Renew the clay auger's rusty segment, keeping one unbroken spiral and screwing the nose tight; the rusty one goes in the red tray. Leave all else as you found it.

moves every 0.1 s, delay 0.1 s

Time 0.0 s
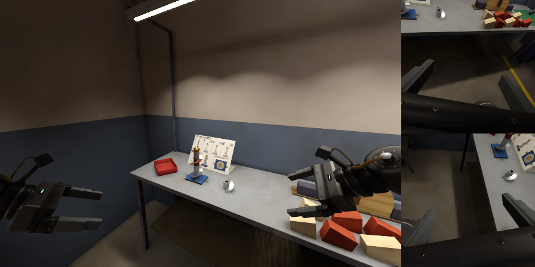C515 R563571340450565556545464582110e637521251 L435569325573552544555494417110e354566251 E475514

hold
B502500500
B506500501
B512500502
B519500503
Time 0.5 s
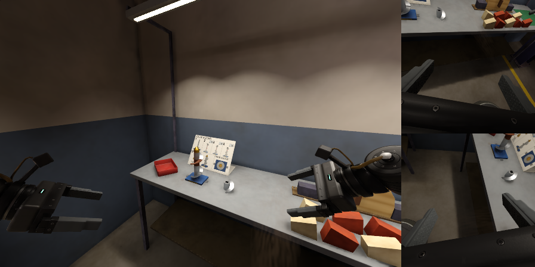C515 R563570341449565557545464582110e636521251 L434569325573552545555494417110e354566252 E475514

B526500504
B532500505
B538500507
B543500507
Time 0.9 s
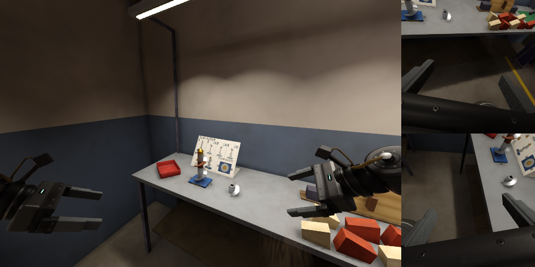C515 R563571340450565556545464582110e637521249 L435569325573552545555494417110e355566250 E475514

B548500508
B553501509
B559501510
B563501509
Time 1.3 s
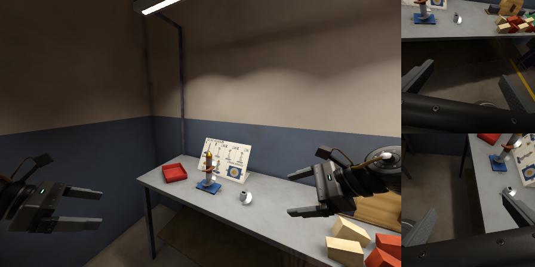C515 R563571341449565556545464582110e636521251 L434569325573552545555494417110e354566252 E475514

B565500508
B569501510
B572501511
B574501512
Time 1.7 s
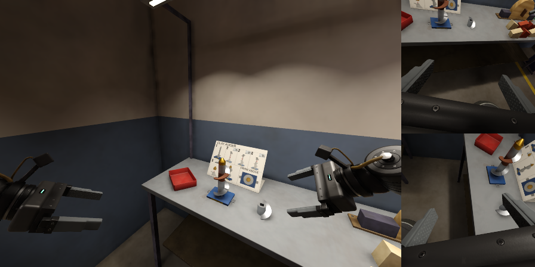C515 R563571340449565556545464582110e638521246 L434569325573552545555494417110e356566249 E475514

B574501510
B576501512
B576501511
B575501511
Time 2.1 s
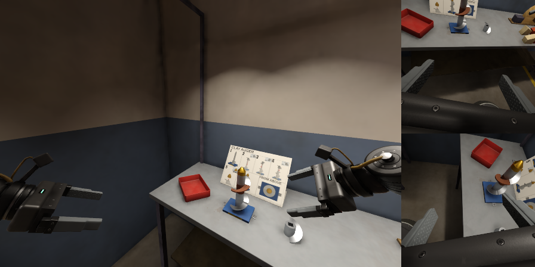C515 R563571340450565556545464582110e639521246 L435569325573552544555494417110e356566248 E475514

B574501511
B574501511
B572501511
B570501511
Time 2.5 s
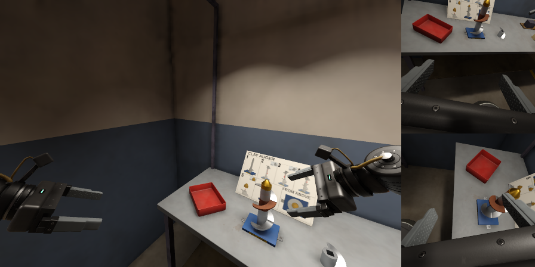C515 R563571340450565556545464582110e638521247 L435569325573552544555494417110e356566248 E475514

B566501510
B562500509
B558500508
B555500508
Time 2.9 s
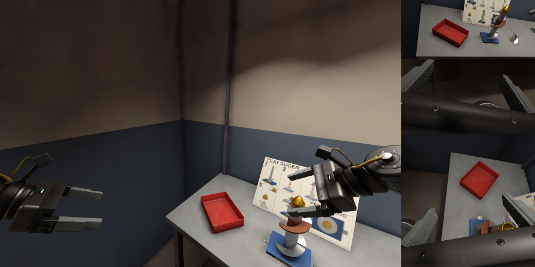C515 R563571340450566556545464582110e638521247 L435569325573552544555494417110e356566248 E475514

B549500509
B544500508
B539500507
B533500506
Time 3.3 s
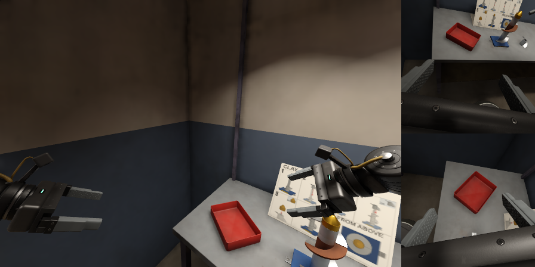C515 R563571340450566556545464582110e637521250 L435570325573552544555494417110e355566250 E475514

B527500504
B521500504
B514500502
B507500501
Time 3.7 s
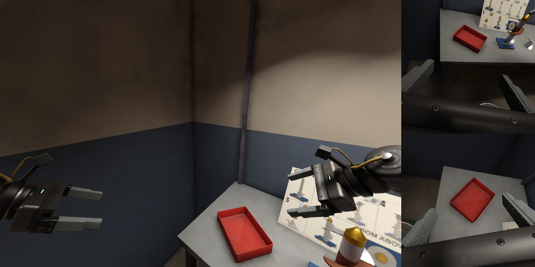C515 R563571340450566556545464582110e637521249 L435569325573552544555494417110e355566250 E475514

B502500499
B500500494
B500500486
B500500478
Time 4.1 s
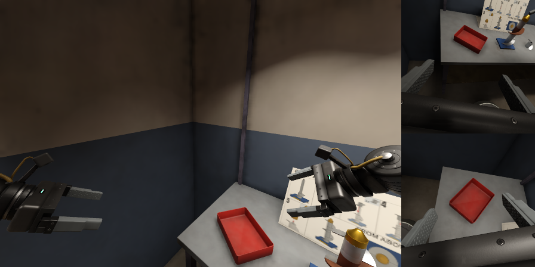C515 R563571340450565556545464582110e636521252 L435569325573552545555494417110e354566251 E475514

B500500471
R501500500 L501500501 B500500464
B500500457
Re498497497 B499500450
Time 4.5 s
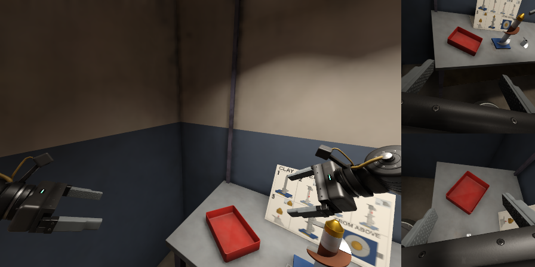C515 R563571340450565556545464582110e636521252 L435569325573552544555494417110e354566248 E475514

L501500500 B499500445
R501500500 B500500440
R501500500 B501500433
B500500429
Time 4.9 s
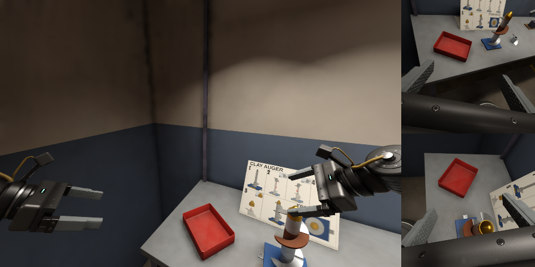C515 R563570340450565556544464582110e635520253 L435569326573552544555494417110e354566248 E475514

L501500500 B500500425
B500500422
L501499499 B500500419
Re498496498 B500500415
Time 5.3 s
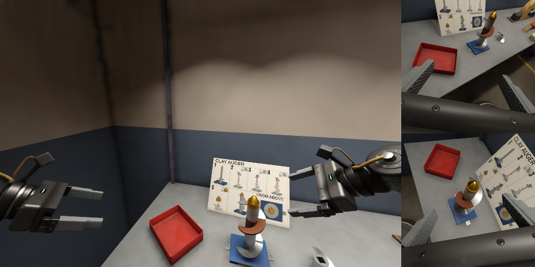C515 R563570340449565556545464582110e635520254 L435569326573552544555494417110e353566247 E475514

B500500415
L500500500 B500500412
B500500412
R501500499 B500500413
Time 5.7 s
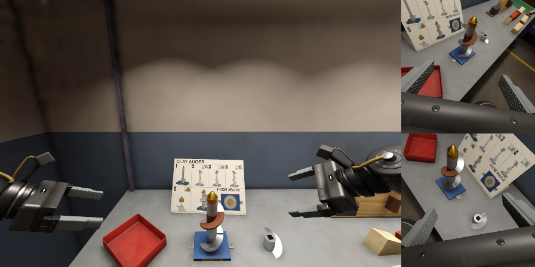C515 R563570340450565556545464582110e636519249 L435569326573552544555494417110e355566251 E475514

B500500413
B500500415
B500500416
B500500419
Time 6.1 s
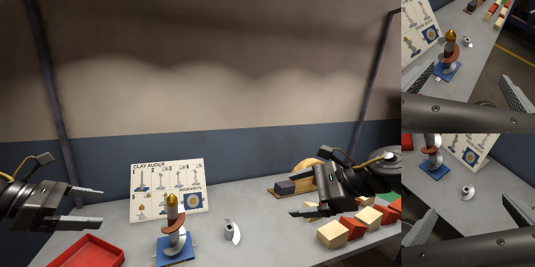C515 R563571340449565556545464582110e634520253 L435569326573552544555494417110e353566247 E475514

B500500423
B500500427
B500500432
B500500436
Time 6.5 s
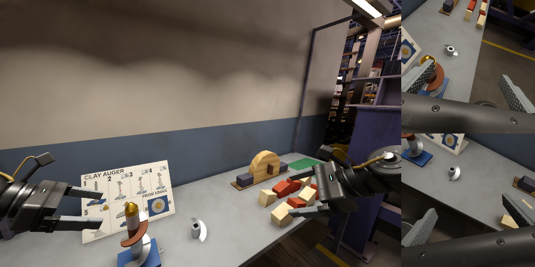C515 R563571340449565556545464582110e636520249 L435569326573552544555494417110e354566251 E475514

R499499500 B500500442
L499500499 B500500448
R499500500 B500500454
Re502503502 B500500461
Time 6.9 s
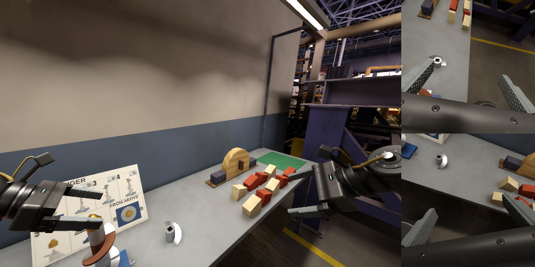C515 R563570340449565556545464582110e635519251 L435569326573552544555494417110e354566249 E475514

B500500467
B500500476
R499500500 L499500500 B500500483
R498500500e502503504 L498500499 B500500490
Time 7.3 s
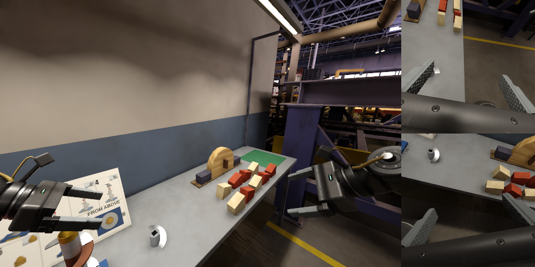C515 R563571340449565556545464582110e636520250 L435569326573552544555494417110e354566251 E475514

hold
hold
hold
E505504
E526518
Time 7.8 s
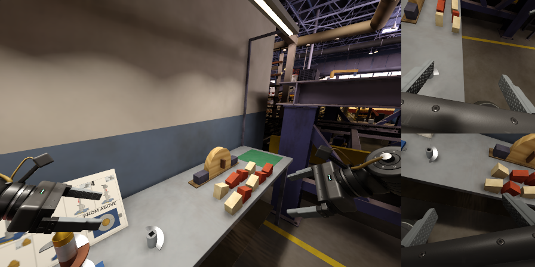C515 R563571340450565557545464582110e637521250 L435569326573552544555494417110e354566251 E475514

E557541
E591564
E613580
E619584
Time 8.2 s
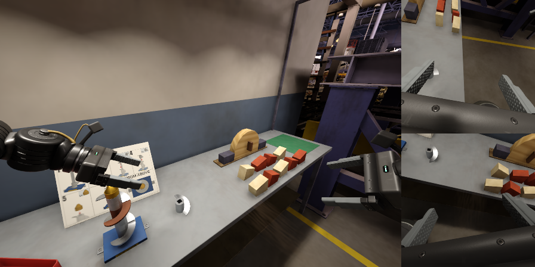C528 R594566315469565569567464565110e638516207 L468564340583552520527494404110e368561293 E492527

E604574
E574553
Re488484499
hold
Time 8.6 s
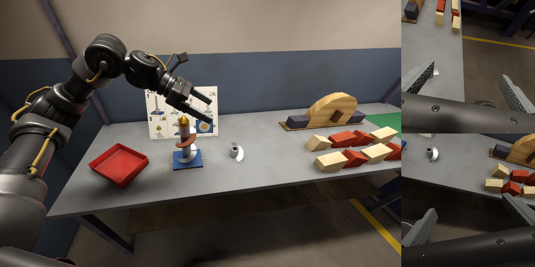C543 R620560276496565576586464536110e620508160 L510558344585552489491494401110e401555337 E513542

R500500499e491488501
Re498497500 L500500500
hold
hold
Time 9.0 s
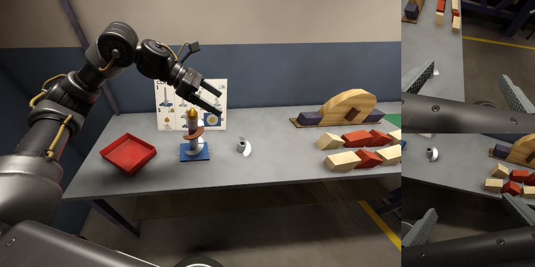C543 R621559274497565576587464534110e617505158 L513558344585552488489494401110e403554338 E514543

R501501501500500501500 L500500500
R502504505502502505500e512513501 L497502503501501503500
R504509509504504510500e521525502 L494505507502502507500
R508514513505506514500e527532504 L492508511503503512500e506475501
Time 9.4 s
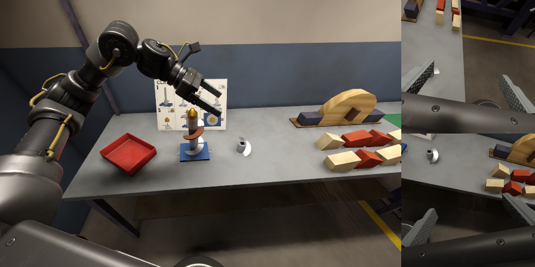C543 R622561275495563577590469531110e621510158 L512559346582556487488495401110e405552339 E514543

R510517516505506517500e528532508 L491511514504504515500e507465500
R507519521505506518500e529531513 L489511517505504517500e509459498
R501520525505505519500 L487512518505504517500e513458497
R495521530504504519500 L485512518505504517500e516459496
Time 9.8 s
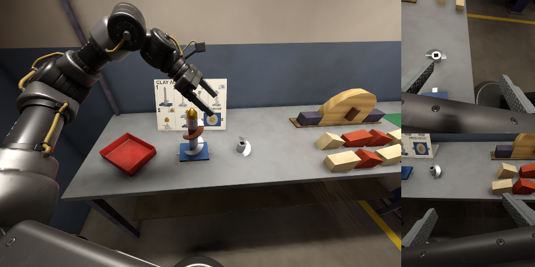C543 R624568284486555582597490522110e632522164 L507563352567573487483498401110e408537338 E514543

R490521535503503519500 L484512518505504518500e519460495
R483522541502502519500 L485511518506504518500e522461494
R476521544500500518500 L486511519506504518500e526462493
R470518544499498516500 L486511518505504518500e529465492
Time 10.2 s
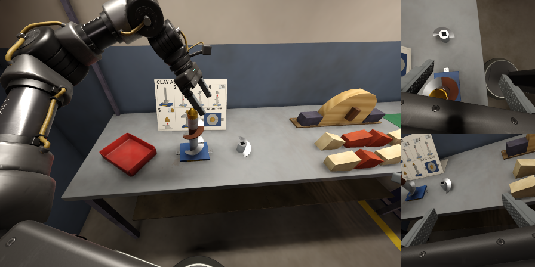C543 R618577299475548584597516520110e646535180 L501568359547588489478500403110e416522336 E514543

R466515543498497514500 L486511518505504518500e532467491
R461511542498496511500 L485510518505504518500e534470490
R457507541497496509500 L485510518505504517500e537473490
R455504538496495507500e507554574 L485510518505504517500e539477489
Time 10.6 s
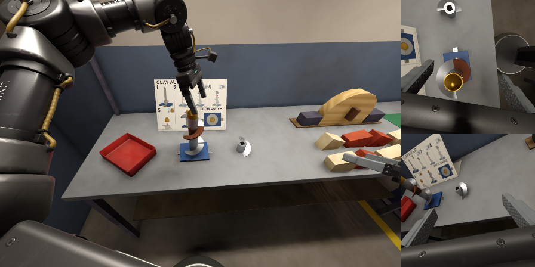C543 R605582314464545581592531524110e654551197 L496572365527596492473500404110e426512334 E514543

R453502536496494505500e499542575 L485509518505504517500e539481489
R451501533496494502500e493529575 L488507515505503514500e534486491
R449499531496494501500 L490505511504502511500e526491493
R447497528497494499500 L492504507503501507500e517495495
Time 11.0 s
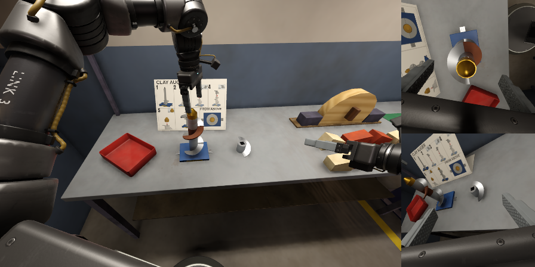C543 R586583329454547575588538529110e654569227 L491575372506600498468500405110e441504329 E514543

R446496525497494498500 L494502505502501505500e512496496
R445496522497494496500 L497501503e508497497
R446495519498494494500
R445494517498495492500
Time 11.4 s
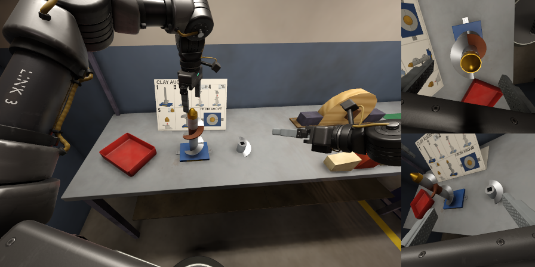C543 R564582339450552569586537535110e646572256 L489576374500600500467500406110e446502328 E514543

R445493515499495490500e462467560 L500500499
R444492513501495488500e463455553
R444492510502496486500e458442547
R445492507503496485500e451434542 Le499501501
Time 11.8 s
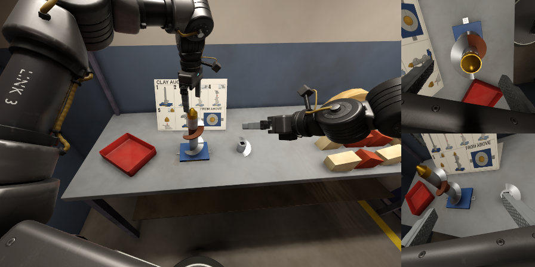C544 R539580345454560565588522542110e627555285 L489577374500600500467500406110e446503328 E514543

R450492506505497484500e448431533
R460495504505498486500e451444523
R471493503504499490500e460460516
R485497500502499494500
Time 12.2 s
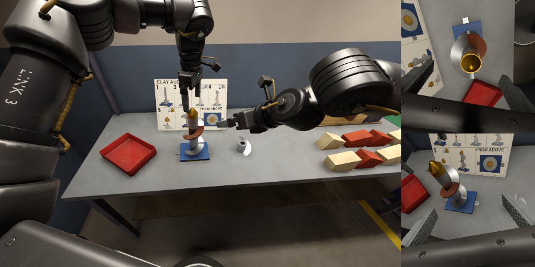C544 R523576347464564568589502545110e608532296 L489576374500600500467500406110e447503328 E514543

hold
hold
hold
R500500500
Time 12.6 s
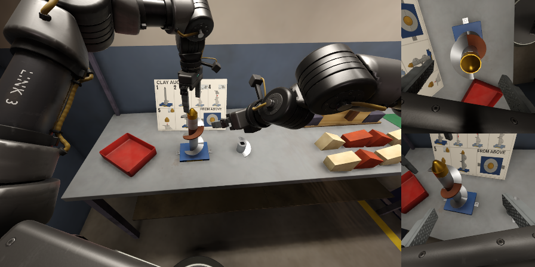C543 R521576347465564568589500546110e605530297 L489576374500600500467500406110e446503328 E514543

R499500500 L498505499500499500490
R499500500 L497514496500498500500e493501501
L497522496500498500474e491504503
L499525497
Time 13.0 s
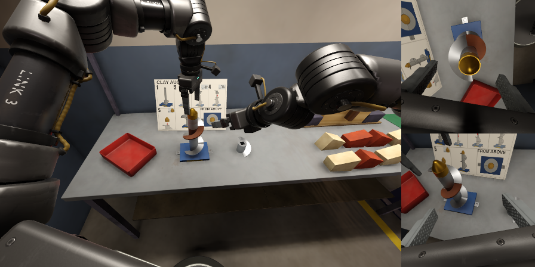C543 R521576348465564568589500546110e605530297 L489580373500600500468500405093e445503328 E514543

L500524499500499500482
L500522500
L500516500
L500507500
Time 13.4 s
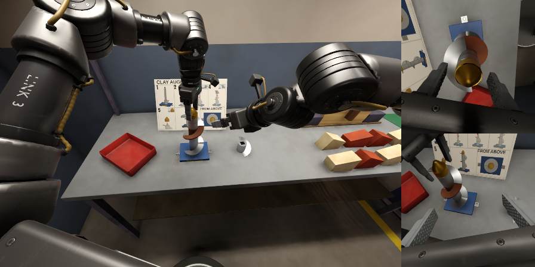C544 R521576348465564568589500546110e605530297 L489590373500600500469500405068e442508331 E514543

hold
hold
L500500499500500500460
L500500500500500500460
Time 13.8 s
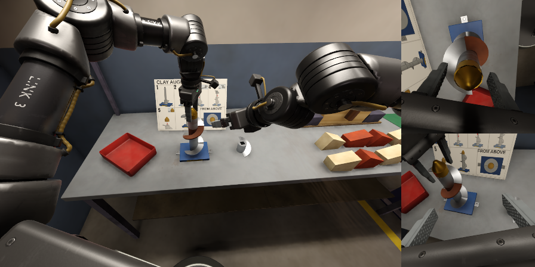C543 R521576348465564568589500546110e605530297 L489590373500600500469500405068e442508332 E514543

L500500500500500500460
L500500500500500500460
L500500499500500500460
L500500500500500500460
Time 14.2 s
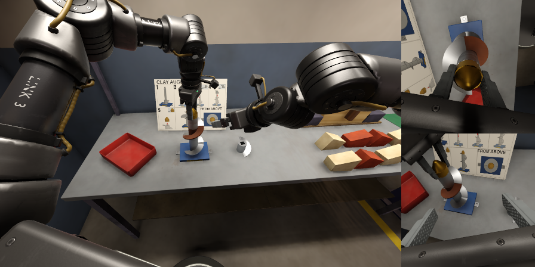C543 R521576348465564568589500546110e605530297 L489590373500600500469500405041e442508331 E514543

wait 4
L500500500500478500500
L500499500500455500500e499504503
L500499500500443500500e499503502
L500499500500442500500e500499500
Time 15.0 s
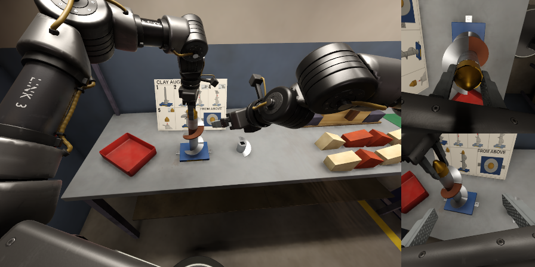C543 R521576348465564568589500546110e605530297 L489590373500600500508500400041e442509332 E514543

L500499500500441500500e500500500
L500499500500442500500e500500500
L500499500500442500500e500499499
L500499500500443500500e500500500
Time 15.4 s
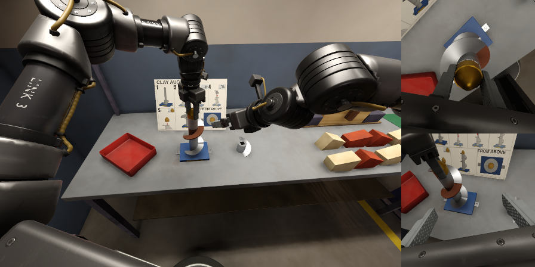C543 R521576348465564568589500546110e605530297 L489590373500600500578500437041e442509332 E514543

L500499500500442500500e500499500
L500499500500441500500e500500500
L500499500500442500500e500499500
L500499500500442500500e500499499
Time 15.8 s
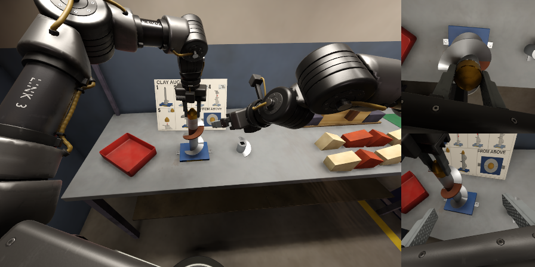C543 R521576348465564568589500546110e605530297 L489590372500600500599500513041e442509332 E514543

L500500500500443500500e500500500
L500500500500442500500e500499499
L500500500500441500500
L500500500500442500500e500500500
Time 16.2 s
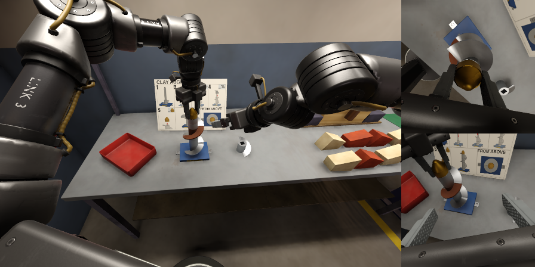C543 R521576348465564568589500546110e605530297 L489590373500600500559500581041e441510332 E514543

L500500500500442500500e501498499
L500500500500442500500e501498499
L500500500500442500500e500499500
L500500500500442500500
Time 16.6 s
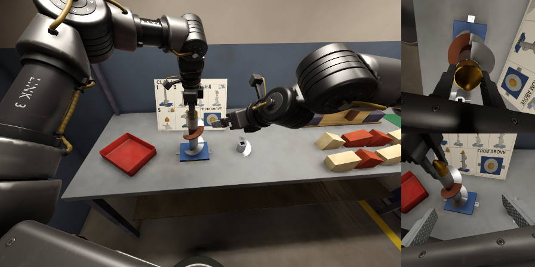C543 R521576348465564568589500546110e605530297 L489590373500600500482500598041e441509332 E514543

L500500500500442500500e500501500
L500500500500442500500e501500500
L500500500500443500500e501498499
L500500500500446500516
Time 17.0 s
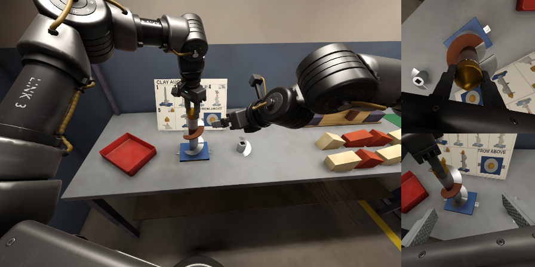C543 R521576348465564568589500546110e605530297 L489590373500600500417500555041e442509332 E514543

L500500500500464500500
L500500500500485500500
hold
L500499499500500500500
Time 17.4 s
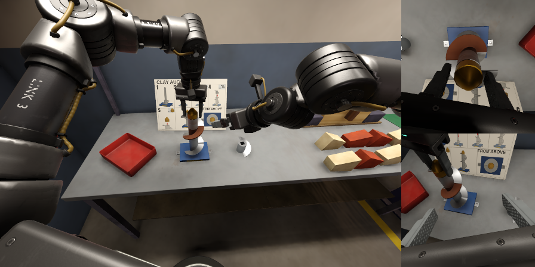C544 R521576348465564568589500546110e605530297 L489590373500600500401500517057e441511333 E514543

hold
hold
hold
L500500500500522500500
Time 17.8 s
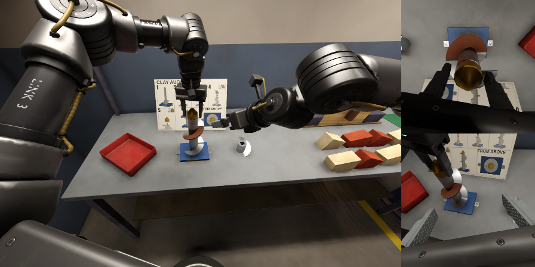C543 R521576348465564568589500546110e605530297 L489590373500600500401500517057e441511333 E514543

L500500500500544500500e503490494
L499500500500556500500
L499499500500557500500
L500499500500558500500
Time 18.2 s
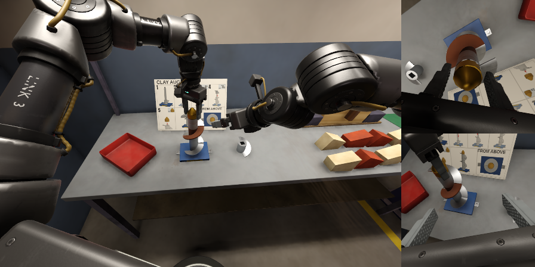C543 R521576348465564568589500546110e605530297 L489590373500600500427500568057e442508331 E514543

L500500500500558500500e502496498
L500500500500557500500e500500500
L500500500500556500500e499502501
L500500500500557500500
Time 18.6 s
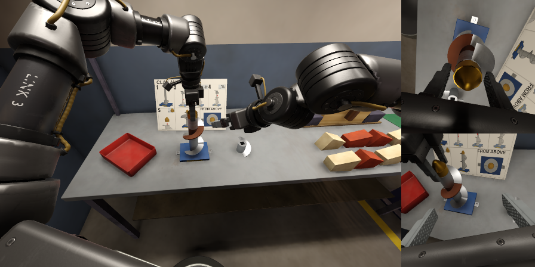C543 R521576348465564568589500546110e605530297 L489590373500600500498500600057e443506330 E514543

L500500500501557500500e500500500
L500500499501558500500
L500500499500557500500e499501501
L499499500500557500500e500502502
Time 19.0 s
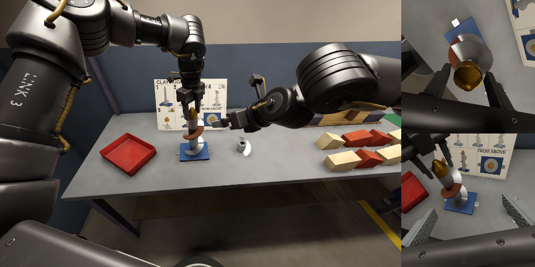C543 R521576348465564568589500546110e605530297 L489590373500600500571500571057e443505330 E514543

L500500501500557500500
L500500500500558500500e500500500
L500500499500557500500e500501501
L500500499500557500500
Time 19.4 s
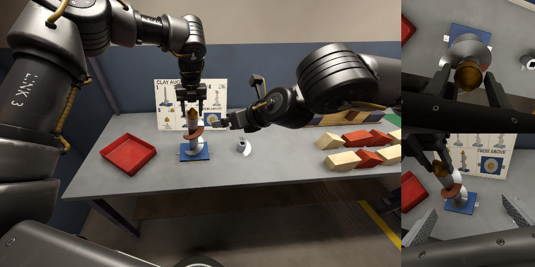C544 R521576348465564568589500546110e605530297 L489590373500600500600500499057e443506330 E514543

L500500500500557500500e500500500
L500499500500557500500e499503502
L500500500500557500500
L500500500500557500500e499501500
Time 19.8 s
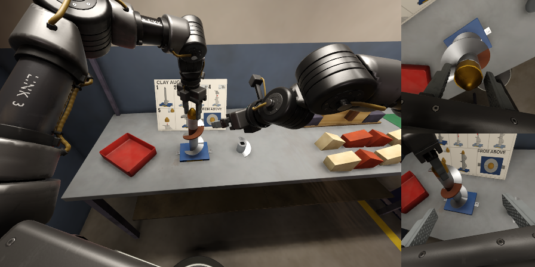C543 R521576348465564568589500546110e605530297 L488590373500600500569500428057e443506330 E514543

L500499500500557500500
L500500500500557500500e499501500
L500500500500558500500e499500500
L500500500500558500500
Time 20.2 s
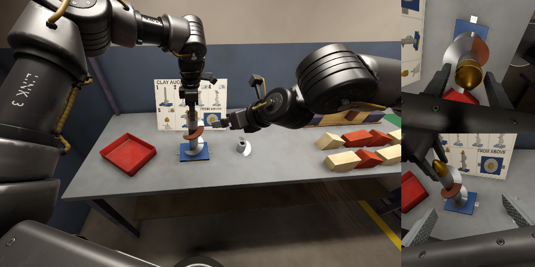C543 R521576348465564568589500546110e605530297 L489590373500600500497500400057e443506330 E514543

R500500500 L500500500500557500500e500500500
L500500499500557500500
L500500499500554500500
L500499500500535500500
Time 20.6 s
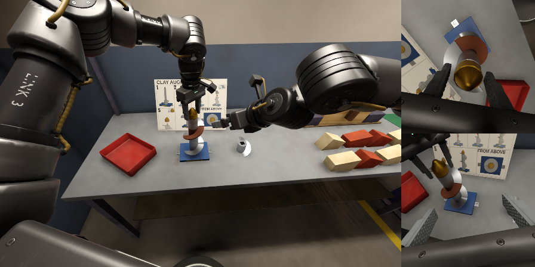C544 R521576348465564568589500546110e605530297 L488590373500600500420500440057e444504329 E514543

hold
hold
L499500500500500500460
L499500500500500500460
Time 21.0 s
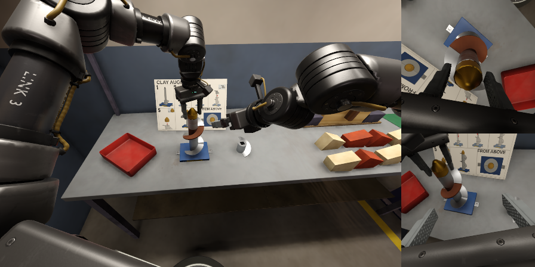C543 R521576348465564568589500546110e605530297 L489590373500600500413500450052e444504329 E514543

L500500500500500500460
L500500500500499500460
L500500500500496500500
L500500500500478500500
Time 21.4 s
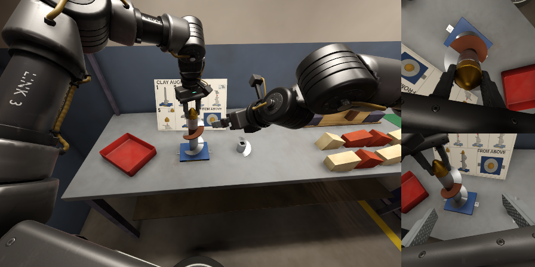C543 R521576348465564568589500546110e605530297 L489590373500600500414500448041e444504329 E514543

L500500500500457500500
L500500500500445500500
L500500500500442500500
L500500500500442500500
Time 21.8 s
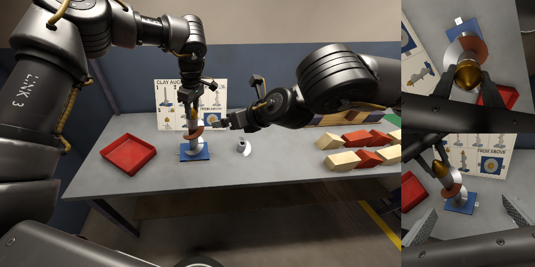C543 R521576348465564568589500546110e606530297 L489590373500600500456500410041e443506330 E514543

L500500500500442500500e498507504
L500500500500443500500e499503501
L500500500500442500500e500500500
L500500501500442500500e500500500
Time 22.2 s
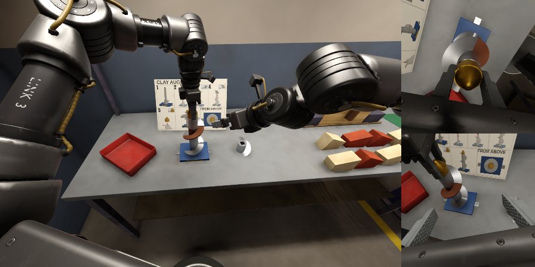C543 R521576348465564568589500546110e605530297 L488590373500600500543500410041e442509332 E514543

L500500501500442500500e500500500
L500500501500443500500e500499499
L500500501500443500500e499499499
L500500501500442500500e499499499
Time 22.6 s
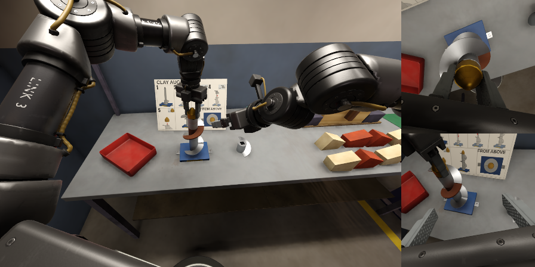C543 R521576348465564568589500546110e605530297 L489590373500600500591500459041e442509332 E514543

L500500501500442500500e499499499
L499500501500443500500e499500500
L499500501500443500500e499500500
L499500501500442500500e499500500
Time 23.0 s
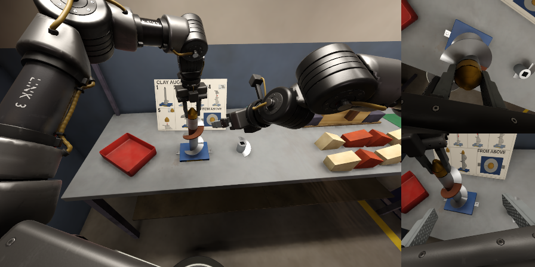C543 R521576348465564568589500546110e605530297 L489590373500600500593500537041e442509332 E514543

L498500501500441500500e499499500
L498500501500442500500e500498499
L498500501500443500500
L498500501500442500500e500500500
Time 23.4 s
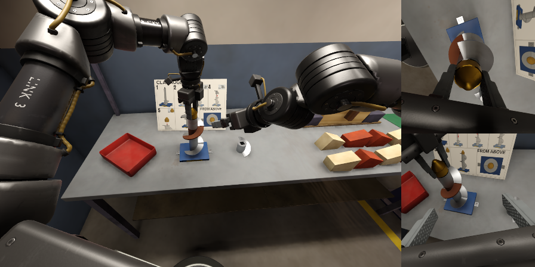C543 R521576348465564568589500546110e605530297 L488590373500600500527500596041e441509332 E514543

L498500501500442500500e501499500
L498500501500442500500e501498499
L498500500500443501500e501499499
L498500500500443500500e501500500
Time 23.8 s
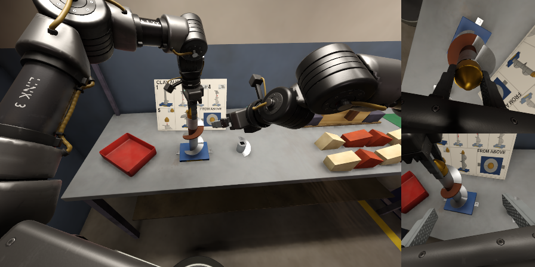C543 R521576348465564568589500546110e605530297 L489590373500600500450500587041e441509332 E514543

L498500500500442500500e500500500
L498500500500443500500e500501501
L499500500500446500516
L499500500500464500500
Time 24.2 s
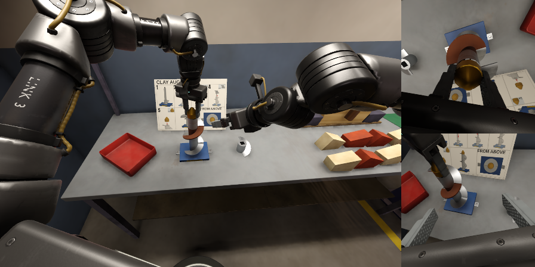C543 R521576348465564568589500546110e605530297 L489589373500600500403500526041e441510333 E514543

L499500500500485500500
hold
hold
hold
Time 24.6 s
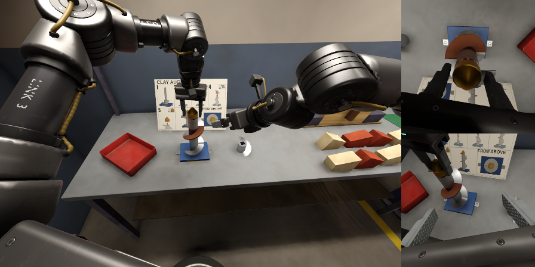C543 R521576348465564568589500546110e605530297 L488590373500600500401500512057e441511333 E514543

hold
R500500500 L500500500499523500500
L500500500499545500500
L500500499500556500500e505488493
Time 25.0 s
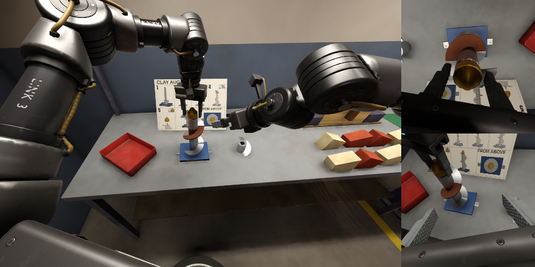C544 R521576348465564568589500546110e606530297 L489590373500600499409500541057e442510332 E514543

L501500499500557500500
L500499499500557500500
L500499500500557500500e501495497
L500499500501557500500e499499500
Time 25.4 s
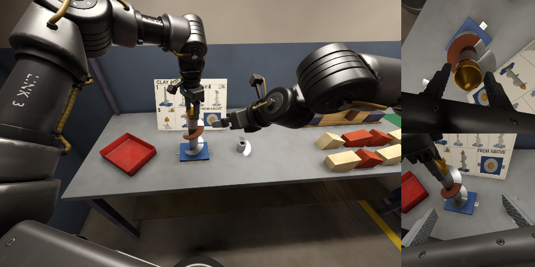C543 R521576348465564568589500546110e605530297 L489589373500600500465500594057e443506330 E514543

L500500500500557500500
L500500500500558500500e500499500
L500500499500557500500e499500500
L501500499500557500500e498502501
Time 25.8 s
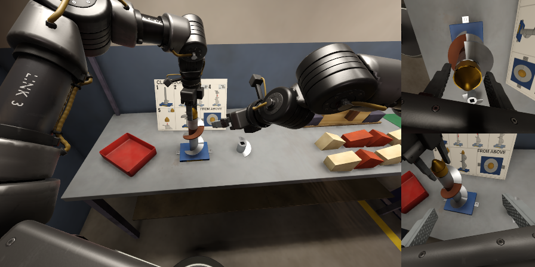C543 R521576348465564568589500546110e605530297 L489590373500600500543500590057e443506330 E514543

L500500500500557500500e499501500
L500500500500557500500e499501501
L500500500500557500500
L500500500500557500500e499500500
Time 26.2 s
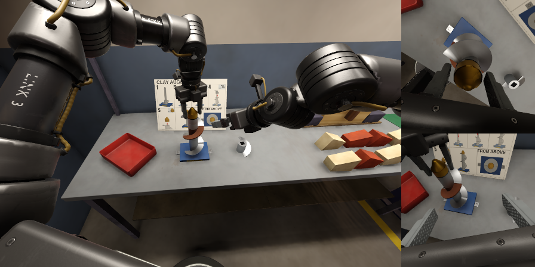C543 R521576348465564568589500546110e606530297 L489590372500600500591500541057e443506330 E514543

L500499500500557500500
L500500499500558500500e498501500
L500500500500557500500e498501500
L500500500500557499500e498502501
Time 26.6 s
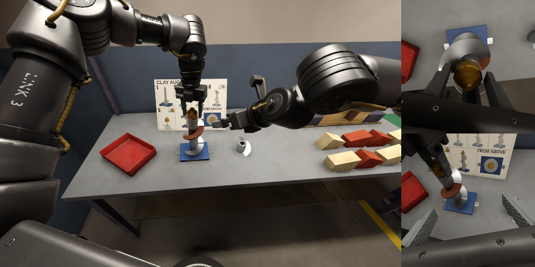C543 R521576348465564568589500546110e605530297 L489590373500600500589500454057e443506330 E514543

L500500500500557500500e499501501
L500500499500558500500e499501501
L500500500500557500500
L500500500500557500500e500501500
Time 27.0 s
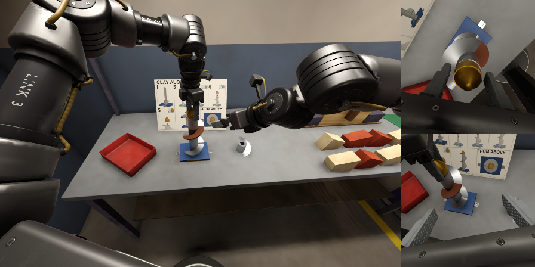C543 R521576348465564568589500546110e606530297 L489590372500600500538500408057e443506330 E514543

L500499500500557500500
L500500500500558500500e500501500
L500499500500557500500e500500500
L500500499500557500500
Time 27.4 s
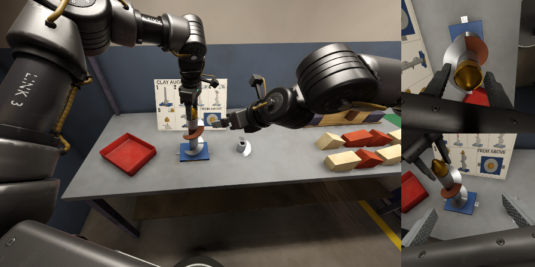C543 R521576348465564568589500546110e606530297 L489590373500600500460500408057e443505330 E514543

L500500500500554500500
L500500499500535500500
L500499500500514500500
hold
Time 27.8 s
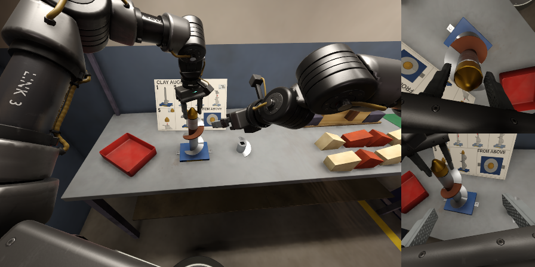C543 R521576348465564568589500546110e605530297 L489590373500600500415500448057e444503328 E514543

L500500500500500500460
L500500500500500500460
L500500500500500500460
L500499500500500500460
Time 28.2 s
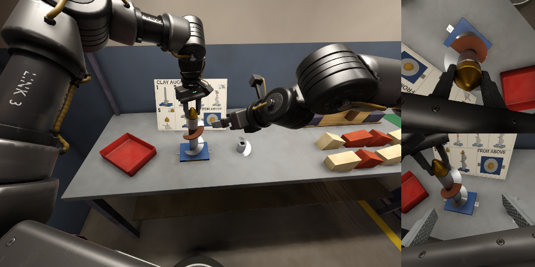C543 R521576348465564568589500546110e606530297 L489590372500600500414500448041e444503328 E514543

L500499500500496500500
L500499500500477500500
L500499500500457500500
L501499500500445500500
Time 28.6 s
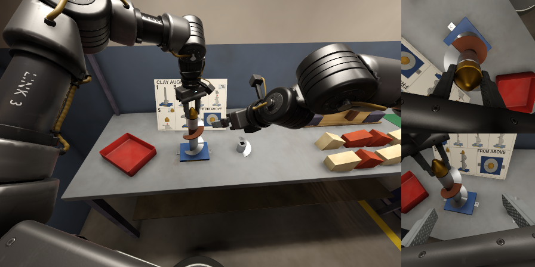C543 R521576348465564568589500546110e605530297 L489590372500600500427500432041e444504329 E514543

L500499500500443500500
L500499500500442500500
L500499500500442500500e497507504
L500499500500443500500e499501501
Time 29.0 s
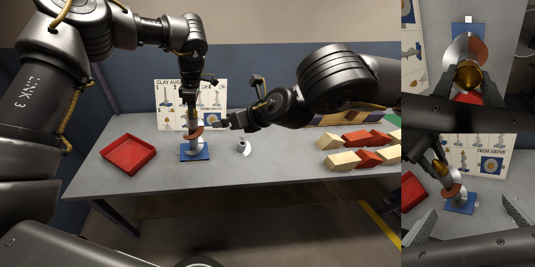C543 R521576348465564568589500546110e605530297 L489590373500600500507500400041e442509332 E514543

L500499500500443500500e500500500
L500499500500443500500e500499499
L500499500500442500500e500500499
L500499500500442500500e500499499
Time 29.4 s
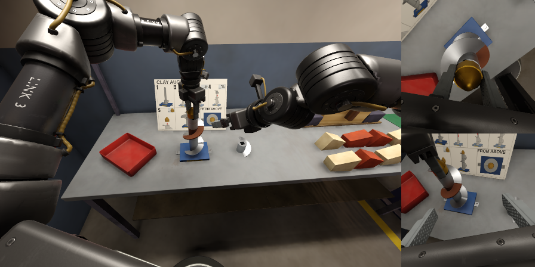C543 R521576348465564568589500546110e606530297 L489589373500600500569500428041e442509332 E514543

L500499500500442500500e500499500
L500499500500443500500e500499500
L500499500500443500500e501498499
L500499500500443500500e501500500
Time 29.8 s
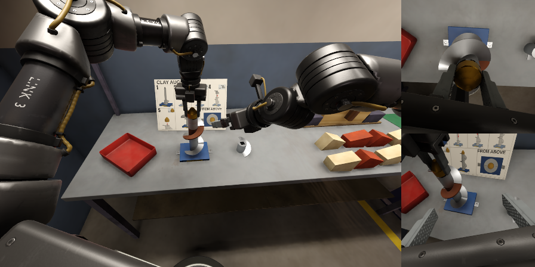C543 R521576348465564568589500546110e606530297 L489589373500600500599500510041e442509332 E514543

L500499500500443500500e501500500
L501499500500443500500e501501501
L501499500500442500500e501500500
L501499500500443500500e501499499
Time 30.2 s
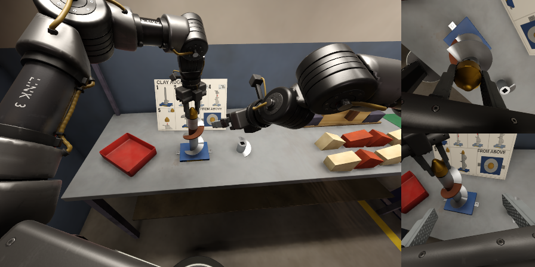C543 R521576348465564568589500546110e606530297 L489590373500600500562500578041e442509332 E514543

L501499500500442500500e501500500
L501499500500443500500e501499499
L501499500500442500500e501500500
L501499500500442500500e501500499
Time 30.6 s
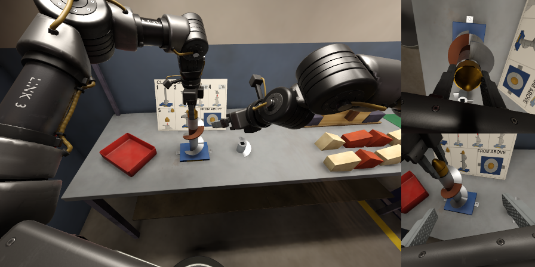C543 R521576348465564568589500546110e606530297 L489589373500600500497500600041e442509332 E514543

L501499500500443500500e501499499
L501499500500443500500e501500500
L501499500500442500500e500499500
L501499500500442500500
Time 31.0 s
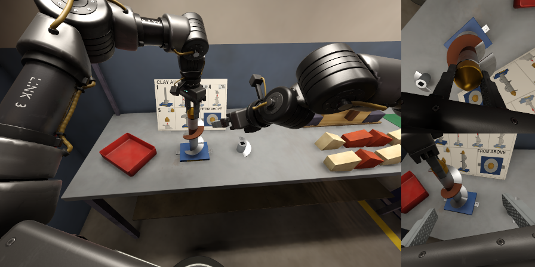C543 R521576348465564568589500546110e606530297 L489589373500600500420500560041e442509332 E514543

L501500500500446500516e499505503
L501500500500464500500
hold
L500500499
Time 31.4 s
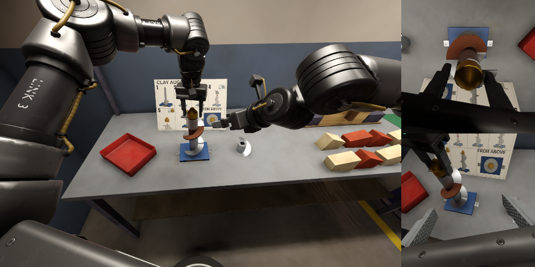C543 R521576348465564568589500546110e605531297 L489590373500600500401500512057e442511333 E514543

R499500500 L499500499500500500500
hold
L499500500
hold
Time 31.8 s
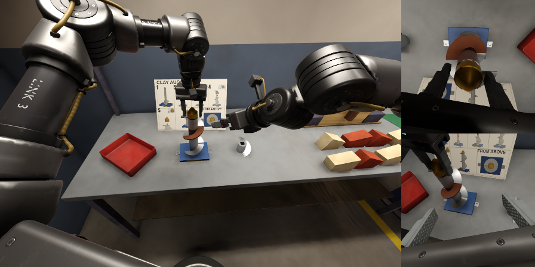C543 R521576348465564568589500546110e605531297 L489590373500600500401500512057e442511333 E514543

hold
hold
L500499500500523500500
L500499500500545500500
R501499499 L501499500500557500500e503488492
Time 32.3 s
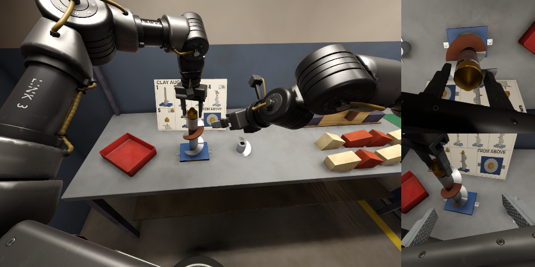C544 R521576348465564568589500546110e605531297 L489589373500600500409500541057e442509332 E514543

L501500499500557500500
L500499499500558500500
R500500500 L500499500500558500500e501495497
L499500501500558500500e500500500
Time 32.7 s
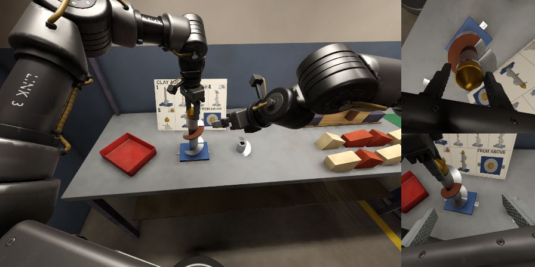C543 R521576348465564568589500546110e605530297 L489589373500600500466500594057e443505330 E514543

L500501500500559500500
L500500500500558500500e500499499
L500499499500558500500e500500500
L500499499500557500500e499501501
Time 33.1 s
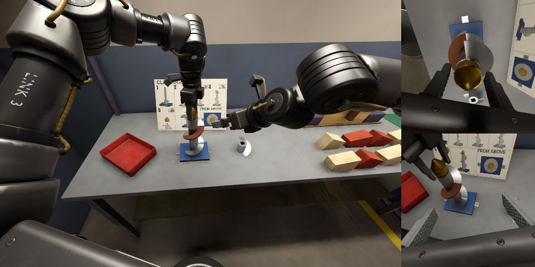C543 R521576348465564568589500546110e606530297 L489589372500600500545500589057e443505330 E514543

L500500500500558500500e500500500
L500500500500558500500e500501500
L500500500500558500500
L500499500500558500500e500500500
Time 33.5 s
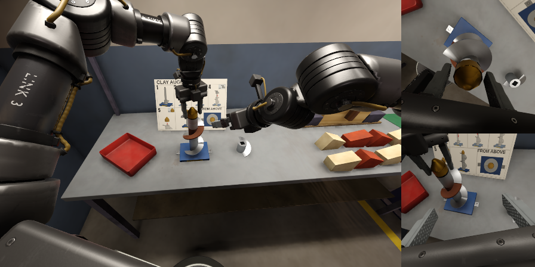C543 R521576348465564568589500546110e606530297 L489589372500600500592500539057e443505330 E514543

L500499500500558500500e499502502
L500500500500558500500
L500500500500558500500e499500500
L500500500500558500500
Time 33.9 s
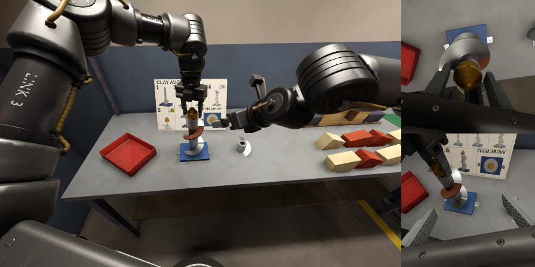C543 R521576348465564568589500546110e606530297 L489589373500600500587500450057e444505330 E514543

L500500500500558500500e498501500
L500499500500558500500e498502501
L500499499500558500500
L500500500500557500500e499500500
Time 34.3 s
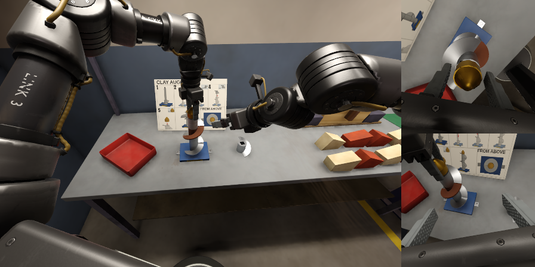C543 R521576348465564568589500546110e605530297 L489589373500600500533500406057e443505330 E514543

L500500500500558500500e499501501
L500500500500558500500
L500500500500559500500e500499499
L500500499500559500500
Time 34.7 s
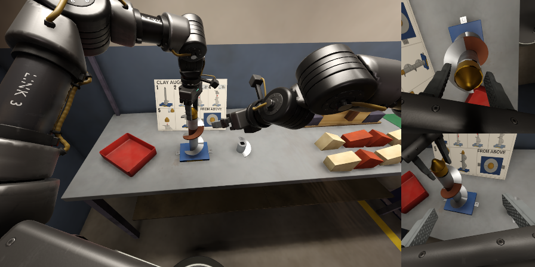C543 R521576348465564568589500546110e606530297 L489589373500600500446500416057e443505329 E514543

L500499499500554500500
L500499500500535500500
L500499500500515500500
hold
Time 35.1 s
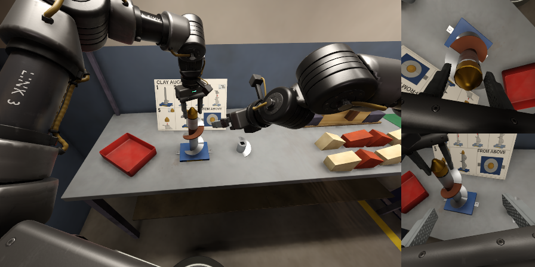C543 R521576348465564568589500546110e606530297 L489589373500600500412500453057e444503328 E514543

L499500500500500500460
L499500500500499500460
L500500500500499500460
L500500500500500500460
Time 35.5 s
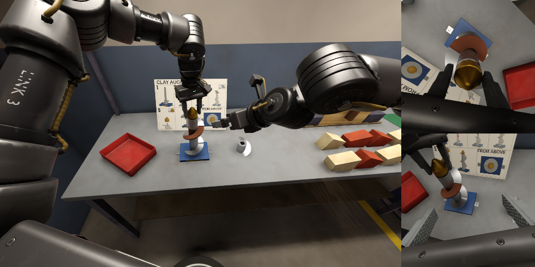C543 R521576348465564568589500546110e606530297 L489589373500600500411500454041e444503328 E514543

L501500500500500500490
L501500500500500500490
L501500500500496500490
L501500500500477500500
L501500500500456500500
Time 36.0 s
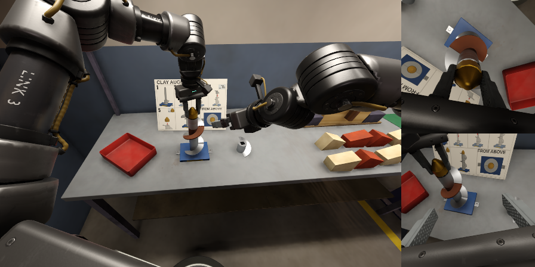C543 R521576348465564568589500546110e606530297 L489589373500600500412500453041e444503328 E514543

L501500500500444500500
L501500500500442500500
L501500500500442500500
L501500500500441500500e498507504
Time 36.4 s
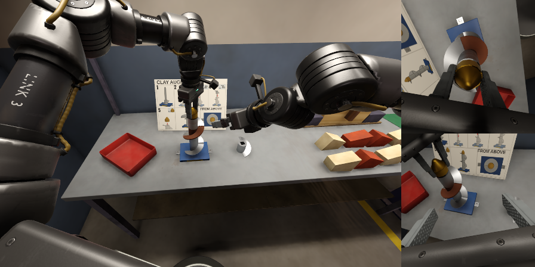C543 R521576348465564568589500546110e606530297 L489589373500600500470500404041e442508331 E514543

L501500500500441500500
L501500500500442500500e500501500
L501500500500441500500e500499499
L501500500500441500500e500499499
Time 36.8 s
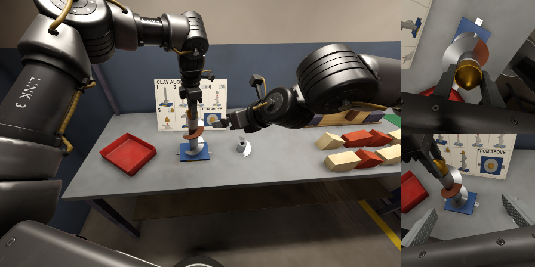C543 R521576348465564568589500546110e606530297 L489589373500600500540500408041e442509332 E514543

L501500500500441500500e499499499
L501500500500442500500e499500500
L501500500500442500500e499500500
L501500500500443500500e500500500
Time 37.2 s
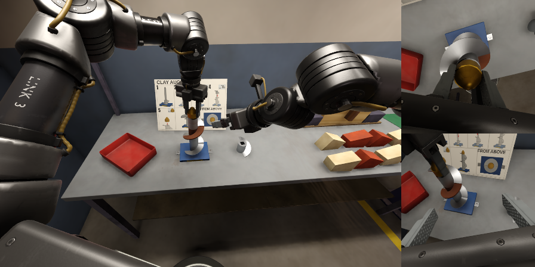C543 R521576348465564568589500546110e606530297 L489589373500600500597500476041e442509332 E514543

L501500500500442500500e499500499
L500500500500442500500e500499499
L500500500500442500500e499500500
L500500500500441500500e499500500
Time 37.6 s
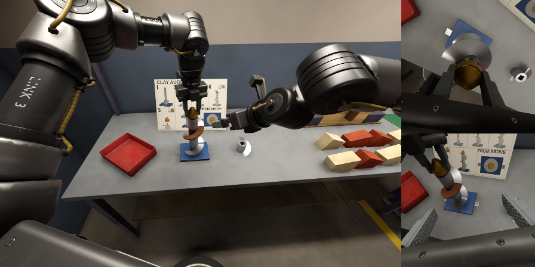C543 R521576348465564568589500546110e606530297 L489589373500600500584500554041e442508332 E514543

L500500500500441500500e500500500
L500500500500441500500e500501500
L500500500500442500500e500500500
L500500500500442500500e499501500
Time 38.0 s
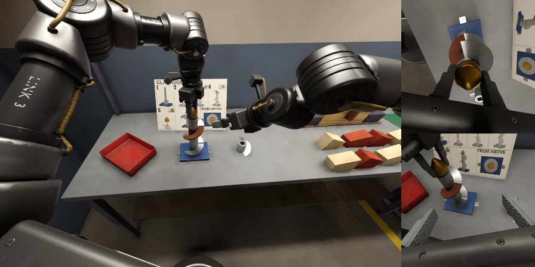C543 R521576348465564568589500546110e606530297 L489589373500600500528500596041e442508332 E514543

L500500500500442500500e499500500
R499500500 L500500500500441500500e500500500
L500500500500442500500e499500501
R500500500 L500500500500442500500e500499500
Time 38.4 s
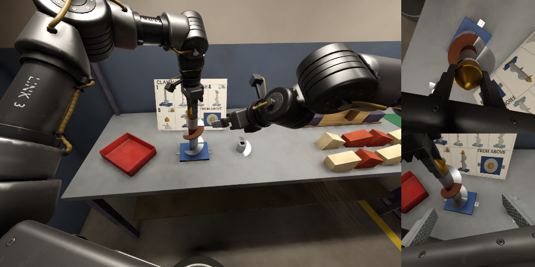C543 R521576348465564568589500546110e605530297 L489588373500600500441500581041e442508332 E514543

L500500500500442500500
L500500500500445500516
L500500500500464500500e499504502
hold
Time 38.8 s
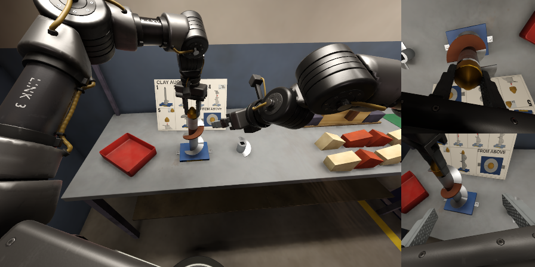C544 R521576348465564568589500546110e605530297 L489589373500600500402500518049e441510333 E514543

hold
hold
L500500499500500500500
L500500500
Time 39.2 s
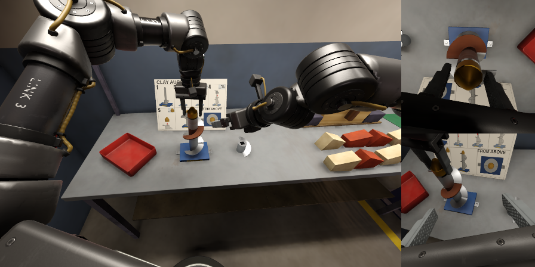C543 R521576348465564568589500546110e605530297 L489588373500600500401500512057e441510333 E514543

R500500500
hold
hold
L500500499500523500500
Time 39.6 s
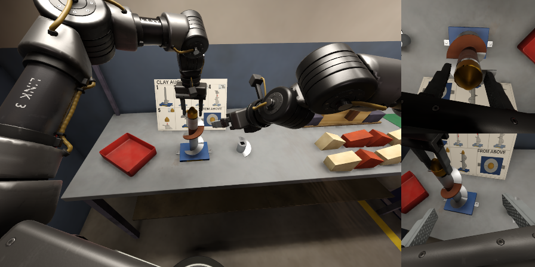C543 R521576348465564568589500546110e606530297 L489588373500600500401500512057e442510332 E514543

L500500500500545501500
L500500500500557501500
L501499500500557500500
L500500499500558500500
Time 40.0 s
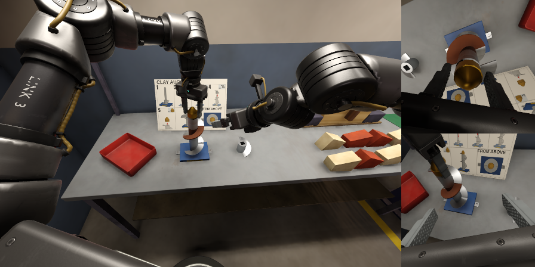C543 R521576348465564568589500546110e606530297 L489589373499600500424500565057e443507331 E514543

L499500499500557500500
L499500500500558500500e499497498
L500500500500557499500
L500500500500557500500e498500500
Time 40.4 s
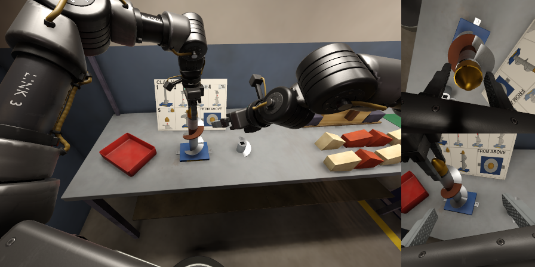C543 R521576348465564568589500546110e606530297 L489589373500600500495500600057e443505330 E514543

L500500500500557500500e499501501
L500500500500558500500
L500500500500558500500e499500500
L500499499500558500500
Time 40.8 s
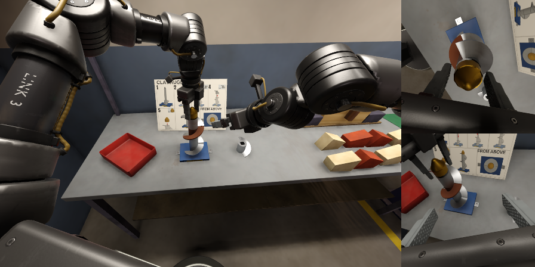C543 R521576348465564568589500546110e605530297 L489589373500600500560500580057e443505330 E514543

L500500499500558500500e499501500
L500500500500557500500e499501500
L500500500500557500500e499502501
L500500500500557500500e499501500
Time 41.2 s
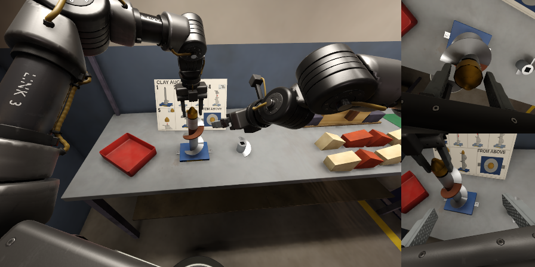C543 R521576348465564568589500546110e605530297 L489589372500600500599500511057e443505330 E514543

L500500499500558500500e499501500
L500500500500558500500
L500499500500558500500e500499500
L500500500500558500500e499503502
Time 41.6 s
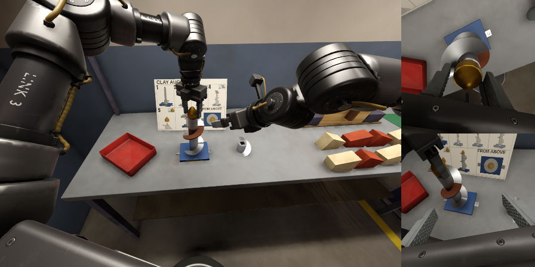C543 R521576348465564568589500546110e606530297 L489589372500600500571500429057e444505329 E514543

L500500500500558499500
L500501500500558500500e500500500
L500499499500557500500
L500500499500557500500e501501500
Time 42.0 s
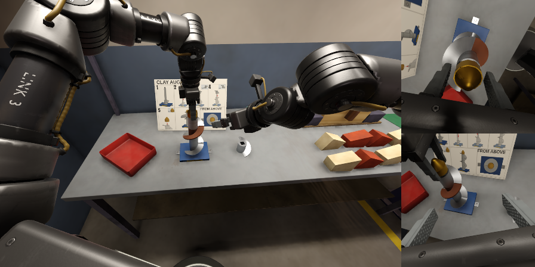C544 R521576348465564568589500546110e606530297 L489589372500600500507500400057e443505329 E514543

L500500500500558500500e500501500
L500500500500558500500e501501500
L500500500500554500500
L500500500500536500500
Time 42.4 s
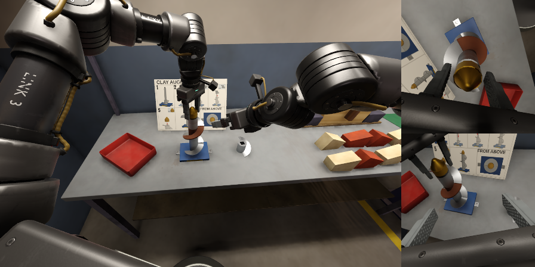C543 R521576348465564568589500546110e605530297 L489589372500600500433500425057e443505329 E514543

hold
hold
L500500500500500500460
L499500500500500500460
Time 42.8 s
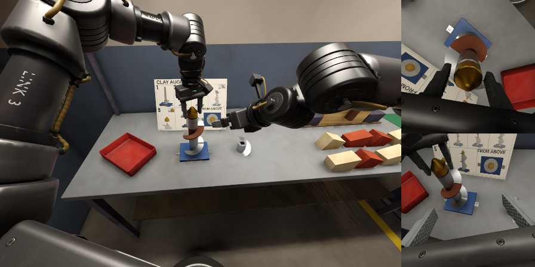C543 R521576348465564568589500546110e605530297 L489589373500600500413500450057e444503328 E514543

L499500500500500500460
L500500499500500500460
L500500499500500500490
L500500499500500500490
L500500499500496500490
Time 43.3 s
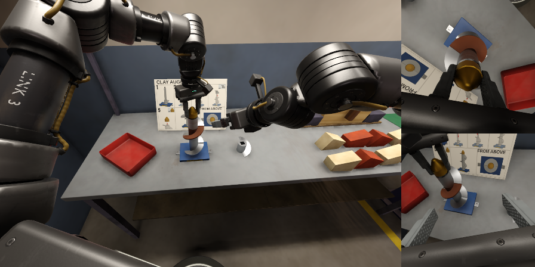C544 R521576348465564568589500546110e605530297 L489589372500600500413500450041e444503328 E514543

L500500499500478500500
L500500499500458500500
L500500499500447500500
L500500499500444500500
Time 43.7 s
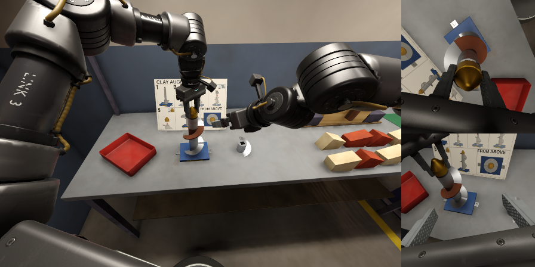C544 R521576348465564568589500546110e605530297 L489589372500600500438500422041e443505329 E514543

L500500499500444500500
L500500499500443500500e498504503
L500500499500444500500e500499500
L500500499500443500500e499499500
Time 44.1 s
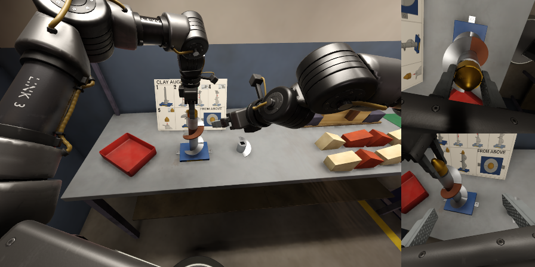C544 R521576348465564568589500546110e606530297 L489589372500600500511500401041e442509332 E514543

L500500499500444500500e499500500
L500500499500444500500
L500500499500444500500e499501500
L500500499500443500500e499500500
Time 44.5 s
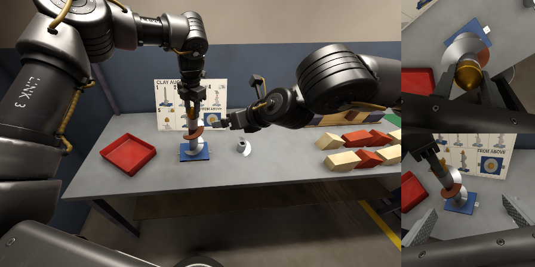C544 R521576348465564568589500546110e605530297 L489589372500600500578500437041e442509332 E514543

L500500499500444500500e499499499
L500500499500444500500e499499499
L500500499500444500500e499500500
L500500499500444500500e499499499
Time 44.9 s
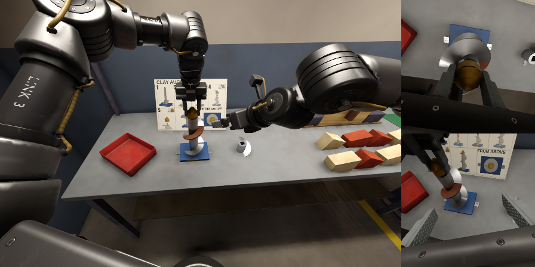C544 R521576348465564568589500546110e605530297 L489589372500600500599500511041e442508332 E514543

L500499499500444500500e499499499
L500498499500444500500e500499499
L500498499500444500500e499500500
L500497499500444500500e500499500
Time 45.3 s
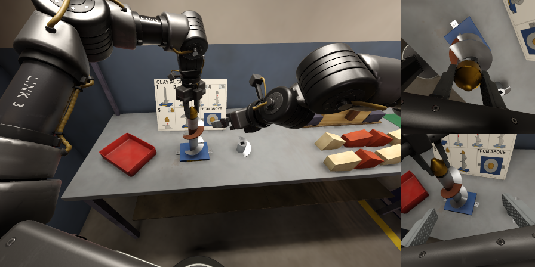C544 R521576348465564568589500546110e605530297 L489588372500600500563500578041e442508331 E514543

L500497499500443500500e501498499
L500496499500447500500
L500496499500466500500e501499499
L500498500500486500500
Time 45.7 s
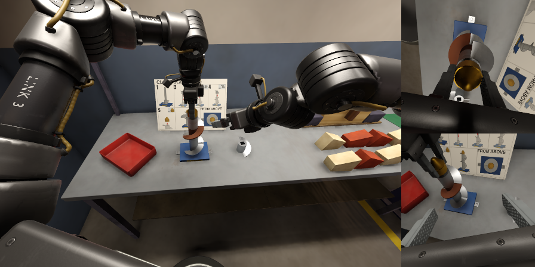C543 R521576348465564568589500546110e605530297 L489588372500600500493500600041e442508332 E514543

hold
hold
hold
L500492499
L500485499
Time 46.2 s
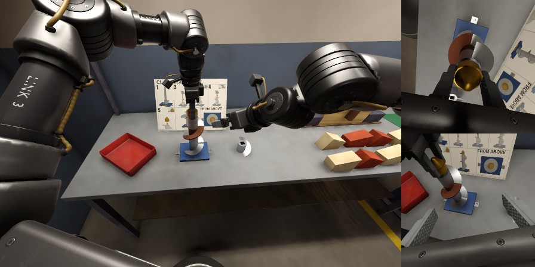C544 R521576348465564568589500546110e606530297 L489587372500600500488500599041e442508331 E514543

L500476499e504484490
L498472497500502500500e503478486
L489473488500509500500e489476485
L479479479500515500500e473478486
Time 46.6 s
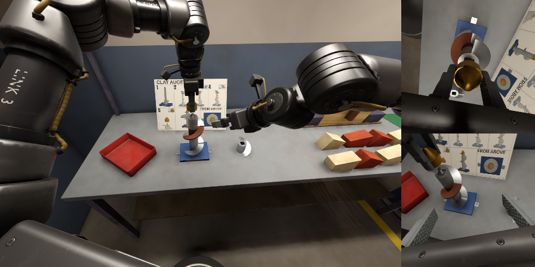C544 R521576348465564568589500546110e605530297 L487578371500600500493500600041e441500326 E514543

L473490476500519500500e464485489
L473499476500520500500e464491491
L476511478500520500500e467498496
L480520480500520500500e469506502
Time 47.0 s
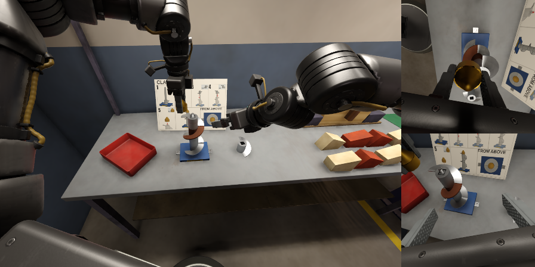C543 R521576348465564568589500546110e606530297 L478576363500600501516499599041e431496324 E514543

L483526483500520500500
L483530483500520500500
L482531483499520500500
L482531483499520500500
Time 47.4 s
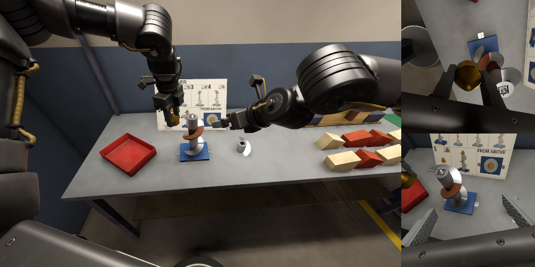C544 R521576348465564568589500546110e605530297 L471587355500600501543499590041e419500325 E514543

L484531485500520500500
R499500500 L486532486500520500500
R492500506 L487533486500520500500
R482499514 L487534487500520500500
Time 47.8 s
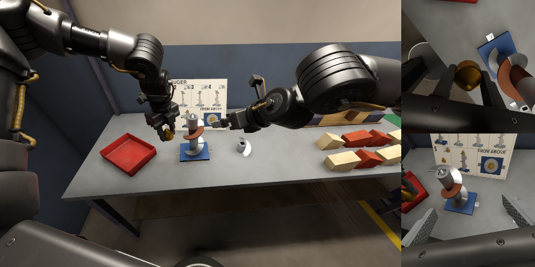C543 R520576348465564568589500546110e604531298 L464602349500600500569500572041e410508328 E514543

R469498522500499500500 L488535489500520500500e486530511
R461498527 L488535490500520500500e487533512
R458499531500499500500 L489536491500520500500e490529510
R458498531 L490535491500520500500e495523508
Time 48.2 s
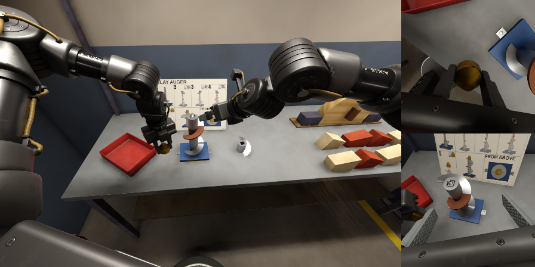C544 R506576359464565567588500547110e591531303 L459617345500600500587500550041e406520332 E514543

R462497528 L492536490500520500500e495527508
R466497524501499501500 L493535491500520500500e491532508
R475498518 L492536491500520500500
R483498512 L492533493500518500500
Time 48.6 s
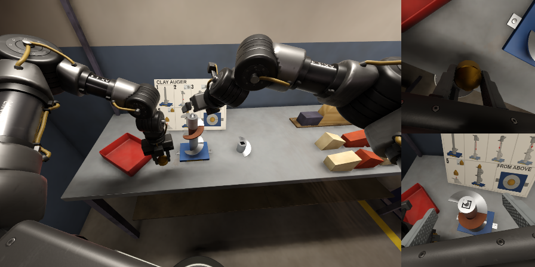C544 R492575369463565567588500548110e577532307 L456632341500600500597500524041e403531335 E514543

R492498506 L494526493500514500500
L497516495501509500500e495518502
L498507497501505500500e496512501
hold
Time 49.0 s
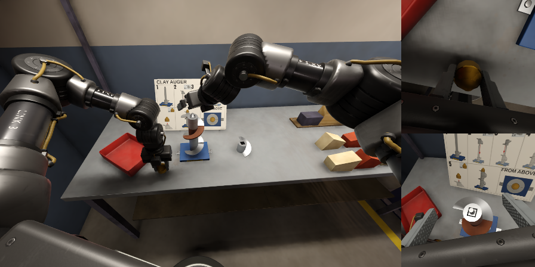C544 R490575371463564567588500548110e575532308 L454640339500600500600500509041e402539337 E514543

hold
hold
hold
R500511501 L501507499
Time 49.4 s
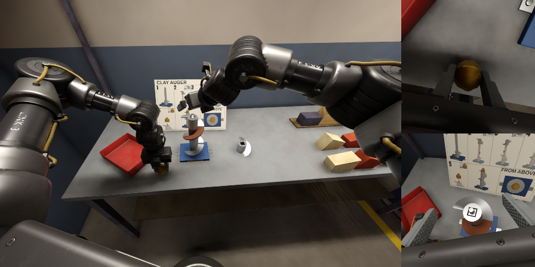C544 R490575370463564567588500548110e575533308 L454641339500600500600500509041e402540336 E514543

R498523503 L501515499499500500500
R497531505 L500518500
R496531506500500499500 L500514501
R497531505 L500510500
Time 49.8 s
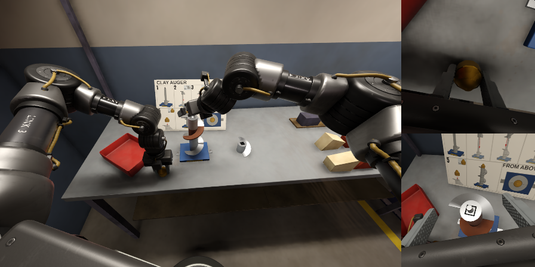C544 R489586372464564567588500547110e574540309 L454647339500600499600500509041e403545337 E514543

R497529504 L501508499500500500524
R498525504 L501505499
R499521503
R500512502 L500501500
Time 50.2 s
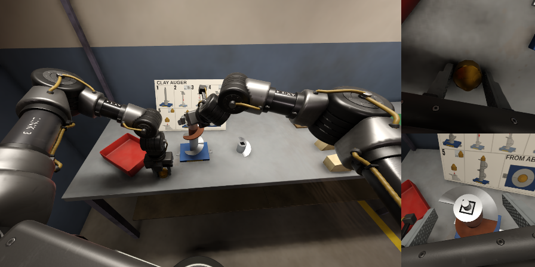C543 R488597374464565567588499547110e573547311 L454650340500600499600500509064e403547338 E514543

hold
hold
R500500499500500500460
R500500500500500500460
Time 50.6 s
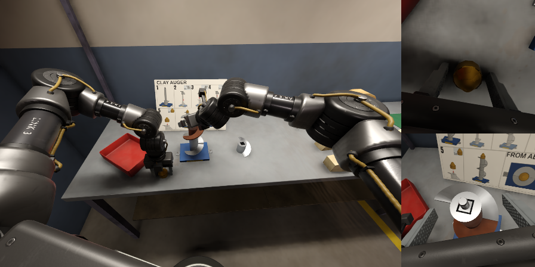C543 R488598374464564567588499547110e573548311 L454650340500600499600500509065e403547338 E514543

R500500500500500500460
R500500500500500501460
R500499500500500500460
R500499500500500500460
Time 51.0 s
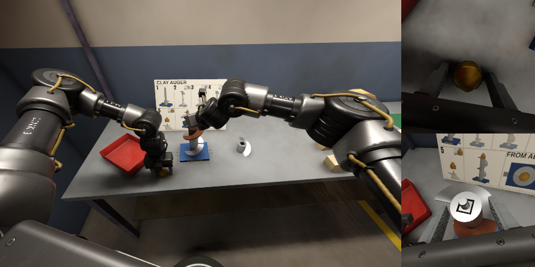C543 R488598374464564567588500547060e573548311 L454650339500600499600500509065e403546338 E514543

R500499499500500500460
R500500500500500500490
R500500500500500500490
R500500499500500500490
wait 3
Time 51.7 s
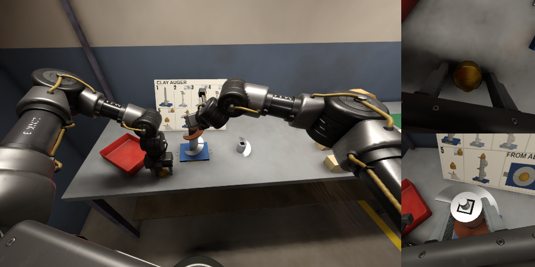C544 R488598374464564567588500547043e573548310 L454650339500600499600500509065e403546338 E514543

hold
R500487500 L500485500
R500473500 L501470500501500500503
R500457500 L503458502503502499500e496468493
R501453500 L506456504504504499507
R504452502 L512459510508507498500
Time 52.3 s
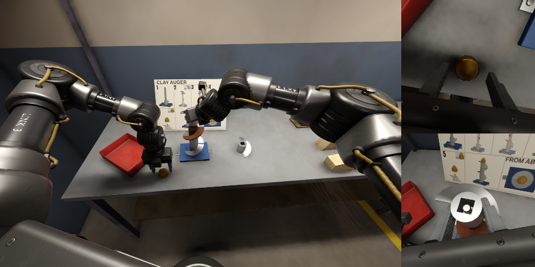C544 R488590374464565567588500548043e572542310 L454640340501600501600499508068e402539336 E514543

R509454505 L518466515512510496506
R522465515 L521471518515512495500
R534478524 L522472518515513495506
R543490531 L523472518515513496500
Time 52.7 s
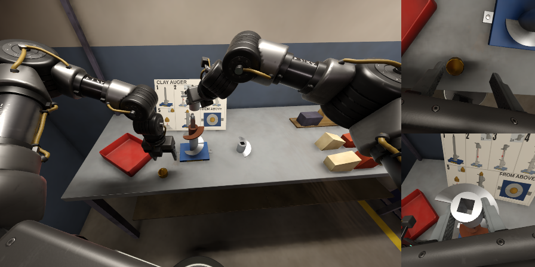C543 R494572379464565567588500548043e576532307 L462624346508598518599493492083e402528334 E514543

R546495533 L524472518515513496505
R547498534 L523472518516513495500e501486495
R545498532 L522472517515512495506e499488495
R541498529 L521471516515512495500
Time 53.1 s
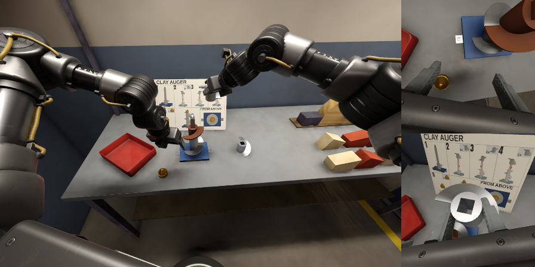C544 R509571390464565567588500548043e582533306 L469614353517593533596491475089e402524332 E514543

R536497525 L521470516515513495506
R527497519 L521470516515513495500
R518497512 L522470516516513495505
R507498504 L522471516515512495500
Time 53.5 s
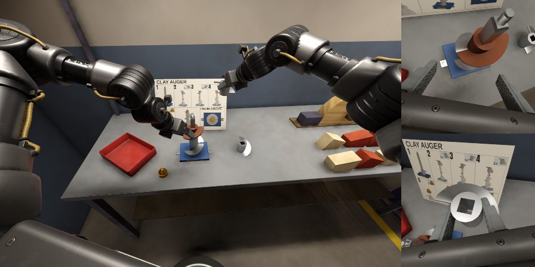C544 R525570402464565567588500548043e585534306 L479601361532581549589493454105e400521330 E514543

R502497500 L521471515515512495503
L518475512513510496500
L514481509510508497500
R500498499 L510487506507506497500e495501498
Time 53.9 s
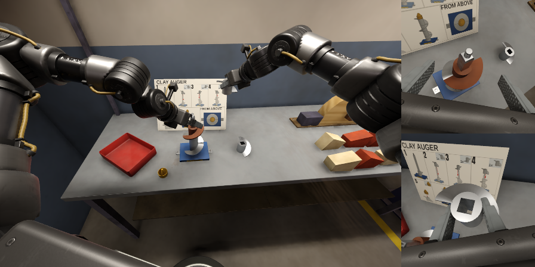C544 R526570403464565567588500548043e585534306 L487591366543570557581498442109e398523330 E514543

L507491504504504498500e496502499
L503494501502502499500e498501499
Le499501500
L500499499
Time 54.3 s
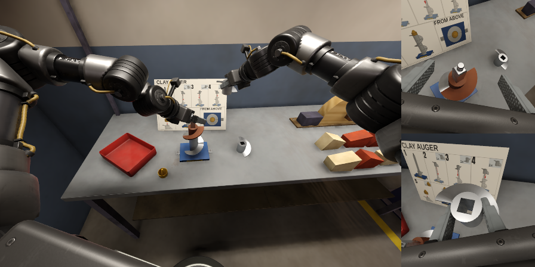C544 R526571403464565567588500548043e585534306 L490587368548565559577500437109e397523330 E514543

hold
hold
R500497499501500501500
hold
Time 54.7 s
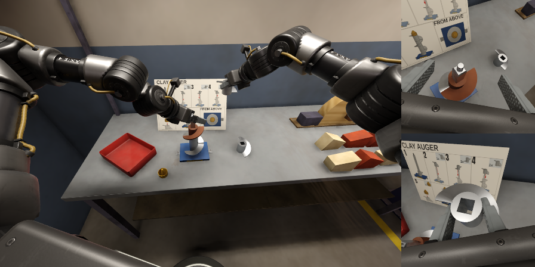C544 R526571403464565567588500548043e586534306 L490587368549565559577499437109e397524330 E514543

L500499498
hold
L500499498
hold
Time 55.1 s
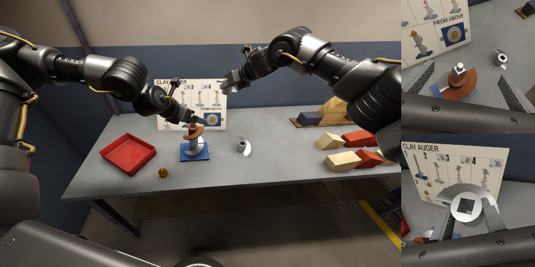C544 R526571403464564567588500548043e586534306 L490587368549565559577499437109e397524330 E514543

hold
L501511501501500500500
L503523503
L504531505501500500500
L504532505
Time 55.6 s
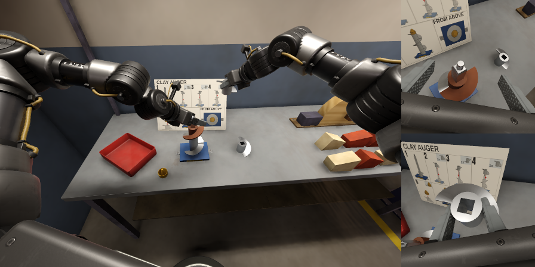C544 R526570403464564567588500548043e586534306 L491593369548565559577500437109e398530333 E514543

L504532504
R500498498 L503529504e504523507
L503524503e503518505
L502520502
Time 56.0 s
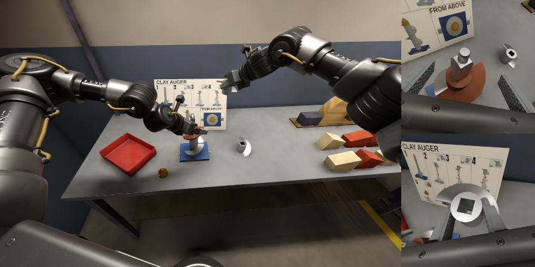C544 R526571403464564567588500548043e586534305 L492604371548564559577500437109e399537335 E514543

L502512500
hold
L500499499
L500499499500500500460
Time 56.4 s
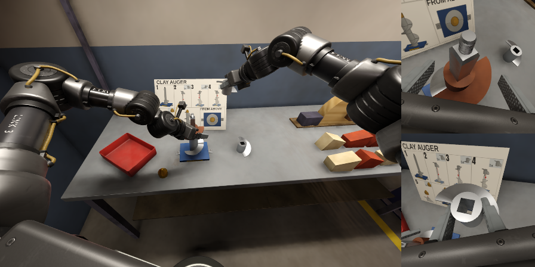C544 R526571403464564567588500548043e586534305 L493610372549564559577500436109e399542336 E514543

L500499499500500500460
L500499499500500500460
L499499499500500500460
L499499499500500500460
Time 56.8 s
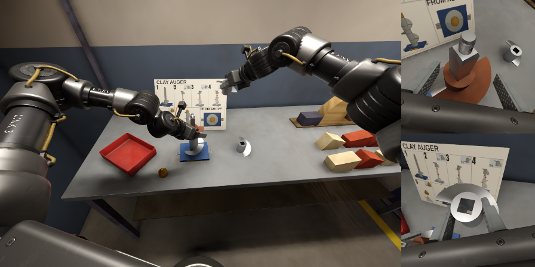C544 R526571403464564567588500548043e586534306 L493610372549564559577500437084e399542336 E514543

L500499499501500500460
L500499499501500500490
L500499499500500500490
L500499499500500500490
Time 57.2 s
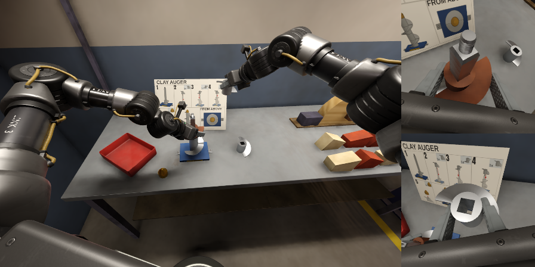C544 R526571403464564567588500548043e586534306 L493610372549564560577500436072e399542336 E514543

hold
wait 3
L500487499
L500473499
L500459499
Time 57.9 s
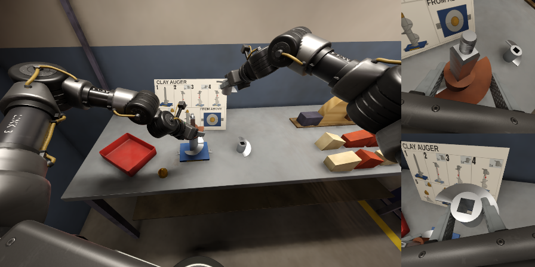C544 R526571403464564567588500548043e586534305 L493608372549564559577500436072e399539335 E514543

L500452498e502466492
L500449498e502464490
L500450499e500464488
L500451499e499467487
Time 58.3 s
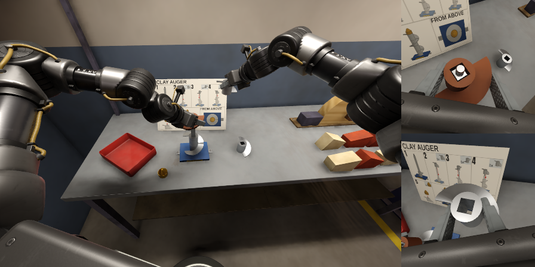C544 R526571403463564567588500548043e586534305 L493590372548564559577500437072e399525331 E514543

R500497498 L497454499e497472487
L484466499501498500500e486483486
L469483499501496500500e474496485
L457505499500495500500e465511485
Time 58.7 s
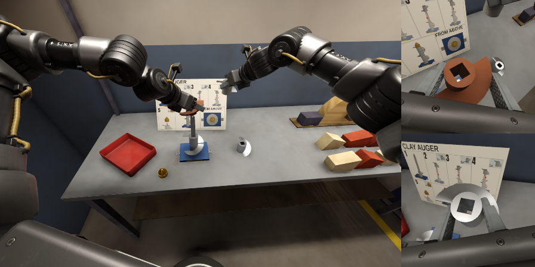C544 R526571403463564567588500548043e585534305 L489576372547564560578501438072e393518326 E514543

L452520500500495499500e462523486
L451529500500495500500e460528485
L451530499501495500500e460530482
L452530499501495500500e462531479
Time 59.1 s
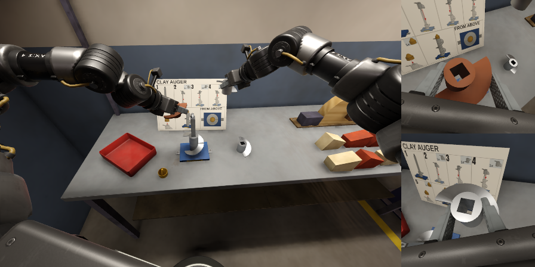C544 R526571403464564567588500548043e586534305 L473582372544564563582500443072e382525321 E514543

L452529498500494500500e463531476
L451529498500494500500e465531473
L452529499500495500500e465531469
L451530499500495500500e467530466
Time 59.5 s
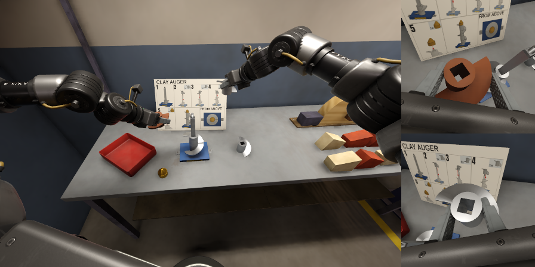C544 R526571403464564567588500548043e586534305 L451597373538564567587500450072e363541309 E514543

L451529499501494500500
L452528499501494500500
L452528499500495501500
L453528499500495500500
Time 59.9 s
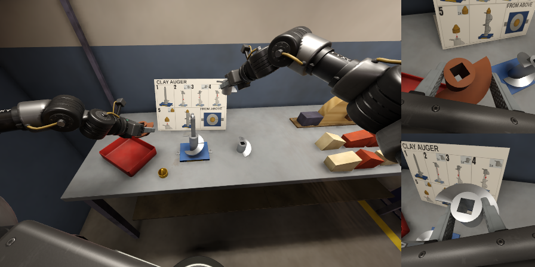C544 R526571403464564567588500548043e586534305 L432610373533564569590500457072e353552295 E514543

L455527498501495500500
L464521498501496500500
L474514498500497500500
L484508498500498500500
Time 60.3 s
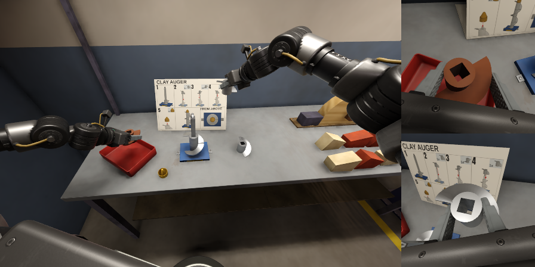C544 R526571403464564567588500548043e586534305 L415620374529564571593500462072e348557285 E514543

L490504499501498501500
L495501498
hold
L500497498500500500500
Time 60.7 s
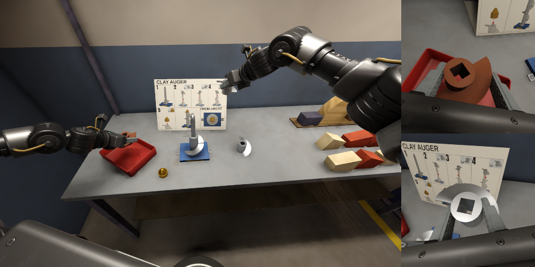C544 R526571403464564567588500548043e586534305 L411623374527564572593501464072e347557283 E514543

hold
hold
L501508498
L502518497
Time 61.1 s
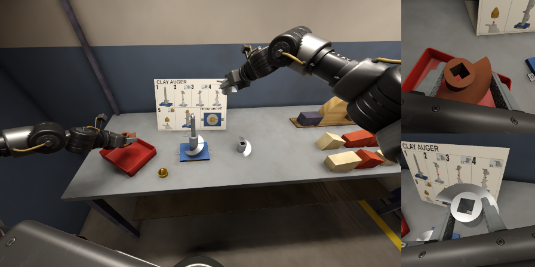C544 R526571403464564567588500548043e586534305 L411623374527564572593500464072e347557283 E514543

L502526496
L502526497
L502524497
L501519497
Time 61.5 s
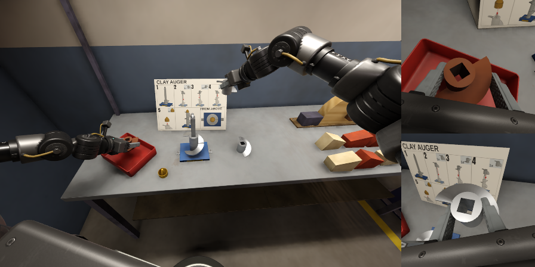C544 R526571403464564567588500548043e586534305 L412633373527564572593500464072e349559287 E514543

L501512498
L501509498500500500524
L500505498
L500501498
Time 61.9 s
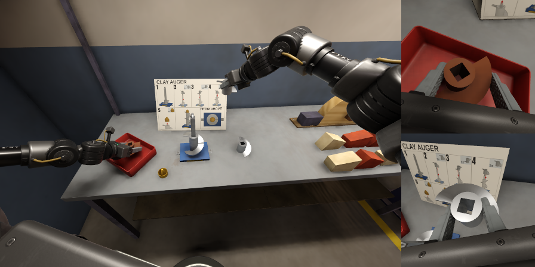C544 R526571403464564567588500548043e586534305 L412640373527564572593500464072e350560290 E514543

hold
hold
hold
hold
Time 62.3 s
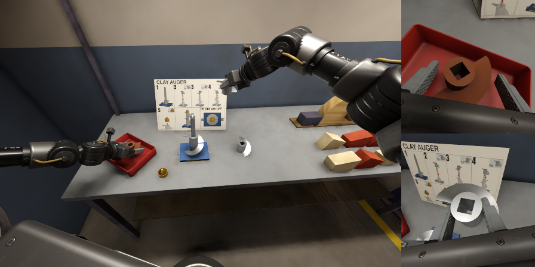C544 R526571403464564567588500548043e586534306 L412640373527564572593500464096e350560290 E514543

hold
L496490489
L492479479
L490467473
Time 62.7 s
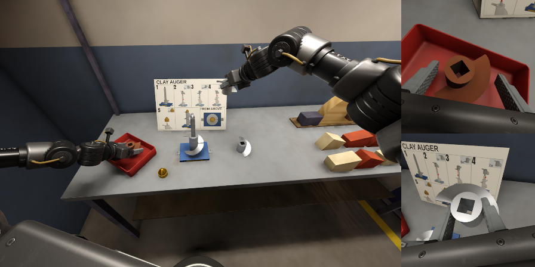C544 R526571403463564567588500548043e586534305 L411638371527564572593500464096e349560288 E514543

L494459474500501499500
L507455479500502500500
L524457486500504500503
L541463493500506500500
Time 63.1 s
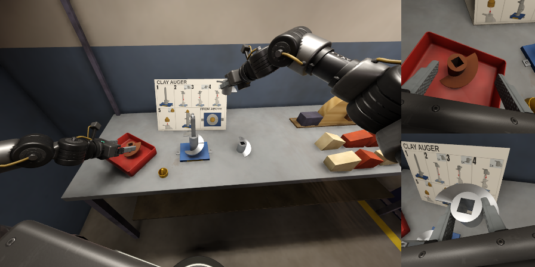C543 R526570403464564567588500548043e586534306 L413620361529564571592500462096e344558274 E514543

L550469497500507500500
L555471498500507500500
L553473498500506500500
R499497498 L554472497500507500500e526478554
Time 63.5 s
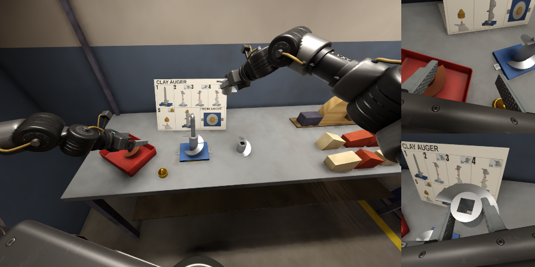C544 R526571403464564567588500547043e586534305 L431609360535564569589500454099e347556285 E514543

L554472497499507500503e532471552
L554472497500507500500
R502498499 L555473497500507500500
L555473497500507500500
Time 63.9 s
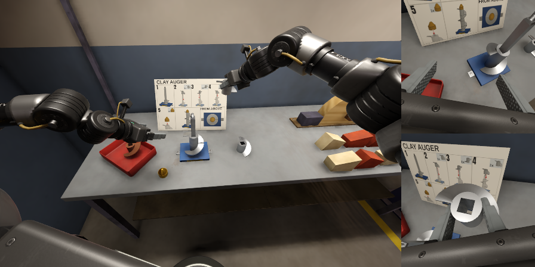C544 R526571403464564567588500548043e586534306 L452598359542564565584500446102e360545305 E514543

L554472497500507500503
L553472497500507501500e549464532
L553472497500507500500e547464525
L554472497500507500500
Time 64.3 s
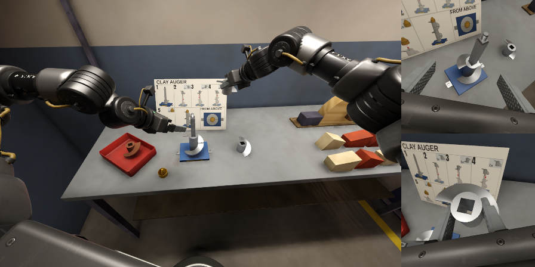C544 R526571403464564567588500548043e586534306 L477586359548564560578500437105e383528324 E514543

L554473496500507500503
L554474497500506500500
L555477498500505500500
L556484500e555480512
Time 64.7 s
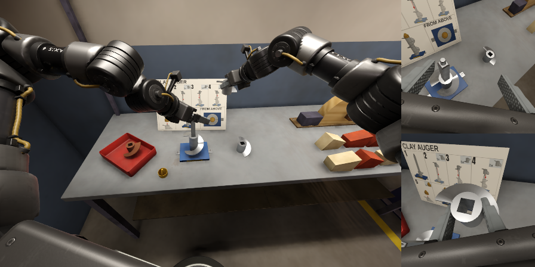C544 R526571403464564567588500548043e586534306 L499576358553565555572500431108e403518330 E514543

L557494503500499500500e562484511
L554509507500493499500
L550522510501489499500
L543533513501485500500
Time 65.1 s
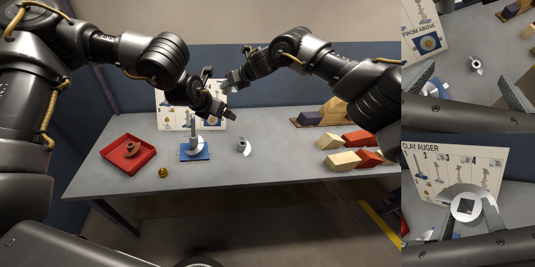C544 R526571403464564567588500547043e586534306 L520579361549564559577500436108e430515335 E514543

L538539514501483500500
L534543514500481500500
L533544514500481500500
L532544514501481500500e571531489
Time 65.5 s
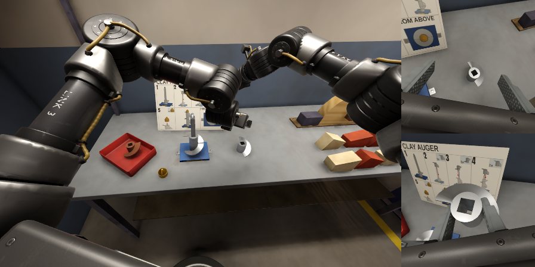C544 R526571403464564567588500547043e586534306 L536595367533565569590500457108e460523335 E514543

L531544514501481500500
L529541512501482500500
L526536511501484500500
L519527508501488500500
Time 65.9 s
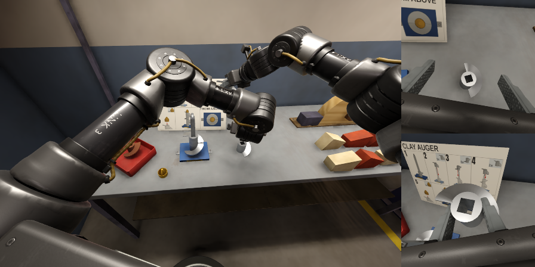C544 R526571403463564567588500547043e586534306 L548611372515565575598500480108e484538328 E514543

L511517505501492500500
L503508502
hold
hold
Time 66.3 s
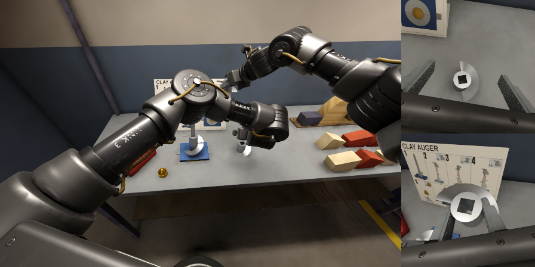C544 R526571403463564567588500547043e586534306 L551616373510564576599500487108e491543325 E514543

hold
hold
L500511502500502500500
L500523505500503500500
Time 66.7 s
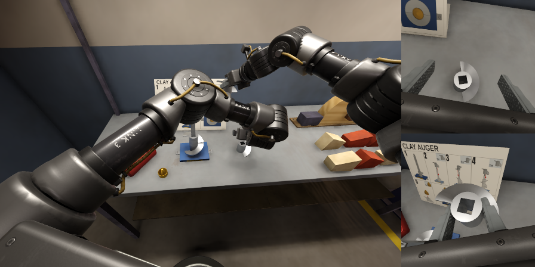C544 R526571403463564567588500548043e586534306 L551617374511564576599500486108e491544325 E514543

L499531506499503500500
L500532507500503500500
L501532506e497529505
L501530505e495533503
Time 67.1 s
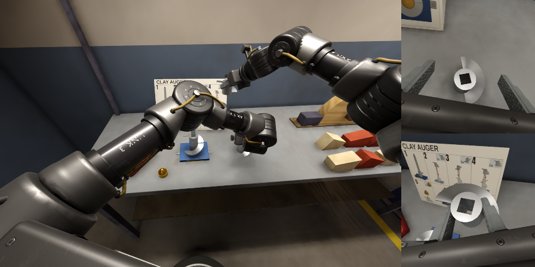C544 R526571403464564567588500547043e586534305 L552631377513564575598500482108e490553327 E514543

L501525504e494531503
L500521503e497523500
L500512502e500510499
Le500503500
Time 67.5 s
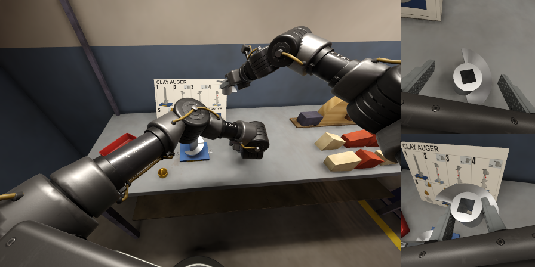C544 R526571403464564567588500548043e586534305 L552639378513564575598500482108e488562327 E514543

hold
L500498498500500500460
L499499499500500500460
L500499499500500500460
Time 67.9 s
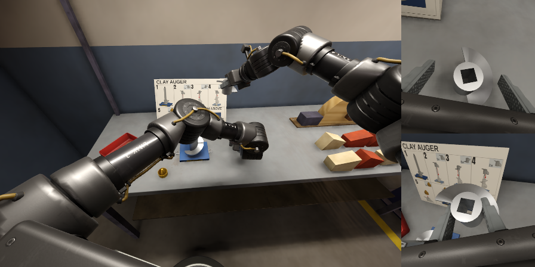C544 R526570403463564567588500548043e586534306 L552639378513564575598500482108e488563327 E514543

hold
L500499499
L500499499500500500460
L500499499500500500460
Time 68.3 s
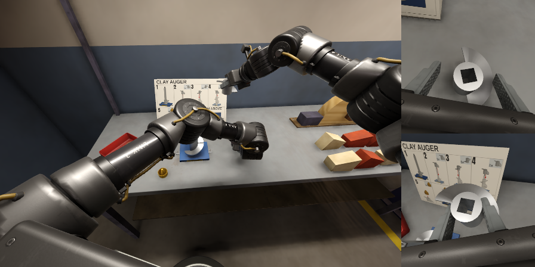C544 R526570403463564567588500548043e586534306 L552639378513564575598500482082e488563327 E514543

L500499499500500500460
L499499499500500500460
L499499499500500500460
L500499499500500500490
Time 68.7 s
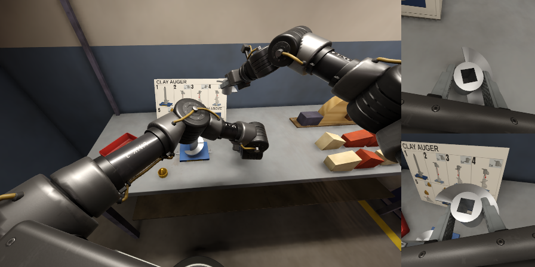C544 R526570403464564567588500548043e586534306 L552639378513565575598500482043e488563327 E514543

L500499499500500500490
L500499499500500500490
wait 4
L500485499
L499471499500501500500
L494458497501504499500
L488455492501509499500
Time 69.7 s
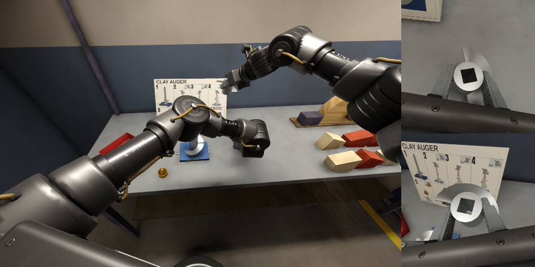C544 R526571403463564567588500548043e585534305 L551633378514565575598500481043e485556329 E514543

L482459488501515500500
L478465487501518500500
L476470486500520500500
L476471485500520499500e443469515
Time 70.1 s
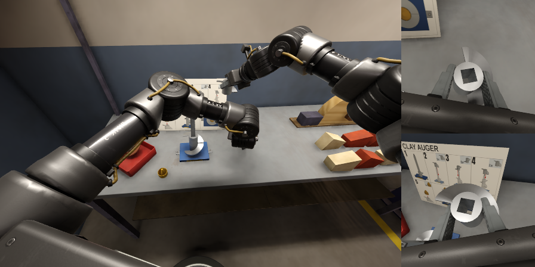C544 R526570403463564567588500548043e586534306 L546620374527565571593500464043e473546336 E514543

R500497498 L476471484500520499500
L476471483501520500500
L476470483501521500500
L476470483501521499500
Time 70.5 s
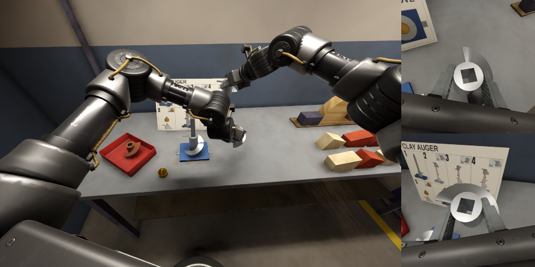C544 R526571403463564567588500548043e586534305 L535608368548565559578500437043e444534341 E514543

L476470483500520499500
L475470483500520499500
L475470482500521499500
L475471482501521499500
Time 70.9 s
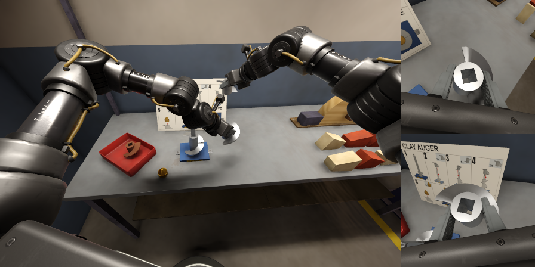C544 R526571403463564567588500548043e586534305 L525598361562565543557500418043e420531339 E514543

L475471484501521499500
L473472485501520499500e454493484
L471473487500520499500
L470474488500521499500
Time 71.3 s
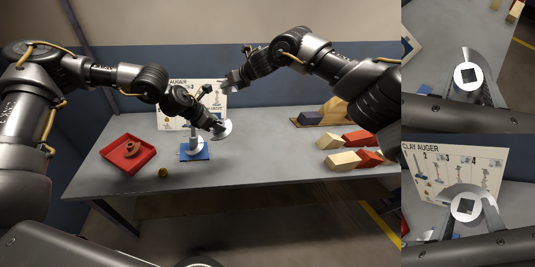C544 R526571403463564567588500548043e586534305 L516589356571565527535500406043e406529335 E514543

L468476490500521499500
L468476491501520499500
L467477492501520499500
L466478494500520499500
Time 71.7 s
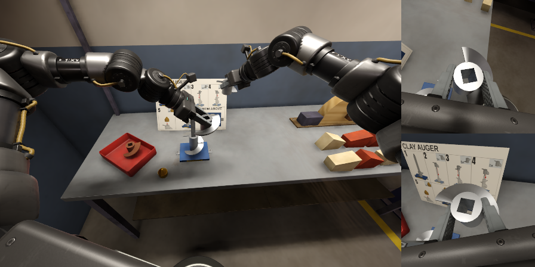C544 R526571403464564567588500548043e586534305 L502580352576565503504500400043e388528327 E514543

L465479495500520499500
L467480495500519499500
L474484495501515500500
L481488496500511500500
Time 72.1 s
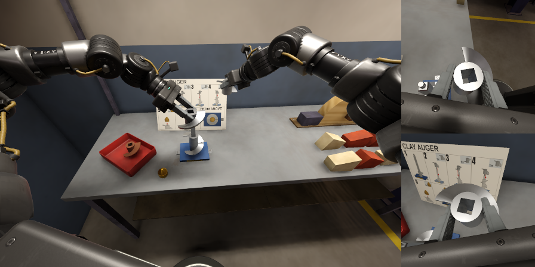C544 R526571403464564567588500548043e586534305 L490574351575565485480499402043e383527323 E514543

L490492497500506500500
L497495498500503499500
hold
hold
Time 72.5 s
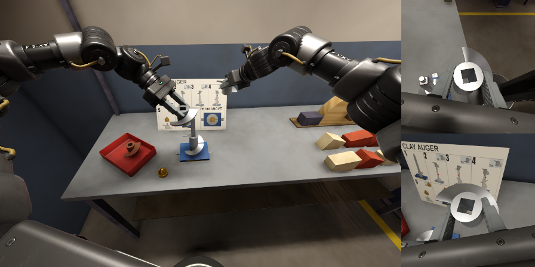C544 R526571403464564567588500548043e586534305 L485571350573565477470500405043e382526322 E514543

hold
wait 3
L499497498
hold
hold
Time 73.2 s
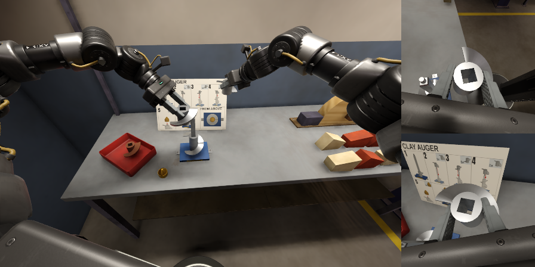C544 R526571403464564567588500548043e586534305 L485571350573564477470500405043e382526322 E514543

hold
L504498509e508495504
L507498521
L510498531501500500500
L511499534
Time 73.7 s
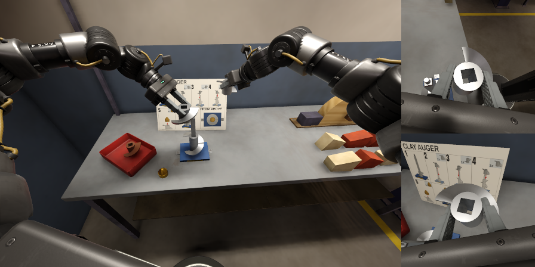C544 R526571403464564567588500548043e586534306 L486571354573564477470500405043e386525324 E514543

L511499534
L510500530501500500500
L506505520
L504509510
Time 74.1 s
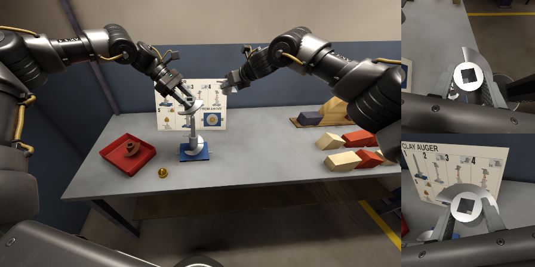C544 R526571403464564567588500547043e586534305 L490572368572565477469500405043e396524329 E514543

L501512502
L499512499
L498511498
L499509498500500500500
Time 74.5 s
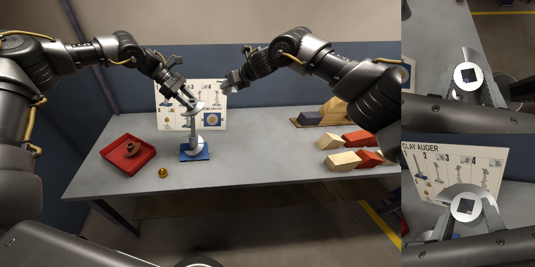C544 R526571403464564567588500548043e586534305 L491578371572565478470501405043e399527332 E514543

L500508498
L500507498
L500506498
L499505498
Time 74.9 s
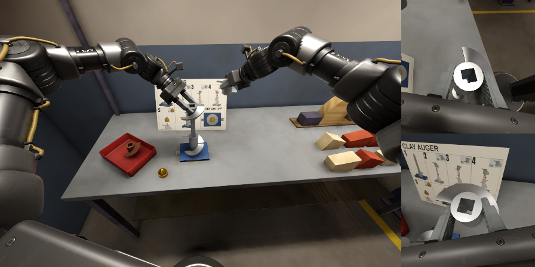C544 R526571403464564567588500548043e586534305 L491582371572565478470501405043e399529332 E514543

L499503498
hold
hold
hold
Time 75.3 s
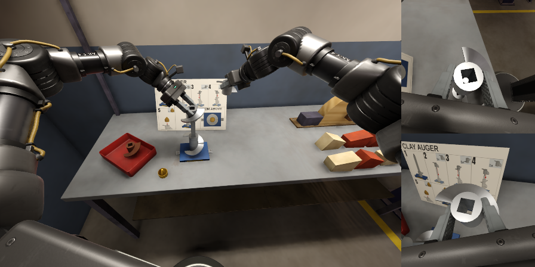C544 R526571403464564567588500548043e586534305 L491584371572565478470501405043e399530332 E514543

L500508498
L500519498
L499527498
L499528499
L499529498
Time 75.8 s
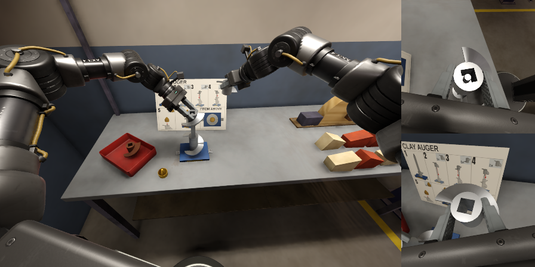C544 R526571403464564567588500548043e586534305 L491592371572565478470501405043e399535334 E514543

L500529498
L500526498
L500521498
L499516498
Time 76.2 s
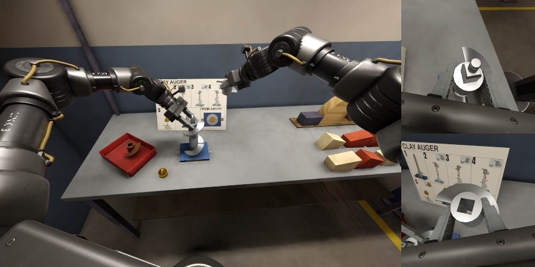C544 R526571403464564567588500548043e586534305 L491603371572565477470501405043e399540335 E514543

L500511498500500500524
L500505498
hold
hold
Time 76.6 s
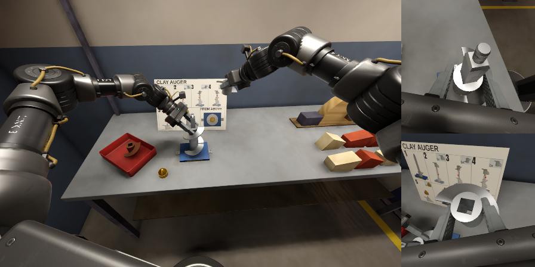C544 R526571403464564567588500548043e586534306 L491609371572565477470501405062e400543336 E514543

hold
hold
hold
hold
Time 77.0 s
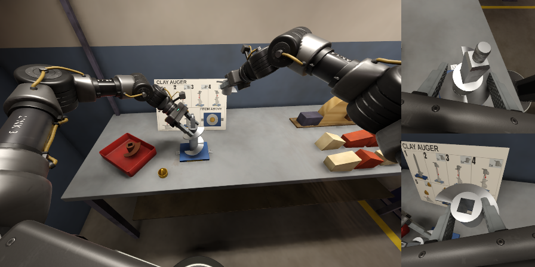C544 R526571403464564567588500548043e586534305 L491609371572565477470501405067e400543336 E514543

R494499490 L490490502
R488501482 L480480505
R482503474 L475468507
R480503472 L476463505500499501500
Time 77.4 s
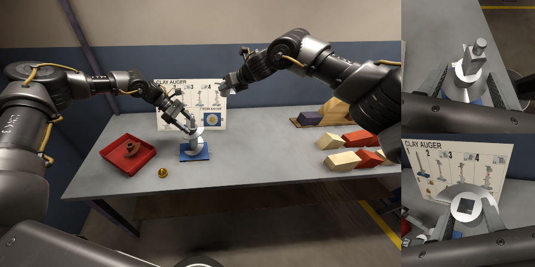C544 R522572397464564567588500547043e588535305 L485602373572565477470501405067e396539334 E514543

R483503475 L478465500499495502500
R488502483 L481474494497490505500
R495500491 L485488489495486506500e477488484
L489498487494484507503e480493486
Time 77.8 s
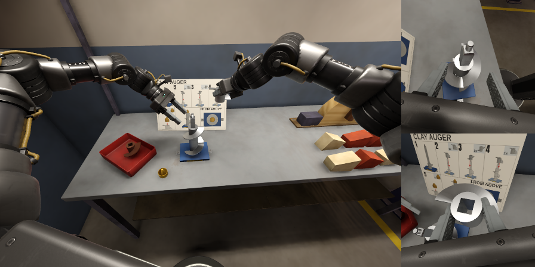C544 R517574391464564567588500547043e589536305 L478592373571568483479497402067e391534330 E514543

R500498499 L491506486494483507500
L491508487494483508500
L491510487494483508500
L492512487494483507500
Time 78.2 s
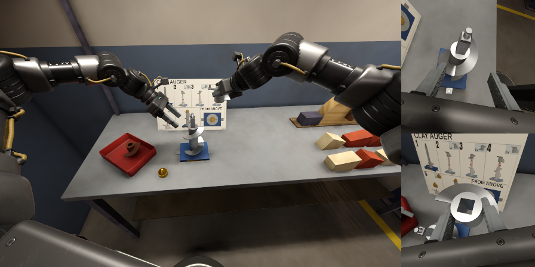C544 R516573390464564567588500548043e589536305 L473595367566575494507487401070e382532324 E514543

L492513488494483507500
L492514489494483507500
L492515489494483508500
L493515489494483508500
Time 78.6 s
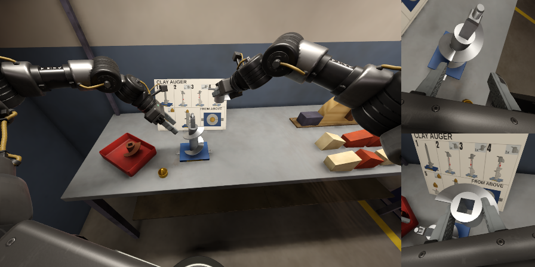C544 R516574390464564567588500548043e589536305 L471600363560580502529481406070e380533323 E514543

L493515489494483508500
L493514488494483507503
L492515488494484507500
L492515488494483508500e505495503
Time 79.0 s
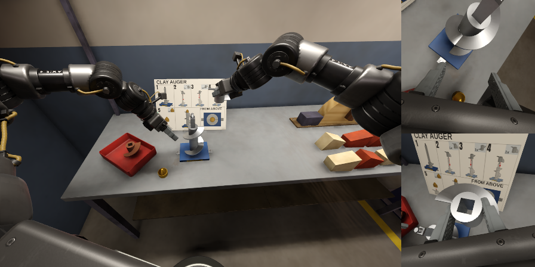C544 R516574390464564567588500548043e589536305 L467607358549587509555477419073e380533323 E514543

L492515489494483508500e507493504
L492514489494483508500
L492514488494483507500
L492514488495483507500
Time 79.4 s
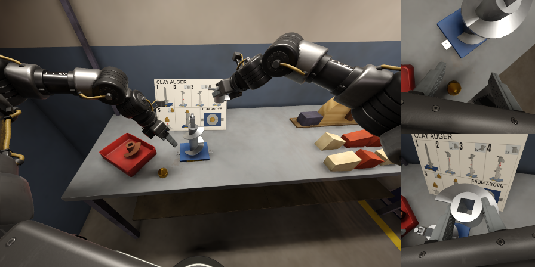C544 R516574390464564567588500548043e589536305 L464613355538592511572478435073e382532324 E514543

L492515487494483508500
L492515487494483508500
L492515488494483507500
L492515487494483507500
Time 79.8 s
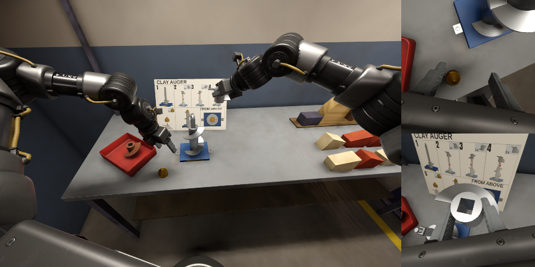C544 R516574390464564567588500548043e589536305 L461620350524596511589482459073e388531328 E514543

L492514487494484508500
L492514487494483508503
L492514487494483508500
L492514487494483507500e516500508
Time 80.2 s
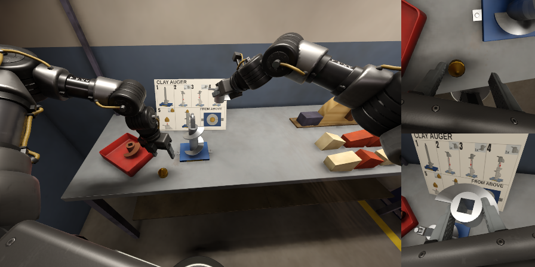C544 R516574390464564567588500548043e589536305 L458625345513599508597489479073e393532330 E514543

L492513487494484507500
L493512488495485507500
L495509491496489505500
L497506494498493503500
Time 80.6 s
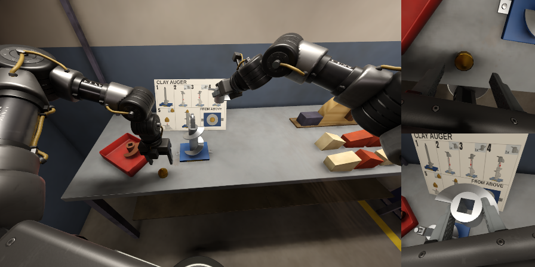C544 R516574390464564567588500548043e589536305 L455631340502600501600498503076e400533334 E514543

L497503496498496502500
L498502496499497502500
L499501497499498501500
hold
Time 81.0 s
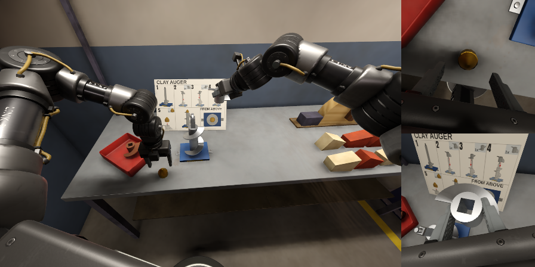C544 R516574390464564567588500548043e589536305 L454632339500600499600500508076e401534335 E514543

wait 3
R500497498
L500500500
R500496498
R500497498
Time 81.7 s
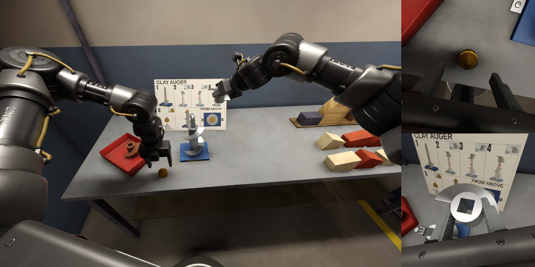C544 R516574390464564567588500548043e589536305 L454632339500600499600500508076e401534335 E514543

hold
hold
hold
R490498493 L499511499501499500500
R479498487 L499523499501499500495
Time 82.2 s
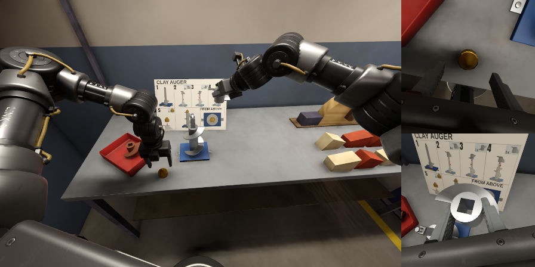C544 R516574389464564567588500547043e589536305 L454633339500600500600500508076e401535335 E514543

R468497481 L499530499
R465497480 L499528500501500499492
R465498479 L500526499
R466498480500500500500e476491503 L500522499500500500460e505514504
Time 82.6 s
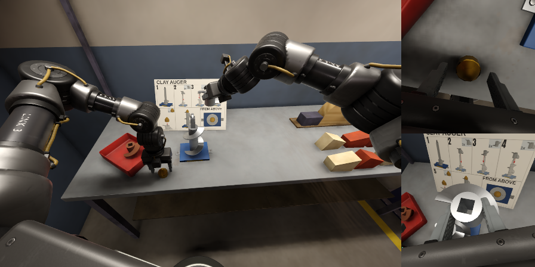C544 R504574383464564567588500547043e584535306 L454644339500600500600500509068e402541337 E514543

R467497480 L501513499500500500460
R469498481 L500504499500500500460
R476503484 L500499499501500500460
R484508490
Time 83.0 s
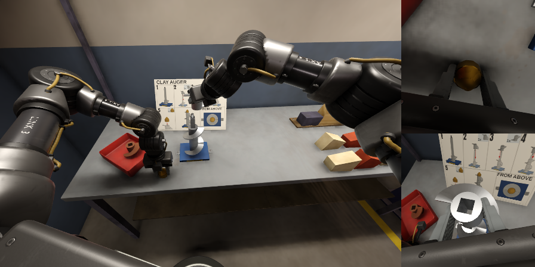C544 R491574376464565567588500547043e574532307 L454649339500600500600500509041e403545338 E514543

R494512495
R499513498
R501513499
R500511498
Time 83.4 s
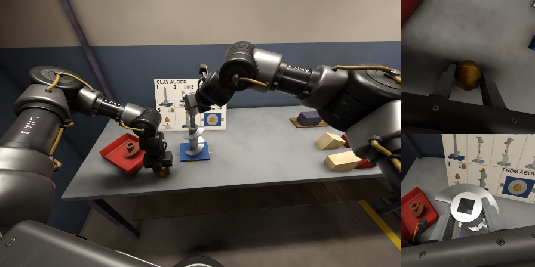C544 R488580374464565567588500547043e572536309 L454649339500600500600500509041e403545338 E514543

R500509498
R500508498
R501507499
R501507499
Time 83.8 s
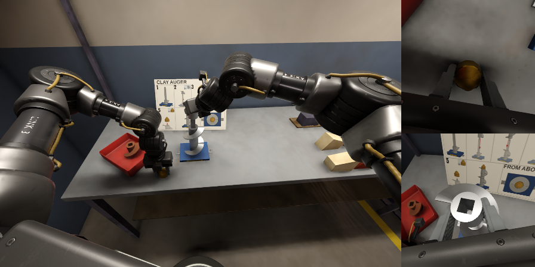C544 R488584374464565567588500547043e572538309 L454649339500600500600500509041e403545338 E514543

hold
hold
hold
R502508499
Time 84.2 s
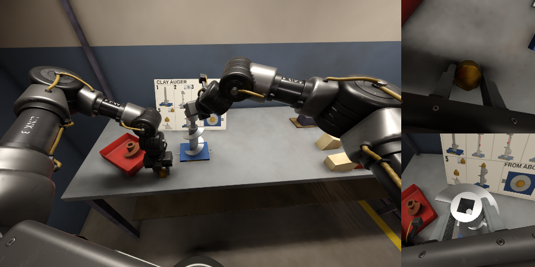C544 R488586374464565567588500547043e573540309 L454649339500600500600500509041e403545338 E514543

R502519499
R502523499
R502519499
R502514499
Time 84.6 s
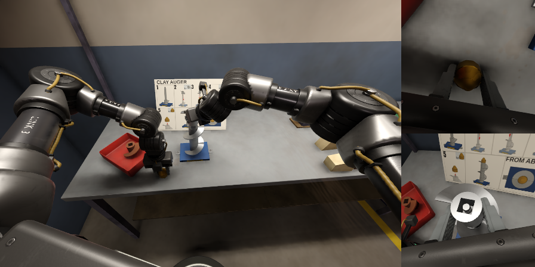C544 R488594374463565567588501548043e573545310 L454649339500600500600500509041e403545338 E514543

R502512498500500499524
R502506499
hold
R501500498
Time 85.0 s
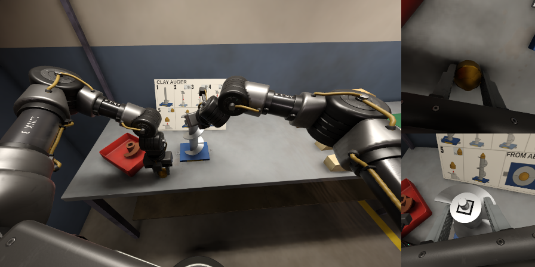C544 R488597374464565567588500547066e573547310 L454649339500600501600500509041e403545338 E514543

hold
hold
R499500500
hold
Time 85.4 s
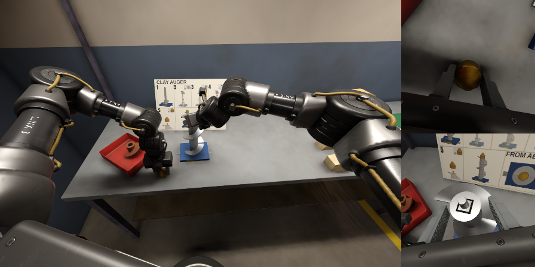C544 R488597374464565567588500547067e573547310 L454649339500600500600500509041e403545338 E514543

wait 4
R501500500
R502500500
hold
hold
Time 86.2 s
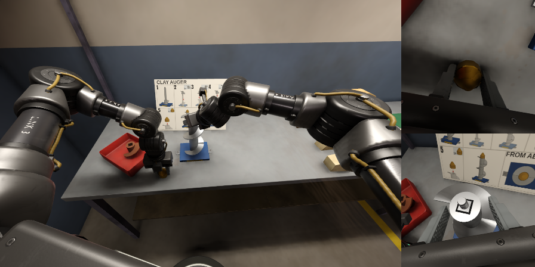C543 R488597374464565567588500548067e573547310 L454649339500600501600500509041e403545338 E514543

R500500500
hold
R502495495 L500492500
R507487487 L500479500
R511476480 L502465500500497500500
R513467476 L505456501500493500500
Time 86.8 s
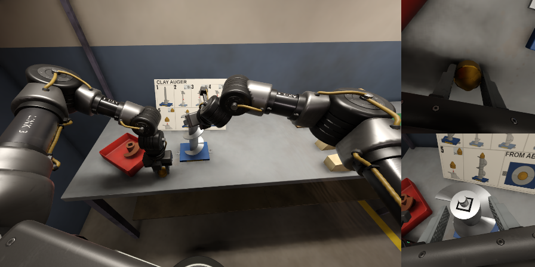C544 R490594371464565567588500547067e577544309 L454644339500600501600500509041e402540336 E514543

R516463475 L508456503500488500500
R521464473 L511459506500484500500e507471495
R529474471 L513463508499481500500e510473496
R537486469 L514464508499480500500e511475496
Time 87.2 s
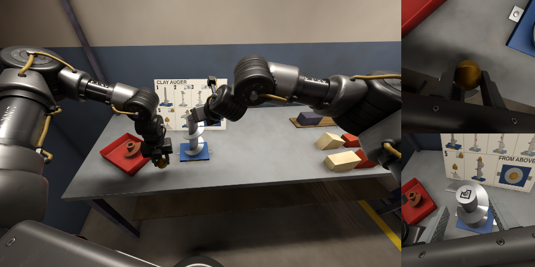C543 R497580361464564567588500548067e585534306 L457627341500600501596500527041e404529335 E514543

R542496467 L515465507500480500500
R541500468 L514465507500481501500
R534500473e534490483 L514465508500480500500
R524501480e524484484 L513465508500480500500
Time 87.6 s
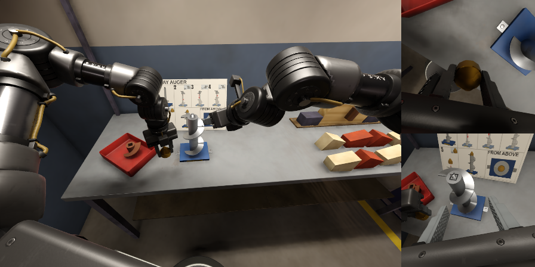C543 R513578349464564567588500547067e600531300 L462613344499600500585500552041e407521333 E514543

R514501488e515485488 L513465508500480500500e512475493
R506500494 L513465508500481500500e515469490
R502500498 L513465508500480500500e515471489
L513465507500480500500e514476490
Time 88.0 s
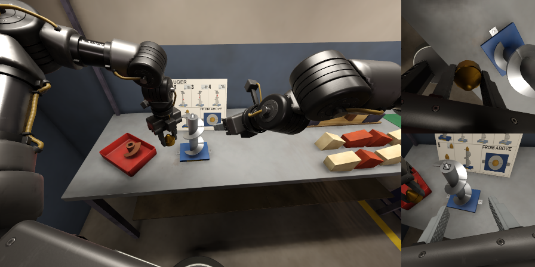C543 R518578344464565567588500548067e604527297 L467601347500600500570500572041e411513331 E514543

L514465508500480500500e516474488
L514467509500481500500e518475489
L515470512500480500500e519481492
L515475514500480500500e520489496
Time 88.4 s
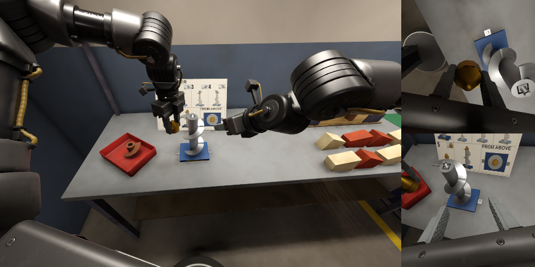C544 R518578344464565567588500548067e604527297 L473587351500600500547500588041e417502326 E514543

L516481519500480500500e524491497
L517486523501480500500e529491497
L519490526501480500500e532495500
L520494528501481500500e534502504
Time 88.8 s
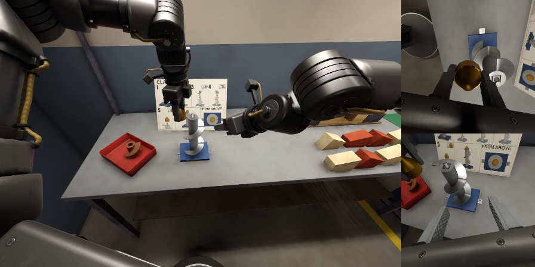C544 R518578344464565567588500547067e604527297 L480579359500600500517500599041e430498325 E514543

L519498528500482500500e534508506
R500500500 L517501528500483500500e533511506
L513506521500486500500
L507514511501492500500
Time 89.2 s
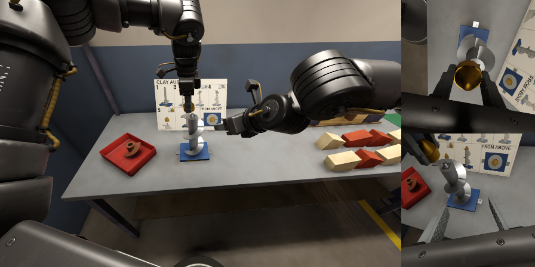C544 R518578344464565567588500547067e603527297 L487578371500600499492501600041e443502327 E514543

L502515503
L499508500
hold
hold
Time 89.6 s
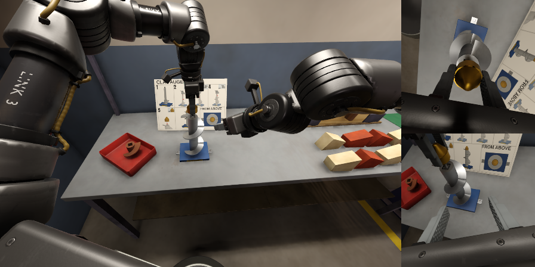C544 R518578344464565567588500548067e604527297 L489583372500600500488500599041e443504329 E514543

hold
hold
hold
hold
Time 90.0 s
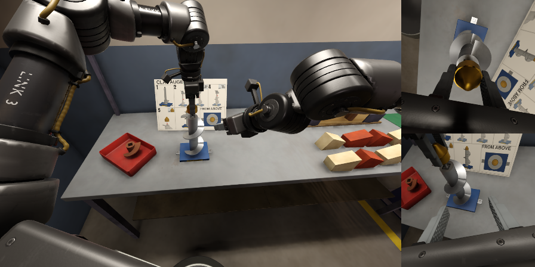C544 R518578344464565567588500548067e603527297 L489583372500600500488500599041e443504329 E514543

R499500499
hold
hold
R500499500
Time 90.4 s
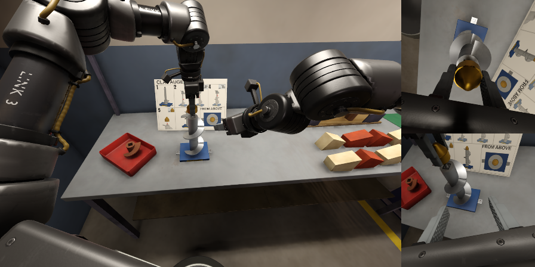C544 R518578344464565567588500547067e603527297 L489583372500600500488500599041e443504329 E514543

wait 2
L500503500
L500506500
L500507499
L500506499
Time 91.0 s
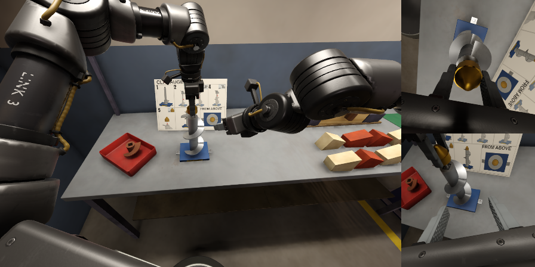C543 R518578344464565567588500548067e603527297 L489584373500600500488500599041e443505330 E514543

L500505499
L500505500
R500500499 L500505500
L500505499
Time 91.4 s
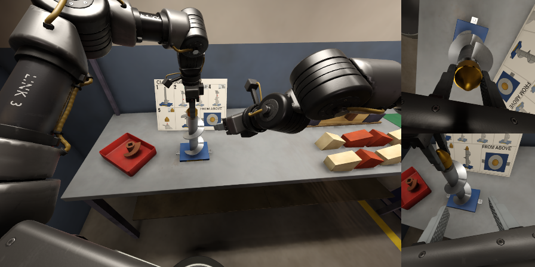C543 R518578344464565567588500548067e603527297 L489588373500600500488500599041e442507331 E514543

L500503499
hold
hold
L500502500500521500500
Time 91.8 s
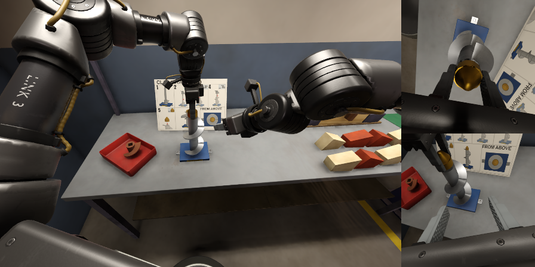C543 R518578344464565567588500548067e603527297 L489588373500600500488500599041e442507331 E514543

L500502500500542500500
L500502500500555500500
L500501500500555500500
L500501499500556500500e500499500
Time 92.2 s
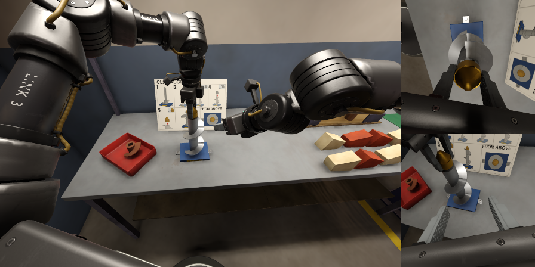C543 R518578344464565567588500548067e603527297 L489588373500600500542500591041e443505329 E514543

L500501499500556500500e498503503
L500501499500555500500
L500501499500555500500e500501501
L500501499500555500500
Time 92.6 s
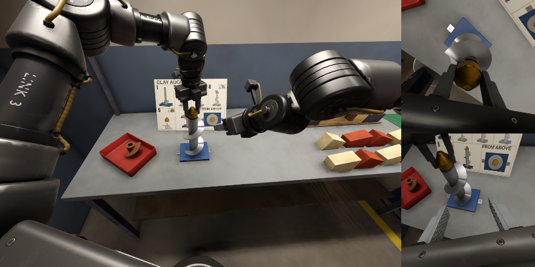C544 R518578344464565567588500548067e603527297 L489589372500600500589500545041e443505329 E514543

L500501499500555500500e499502501
L500501499500555500500e499502501
L500501499500555500500
L500501499500555500500e499501501
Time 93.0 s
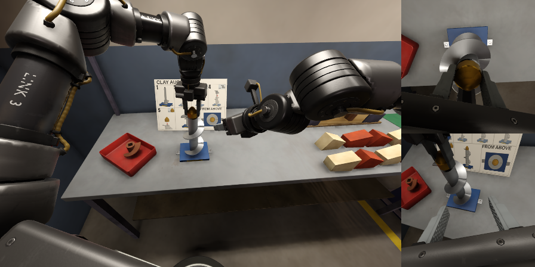C544 R518578344464565567588500548067e603527297 L489588373500600500596500470041e443505330 E514543

L500500499500555500500
L500500499500554500500e498502501
L500500499500555500500e498502501
L499500499500554500500
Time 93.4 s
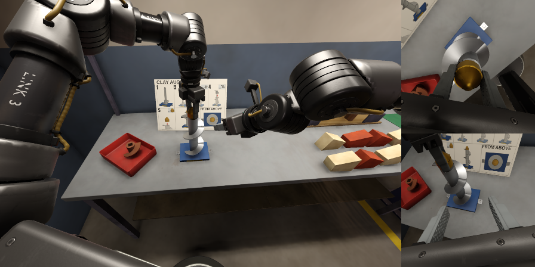C544 R518578344464565567588500548067e603527297 L489589372500600500548500412041e443505329 E514543

L499500500500554500500e499501501
L499500500500554500500
L499500500500555500500e499502501
L500500500500555500500
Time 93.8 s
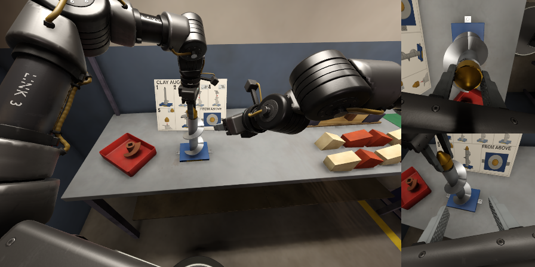C543 R518578344464565567588500548067e603527297 L489589373500600500474500403041e443505330 E514543

R499500500 L499500500500551500516
L499500500500533500500
R500500500 L500500500500514500500
hold
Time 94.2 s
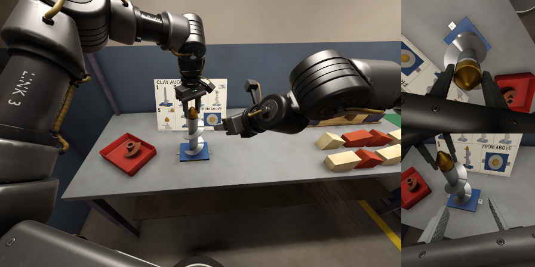C543 R518578344464565567588500548067e603527297 L488589373500600500420500440057e444503328 E514543

L500500500
hold
hold
L500500500500477500500
L500500500500455500500
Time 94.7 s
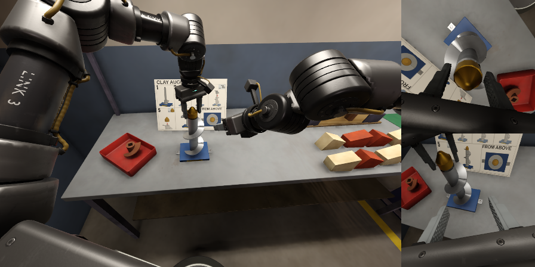C543 R518578344464565567588500548067e603527297 L489589373500600500419500441057e444503328 E514543

L500500500500444500500
L500500500500444500500
L500500500500443500500
L500500499500443500500e499503502
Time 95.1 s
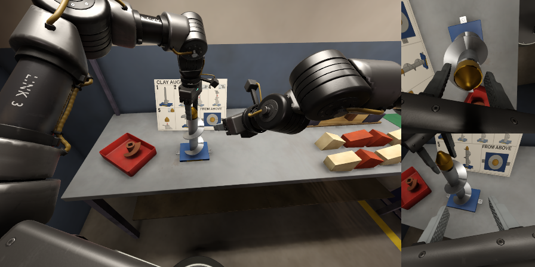C544 R518578344464565567588500548067e603527297 L489589373500600500484500401057e442508332 E514543

L500500499500442500500e501499500
L500499499500442500500e501499500
L500500500500443500500e501500500
L500500500500443500500
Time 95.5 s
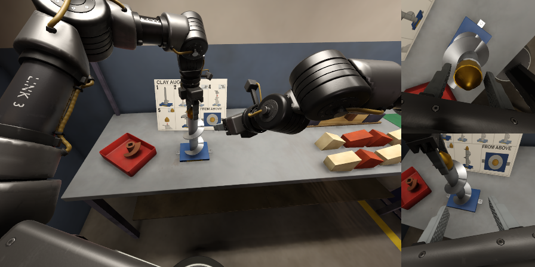C543 R518578344464565567588500548067e603527297 L489589372500600500552500415057e442508332 E514543

L500500500500443500500e501500500
L500500500500442500500
L500500500500443500500e501499500
L500500499500443500500e501498499
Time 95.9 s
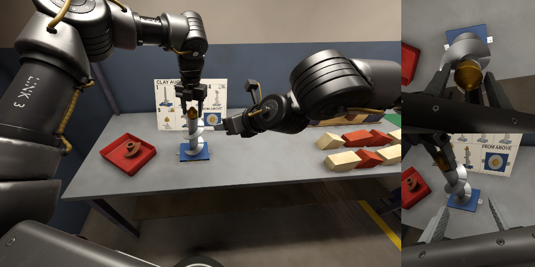C543 R518578344464565567588500548067e603527297 L489589373500600500599500488057e442509332 E514543

L500499500500443500500e501498499
L500500499500443500500e501498499
L500500500500443500500
L500500500500443500500e500500500
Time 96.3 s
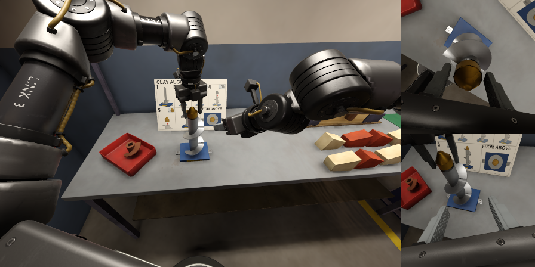C543 R518578344464565567588500548067e603527297 L489589373500600500584500554057e442508332 E514543

L500500500500442500500e500499499
L500499500500443500500e501499499
L500500499499443500500e500500500
L500500499499442500500e500500500
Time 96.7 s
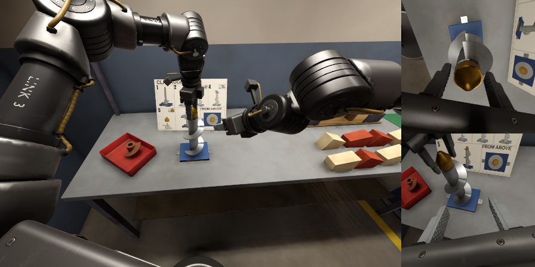C543 R518578344464565567588500548067e603527297 L489589373500600500520500598057e442508332 E514543

L500500500500442500500e500499500
L500500500500442500500e499500500
L500500500500443500500e499501500
L500500500500443500500e499501500
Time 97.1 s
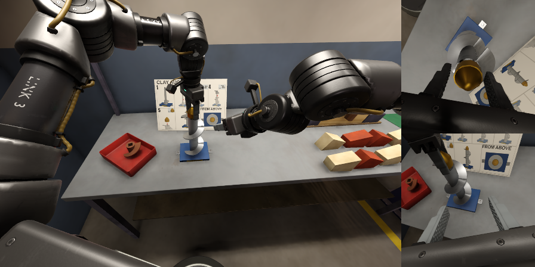C543 R518578344464565567588500548067e603527297 L489589373500600500443500582057e442509332 E514543

L500500500500443500500e499502501
L500499500500447500500
L499500499500465500500
L500500500
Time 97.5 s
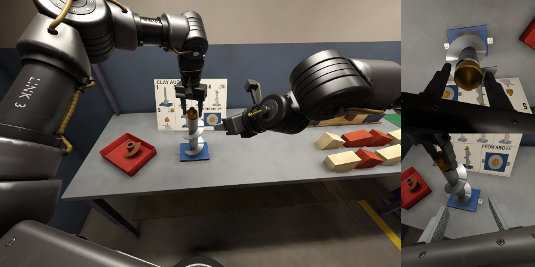C543 R518578344464565567588500548067e603527297 L489589373500600500401500511057e441510333 E514543

hold
L500500500500500500460
L500500499500500500460
L500500499500500500460
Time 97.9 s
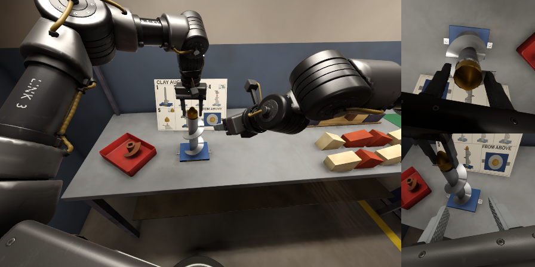C543 R518578344464565567588500548067e603527297 L489589373500600500400500505049e441510333 E514543

L500499500500500500460
L500499500500504500490
L500499500500523500490
L500500500500544500490e503490494
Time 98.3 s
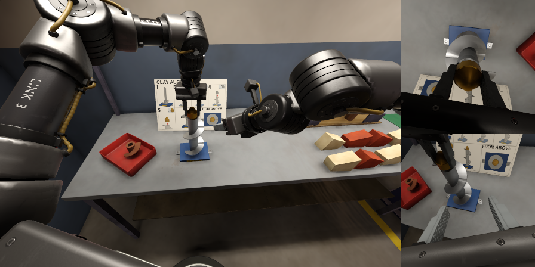C543 R518578344464565567588500548067e603527297 L489589372500600500400500507041e441510333 E514543

L500500500500555500500
L500500500500558500500
L500500500500558500500
L500500500500558500500
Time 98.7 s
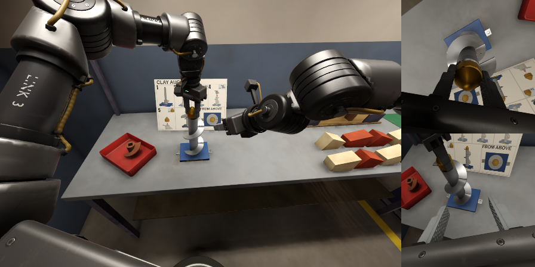C543 R518578344464565567588500548067e603527297 L489589373500600500434500575041e443506330 E514543

L500500500500558500500e500499499
L500500500500558500500
L500499500500558500500e500501501
L500499500500558500500e499502502
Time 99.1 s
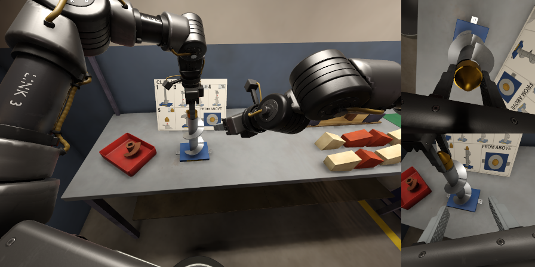C543 R518578344464565567588500548067e603527297 L489589373500600500499500600041e443505329 E514543

L500499500500558500500
L500499499500558500500e500499499
L500499499500559500500e500500500
L500499499500558500500e500501500
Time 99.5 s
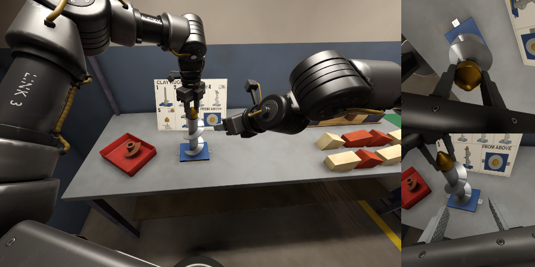C543 R518578344464565567588500548067e603527297 L489589373500600500572500570041e443505330 E514543

L500499499500558500500e500500500
L500499499500558500500e500501500
L500499499500558500500
L500499499500558500500e500499500
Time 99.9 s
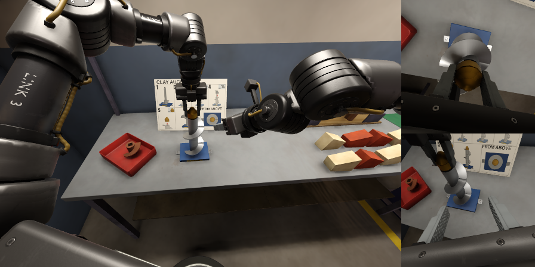C544 R518578344464565567588500548067e603527297 L489589372500600500599500486041e443505329 E514543

L500499499500558500500e499502502
L500499499500558500500
L500499499500558500500e500500500
L500499499500558500500
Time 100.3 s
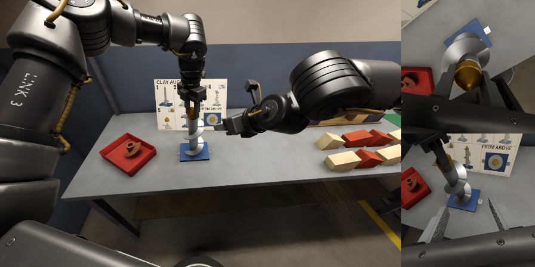C544 R518578344464565567588500548067e603527297 L489589372500600500566500425041e443505329 E514543

L500499500500559500500e499501500
L500499500500558500500e498503501
L500499500500558500500
L500499500500558500500e499499500
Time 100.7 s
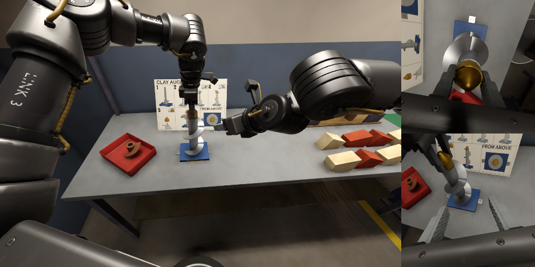C543 R518578344464565567588500548067e603527297 L489589373500600500491500400041e443505330 E514543

L500499500500558500500
L500499500500554500516
L500499500500535500500
L500499500500515500500
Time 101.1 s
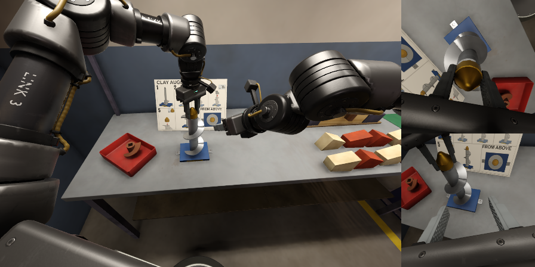C543 R518578344464565567588500548067e603527297 L489589373500600500418500443041e444504328 E514543

hold
hold
hold
hold
hold
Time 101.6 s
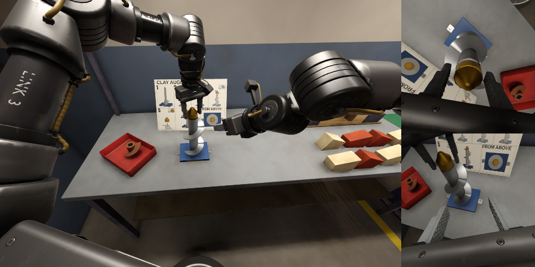C543 R518578344464565567588500548067e603527297 L489589373500600500415500448057e444503328 E514543

hold
hold
L500501500
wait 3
L499499500500478500500
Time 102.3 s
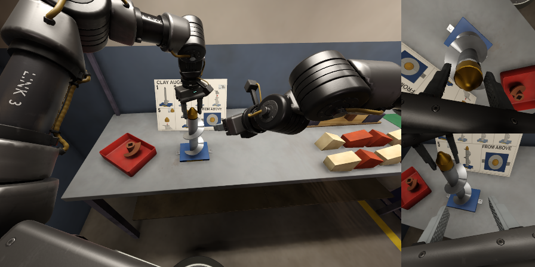C543 R518578344464565567588500548067e603527297 L489590373500600500415500448057e444503328 E514543

L499499500500456500500
L500500500500445500500
L500500500500445500500
L500500500500444500500
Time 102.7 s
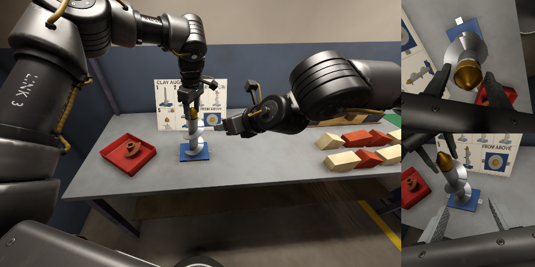C543 R518578344464565567588500548067e603527297 L489590373500600500466500406057e443507331 E514543

L500499499500443500500e497507504
L500500499500444500500e499504502
L500500499500444500500e501499499
L500500500500444500500
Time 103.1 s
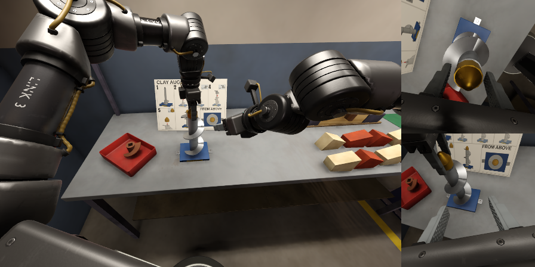C543 R518578344464565567588500548067e603527297 L489589373500600500534500406057e442509332 E514543

L500499500500444500500e500499499
L500500500500443500500e500498499
L500500500500443500500e501498499
L500500499500444500500e500499500
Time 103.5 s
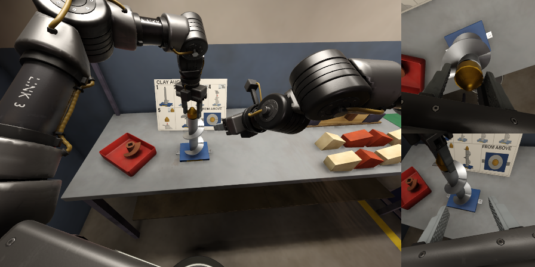C543 R518578344464565567588500547067e603527297 L489589373500600500594500467057e442509332 E514543

L500499499500444500500e500500500
L500499499500444500500e500499500
L500500500500444500500e500501501
L500500500500444500500e500500500
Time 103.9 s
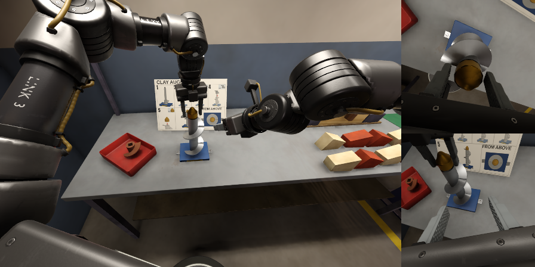C543 R518578344464565567588500548067e603527297 L489589373500600500590500543057e442509332 E514543

L500500500500444500500e500500500
L500499500500444500500e500500500
L500499499500443500500e501498499
L500500499500444500500e500500500
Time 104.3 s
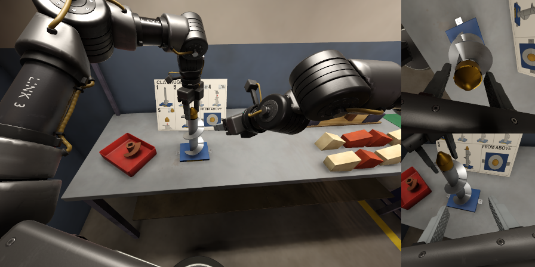C543 R518578344464565567588500548067e603527297 L489589373500600500534500594057e442509332 E514543

L500500500500444500500e500500500
L500500500500444500500e500500500
L500500500500443500500e500500500
L500499500500443500500e500500500
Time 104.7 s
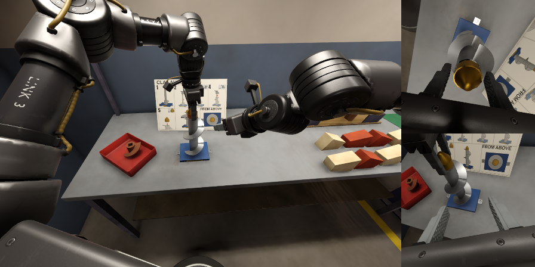C543 R518578344464565567588500548067e603527297 L489589373500600500467500594057e442509332 E514543

L500500500500444500500e500502501
L500500500500444500500e500500499
L500500500500447500500
L500499500500465500500
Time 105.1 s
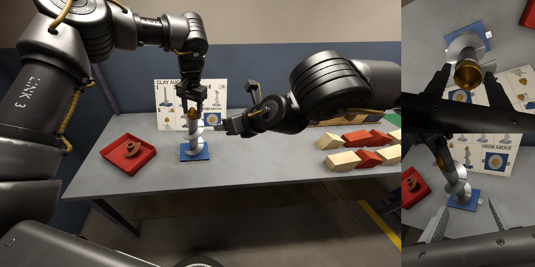C543 R518578344464565567588500548067e603527297 L489589373500600500406499535057e442509332 E514543

hold
hold
L500500499500500500460
L500500499500500500460
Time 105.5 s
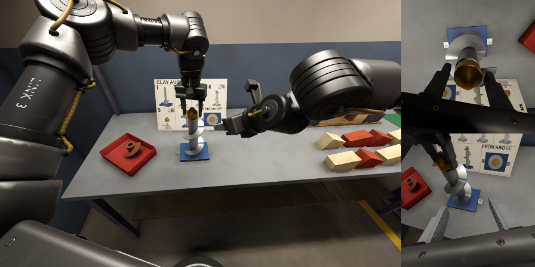C543 R518578344464565567588500548067e603527297 L489589373500600500403500523057e442510332 E514543

L500500500500500500460
L500500500500501499460
L500500500500500500460e499497498
L500500500500500500500
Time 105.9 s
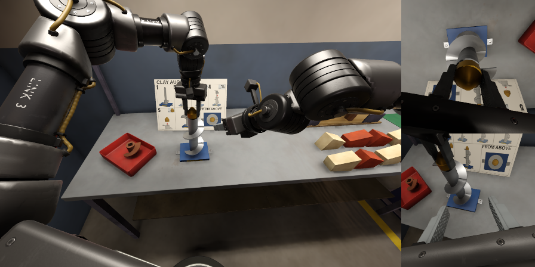C543 R518578344464565567588500548067e603527297 L489589373500600500403500523041e441510333 E514543

L500500500500504500500
L500500500500522500500
L500500500500542500500
L500500500500554500500e503489493
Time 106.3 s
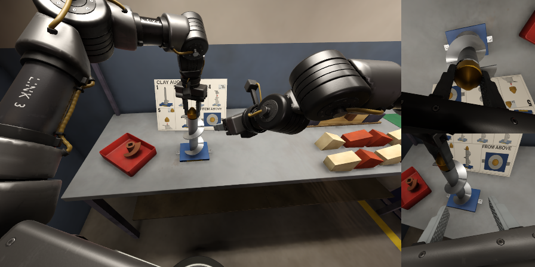C543 R518578344464565567588500548067e603527297 L489589373500600500409500541041e442509332 E514543

L500500500500557500500
L500500500500556500500e502495497
L500500500500556500500
L500500500500556500500e500499500
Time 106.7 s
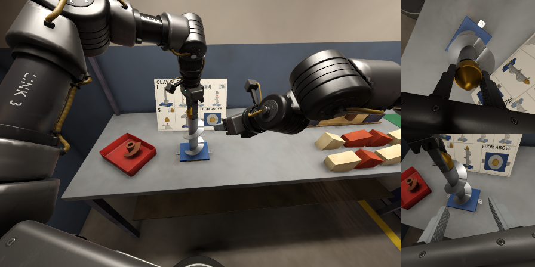C543 R518578344464565567588500548067e603527297 L489589373500600500464500593041e443505330 E514543

L500500500500556500500e500502501
L500500500500557500500
L500500500500556500500e500500500
L500500500500557500500e499502502
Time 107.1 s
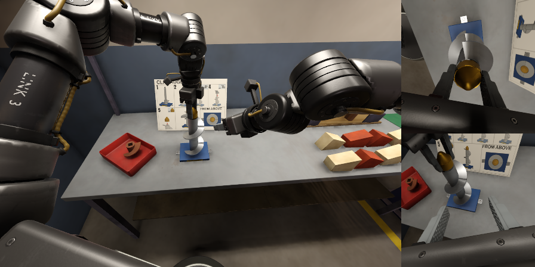C543 R518578344464565567588500548067e603527297 L489589373500600500541500591041e443505329 E514543

L500500500500556500500
R500500500 L500500499500557500500e501501500
L500500499500557500500e500502501
L500500499500556500500
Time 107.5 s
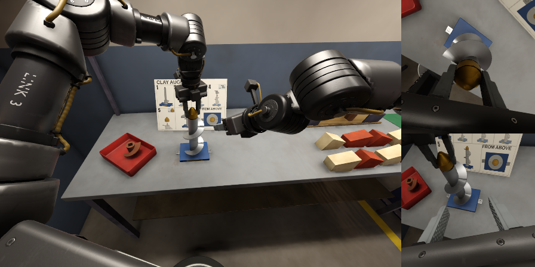C543 R518578344464565567588500548067e603527297 L489589373500600500594500535041e443505330 E514543

L500500499500556500500e500500500
L499500499500556500500
L499500499500557500500e499501501
L499500499500557500500e499501501
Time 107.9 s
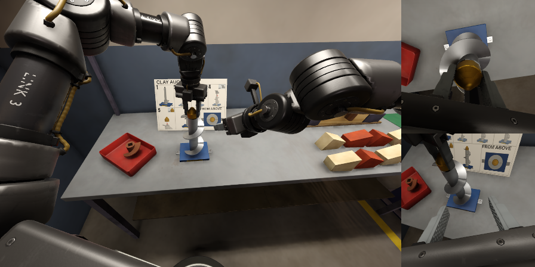C544 R518578344464565567588500547067e603527297 L489589372500600500587500450041e443505329 E514543

L499500500500556500500e499502501
L499500500500556500500e499501501
L499500500500556500500e498501501
R499500500 L499500500500556500500
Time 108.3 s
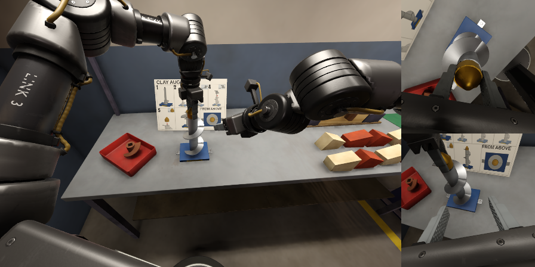C543 R518578344464565567588500548067e603527297 L488589373500600500526500403041e443506330 E514543

L499500500500556500500e499500499
L499500500500557500500e498501500
L499500500500556500500e498501500
L499500500500556500500
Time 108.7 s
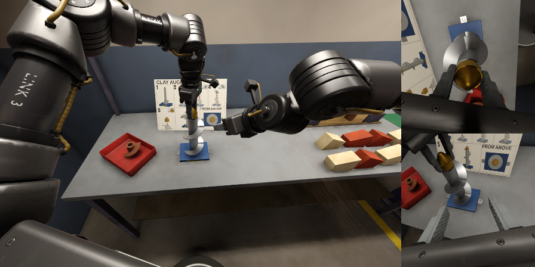C543 R518578344464565567588500548067e603527297 L489589372500600500449500414041e443505330 E514543

L499500500500552500516
L499500500500535500500
R500500500
hold
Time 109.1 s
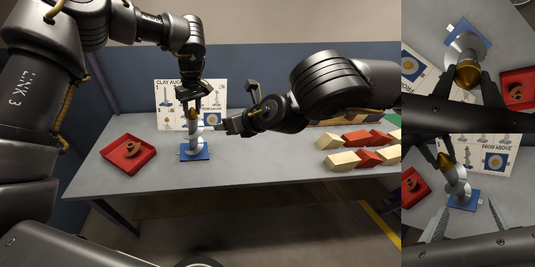C543 R518578345464565567588500547067e603527297 L488589373500600500414500449056e444503328 E514543

hold
hold
hold
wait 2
L501500500500478499500
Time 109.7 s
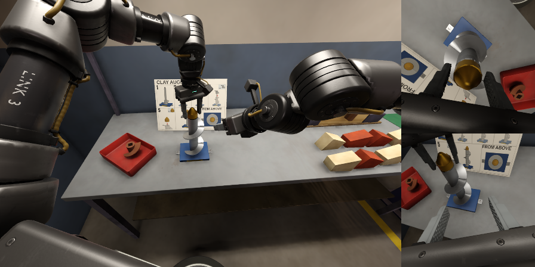C543 R518578344464565567588500548067e603527297 L488589373500600500414500448057e444503328 E514543

L501500500500457499500
L500500500500445500500
L500500500500444500500
L500500500500443500500
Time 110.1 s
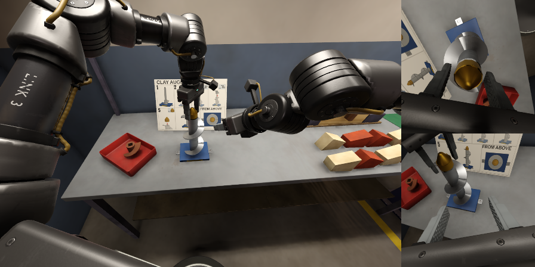C543 R518578344464565567588500548067e603527297 L489589373500600500456500410057e443506330 E514543

L500500500500444500500e498505503
L500500499500444500500
L501500499500444500500e501500500
L500500499500443500500
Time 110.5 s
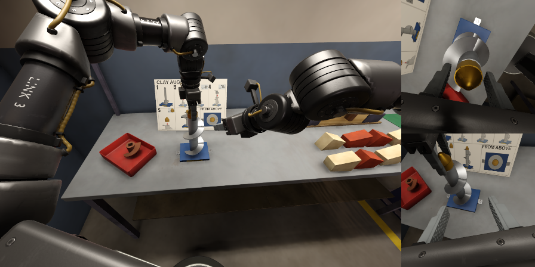C543 R518578345464565567588500548067e603527297 L489589373500600500542500409057e442509332 E514543

L500499500500444500500e502499499
L500500500500444500500e502498499
L500500500500443500500e502498499
L500500499500444500500e501499500
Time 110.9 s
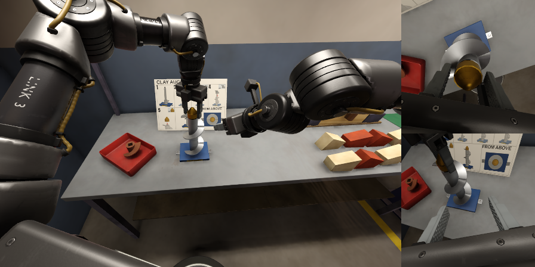C544 R518578344464565567588500548067e603527297 L489589373500600500590500457057e442509332 E514543

L500500500500444500500e501500500
L500499500500444500500e501499500
L500500500500443500500e501499500
L500500499500443500500e500500500
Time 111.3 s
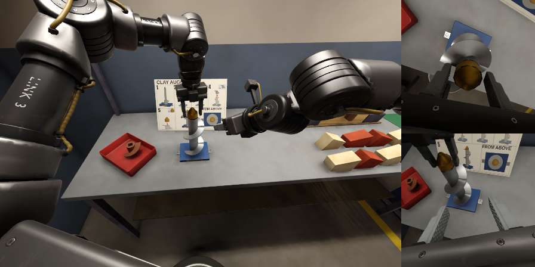C543 R518578345464565567588500548067e603527297 L489590373500600500590500543057e442509332 E514543

L500500499500444500500e501499499
L500499500500445500500
L500499500500444500500e500501500
L500500500500444500500e500501501
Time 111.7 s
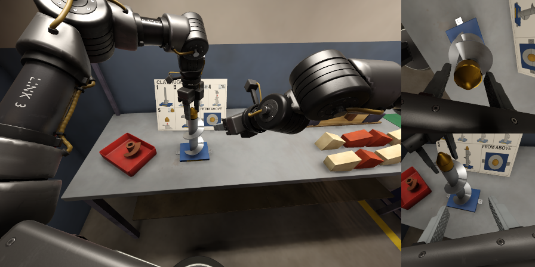C543 R518578345464565567588500548067e603527297 L489589373500600500542500591057e442509332 E514543

L500500500500444500500e500499500
L500500500500444500500e500499500
L500500500500443500500e499500499
L500500499500443500500e500499499
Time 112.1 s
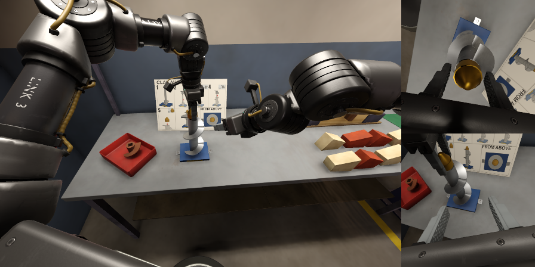C543 R518578344464565567588500548067e603527297 L489589373500600500456500590057e442509332 E514543

L500500499500444500500
L500500500500443500500e499500500
L500500500500446499500
L500499500500466500500
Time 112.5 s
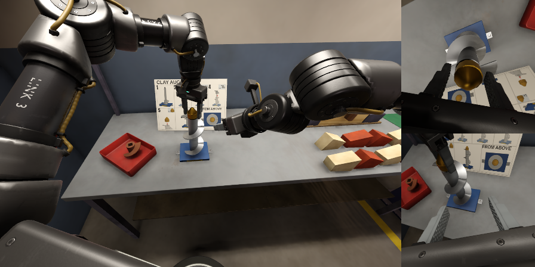C543 R518578344464565567588500548067e603527297 L489589373500600500409500542057e442510332 E514543

L500500500500486500500
L500500500
L500500500500500500460
L500500500500500500460
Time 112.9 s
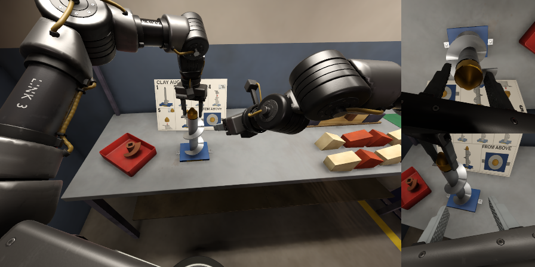C543 R518578344464565567588500548067e603527297 L489589373500600500402500522057e442510333 E514543

L500500500500500500460
L500500499500500500460
L500500499500500500460
hold
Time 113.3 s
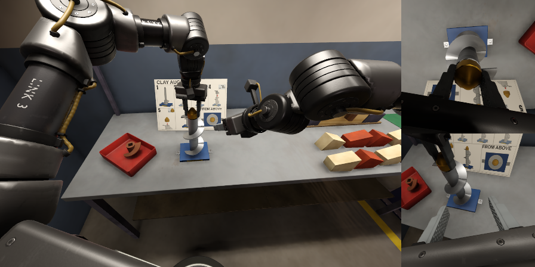C544 R518578344464565567588500548067e603527297 L489589373500600500402500522041e442510333 E514543

L500500499500504500500
L500500499500522500500e502494496
L500500499500542500500
L500500499500554500500
L500500499500557500500
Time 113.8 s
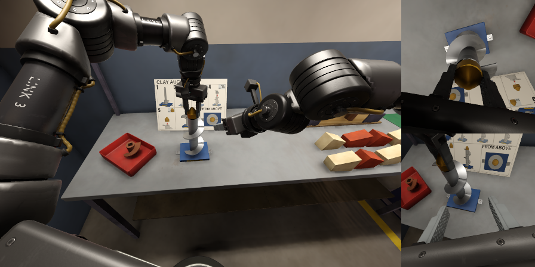C543 R518578344464565567588500548067e603527297 L489589373500600500417500556041e442507331 E514543

L500500499500558500500
L500500499500557500500e502497499
L500500500500557500500
L500500500500557500500e500501501
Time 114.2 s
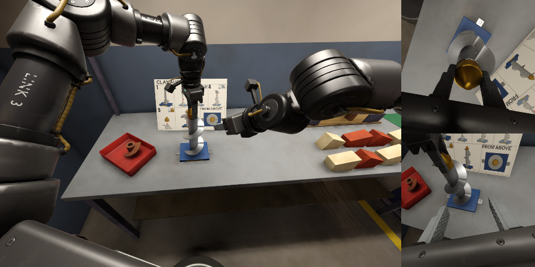C543 R518578345464565567588500547067e603527297 L489589373500600500482500598041e443505330 E514543

L500500500500557500500
L500500500500557500500e500501500
L500500500500556500500e501501501
L500500500500556500500
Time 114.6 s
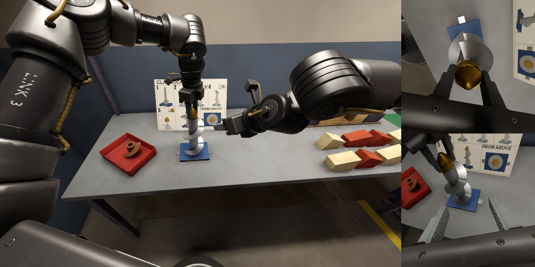C543 R518578345464565567588500548067e603527297 L489589373500600500549500587041e443505330 E514543

L500500500500557500500e501500500
L500500500500557500500e500503502
L500500501500557500500
L500500501500556500500e501500501
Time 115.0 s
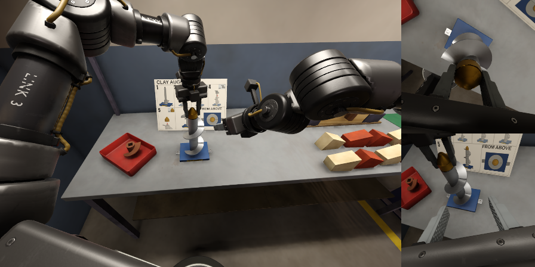C543 R518578344464565567588500548067e603527297 L489589372500600500599500517041e443505330 E514543

L500500501500557500500
L501500501501556500500e500500500
L501500501501557500500e499501500
L501500501501557500500
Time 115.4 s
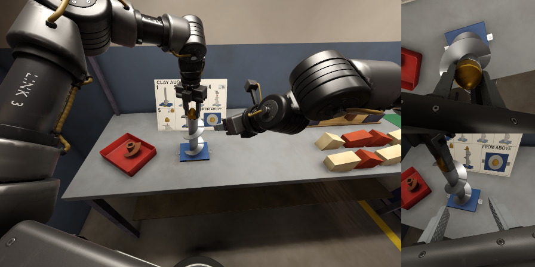C543 R518578345464565567588500548067e603527297 L489590373500600500582500442041e443506330 E514543

L501500501500557500500e500500500
L501500500500556500500e498503502
L501500500500557500500
L501500500500557500500e499502501
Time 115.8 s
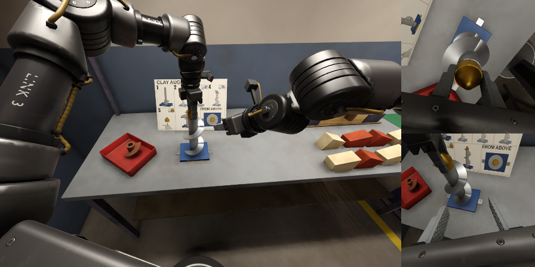C543 R518578344464565567588500548067e603527297 L489590373500600500516500401041e444505330 E514543

L501500500500557499500
L501500500500557499500e498501501
L501500500500557499500
L501500500500552500516
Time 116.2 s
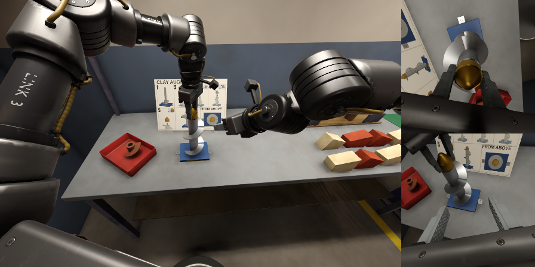C543 R518578344464565567588500548067e603527297 L489590373500600500449500414041e443505330 E514543

L501500499500535500500
L501500499500515500500
hold
hold
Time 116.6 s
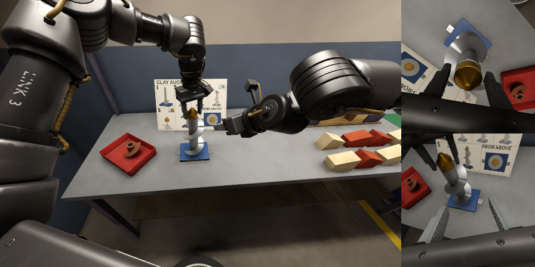C543 R518578345464565567588500548067e603527297 L489590372500600500414500449057e444503328 E514543

hold
L499499500500477499500
L499499500500455499500
L499500500500444500500
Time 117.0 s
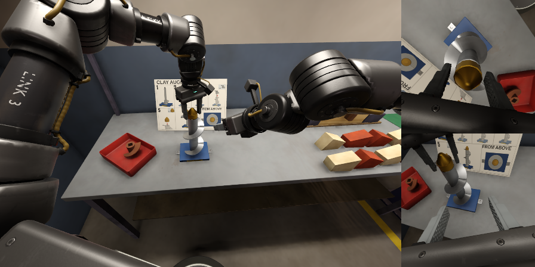C543 R518578345464565567588500548067e603527297 L489590373501600500432501426057e442505330 E514543

R499500500 L499500500500444500500
L500501500500442500500
L500500500500443500500e499506504
L501500500500443500500e502502501
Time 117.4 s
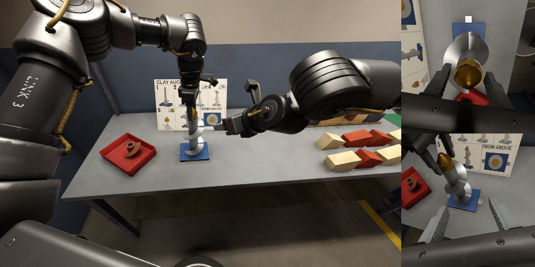C544 R518578344464565567588500547067e603527297 L488590373500600500505500400057e441509332 E514543

R501500500 L501499500500443500500e502499499
L501500499500442500500e501500499
L500500499500443500500e500500500
L499500500500443500500e500500501
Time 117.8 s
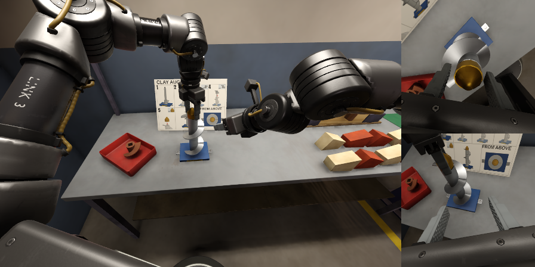C543 R518578345464565567588500548067e603527297 L489590373500600500575500434057e442509332 E514543

L499499500500443500500
L499500500500442500500e501500500
L500500500500443500500e501499499
L500500500500444500500e501498499
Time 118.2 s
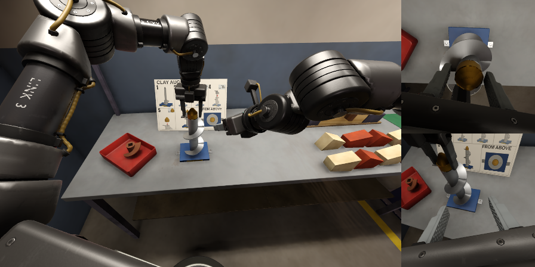C544 R518578345464565567588500548067e603527297 L488590373500600500600500508057e442509332 E514543

R500499499 L500499499500443500500e501499499
L499500499500443500500e500500500
L500500500500443500500e501499499
L500500500500443500500e500500500
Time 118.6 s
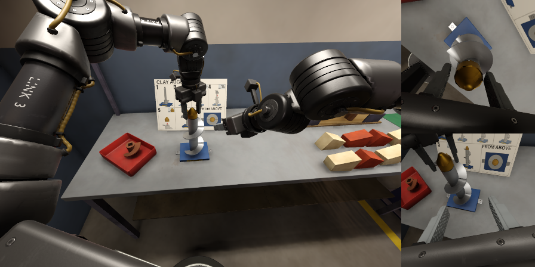C543 R518578344464565567588500547067e603527297 L488590373500600500572500570057e442509332 E514543

L500500500500443500500e501500500
L501500499500443500500e500500500
L500500500500442500500e500500500
L500499500500443500500e500500500
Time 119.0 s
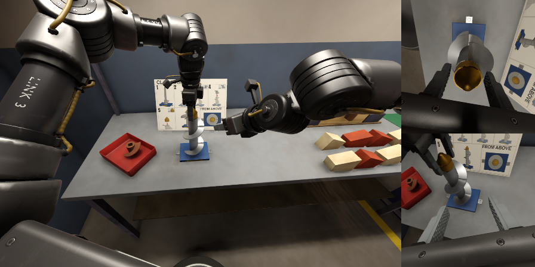C543 R518578344464565567588500548067e603527297 L488590373500600500490500599057e442509332 E514543

L500499500500443500500e499500500
L500500499500443500500e499500500
L500500499500443500500e498502501
L500500500500442500500e499501500
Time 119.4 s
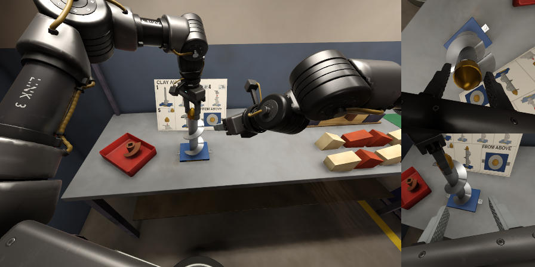C543 R518578344464565567588500548067e603527297 L488590372500600500422500562057e442509332 E514543

L500500500500447500500
L500500500500465500500
L500500500500486499500
hold
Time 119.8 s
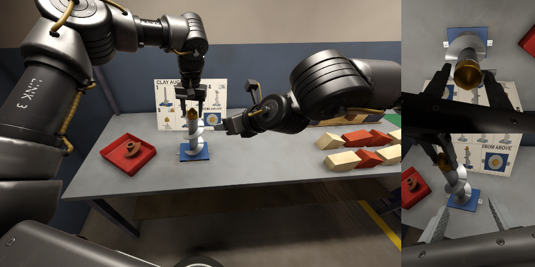C543 R518578344464565567588500548067e603527297 L488590373500600500401500516057e441511333 E514543

L500500500500500500460
L500500500500500500460
L500500500500500500460
hold
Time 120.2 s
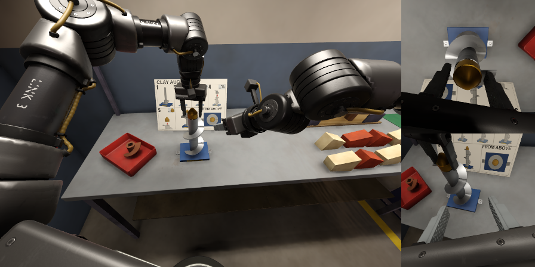C543 R518578344464565567588500548067e603527297 L488590373500600500401500515049e441511333 E514543

L500500500500500500460
L499500500500500500490
R499500500 L498500500500504500490
L498500500500522500490
L498500500500542500500e503489494
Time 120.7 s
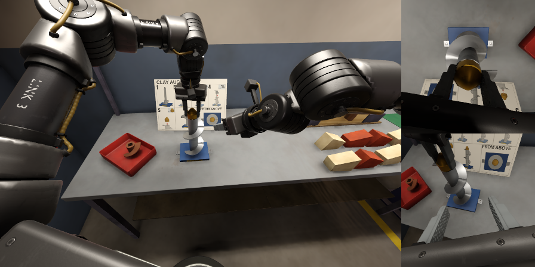C543 R518578344464565567588500548067e603527297 L489590373500600500402500517041e441511333 E514543

L498500500500554500500
L498500500500556500500
L498500500500557500500
L498500500500558500500e502496497
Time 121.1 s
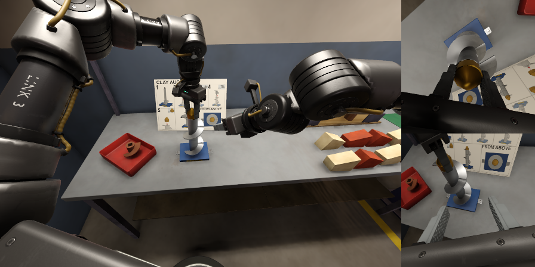C543 R518578344464565567588500548067e603527297 L488590373500600500432501573041e442507331 E514543

L498500500500557500500e500500500
L498500500500557500500e499501501
L498500500500557500500
L498500500500558500500e499500500
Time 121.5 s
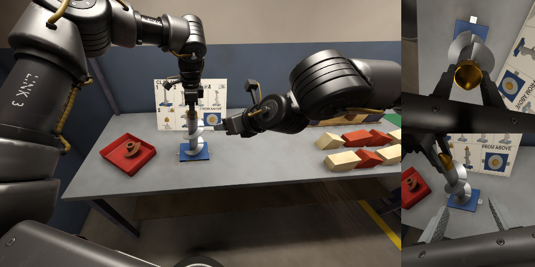C543 R518578344464565567588500548067e603527297 L488590373500600499504501600041e443506330 E514543

L498500500500557500500
L498500500500557500500e498501500
L499500500500556500500e499501500
L499500500500557500500e498501500
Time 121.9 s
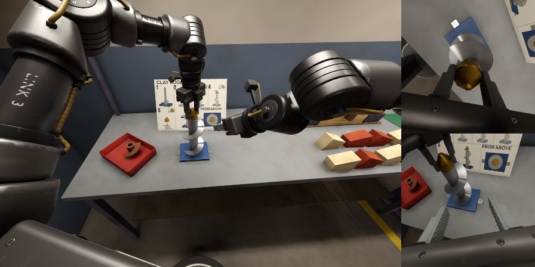C543 R518578344464565567588500548067e603527297 L488590373499600500581501559041e443506330 E514543

L499500500500557500500e498501501
R500500500 L499500500500556500500e498501501
L499500500500557500500
L499500500500557500500e499500500
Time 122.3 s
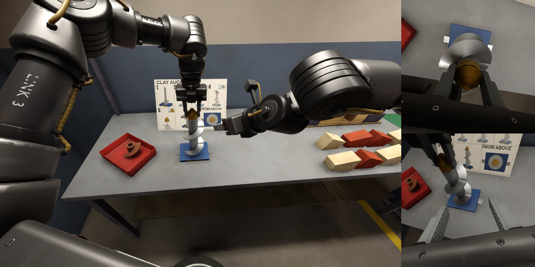C543 R518578344464565567588500548067e603527297 L489590372499600500600501494041e443506330 E514543

L499500500500557500500
L499500500500557500500e498501500
L499500500500556500500e498502501
L499500500500557500500
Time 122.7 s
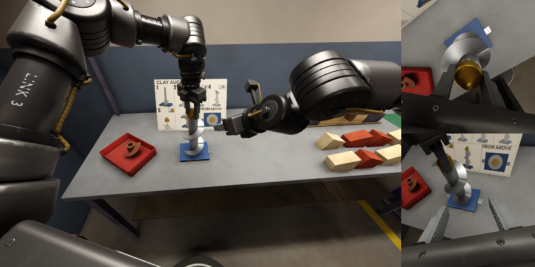C543 R518578344464565567588500548067e603527297 L489590373500600500566500425041e443505330 E514543

L499500500500557500500e499500500
L499500500500556500500
L499500500500556500500e499501501
L499500500500553500500e498504503
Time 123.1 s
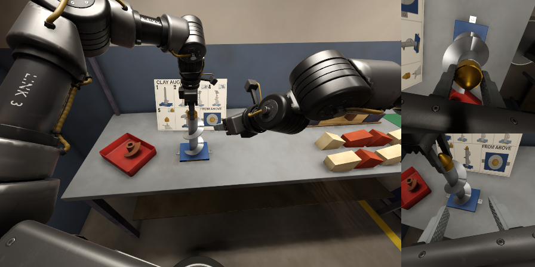C543 R518578344464565567588500548067e603527297 L488590373500600500493500400041e443505330 E514543

L499500500500536500500
L499499500500517500500
L499500500500507500500
hold
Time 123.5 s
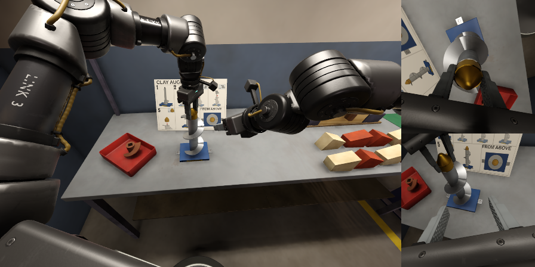C543 R518578344464565567588500548067e603527297 L488590373500600500449500414041e442507331 E514543

hold
L500500500500504500525
hold
hold
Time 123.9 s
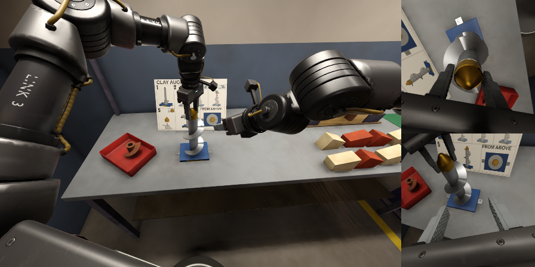C543 R518578344464565567588500548067e603527297 L488590373500600500448500415054e442507331 E514543

L500499499
L500492499
L500478499
L498467500501501498500
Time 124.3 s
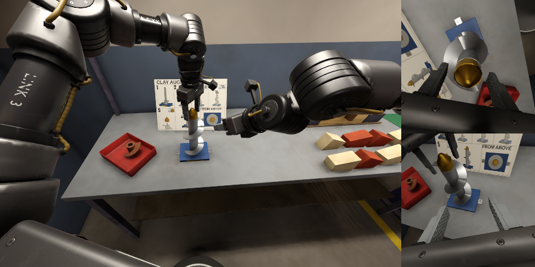C544 R518578344464565567588500548067e603527297 L488587373500600500446500416066e443504329 E514543

L494462500504500495500
L488470501506500492500
L481483502509500488500
L477496503511500485500
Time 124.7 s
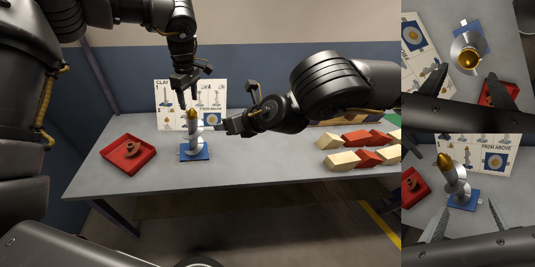C543 R518578345464565567588500548067e603527297 L485575373508599506446510416066e435499326 E514543

L476500504511500483500
L477500503511500483500
L478499502512500483500
L479498501512500483500
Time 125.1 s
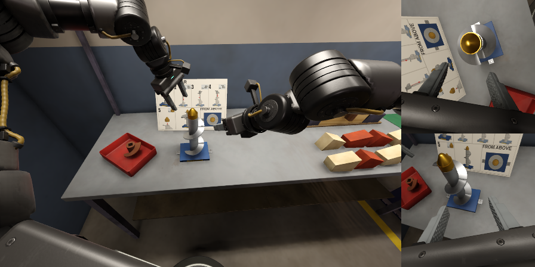C544 R518578344464565567588500548067e604527297 L476575374530593522451535420066e408503323 E514543

L478498501511500483500
L478499502511500484500
L479499502510500486500
L483499502508500488500
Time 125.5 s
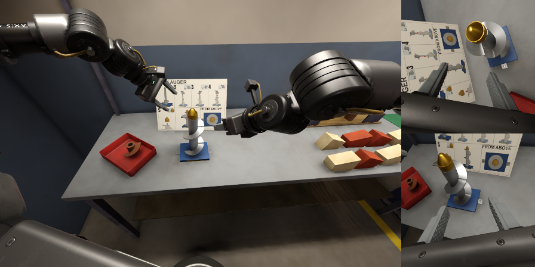C543 R518578344464565567588500548067e604527297 L466574375552577537463559428066e379518315 E514543

L488499501506500492500
L495499500504500495500
L499499500
hold
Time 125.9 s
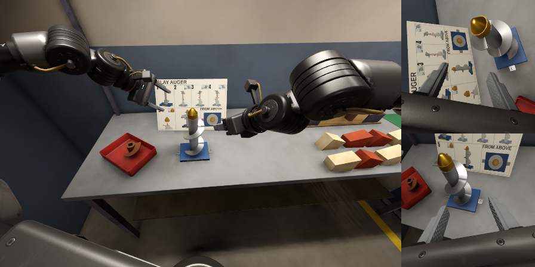C543 R518578344464565567588500548067e603527297 L463574375558570542468566432066e371523312 E514543

hold
hold
hold
hold
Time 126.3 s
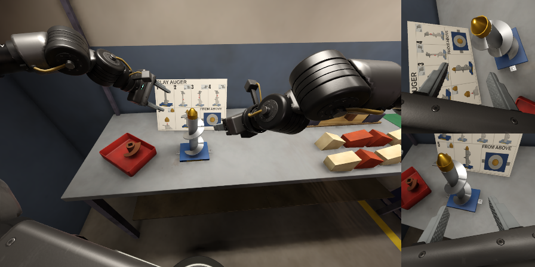C543 R518578344464565567588500548067e603527297 L463574376558570541468566432066e371523311 E514543

hold
hold
hold
hold
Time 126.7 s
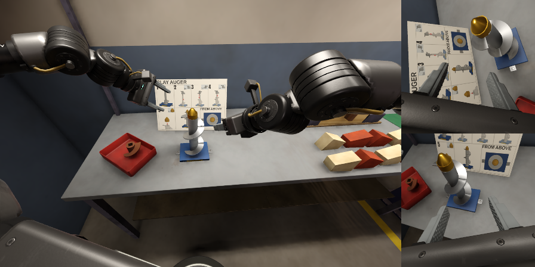C543 R518578344464565567588500548067e603527297 L463574376558570541468566432066e371523311 E514543

hold
hold
hold
hold
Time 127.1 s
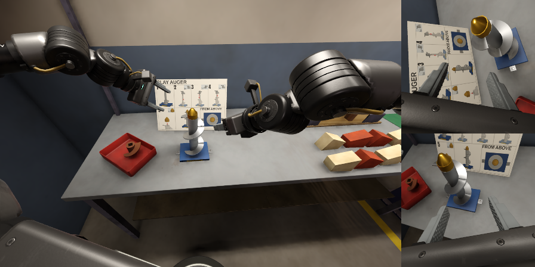C543 R518578344464565567588500548067e603527297 L463574376558570541468566432066e371523311 E514543

done
